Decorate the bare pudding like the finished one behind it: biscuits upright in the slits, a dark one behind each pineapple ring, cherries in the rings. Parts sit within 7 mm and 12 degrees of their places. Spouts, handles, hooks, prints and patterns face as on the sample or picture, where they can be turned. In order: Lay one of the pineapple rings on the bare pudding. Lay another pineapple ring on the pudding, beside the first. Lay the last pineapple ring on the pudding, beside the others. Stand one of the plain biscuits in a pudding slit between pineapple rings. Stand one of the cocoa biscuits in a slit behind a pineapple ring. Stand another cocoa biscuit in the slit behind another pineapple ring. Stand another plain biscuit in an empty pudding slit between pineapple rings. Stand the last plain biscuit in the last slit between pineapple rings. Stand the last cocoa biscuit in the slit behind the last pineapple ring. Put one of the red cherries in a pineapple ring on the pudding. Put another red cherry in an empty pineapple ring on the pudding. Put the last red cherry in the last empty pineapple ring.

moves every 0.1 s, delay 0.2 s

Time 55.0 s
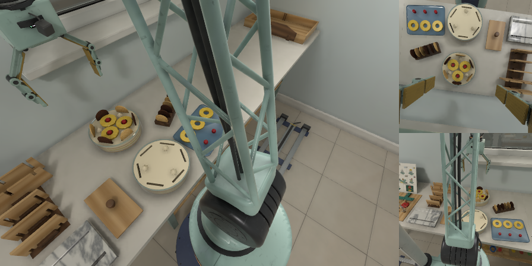C554 R397599367500600500438500421176e477447312

hold
B500502500
B500508500
B500517500
B500526500
B500534500
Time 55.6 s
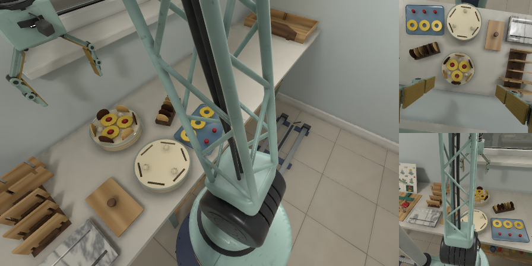C554 R397599367500600500438500421176e477447312

B500541500
B500548500
B499554499
B499558499
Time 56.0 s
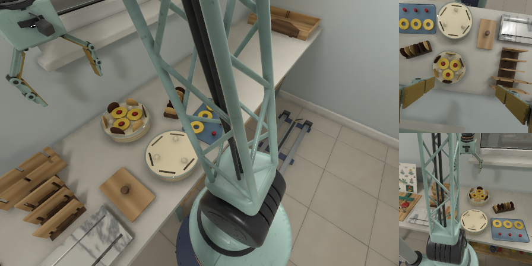C554 R397599367500600500438500421176e478447314

B500562500
B500564500
B500566500
B500567499
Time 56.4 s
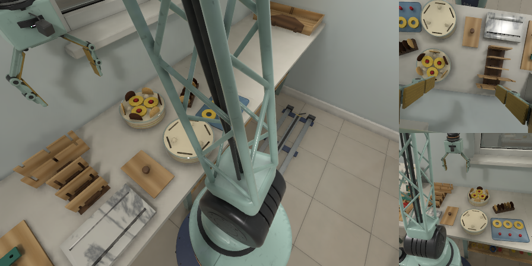C554 R397599367500600500438500421176e479447314

B499567499
B499565500
B500562500
B500558500
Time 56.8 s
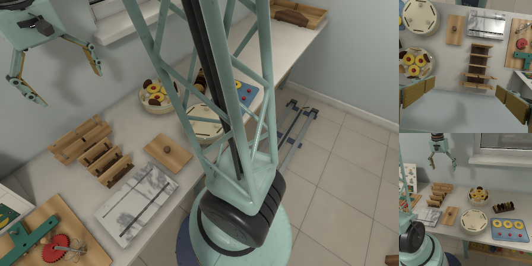C554 R397599367500600500438500421176e479447315

B499553499
B499547500
B500541500
B500535500
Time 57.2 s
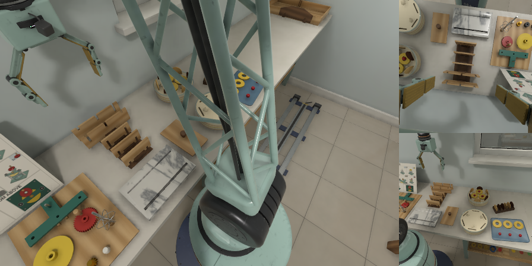C554 R397599367500600500438500421176e477447312

B500527500
B500518500
B500509500
hold
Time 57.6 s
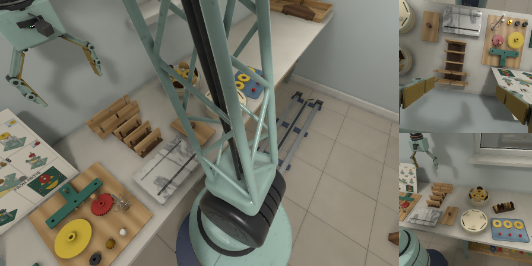C554 R397599367500600500438500421176e477447313

hold
hold
hold
hold
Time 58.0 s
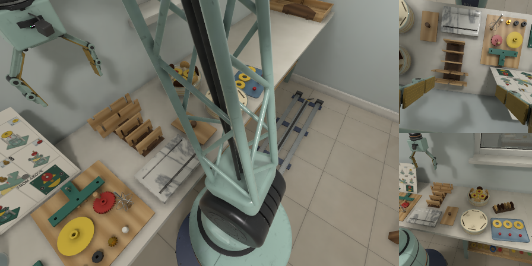C554 R397599367500600500438500421176e476447312

R505501503500501500460
R511503506500501500460
R522505512500502500460
R531507518500504500460
R541509523500505500460
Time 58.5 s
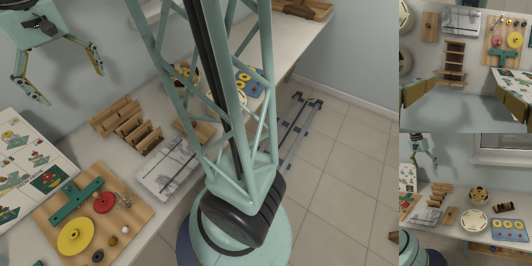C554 R399599368500600500438500422169e477447312

R545510525500506500460
R548510527501506499460
R549510527501506498463
R549511527501507498500
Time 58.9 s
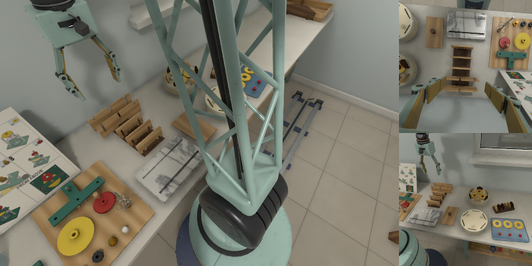C554 R415603377499600499432498426115e484445315

R549511527501507498500
R548510528502507498500
R548511527502507498500
R549511527502507498500
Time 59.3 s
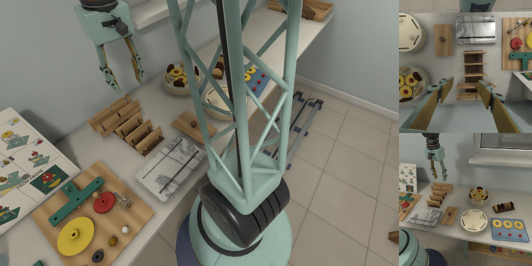C554 R435608389498600498426498433078e491445320

R549511527501507497500
R549511527501507497500
R548511528502508497500
R549511527502508497500
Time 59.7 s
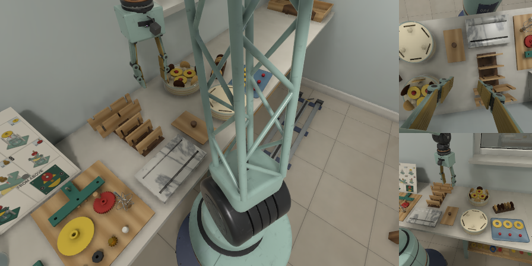C554 R456612401498600499419497441078e498446327

R548511527501508497500
R548511527501507498500
R549511527501507498500
R549511528502507497500
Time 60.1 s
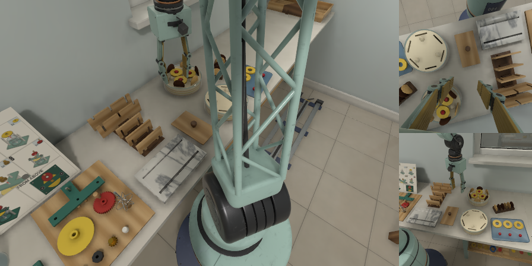C554 R477617412498600499413498451078e504448335

R548511528502508497500
R548511527501508497500
R549512528501507497500
R549511528501507497500
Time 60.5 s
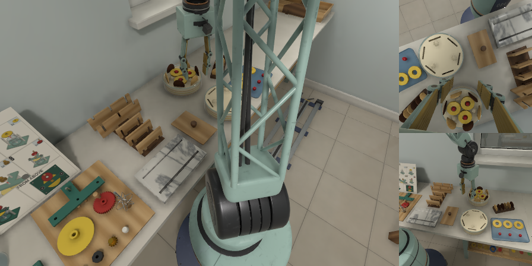C554 R497622424498600499408498461078e512451345

R549511528501507498500
R548511528502507498500
R548512528502507498500
R548511527501507497500
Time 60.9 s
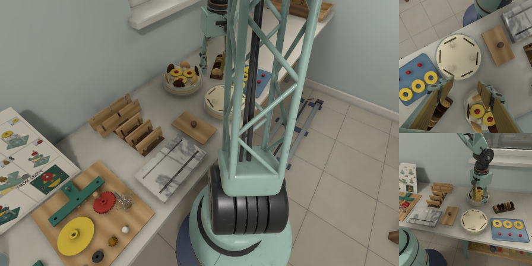C554 R518626436498600499404498471078e521456356

R548512528501507497500
R546517526501506498500
R543524524501506498500
R532533519502506498500
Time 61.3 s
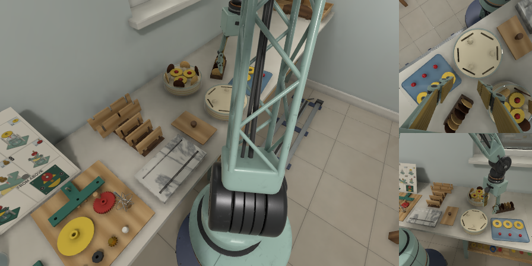C554 R538631447498600499402498481078e531462366

R520536513502505498500
R510533506502503498500
R504527503501502498500
R501517501
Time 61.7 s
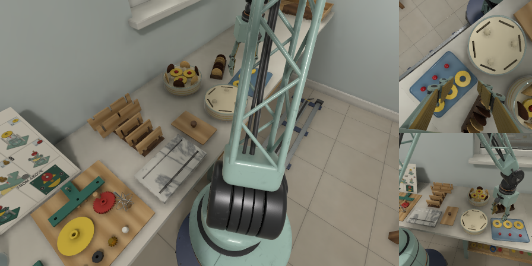C554 R552644455498600499401498489078e540471379

R500511501
hold
R500502500
hold
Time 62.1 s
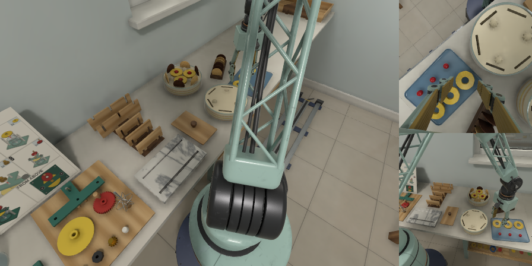C554 R554652456499600499400499491078e541476384

hold
hold
R500504500
R501509500
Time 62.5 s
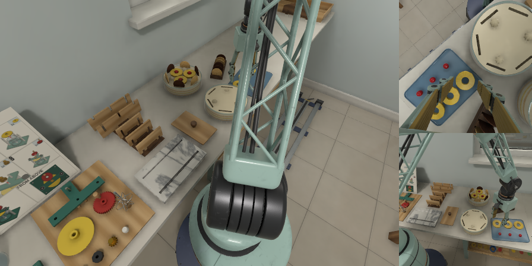C554 R554653456500600500400500491078e541476384

R501514500
R500516500
R500514500
R500508500
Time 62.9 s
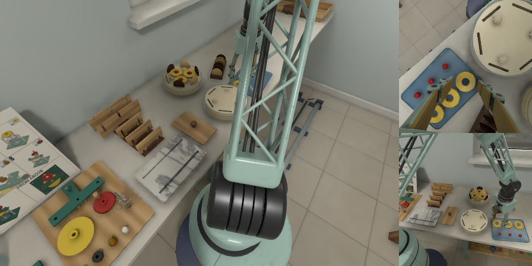C554 R554656456500600500400500491078e541477386

R500503500
hold
hold
R500500500500500500482
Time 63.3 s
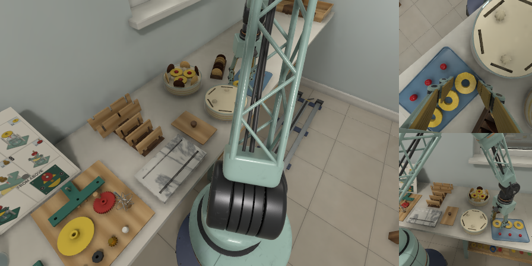C554 R554660456500600500400500491078e542480388

hold
hold
hold
hold
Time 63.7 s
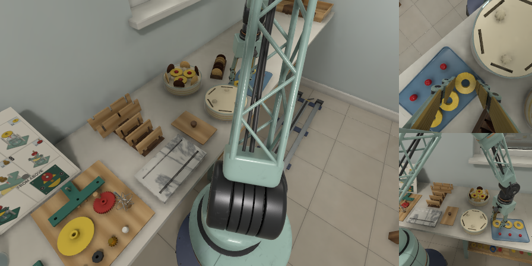C554 R554660456500600500400500491065e542480389

hold
R500496500
R500490499500500500497
R500480499501501500500
R499472498500503500500
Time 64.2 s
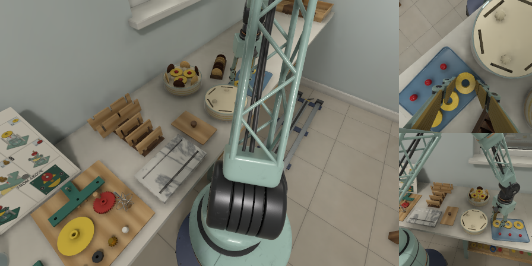C554 R554660456500600500400500491062e542479388

R497464490500505500500
R493464482500506500500
R489471470499506500500
R486484461499507500500
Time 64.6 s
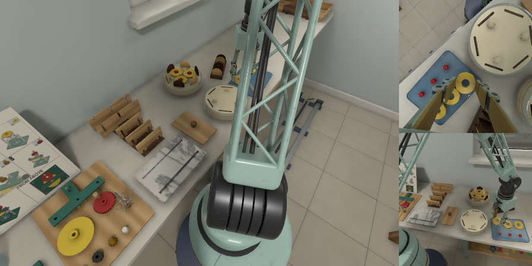C554 R553649454500600500400500495062e540472380

R484494456499507500500
R483498455499507500500
R485501460498506501500
R488502465498505501500
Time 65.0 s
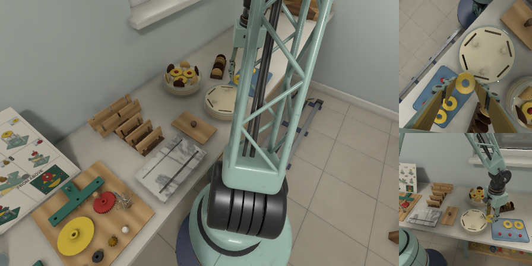C554 R548640439500600502400500505062e536462366

R491503474
R493505481498502500500
R496506489
R497506495
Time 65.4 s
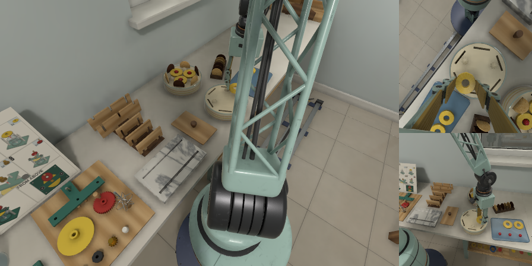C554 R543641424500600502401500512062e533457358

hold
hold
hold
hold
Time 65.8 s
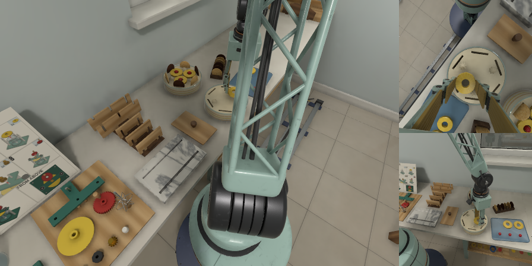C554 R541643421501600500401501514062e533458359

hold
R500504500
R501507500
R501510500
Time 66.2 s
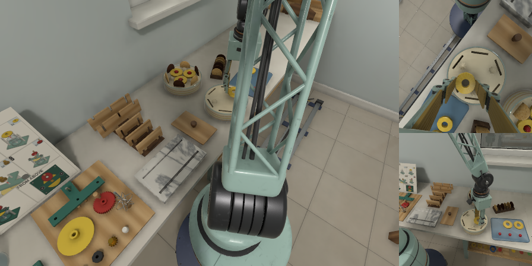C554 R541643421500600500401500513062e533458359

R500510499
R500509500
R500506500
R500503500
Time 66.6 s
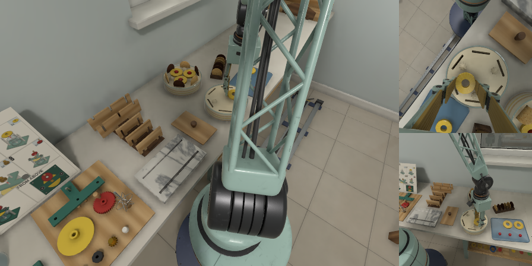C554 R541647421500600500401500513062e533460362

R500501500500500500511
hold
hold
hold
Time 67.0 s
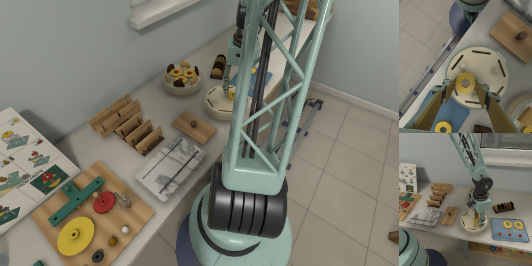C554 R542648421500600500401500513062e534461364

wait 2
R500495500
R500490501500500500504
R503487507500501500500
R507488515500502500500
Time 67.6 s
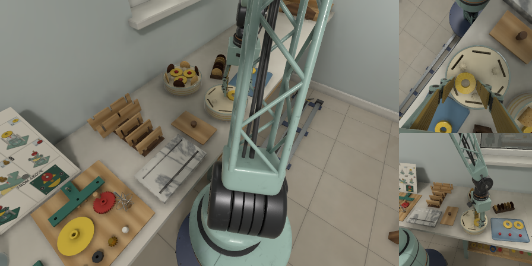C554 R542648421500600500401500513073e534460363

R512492527500504500500
R517496538500506500500
R520500546500508500500
R522500548500509500500
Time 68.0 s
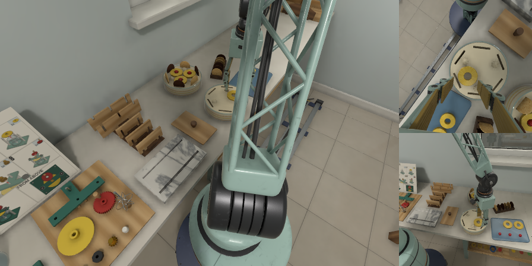C554 R544642427500600500401500517077e535460363

R522500549501509500500
R522501548502509500500
R522502548502509499500
R522504547502509499500
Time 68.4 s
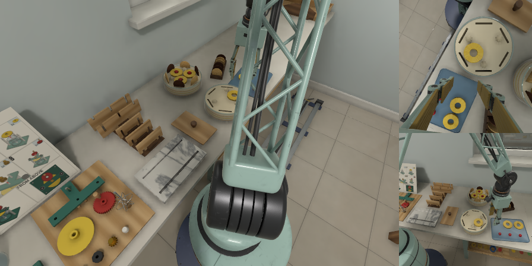C554 R552642445500600498404500527077e540468374

R518510541502508499500
R515516532502506499500
R509520521502504499500
R505520511503503499500
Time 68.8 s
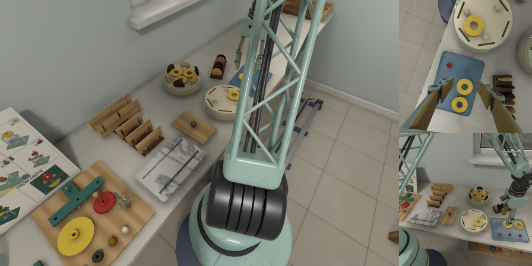C554 R562644467499600498409500541077e545477385

R502515504
R501510501
hold
hold
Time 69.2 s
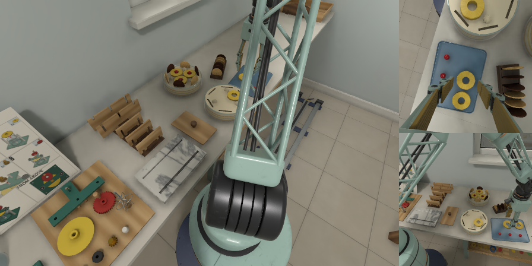C554 R565652473500600499411500545077e547484392

hold
R500500500500500500500
hold
R500501500
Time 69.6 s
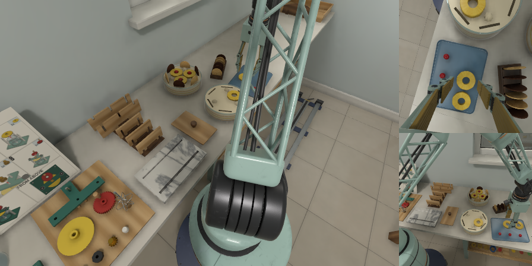C554 R565653473500600500411500545077e547484392

R499505500
R498509500
R498514500
R499515500
R500513500
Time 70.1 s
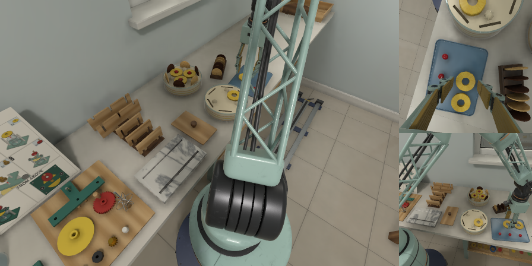C554 R564655473500600500411500545077e547485393

R500509500
R500505500
hold
hold
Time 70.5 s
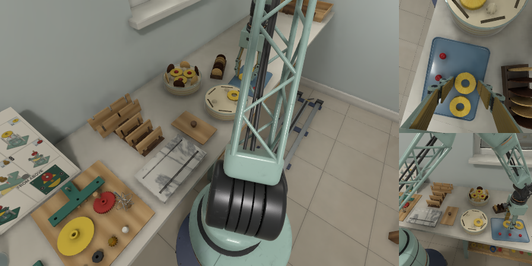C554 R564660473500600500411500545077e547488396

R500499500500500500483
hold
hold
hold
hold
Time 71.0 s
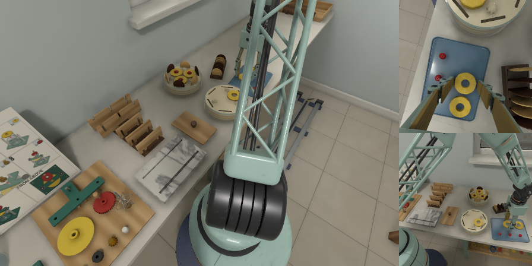C554 R564660473500600500411500545075e547488396

hold
hold
hold
R500496500500500500497
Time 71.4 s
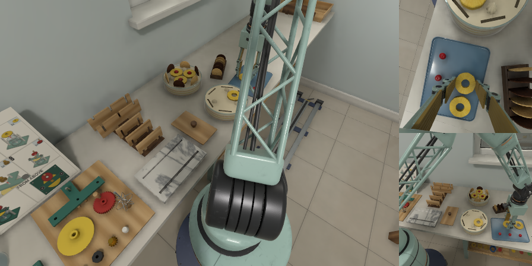C554 R564660473500600500411500545063e548488396

R500489500
R500478499500503500500
R499470497500505500500
R495463489500508500500
R489463480500510500500
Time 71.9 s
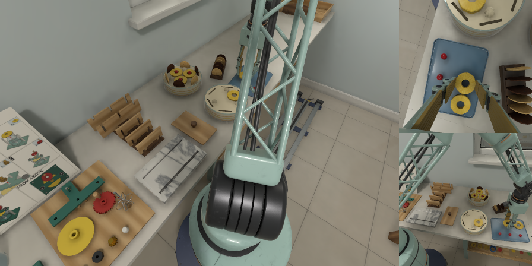C554 R564656473500600500411500547062e547485393

R483472469499512500500
R479485461499512500500
R477495455499513500500
R476499453499513501500
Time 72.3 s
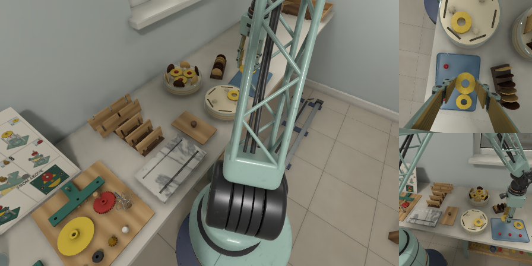C554 R560641465500600501419500559062e543474382

R476500453498513501500
R476500453498514501500
R475500453498514501500
R476500453498513501500
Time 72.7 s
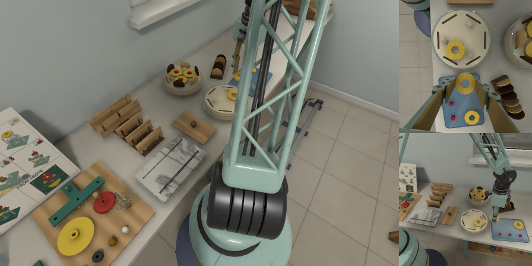C554 R550640445501600502432499573062e537464369

R476501454498513501500
R476500455498512501500
R479501459498510501500
R482501465498508501500
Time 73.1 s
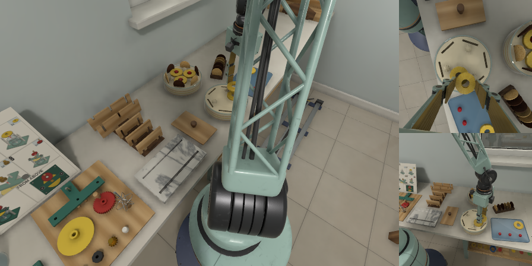C554 R540640425501600502449498586062e532457358

R486503473497506501500
R489505480497504501500
R494506489
R497506495
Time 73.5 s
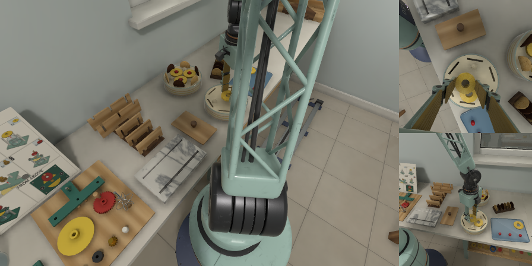C554 R532640410501600502460499592062e527453351

R499504499499500501500
hold
hold
hold
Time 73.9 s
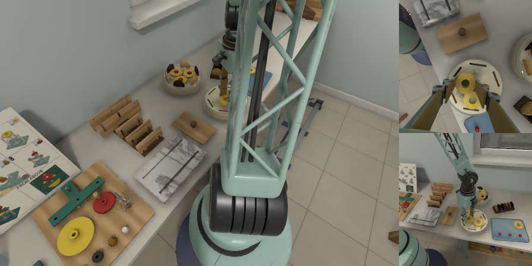C554 R530643406500600500462500592062e527454351

R500504499
R500507499
R500510500
R500510500
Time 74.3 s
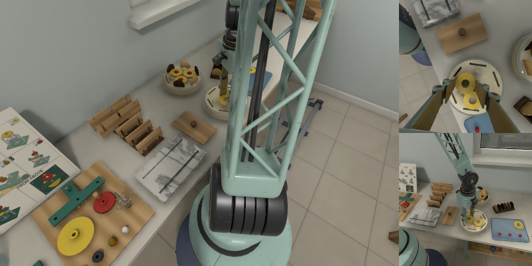C554 R530643406500600500462500592062e527454352

R500509500
R500506500
R500503500
R500501500500500500511
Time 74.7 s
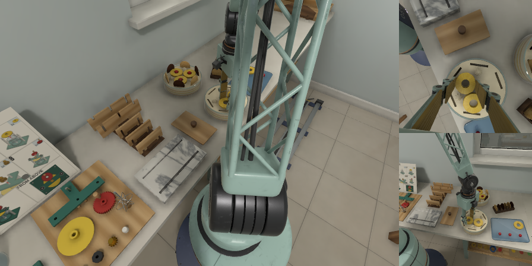C554 R530647406500600500462500592062e527456356

hold
hold
hold
hold
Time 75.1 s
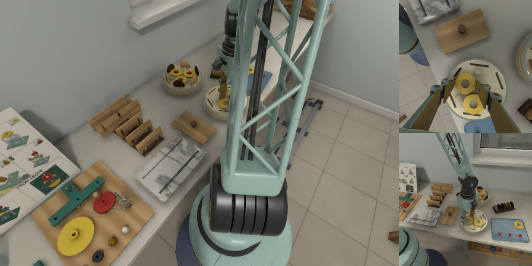C554 R530648406500600500462500592073e527456357

hold
R500495500
R501489501500500500504
R504486507500498500500
R509488517500496500500
R516493530500493500500
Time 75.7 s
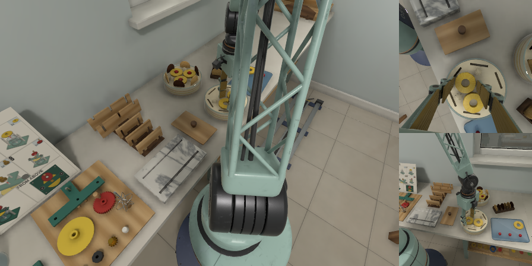C554 R530646406500600500462500592074e527455355

R521497541500491500500
R525499547500489500500
R526500548501488499500
R527500549501488499500
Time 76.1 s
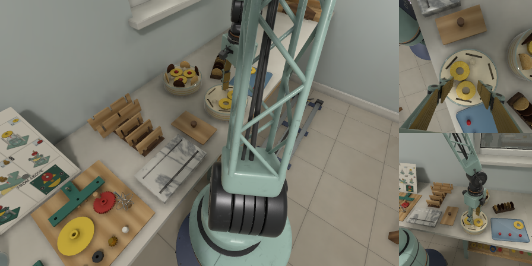C554 R536642418500600500453500588077e530457358

R527501550501487499500
R527501550502487499500
R526501550502487499500
R526500550502487499500
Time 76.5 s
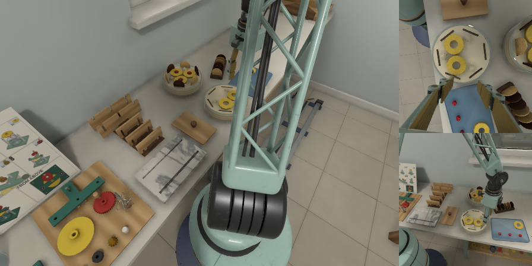C554 R547642439499600498438501578077e537464369

R527501550502487499500
R527501549503487499500
R526501550503487499500
R526501550502487499500
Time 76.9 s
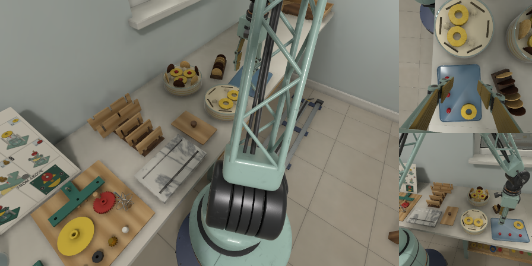C554 R559642460499600498424501564077e543474381

R526503549502488499500
R523509543503490499500
R519515535503491499500
R513520524503493499500
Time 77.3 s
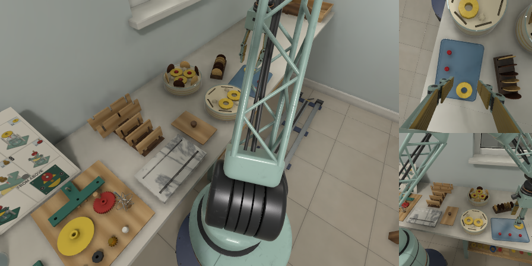C554 R570642482499600498413500549077e549485393

R507521514502496499500
R503516506
R500511502
R500505500502500499500
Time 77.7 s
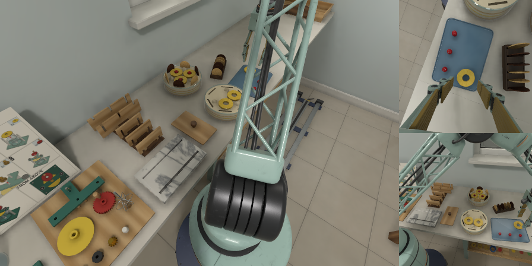C554 R576649492499600498408500540077e553496402

hold
hold
hold
R499504499
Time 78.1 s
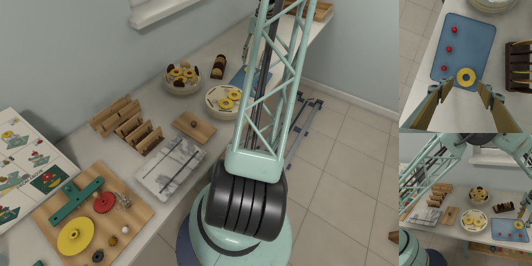C554 R576653493500600500408500539077e553497402

R499509499
R499514500
R500515500
R500513499
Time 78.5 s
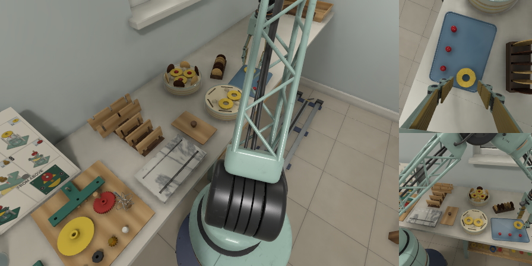C554 R576654493500600500408500539077e553497403

R500509499
R500505500
hold
hold
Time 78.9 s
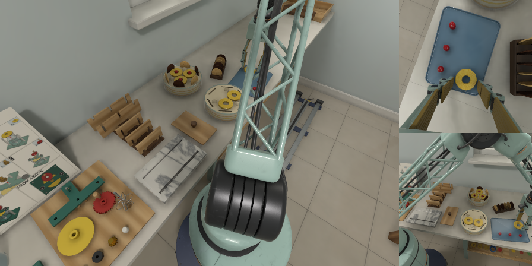C554 R576660493500600500408500539077e554500405

R500499500500500500482
hold
hold
hold
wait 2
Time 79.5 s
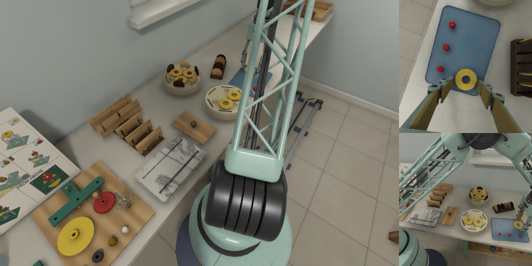C554 R576660493500600500408500539077e554500405

hold
hold
hold
hold
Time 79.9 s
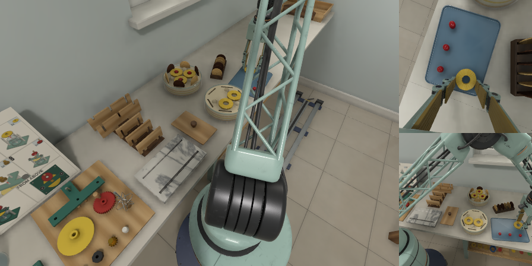C554 R576660493500600500408500539063e554500405

R500495500
R500489500500499500500
R499478499500496500500
R497469497500492500500
R492462490500487500500
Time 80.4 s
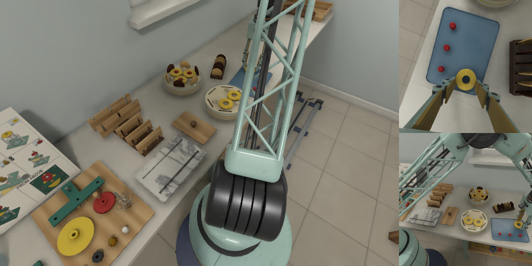C554 R576658493500600500408500538062e553499404

R485463482500483500500
R478474474500482500500
R473486468499482500500
R471496466498482500500
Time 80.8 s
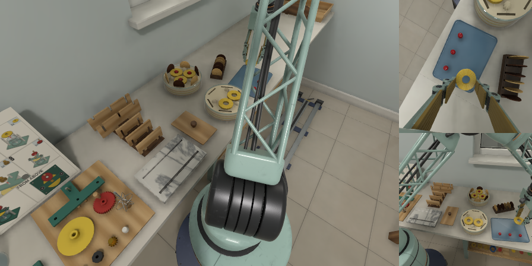C554 R572643489500600501402500521062e550488396

R471499466498482500500
R472500466498482501500
R472499466498482501500
R473500467498482501500
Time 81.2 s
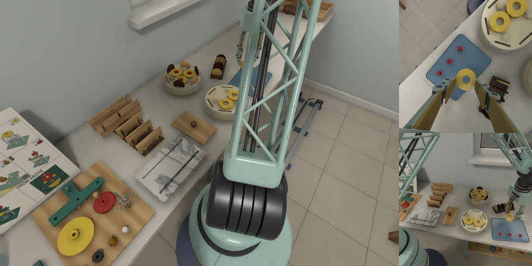C554 R561640475501600501400501494062e543478386

R473500467499482501500
R473500467499482501500
R472500467498482501500
R471500467498482501500
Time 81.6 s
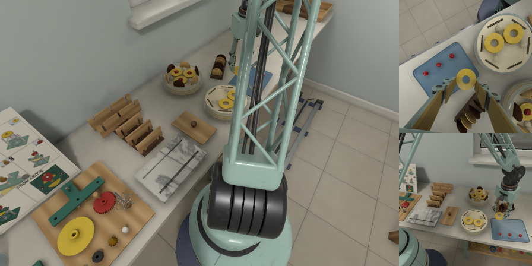C554 R549640460501600502406501467062e537470378

R471500465498482500500
R471500464498482501500
R470500464498482501500
R472500466499484501500
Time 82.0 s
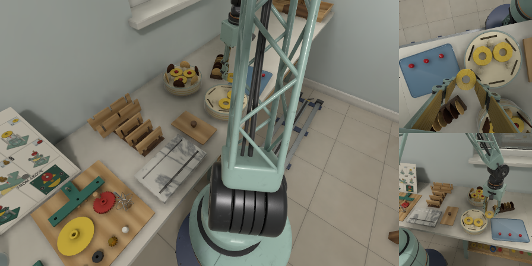C554 R537640445501600501418502443062e530464370

R474501470499487501500
R481503476498490501500
R486505482498493501500
R491506490
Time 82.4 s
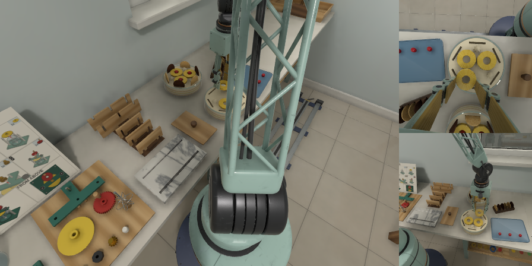C554 R526640432501600502433502426062e523459362

R496506496
R499503499
R500501500499500501500
hold
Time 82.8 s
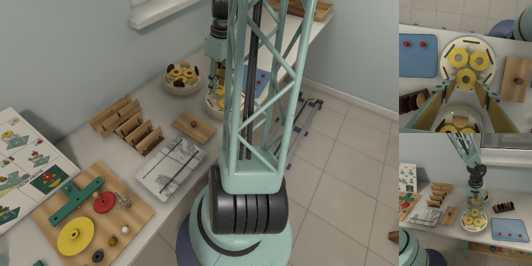C554 R520642426501600501439501421062e521458361

hold
R500504500
R500507500
R500510500
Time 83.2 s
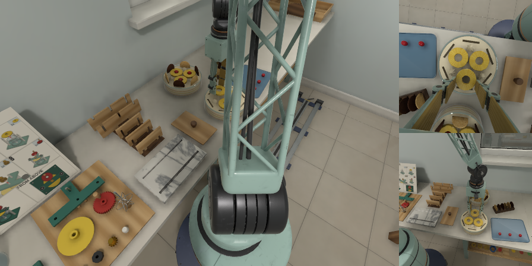C554 R520643426500600500439500421062e521459362

R500510499
R500509500
R500506500
R500503500
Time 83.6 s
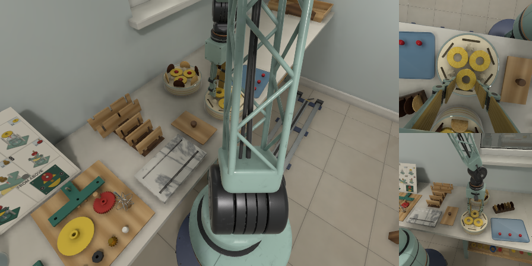C554 R520647425500600500439500421062e521461365

R500501500500500500512
hold
hold
hold
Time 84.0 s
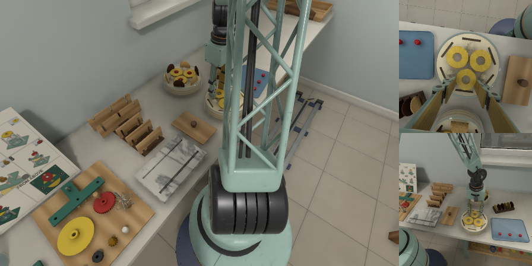C554 R520648425500600500439500421062e521461366

hold
hold
R500495500
R500489501500500500460
R500481505500498500460
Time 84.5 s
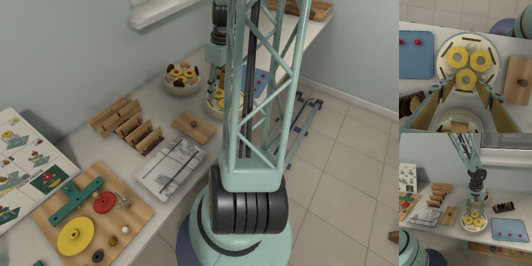C554 R520648425500600500439500421074e521461366

R501477513500495500460
R502479527500492500500
R503487541500490500460
R503496550499488500467
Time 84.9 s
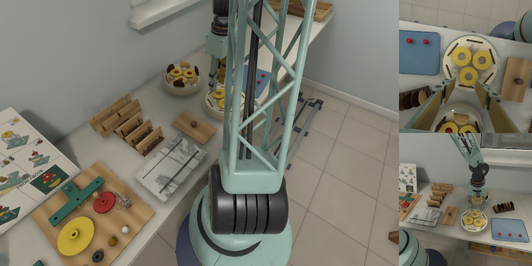C554 R521640429500600500443500418057e521459362

R503500552500487500500
R503501553501487500500
R503501552502487500500
R503503548502489500500
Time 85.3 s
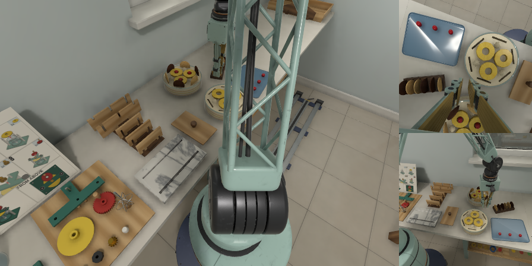C554 R522637450500600498459498409017e522464370

R503504541502491500500
R502506531502493500500
R501508523503496500500
R500508514503498499500
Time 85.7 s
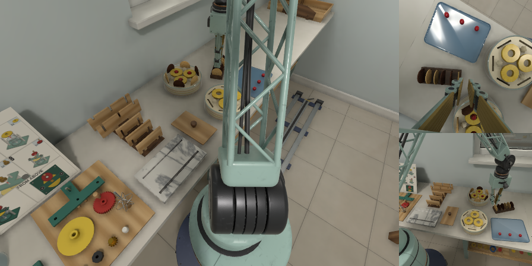C554 R523638469500600498474498404017e523473382

R500506506
hold
R501502500
hold
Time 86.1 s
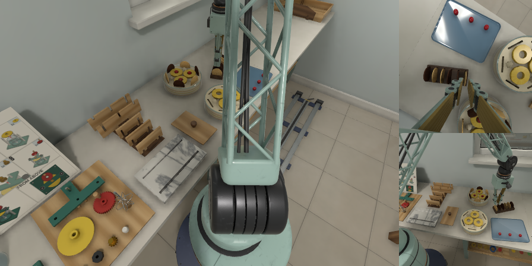C554 R523641474500600499476500403017e523477387

hold
R500503500
R501507501
R502512501500499500500
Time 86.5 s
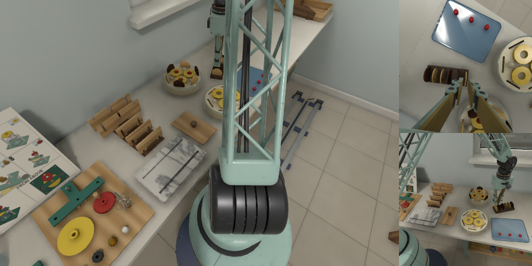C554 R523641474500600500476500403017e523477387

R502514501
R501515500500499500500
R500514500
R500510500
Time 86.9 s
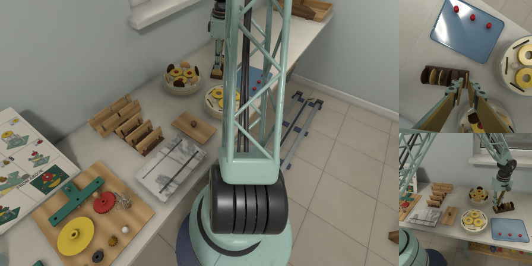C554 R524646475500600500477500403017e523479389

R500506500
R500503500
hold
hold
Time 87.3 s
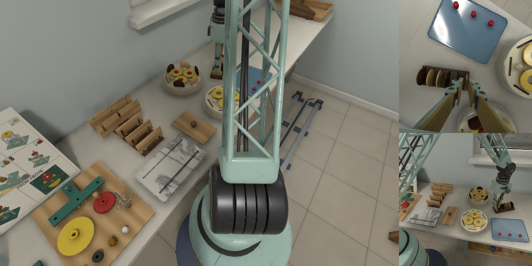C554 R524650475500600500478500403017e523481392

R500499500500500500483
hold
hold
hold
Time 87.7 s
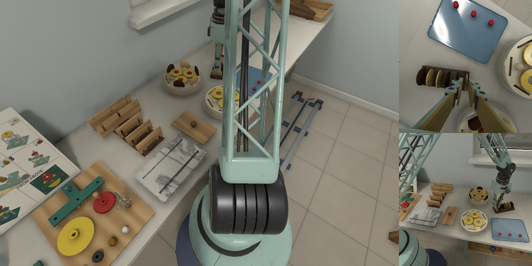C554 R524650474500600500478500403013e523481392

hold
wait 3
R500495500
R500488500
R500476500
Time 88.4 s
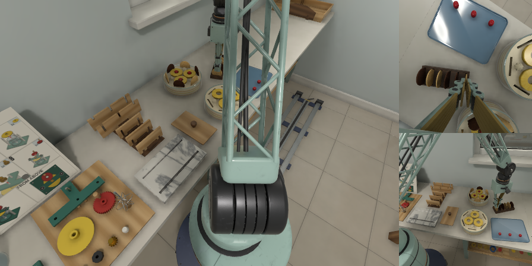C554 R524650474500600500478500403003e523481392

R499468498
R498462488499505500500
R496463477499510500500
R494474465500515500500
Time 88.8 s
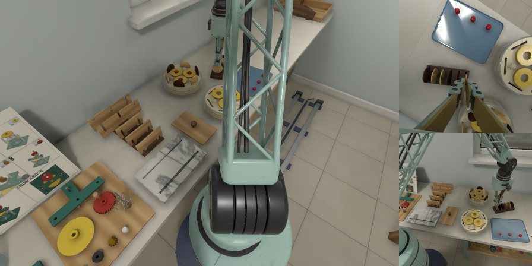C554 R524641474500600501478501403003e523477387

R492486458499517501500
R491496456498518501500
R492499456498519500500
R492501457498519500500
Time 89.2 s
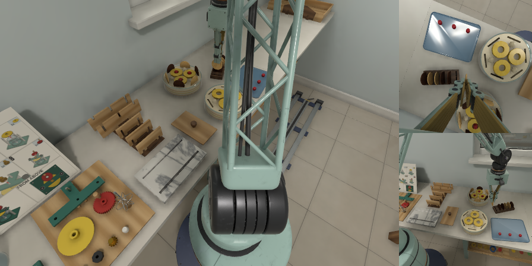C554 R521630461500600502459502409003e522465372

R492500456498519501500
R492500457498518501500
R492500457498518500500
R492500457498519500500
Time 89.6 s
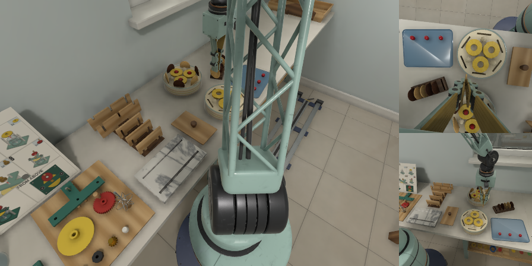C554 R518629442500600502435502424003e520458360

R492500456498519501500
R492501457498517501500
R492502460498515501500
R494507470498511500500
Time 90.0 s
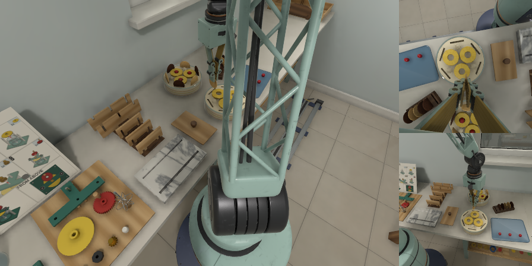C554 R515629426501600502418502443003e519452349

R497511480498507500500
R498512490
R499509496499501501500
hold
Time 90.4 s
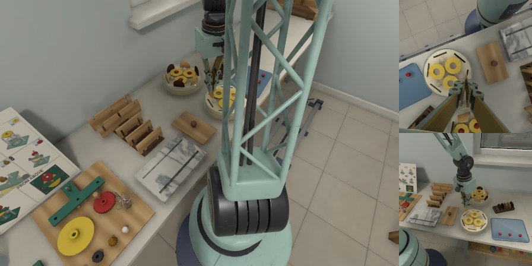C554 R512632410501600501408501461003e517450343

hold
hold
hold
R500505500
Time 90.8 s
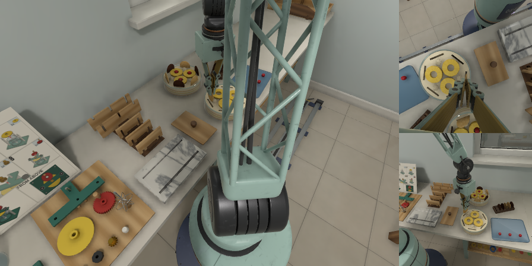C554 R512634409500600500408500462003e517450345

R500509500
R500513501
R501513500
R500514500
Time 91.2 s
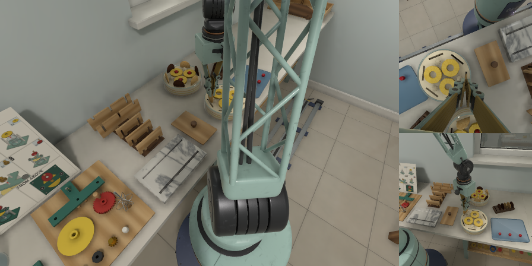C554 R512637409500600500408500462003e517451347

R500512500
R500510500
R500508500
R500505500
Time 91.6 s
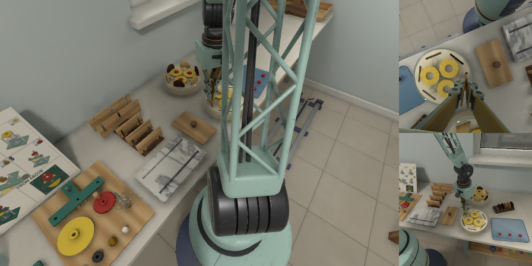C554 R512642409500600500408500462003e517454352

R500502500500500500510
R500500500500500500509
hold
hold
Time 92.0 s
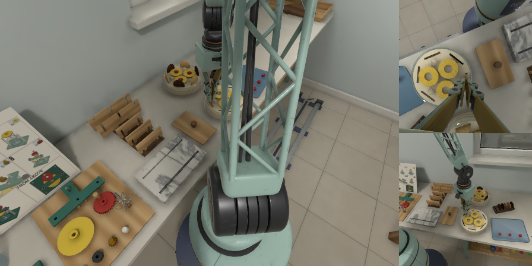C554 R512644409500600500408500462005e517455354

hold
hold
R500495500
R500490501
R501485504500499500503
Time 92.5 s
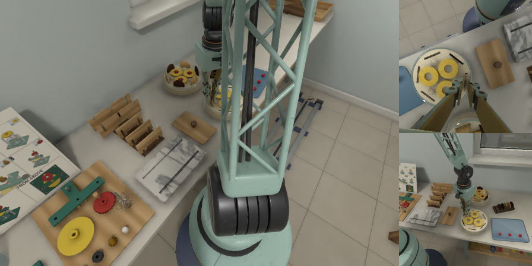C554 R512644409500600500408500462015e517455354

R502484510500496500500
R505487523500492500500
R507493536499488499500
R509498545499484499500
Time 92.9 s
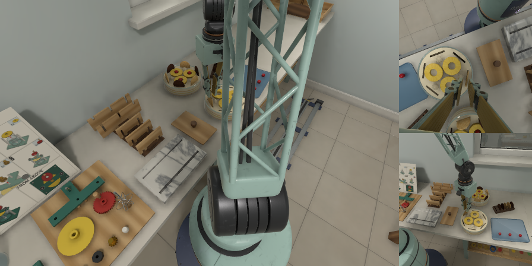C554 R512637412500600501409500458018e517453350

R509500547500482500500
R509501547501482500500
R508501546501482500500
R509500545502482500500
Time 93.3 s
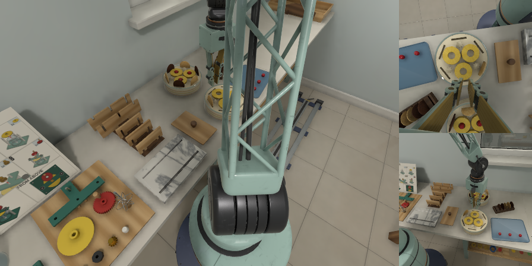C554 R516636428500600499420499440018e519457358

R509501545502482500500
R509501545502482500500
R509501546502482499500
R509500547502482499500
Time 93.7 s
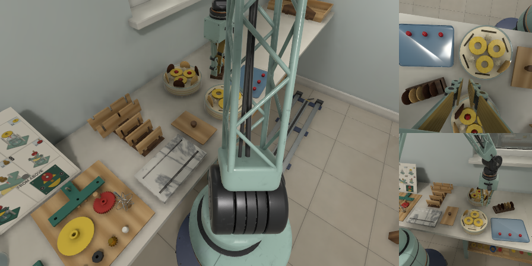C554 R520636450499600498441498419018e521464370

R508502547502482500500
R509503544502484500500
R508505539503487500500
R505508529502491500500
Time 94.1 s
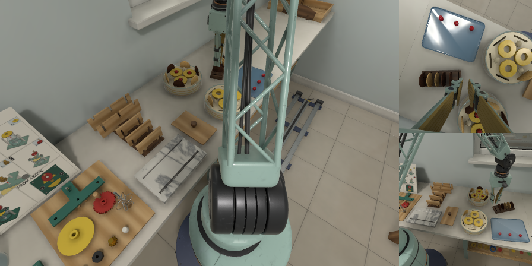C554 R523636470500600498465498406018e523472382

R504510520502494500500
R502510512
R501507504502499499500
R500504501
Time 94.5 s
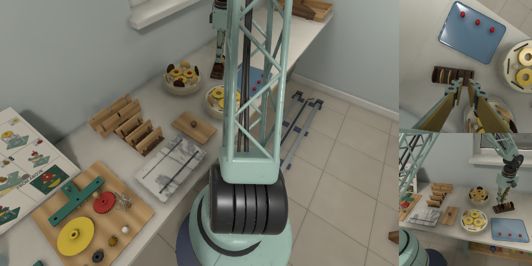C554 R525640481499600498478498403018e524480390

hold
hold
hold
R500503499
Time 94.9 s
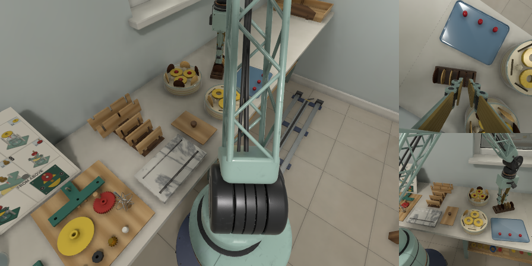C554 R526641482500600500478500402018e524481392

R499507499
R499512500
R500514500
R500515500
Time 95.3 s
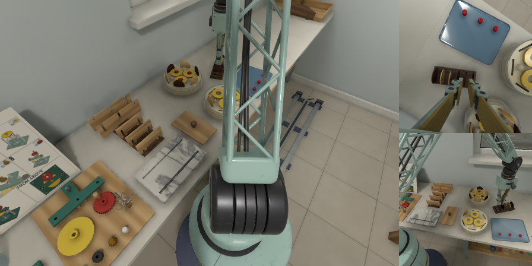C554 R525643482500600500478500402018e524481392

R500513500
R500510500
R500507500
hold
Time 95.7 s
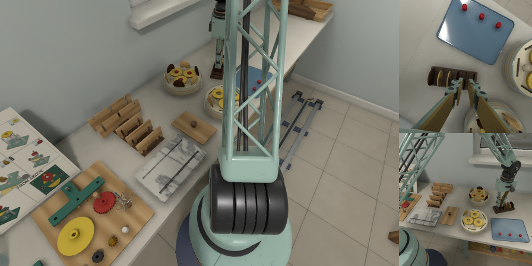C554 R525649482500600500478500402018e524484395

hold
hold
R500500500500500500482
hold
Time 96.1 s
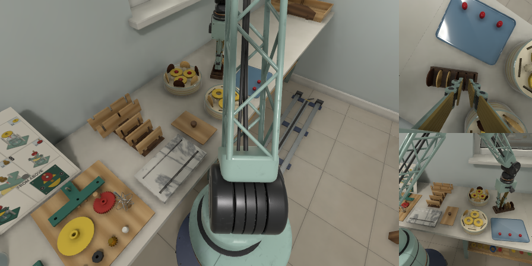C554 R525650482500600500478500402018e524485396

hold
hold
hold
hold
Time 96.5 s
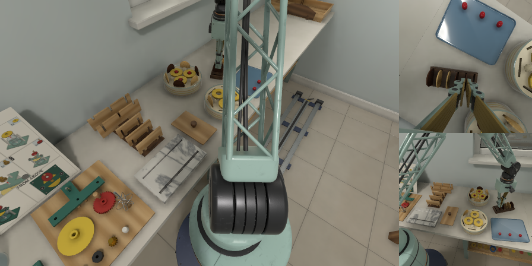C554 R525650482500600500478500402004e524485396

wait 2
R500494500
R500487500
R500475499
R500467498
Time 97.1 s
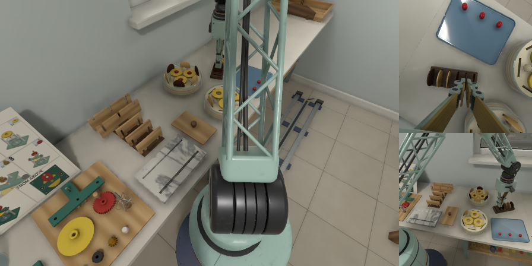C554 R525649482500600500478500402003e524485395

R500458490
R501456481500499500500
R501466466
R502480454499499501500
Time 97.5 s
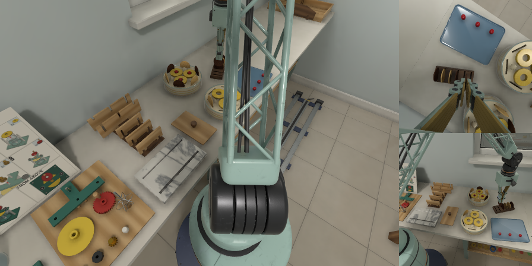C554 R525634479500600501478501402003e524477387

R502493447498498500500
R502498445
R501501444497498500500
R502500444
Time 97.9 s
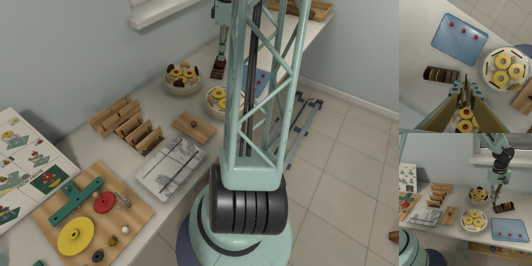C554 R526626459500600502481502402003e524464371

R502500444498498500500
R502500444
R502501444497499500500
R502501444497498500500
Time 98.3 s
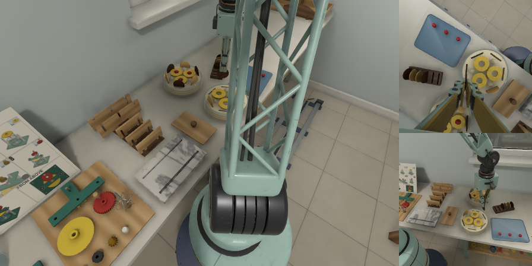C554 R527626435500600503483503401003e525455355

R502501444
R502500445498499500500
R502504452498499500500
R501509460497499500500
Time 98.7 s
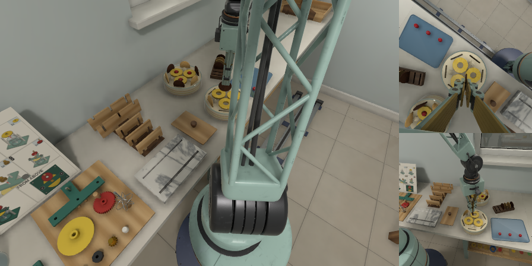C554 R528626412500600502485502401003e525448340

R501516474497499500500
R501519486
R500516495
R500510498
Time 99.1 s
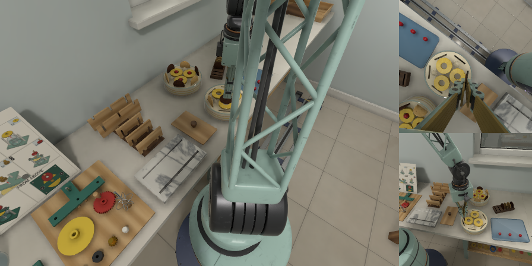C554 R529631397500600501487501401003e525446332

R500504500
R500501500
hold
hold
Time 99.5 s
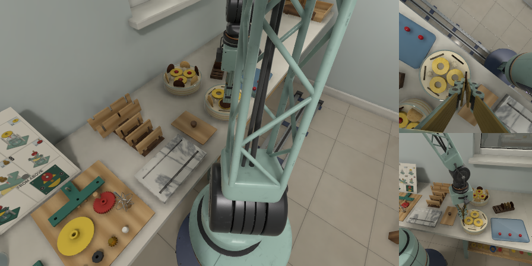C554 R529634396500600500487500401003e526447337

R500505500
R500510500
R500513500
R500513500
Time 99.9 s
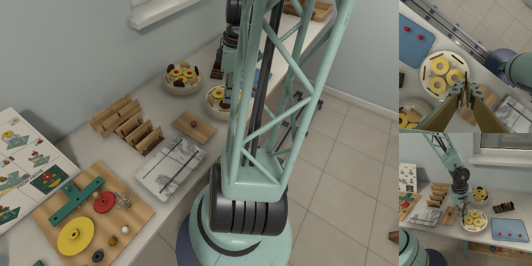C554 R529636396500600500487500401003e526448338

R500513501
R500512500
R500510500
R500508500
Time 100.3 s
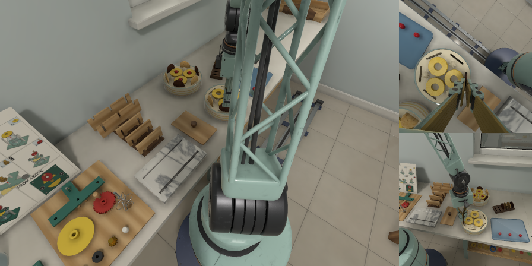C554 R529641396500600500487500401003e526450344

hold
R500502500500500500510
R500501500500500500509
hold
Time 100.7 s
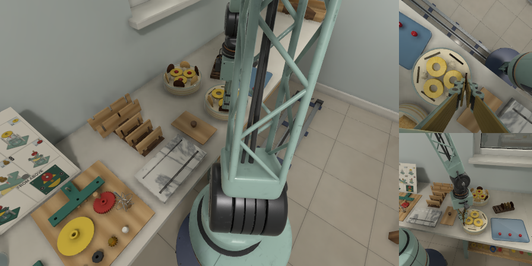C554 R529644396500600500487500401003e526452347

hold
hold
hold
R500494500
R500489501
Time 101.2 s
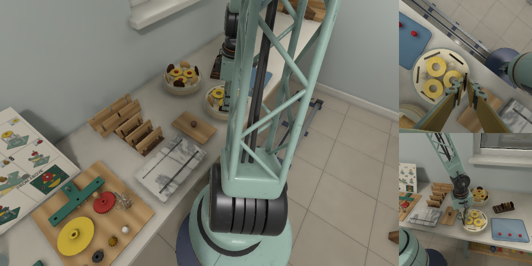C554 R529644396500600500487500401015e526452348

R500484504500500500503
R500484511500500500503
R500487524500500500503
R500494538500501500503
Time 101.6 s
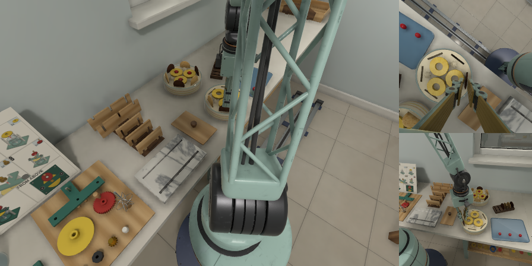C554 R529639397500600500487500401015e526450344

R499498548
R499500552500501500500
R499500553501502500500
R500501554
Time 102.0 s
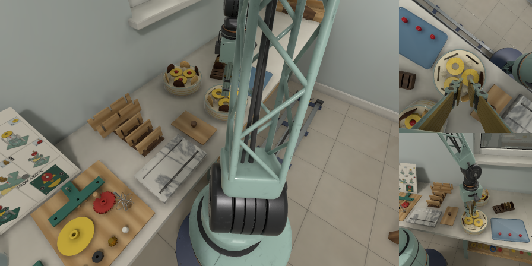C554 R528636414500600499485499401018e526452348

R499500554502502500500
R499501554
R499501554502501500500
R500501554502502500500
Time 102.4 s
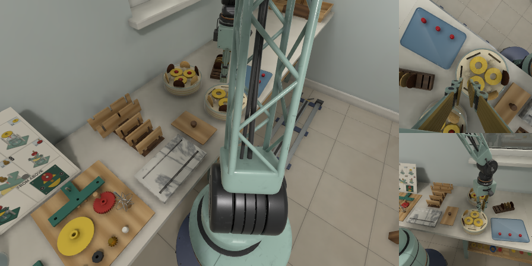C554 R528636437500600498483498402018e525459362

R499500554
R499500554502501500500
R500501554503501500500
R500502553503502500500
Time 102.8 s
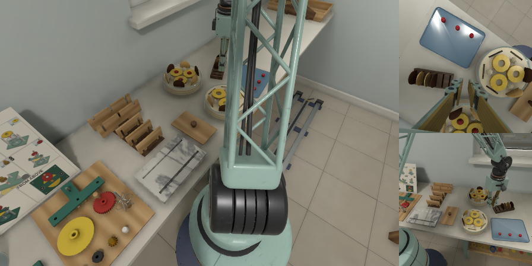C554 R527636460500600498481498402018e525468376

R500502547
R499505541
R500508531502501500500
R500510522
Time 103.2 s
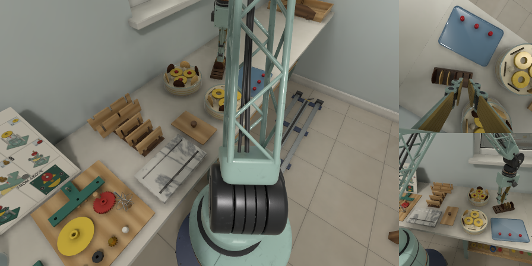C554 R527637481500600498479498402018e525478388

R500510512
R500507505503500500500
R500504501
hold
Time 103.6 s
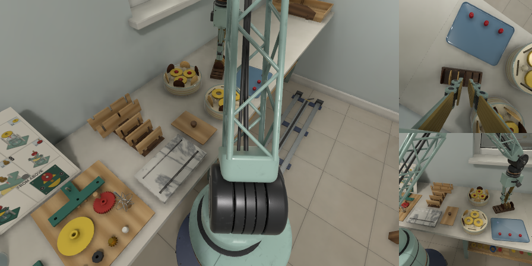C554 R527640489500600498478498403018e525485396

hold
hold
R500505500
R500511500
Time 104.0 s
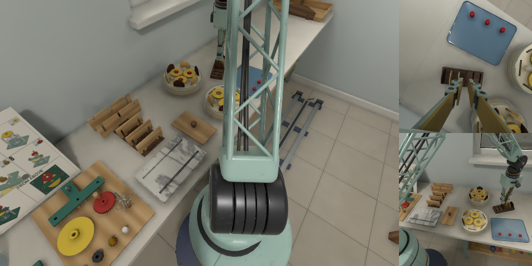C554 R527641489500600500478500402018e525485396

R500517500
R500517500
R500515500
R500511500
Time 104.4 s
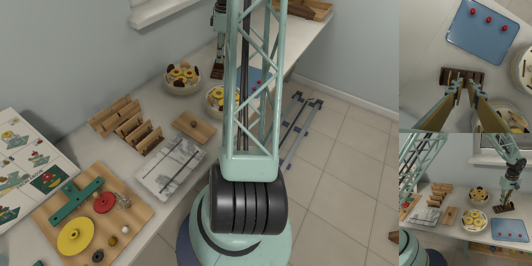C554 R527646489500600500478500402018e525487397

R500505500
R500502500
hold
R500500500500500500482
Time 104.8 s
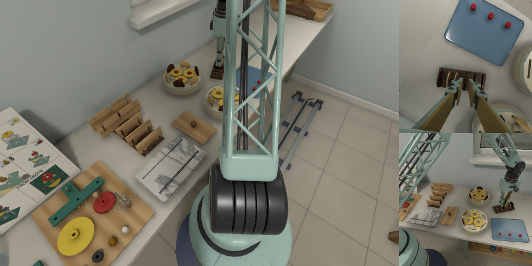C554 R527650489500600500478500402018e525489399

hold
hold
hold
hold
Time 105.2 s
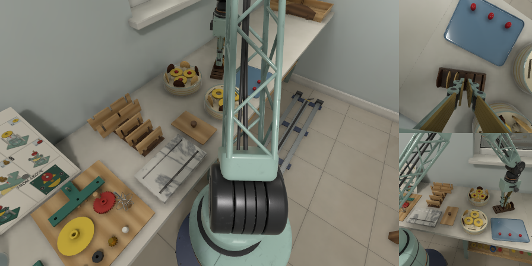C554 R527650489500600500478500402004e525489400

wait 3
R500494500
R500487500
R501475499
R501467498
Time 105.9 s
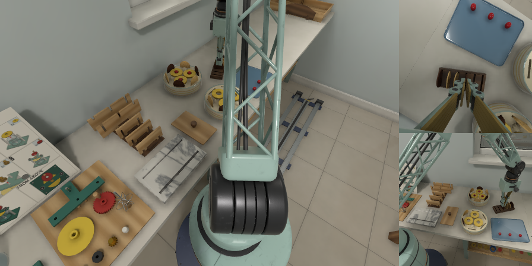C554 R527650489500600500478500402003e525489399

R503458491499505500500
R507457481499511500500
R512467468499515500500
R515480458499517500500
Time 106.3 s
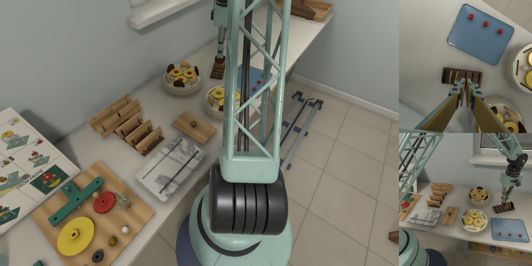C554 R528636488500600501475501403003e525482392

R516492454499518500500
R517497453498519500500
R517501454498519500500
R517501454497519500500
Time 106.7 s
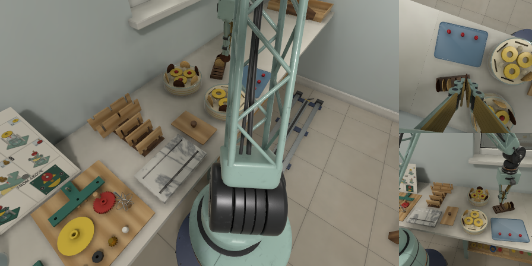C554 R534626472500600502452502412003e528469377

R517500454498519500500
R517500454498519500500
R517500453498519500500
R517501453498519499500
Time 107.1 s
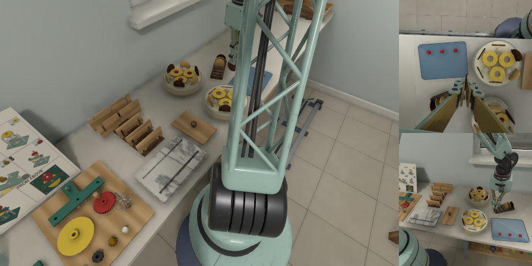C554 R541626452500600502429501430003e532461364

R516505456498517499500
R514509463498514499500
R509515476497510500500
R505519487497507500500
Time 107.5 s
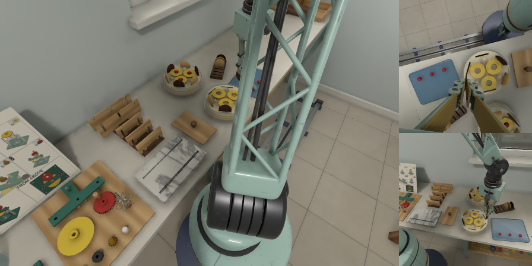C554 R548626434500600502414501449003e535454352

R502517496
R500511499
hold
hold
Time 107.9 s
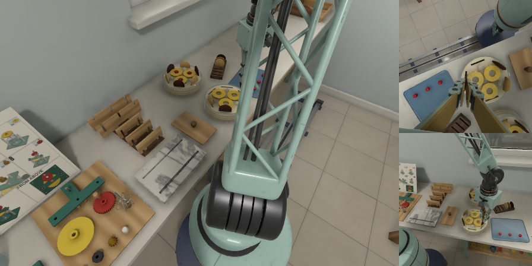C554 R551633425499600500408499462003e537456354

R500500500
hold
hold
hold
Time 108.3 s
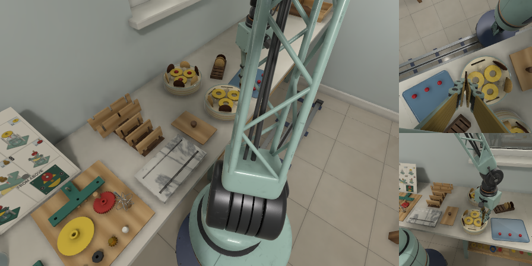C554 R551634425500600500408500462003e537456355

R500504499
R500509499
R501513500
R500513500
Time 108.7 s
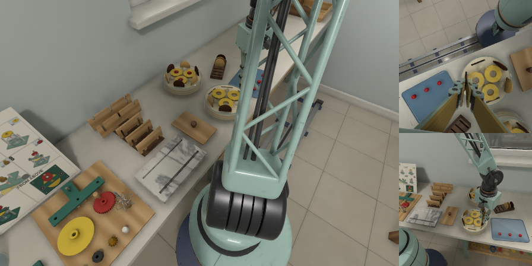C554 R551636425500600500408500462003e537456356

R500513500
R500512500
R500510500
R500508500
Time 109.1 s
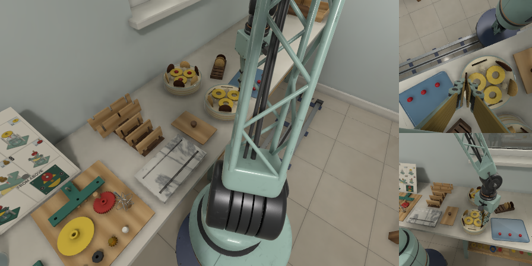C554 R551641425500600500408500462003e538459360

R500505500
R500502500500500500510
R500500500501500500509
hold
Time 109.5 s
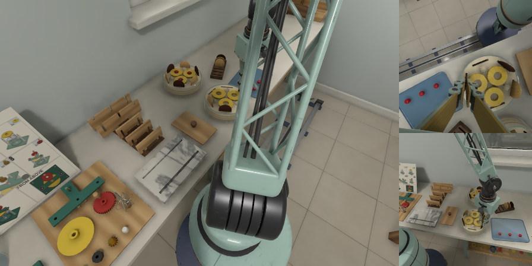C554 R551644425500600500408500462003e539460362

hold
hold
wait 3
R500495500
R499490501499500500503
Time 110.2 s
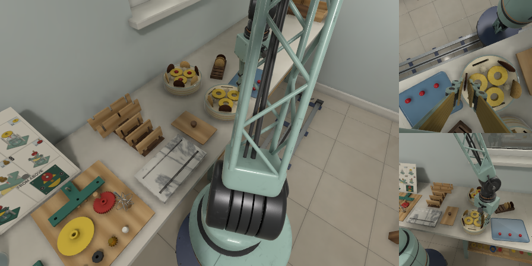C554 R551644425500600501408500462015e539460362

R498485504500499500503
R497484511500496500503
R494487522500492500500
R489494535499488500500
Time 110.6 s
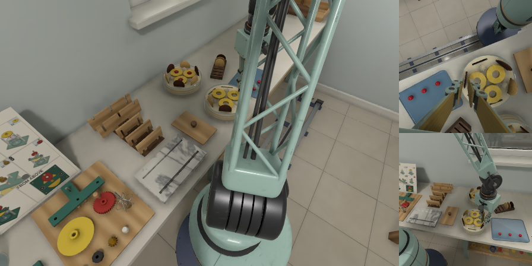C554 R551640425500600500408500461016e538458359

R487499544500485500500
R486500547500483500500
R486500546501482500500
R486501546501481501500
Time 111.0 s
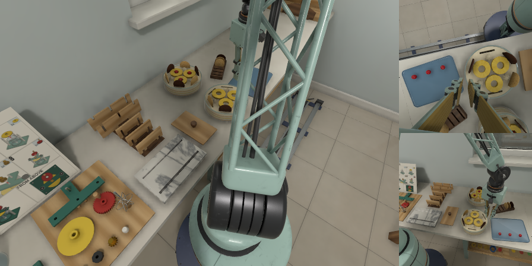C554 R546636441500600499417500444018e535461364

R486500544502481501500
R487501544502482501500
R486501544502482500500
R487501546502482500500
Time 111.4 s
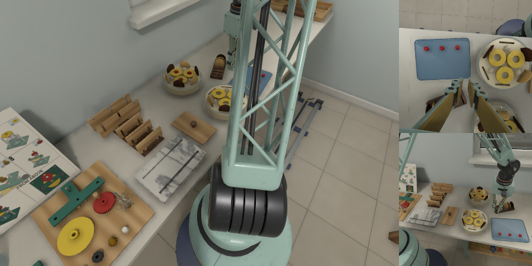C554 R540636461500600498436499423018e532469376

R486500546502482501500
R486501546502482501500
R487503543502484500500
R489505538502487500500
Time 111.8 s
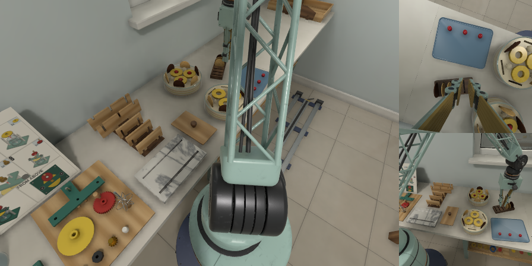C554 R534636480500600498459498409018e529477387

R491508529502490501500
R494511520502494501500
R497510511503497500500
R499507504
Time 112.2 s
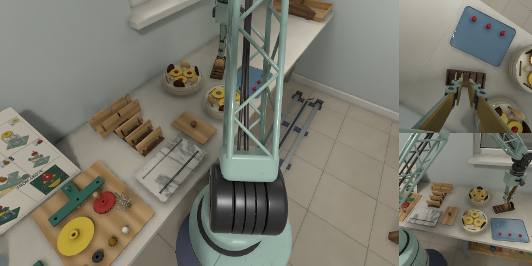C554 R529639495500600498477498403018e526487398

R500503501
hold
hold
hold
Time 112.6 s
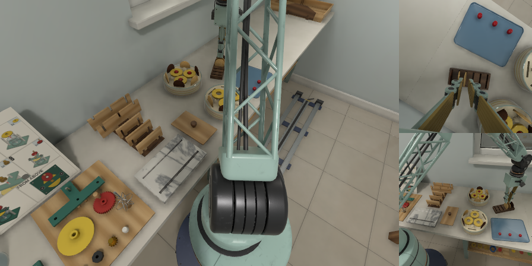C554 R529641497500600500478500402018e526489400

hold
R500503500
R500507500
R499512500
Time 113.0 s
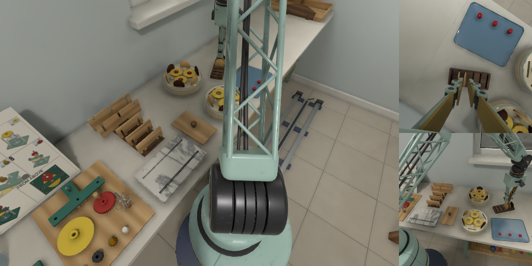C554 R529641497500600500478501402018e526489400

R499514500
R500515500
R501514500
R500510500
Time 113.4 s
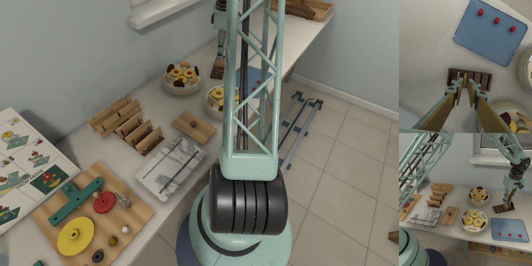C554 R528646497500600500478500402018e526491401

R500506500
hold
R500502499
hold
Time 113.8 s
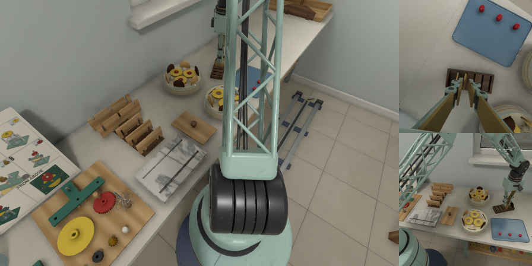C554 R529650497500600500478501402018e526493403

R500500500500500500482
hold
hold
hold
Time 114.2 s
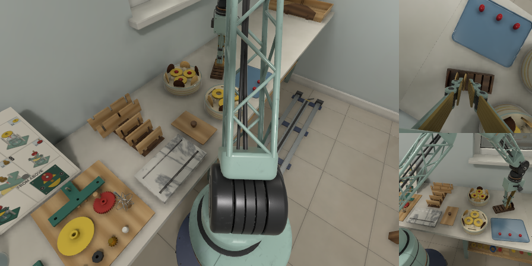C554 R529650497500600500478501402018e526493403

hold
hold
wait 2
R500494500
R500488500
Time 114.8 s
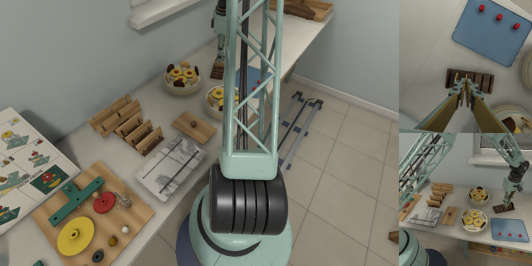C554 R529650497500600500478500402003e526493403

R500477500
R500468498
R501459491
R502456483499499500500
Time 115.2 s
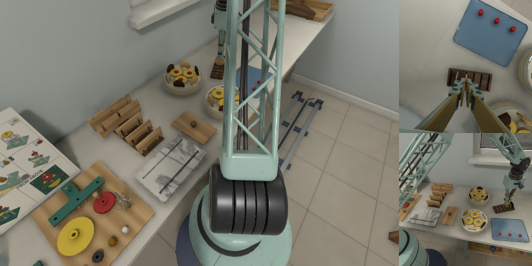C554 R529643496500600501478501402003e526490401

R503465469499498500500
R503478457
R504490450498498500500
R505497447498498500500
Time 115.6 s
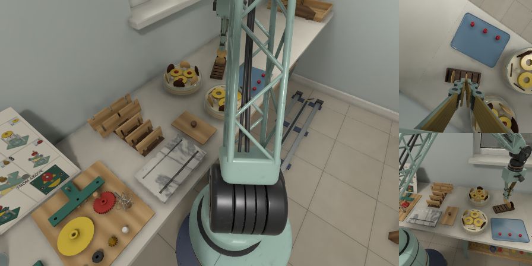C554 R530627487500600502480502402003e526479389

R505501446498498500500
R504500445498498500500
R504500446497497500500
R505501448
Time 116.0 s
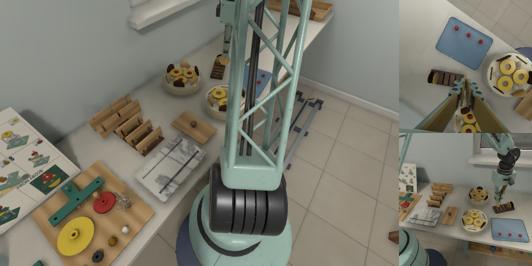C554 R532626464500600503482503402003e527467374

R505505454497498500500
R504510462
R502516476498499500500
R501519487498499500500
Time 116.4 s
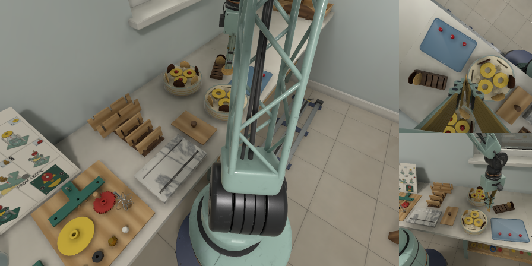C554 R534627443500600502486502401003e528458361

R500516495
R500510499
R500504500
hold
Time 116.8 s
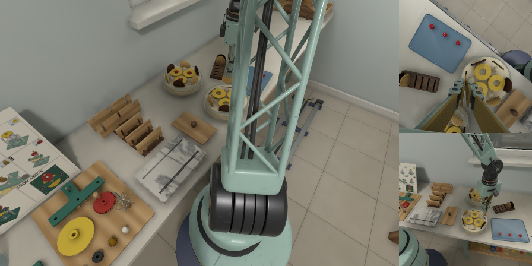C554 R534633438500600500487500401003e529459361

hold
hold
R500504500
R499509499
R499513499
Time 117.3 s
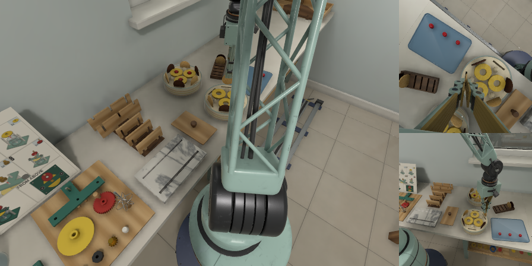C554 R534634438500600500487500401003e529459362

R500513500
R500513501
R500512500
R500510499
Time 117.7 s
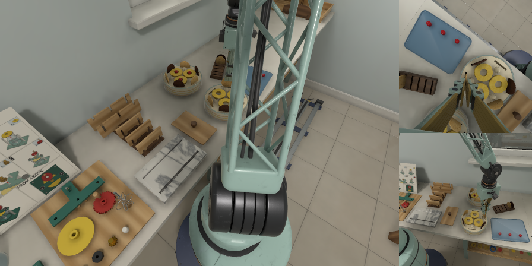C554 R534639438500600500487500401003e529461366

R500508500
R500505500
R500502500500500500510
R500500500500500500509
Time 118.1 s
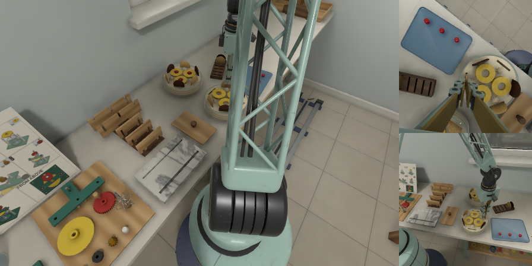C554 R534643438500600500487500401003e529463369

hold
hold
hold
hold
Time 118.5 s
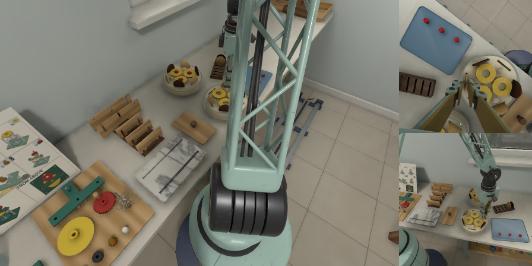C554 R534644438500600500487500401015e529463369

R500495500
R500490500
R500485503
R499484509500500500503
R499488522500501500500
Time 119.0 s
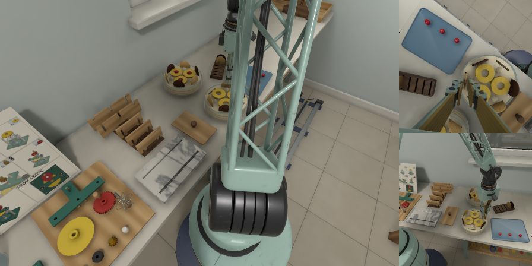C554 R534641438500600500487500401015e529463368

R498493534
R498498545499502500500
R497499550500502500500
R497502552501502500500
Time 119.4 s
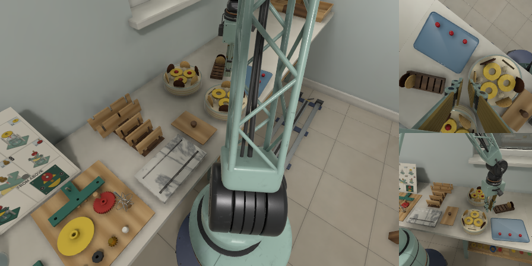C554 R533636449500600500486500401018e528463368

R498501551501502500500
R498501552502502500500
R498501552502502500500
R497501551502502500500
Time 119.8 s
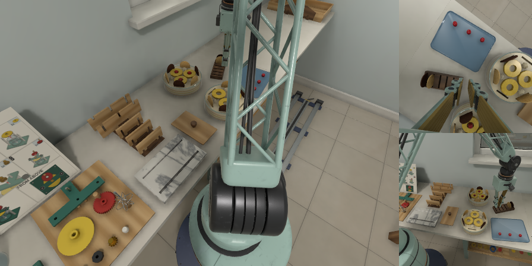C554 R532636471500600498482498402018e528473382

R497502550502502500500
R498503545503502500500
R498506538503502500500
R498508529
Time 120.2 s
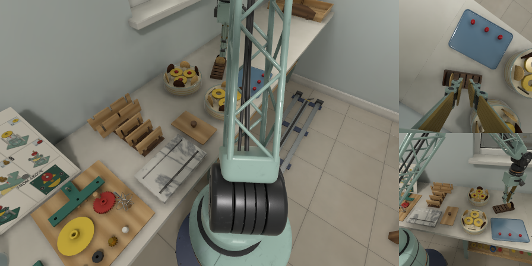C554 R531636490500600498480498402018e527484395

R499511521
R500510510
R500507504
R500503500
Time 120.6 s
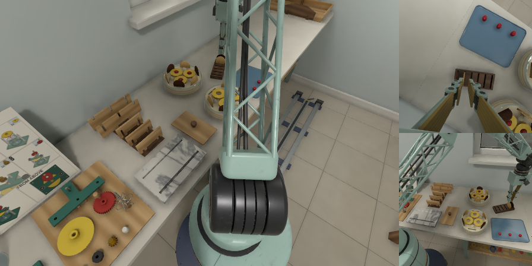C554 R530640504500600499478499402018e527493403

hold
hold
R500500501
R500501501
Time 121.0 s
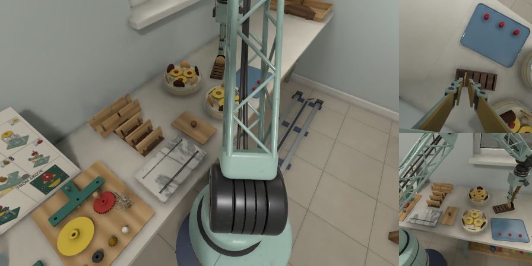C554 R530641504500600500478500402018e527494404

R500504500
R500507500
R499511500
R499514500
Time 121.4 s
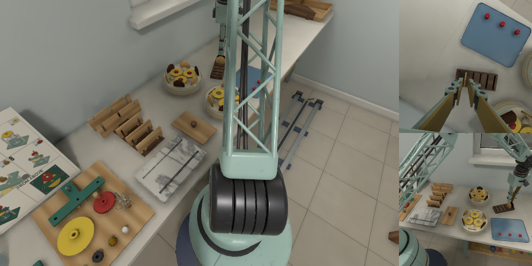C554 R530642504500600500478500402018e527494404

R500515500
R501513500
R500510500
R500507500
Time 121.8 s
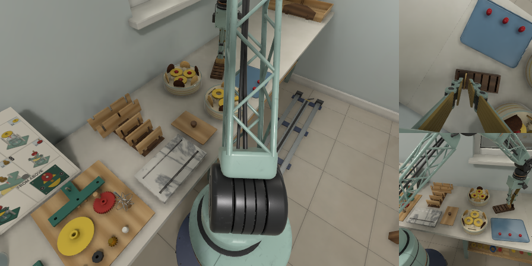C554 R530648504500600500478500402018e527497406

hold
R500503500500500500482
hold
hold
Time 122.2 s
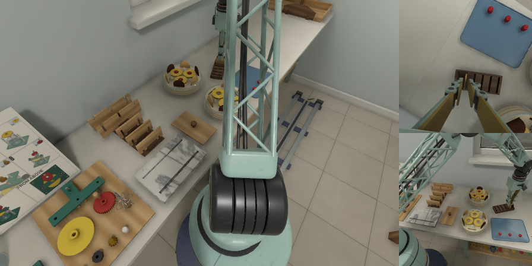C554 R530650504500600501478501402018e527498407

hold
hold
hold
hold
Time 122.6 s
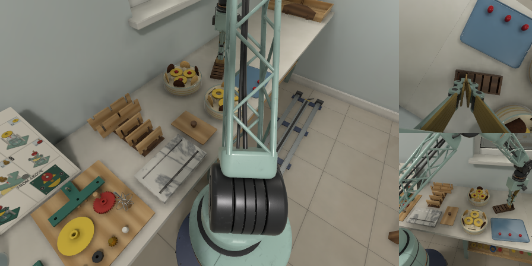C554 R530650504500600500478500402004e527498407

hold
R500495500
R500487500
R500475499
R500467498499501500500
R501461493499506500500
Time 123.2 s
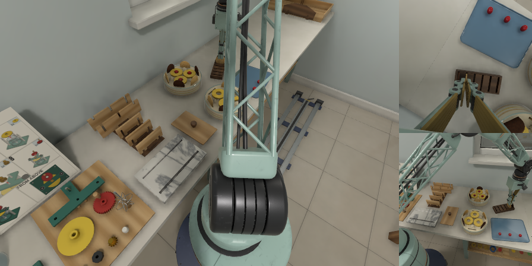C554 R530648504500600501478501402003e527497406

R502461487499511500500
R504467478500515500500
R505477471499518500500
R506488466499519501500
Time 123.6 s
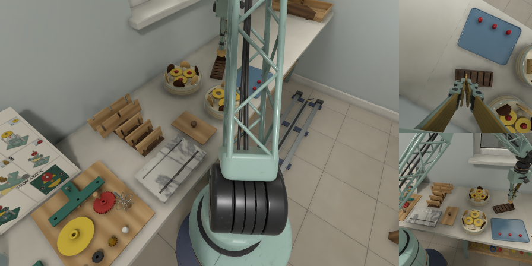C554 R531632501500600501470501405003e527488399

R506495464498519501500
R507499464498519500500
R506500466498519500500
R506500466498518500500
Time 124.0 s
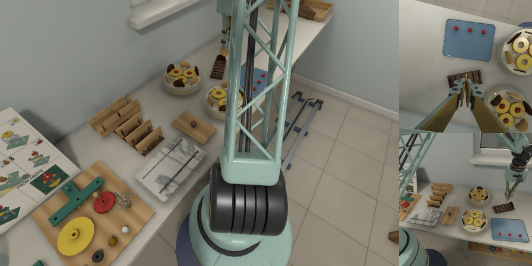C554 R533626487500600502445501417003e528477387

R506500466499518500500
R506500467499519500500
R506499467498519500500
R506500468498518500500
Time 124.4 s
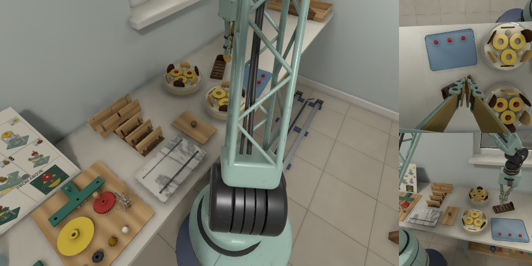C554 R536626473500600502424501435003e529470378

R506500468498518500500
R505500468499519500500
R505500468499519500500
R506499467498519500500
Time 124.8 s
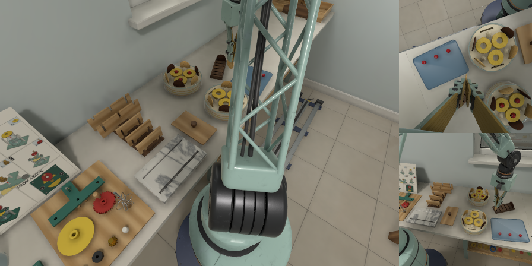C554 R539626459500600501409500459003e531464369

R506500467498518500500
R506500468498518500500
R506500467499519500500
R506499467499519500500
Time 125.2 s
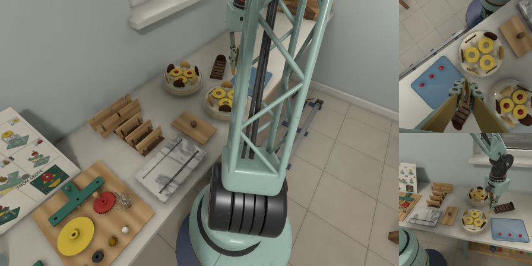C554 R541626445500600501401500487003e532458360

R505500466499518500500
R505500466498518500500
R506500465498519500500
R507499465498519500500
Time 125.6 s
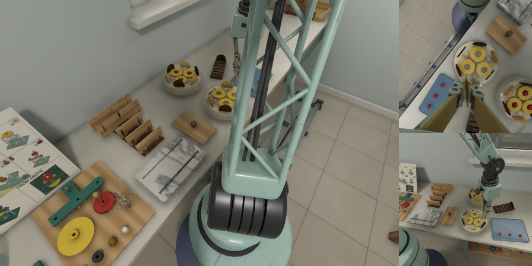C554 R543626432500600502401499512003e533453351

R507501463498518500500
R506504464499518499500
R506509466499517499500
R504514476498513500500
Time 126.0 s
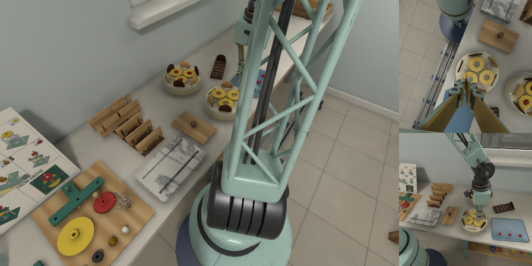C554 R546626417499600501408499539003e534449341

R502518487498509500500
R500516496498505500500
R500510499
R500504500
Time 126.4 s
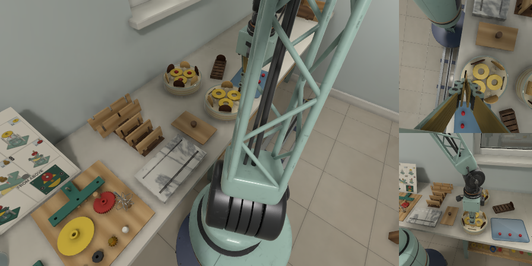C554 R548630405500600501419499559003e535449340

hold
R500500500
hold
R500501500
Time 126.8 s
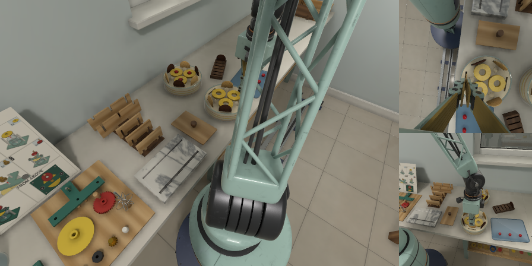C554 R548634404500600500421500561003e536450342

R500504500
R500509500
R500512500
R501513500
R500513500
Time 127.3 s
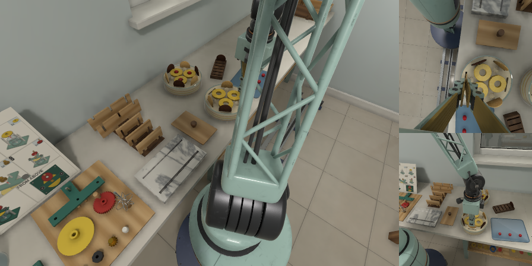C554 R548636404500600500421500561003e536451344

R500512500
R500510500
R500508500
R500505500
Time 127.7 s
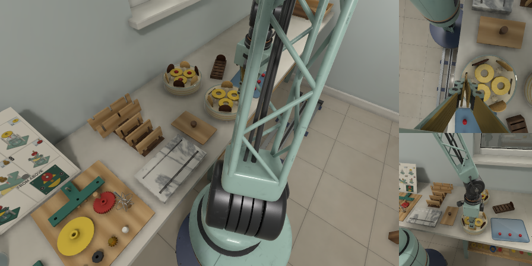C554 R548642404500600500421500561003e537453350

R500502500500500500510
R500501500500500500509
hold
hold
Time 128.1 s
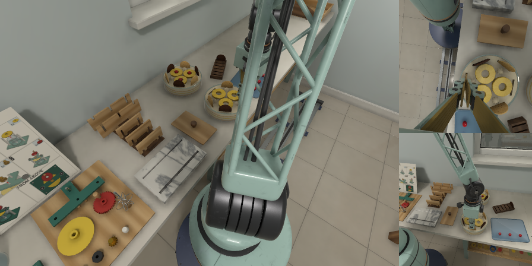C554 R548644404500600500421500561004e538454351

hold
hold
R500494500
R500488501500500500503
R499483506500497500500
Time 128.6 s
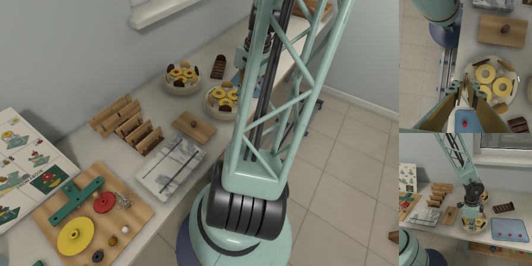C554 R548644404500600500421500561015e538454352

R498484513500493500500
R496488525500488500500
R495494535500484500500
R494499539500482500500
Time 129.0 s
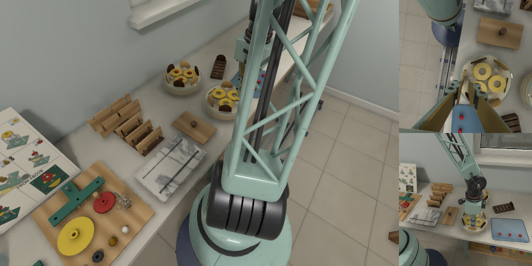C554 R548637408500600500416500555018e536452347

R495500539500481500500
R494501538501480500500
R494501537501480500500
R495500534502481500500
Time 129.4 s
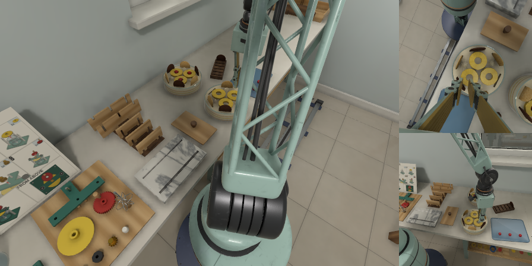C554 R545636424500600499405501530018e535456355

R495500535502481501500
R495500534501481501500
R495501534501481500500
R495501533502481500500
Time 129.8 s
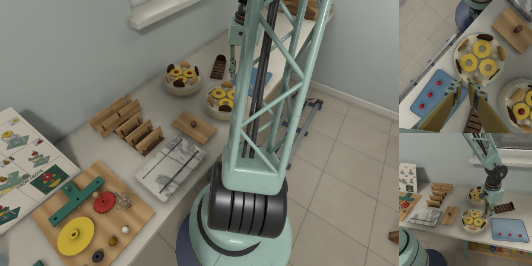C554 R543636439500600499400500501018e533461364

R495500533502481500500
R496500532501481501500
R495500533501481501500
R495501532502481500500
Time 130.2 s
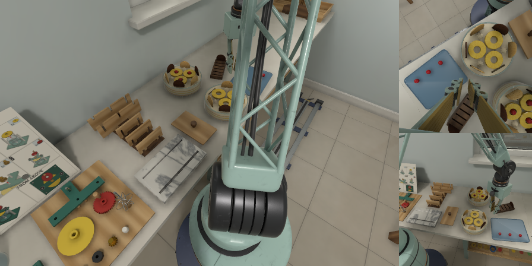C554 R541636452500600499403500476018e532466372

R495501533502481500500
R496500533501481500500
R496500534501481500500
R494500533502481500500
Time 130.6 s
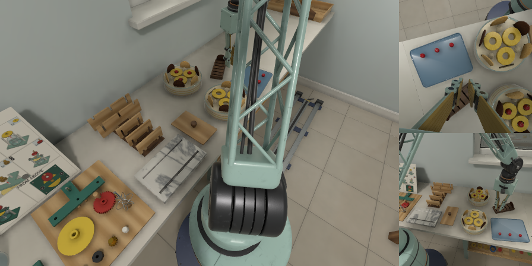C554 R539636466500600499414500449018e531472381

R495501534502481500500
R495501535502481500500
R495501536501481500500
R494500536501481501500
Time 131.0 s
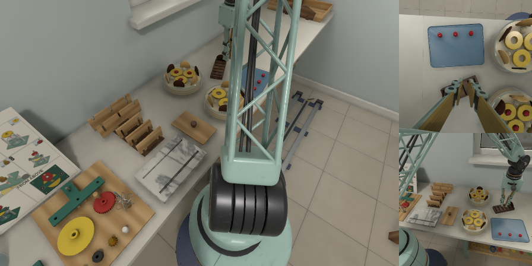C554 R536636483500600499435499424018e530479389

R494501538502481501500
R495502538502482500500
R495504537502483500500
R496508532502486500500
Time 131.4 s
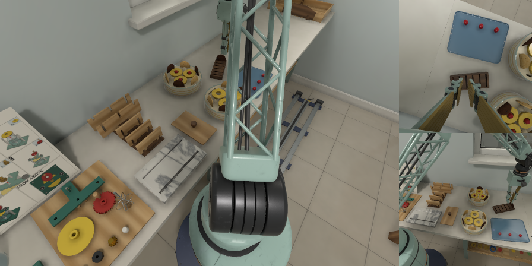C554 R534636496500600499456499410018e529488398

R497510524502490500500
R497510513502495500500
R499508505
R500505501
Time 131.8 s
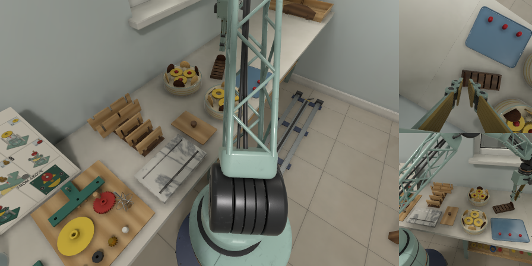C554 R532639511500600499477499403018e528498407

R500501500501500500500
hold
hold
R500504500
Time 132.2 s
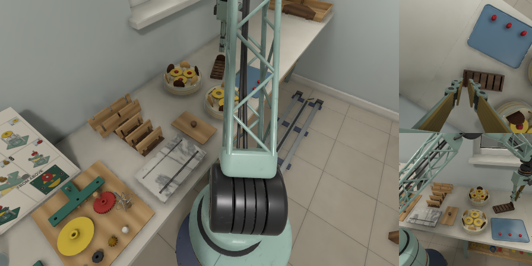C554 R532641511500600500478500402018e528499408

R500508500
R500512501
R500514501
R500514500
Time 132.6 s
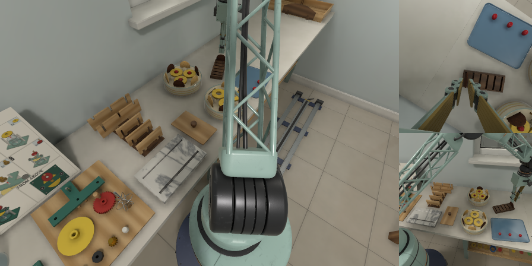C554 R532643511500600500478500402018e528500409

R500513500
R500510500
R500507500
R500503499
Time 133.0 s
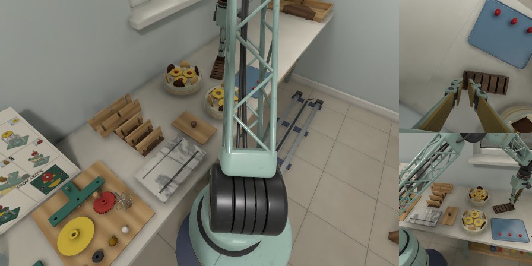C554 R532649512500600500478500402018e528503411

hold
hold
R500500500500500500482
hold
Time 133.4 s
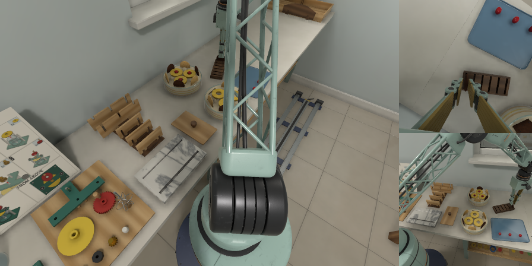C554 R532650511500600500478500402018e528503411

hold
hold
hold
hold
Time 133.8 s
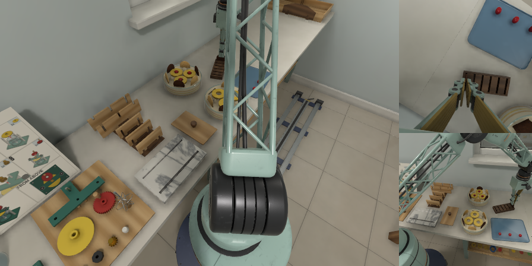C554 R532650511500600500478500402004e528503411

R500495500
R500488500
R500476500
R499468499500501500500
R499463495500505500500
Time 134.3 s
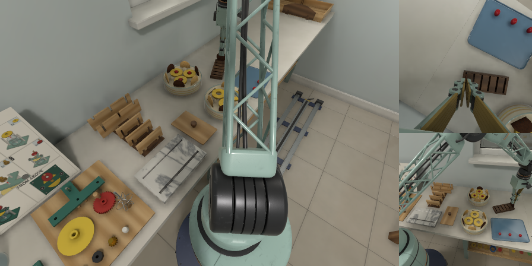C554 R532647511500600500478500402003e528502410

R498464491500510500500
R496470485499514500500
R495477479499517500500
R494485475499519500500
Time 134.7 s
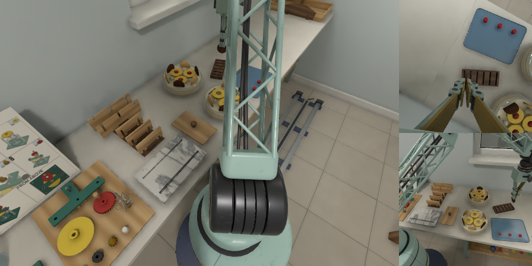C554 R531632509500600501468501405003e527494404

R494491471499519501500
R494496470498518501500
R494498471498518500500
R494500473498519500500
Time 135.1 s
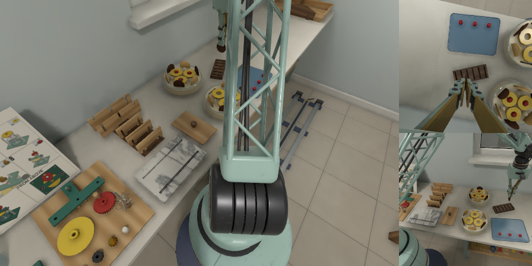C554 R529626497500600502443501418003e526484395

R494500473499519500500
R495500473499518501500
R494499473499518501500
R494500474499519500500
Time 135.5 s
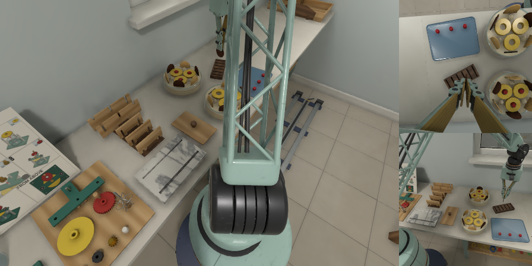C554 R526626485500600501422501437003e524477387

R494500474498519500500
R494500474498518500500
R494500474499518500500
R494500473499518500500
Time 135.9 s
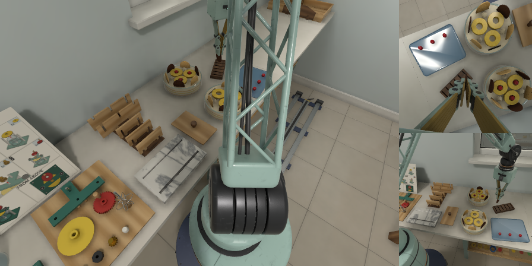C554 R524626474500600501408501461003e523471380

R494499473499519501500
R495499473499519501500
R495500473499518500500
R494500472498518500500
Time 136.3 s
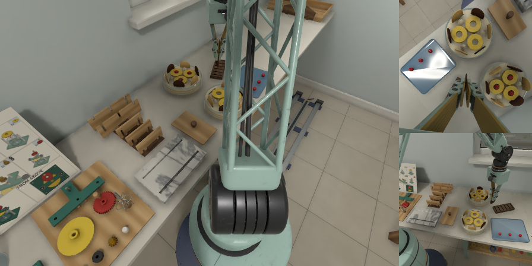C554 R521626462500600501401500489003e522465372

R494500473499519500500
R494499472499519501500
R493500472499518501500
R493500471499518500500
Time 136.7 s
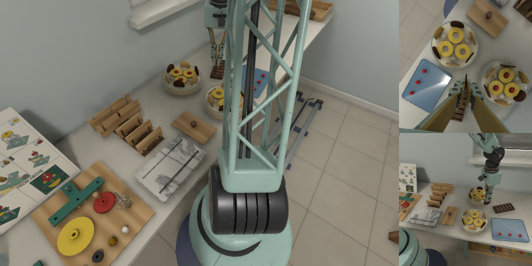C554 R519626450500600501401500517003e521461365

R493501470498518500500
R494504470499518500500
R494509472499518501500
R496514480499515501500
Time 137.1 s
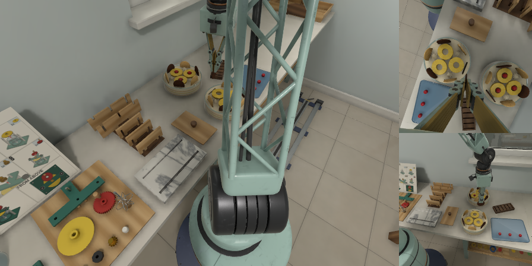C554 R516626438500600501410500543003e519456357

R498518488498511500500
R499516495498506500500
R499510499
R500504500
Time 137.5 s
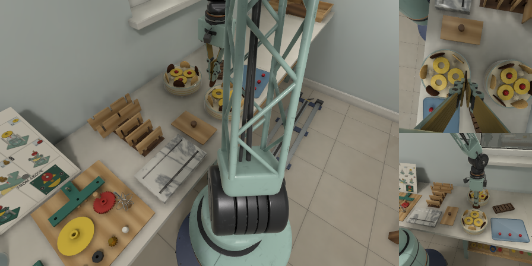C554 R515633430500600500421500561003e519455355

hold
hold
hold
R500504500
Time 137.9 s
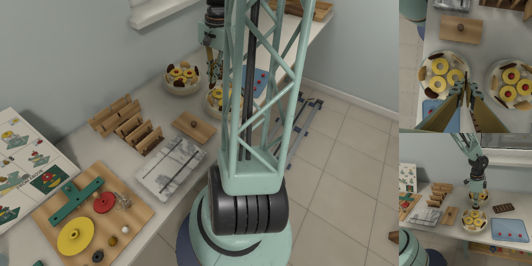C554 R515635430500600500421500561003e518457358

R500509500
R500512500
R500512500
R499513500
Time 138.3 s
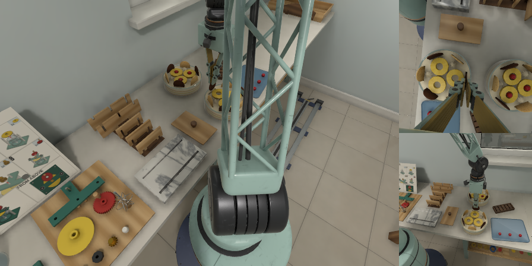C554 R515636430500600500421500561003e518458359

R500513500
R500510500
R500507500
R500505500
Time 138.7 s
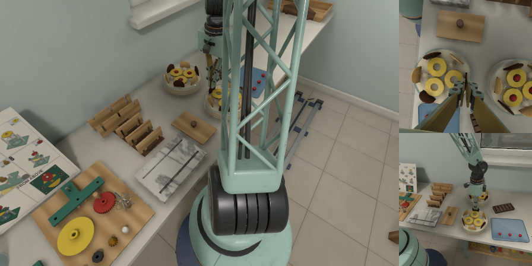C554 R515642430500600500421500561003e518460363

R500502500500500500510
R500501500500500500509
hold
hold
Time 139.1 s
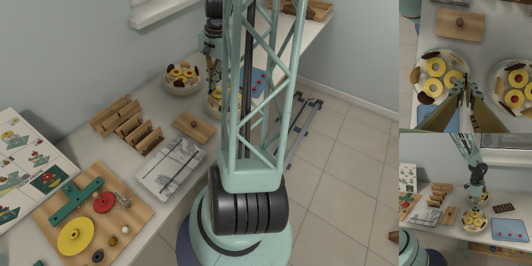C554 R515644430500600500421500561003e518461365

hold
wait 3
R500495500
R501489500500500500519
R504484501
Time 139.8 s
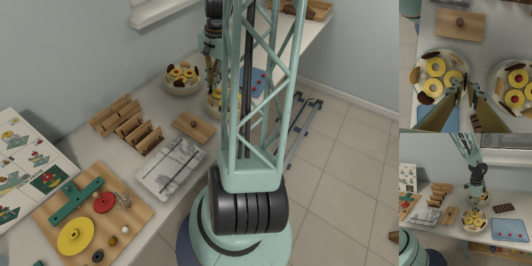C554 R515644430500600500421500561015e518461365

R509484503
R522488506
R535493510
R545498513
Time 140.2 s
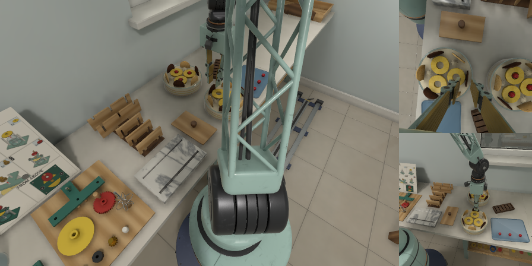C554 R517637431500600500421500561034e519458361

R549500513
R551500514
R551500514
R551501514
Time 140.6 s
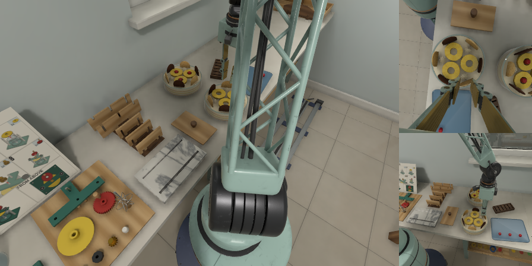C554 R537636436499600500421499561034e529459362

R551501514
R550505514
R547510514
R538519511
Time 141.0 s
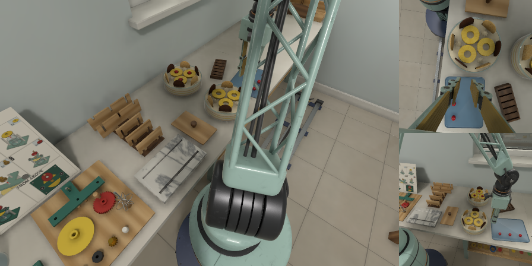C554 R558636442498600499421499561034e541463366

R526526507
R514527504
R506523502
R502515500
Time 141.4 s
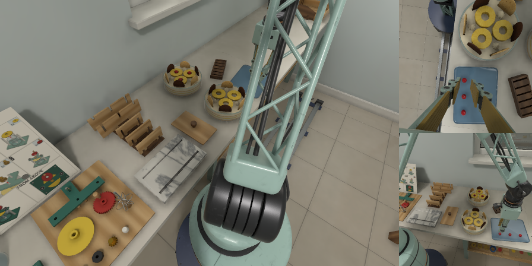C554 R573645446498600499421499561034e551469373

R501509500
R500504500
hold
hold
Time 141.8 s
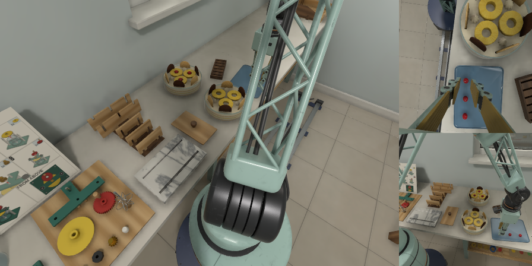C554 R574651447500600500421500561034e553473378

hold
R499505501
R499510502
R499515502
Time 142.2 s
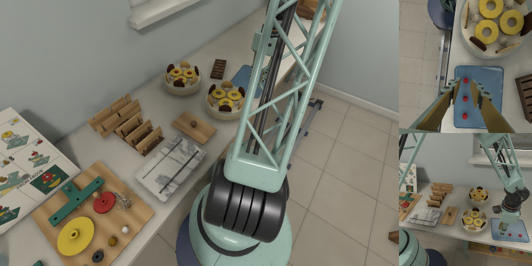C554 R574651447500600500421500561034e552473378

R500516501
R500514500
R500509499
R500504499
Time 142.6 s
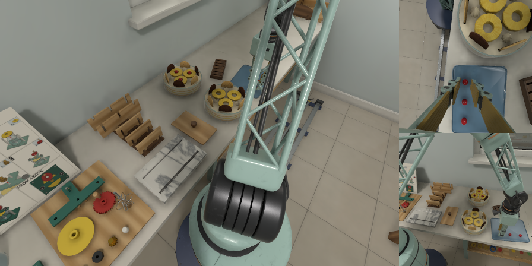C554 R574657447500600500421500561034e553476382

hold
hold
R500500500500500500482
hold
hold
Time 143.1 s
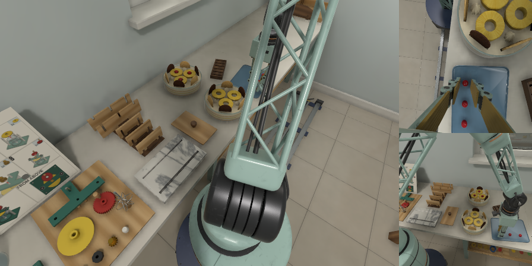C554 R574659447500600500421500561034e554477383

hold
hold
hold
hold
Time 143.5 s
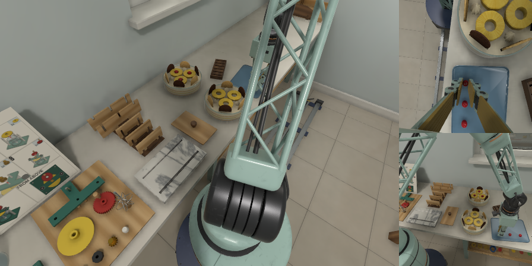C554 R574659447500600500421500561018e554477383

hold
R500494500
R500487500
R499476500
R497467498
R491458493
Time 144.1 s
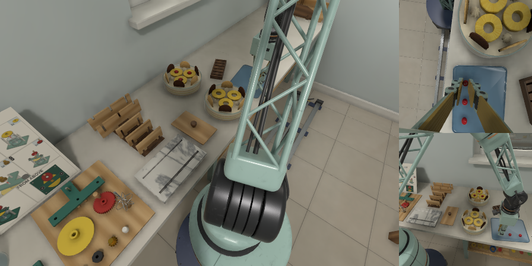C554 R574655447500600500421500561018e553476381

R483456486
R472464478
R464477471
R459490467
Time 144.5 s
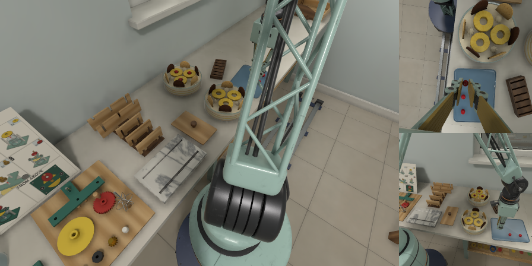C554 R568638443501600501421500561018e548466369

R459497466
R462501468
R466503472
R474508479
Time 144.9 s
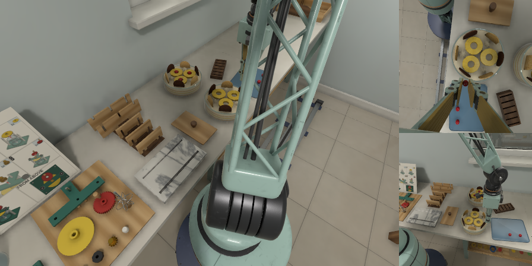C554 R552634429502600501421500561018e538457357

R483513486
R492513493
R497509498
R499504499
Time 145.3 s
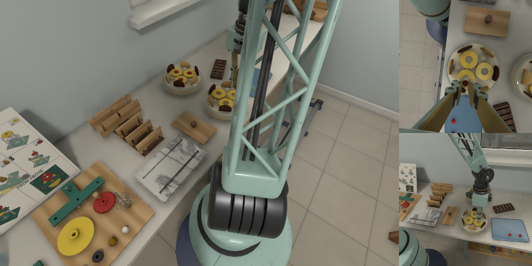C554 R542636421502600501421501561018e532455354

hold
hold
hold
R500504500
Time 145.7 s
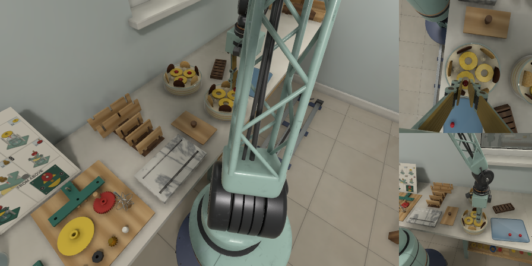C554 R541639421500600500421500561018e532456356

R500508499
R500511500
R500511500
R500511500
R500510499
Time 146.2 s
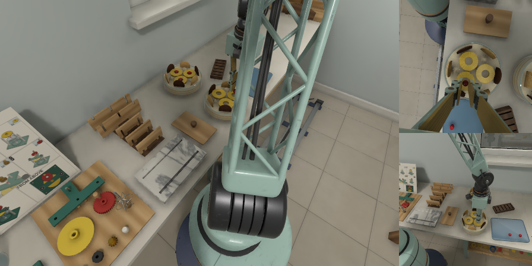C554 R541642421500600500421500561018e533457358

R500509500
R500507501
hold
R500500500501500500509
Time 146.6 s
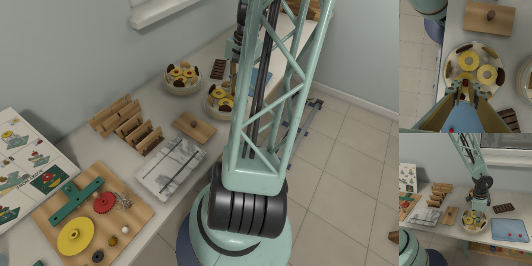C554 R541646421500600500421500561018e533459362

hold
hold
hold
hold
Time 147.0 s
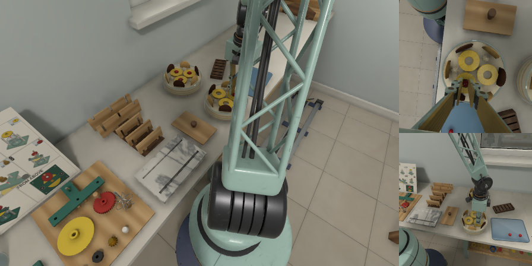C554 R541647421500600500421500561018e534460363

hold
R500496500
R500490500
R502482502
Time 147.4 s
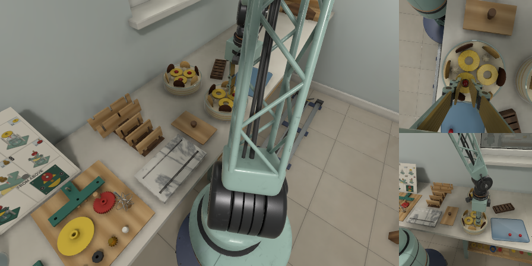C554 R541647421500600500421500561027e534460362

R505478505499500500507
R515480514
R524486524
R532494532
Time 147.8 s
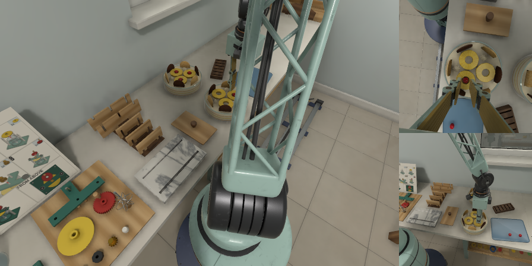C554 R542640422500600500421500561027e533457357

R535499535500500500500
R538501537
R538501537
R537501537
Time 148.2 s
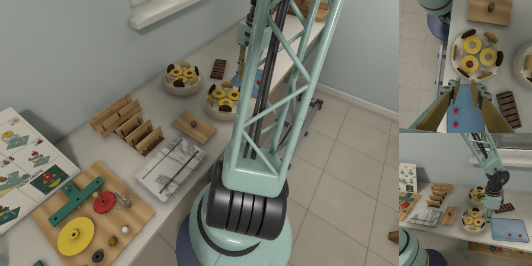C554 R555636434499600499421500561034e540460362

R537502537
R536506536
R534511533
R526520526
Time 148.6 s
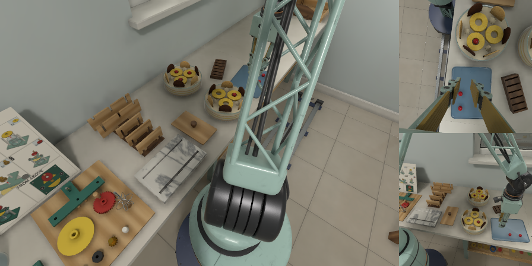C554 R570636450499600499421500561034e549468371

R518526518
R510527510
R504522504
R501515501
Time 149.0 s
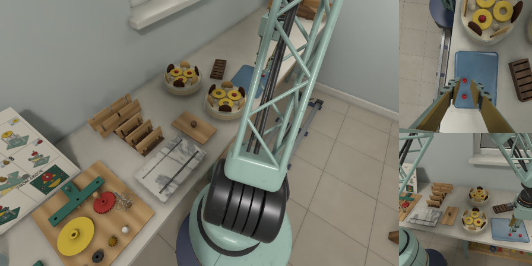C554 R581642461499600498421500561034e556477382

R500509500
R500505500
hold
hold
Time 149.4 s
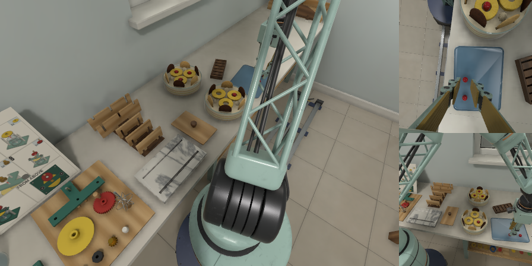C554 R583651463500600499421500561034e557481385

hold
R499504499
R499509498
R500515498
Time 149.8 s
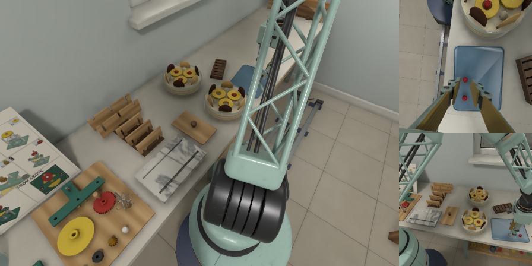C554 R583651463500600500421500561034e557481386

R500516499
R500514500
R500509500
hold
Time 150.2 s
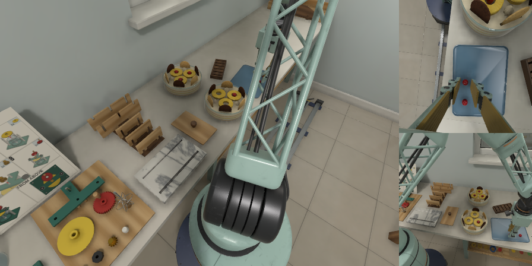C554 R583656462500600500421500561034e558483388

R500501500
R500500500500500500482
hold
hold
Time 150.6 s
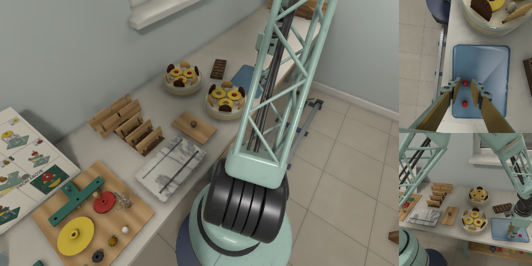C554 R583659462500600500421500561034e559484389

hold
hold
hold
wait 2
R500495500
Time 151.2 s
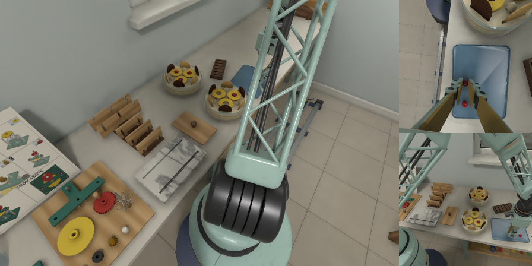C554 R583659462500600500421500561017e559485389

R500488500
R499478499500498500500
R497470498500495500500
R492460495500492500500
R485457490500489500500
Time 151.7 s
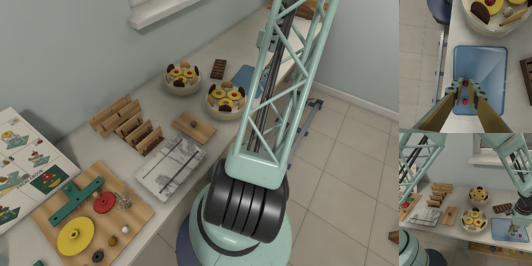C554 R583654462500600500420500560017e558482387

R475463484500488500500
R466474478499488500500
R459487475499487500500
R456496473498487501500
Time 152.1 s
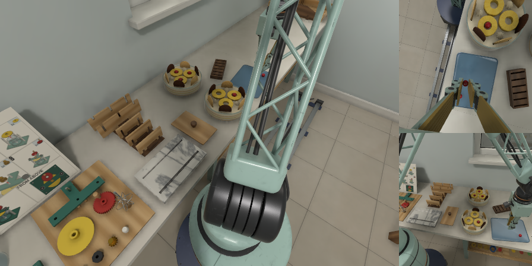C554 R576637458500600501412500548017e551471375

R455500472498486501500
R455500472499486501500
R455500471499487501500
R456500471498487502500
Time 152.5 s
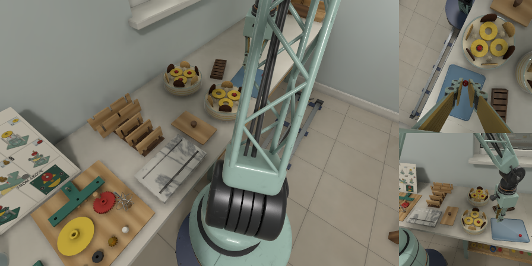C554 R561634448501600501405501532017e541463366

R456500472498487502500
R457501473499488502500
R460502476499490501500
R467503479498492501500
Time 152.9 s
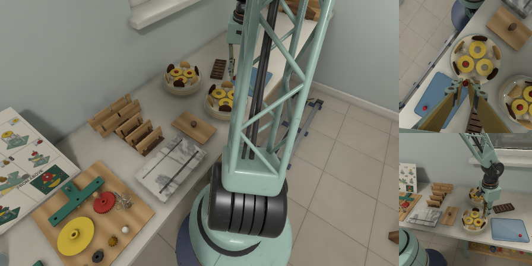C554 R539634434501600501401501510017e530457359

R476508485498494502500
R485512490499496502500
R492512495
R497508498
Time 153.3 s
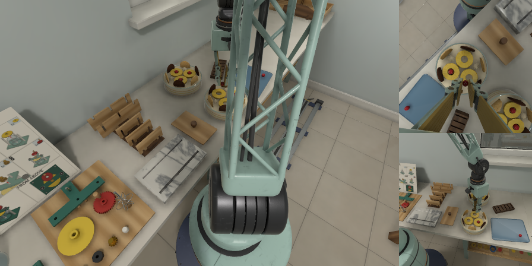C554 R525635425502600501400502497017e523455355

R500504500
hold
hold
R500504500
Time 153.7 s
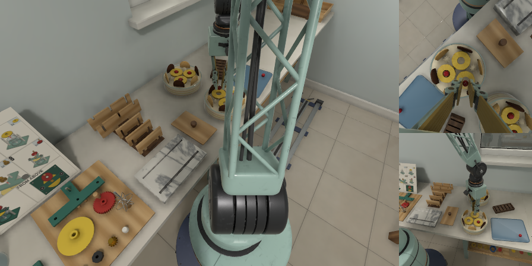C554 R523639424501600500400501496017e522456357

R500508500
R500510500
R500510500
R500511500
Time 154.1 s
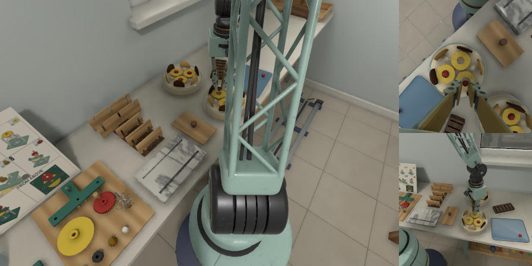C554 R523640424500600500400500496017e522457359

R500511500
R500509500
R500506500
R500503499
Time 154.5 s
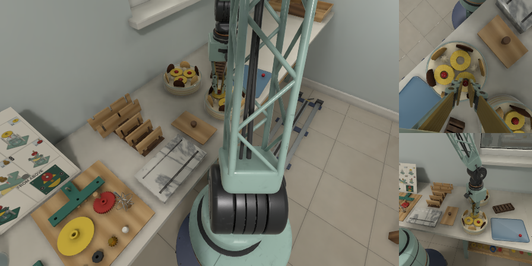C554 R523645424500600500400500496017e522459363

R500501499500500500509
hold
hold
hold
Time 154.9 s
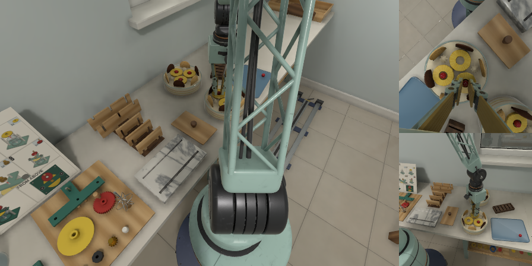C554 R523647423500600500400500496017e522460364

hold
hold
R500494500
R501488501
R503481502
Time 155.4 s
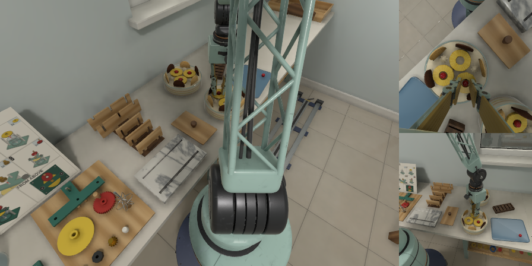C554 R523647424500600500400500496027e522460364

R508478506500500500507
R519481514
R531488524
R539496531
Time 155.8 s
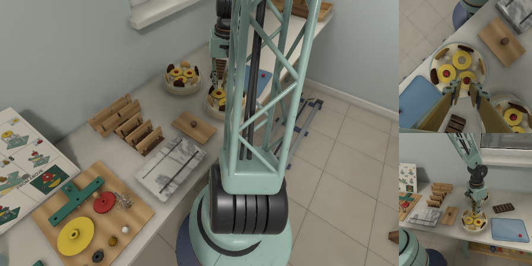C554 R524640425500600500400500496028e523457359

R542499532
R543500533
R544501533
R544501533
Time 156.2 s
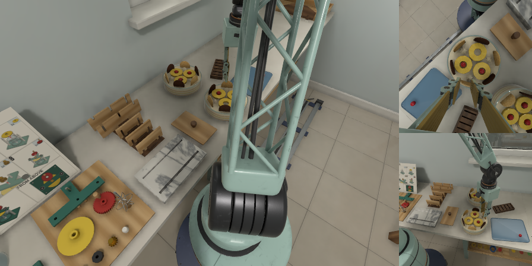C554 R537636435499600500400499496034e532460363

R544501533
R544501533
R544501534
R544501534
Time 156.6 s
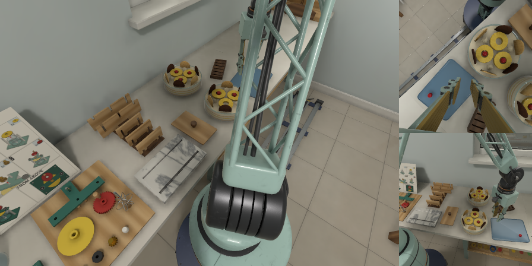C554 R558636451499600499400499496034e542466371

R544502533
R543505533
R541510531
R533518526
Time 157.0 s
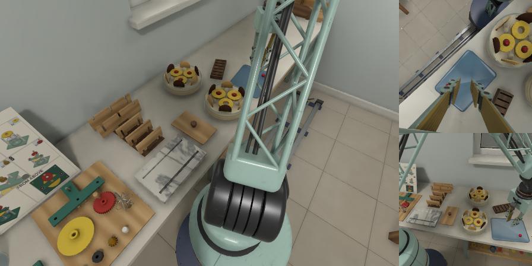C554 R576636465499600499400499496034e552474380

R524526519
R514528511
R507524505
R502517501
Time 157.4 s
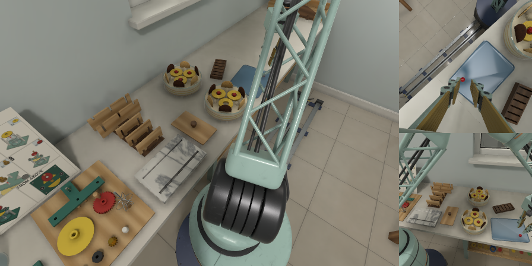C554 R590643476499600499400499496034e561485389

R500511500
R499505500
hold
hold
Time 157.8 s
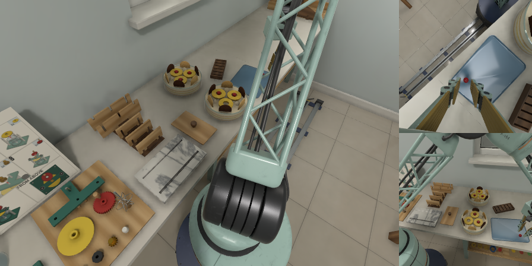C554 R592650477500600499400500496034e562489393

hold
hold
R500504500
R500509499
R500515499
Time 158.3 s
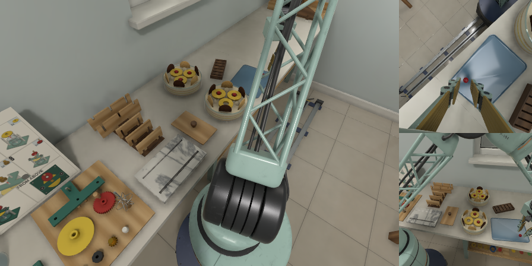C554 R592651477500600500400500496034e562489393

R500517499
R499515500
R499510500
R500504500
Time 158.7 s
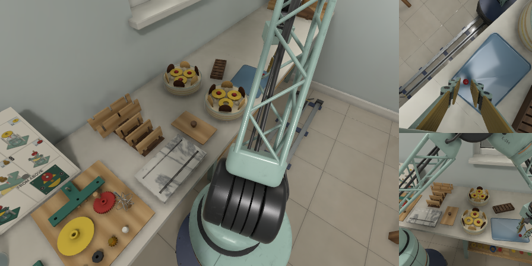C554 R592655477500600500400500496034e563492395

hold
hold
R500500500500500500482
hold
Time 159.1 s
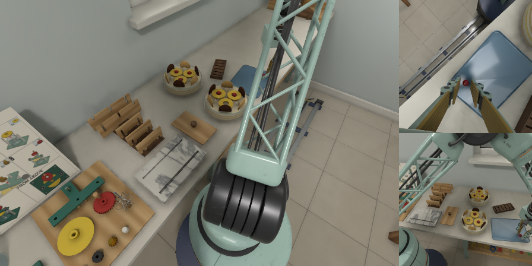C554 R592659477500600500400500496034e563493396

hold
hold
hold
hold
hold
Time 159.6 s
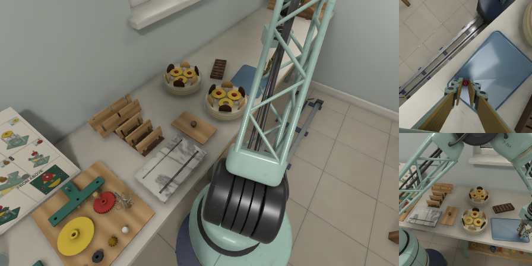C554 R592659477500600500400500496018e563493396

hold
R500495500
R500488500
R499477499
R498469498
R494461493
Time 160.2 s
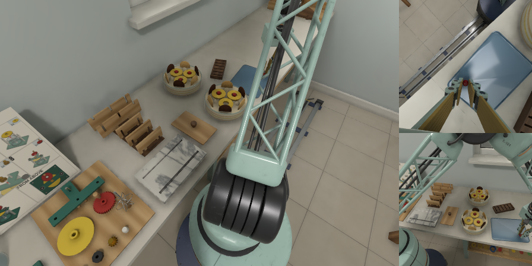C554 R592657477500600500400500496017e563492395

R488457487
R480462477
R473473470
R467487464
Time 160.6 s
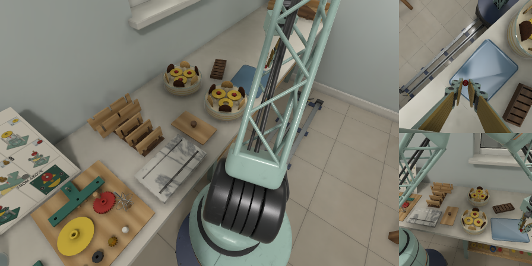C554 R589641474501600501400501496017e559482387

R465496461
R465500460
R465500461
R464500461
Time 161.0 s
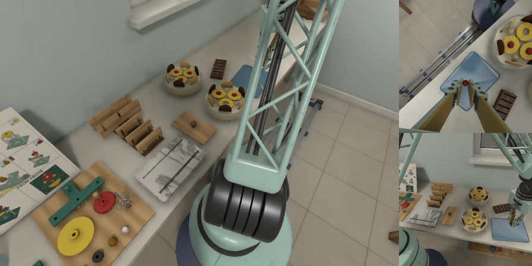C554 R577634459501600502400501496017e551470374

R465501460
R465500460
R465500461
R464500460
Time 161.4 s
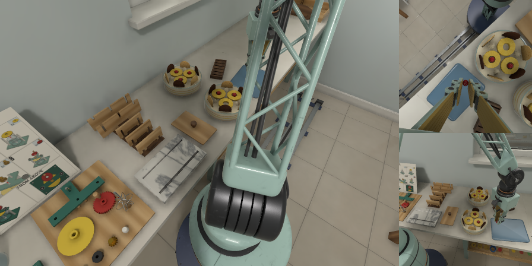C554 R563634444501600502400501496017e542461364

R465501460
R465501461
R466501462
R469501466
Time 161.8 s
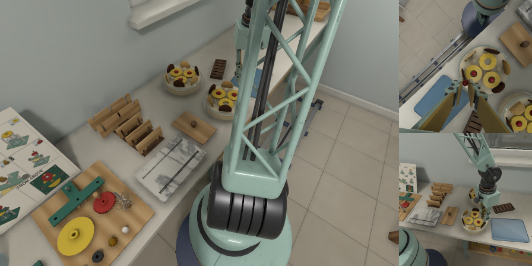C554 R547634425502600502400502496017e534455353

R474503471
R481508479
R488512486
R493512494
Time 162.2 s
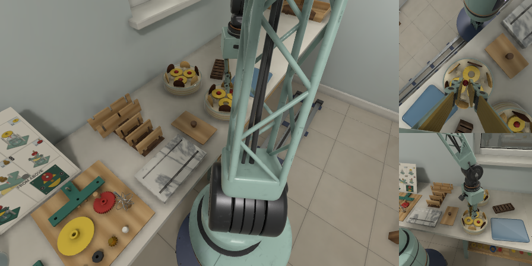C554 R534634410502600502400502496017e527451345

R497509498
hold
hold
hold
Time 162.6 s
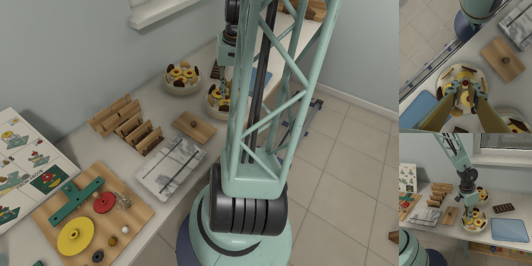C554 R530639407501600501400501496017e526452347

hold
R500504500
R501508500
R501511500
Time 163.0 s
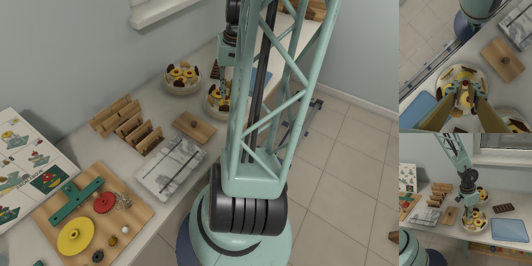C554 R530639406500600500400500496017e526452348

R500511499
R499511499
R500510500
R500508500
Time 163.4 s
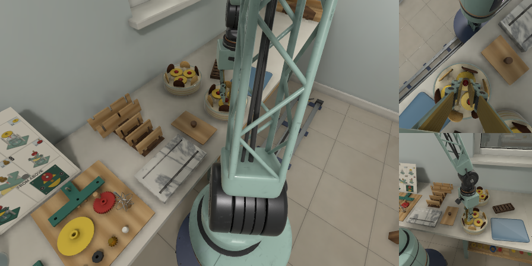C554 R530642406500600500400500496017e527454352

R500506501
hold
R500501500500500500509
hold
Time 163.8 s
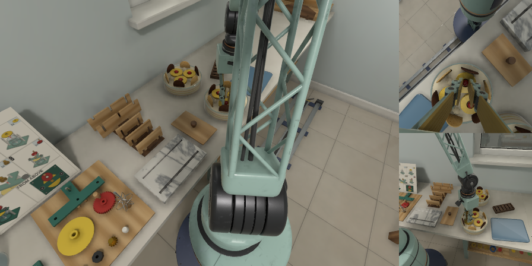C554 R530647406500600500400500496017e527456356

hold
hold
hold
hold
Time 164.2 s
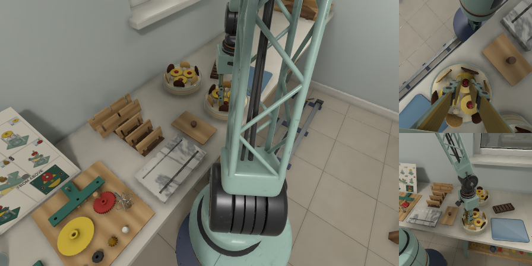C554 R530647406500600500400500496027e527456356

R500495500
R500488500
R500476500
R500467502500500500540
R500459507500500500540
R500456516500500500540
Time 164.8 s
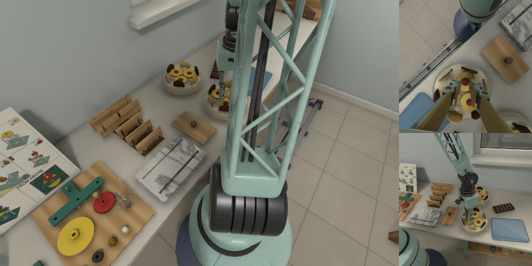C554 R530642406500600500400500496027e527453350

R501459529499500500540
R501467540
R501477546
R501482545
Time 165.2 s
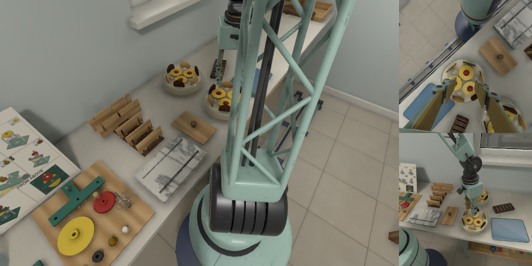C554 R530623413500600501400500496068e526448338

R500487540
R500489532
R500493522
R500495515
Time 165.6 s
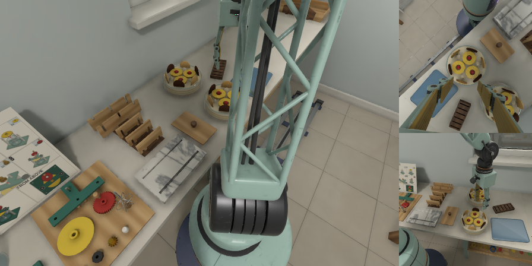C554 R530614431500600499400500496080e526450345

R500497509
R500498507
hold
hold
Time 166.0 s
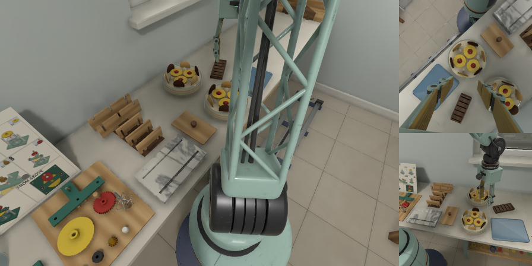C554 R530612438500600499400500496080e526452348

hold
hold
hold
hold
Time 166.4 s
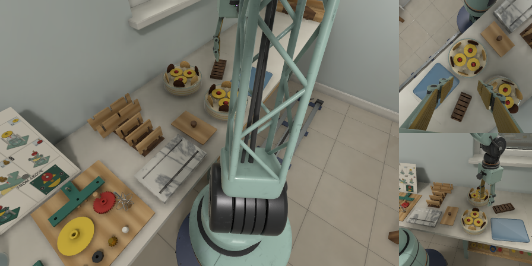C554 R530611439500600500400500496080e526452348

hold
hold
hold
hold
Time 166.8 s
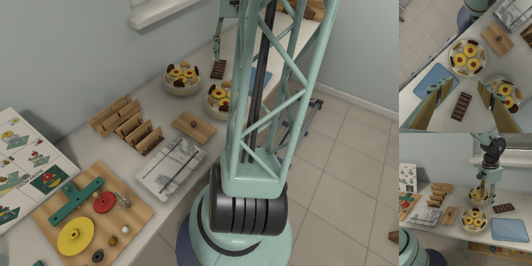C554 R530611439500600500400500496080e526452348

hold
hold
hold
hold
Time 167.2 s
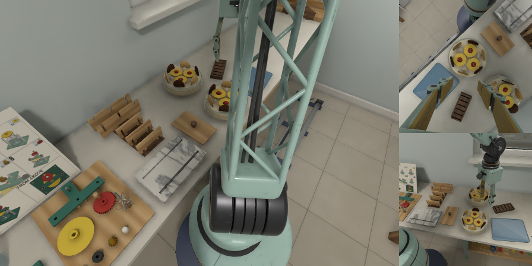C554 R530611439500600500400500496080e526452348

done
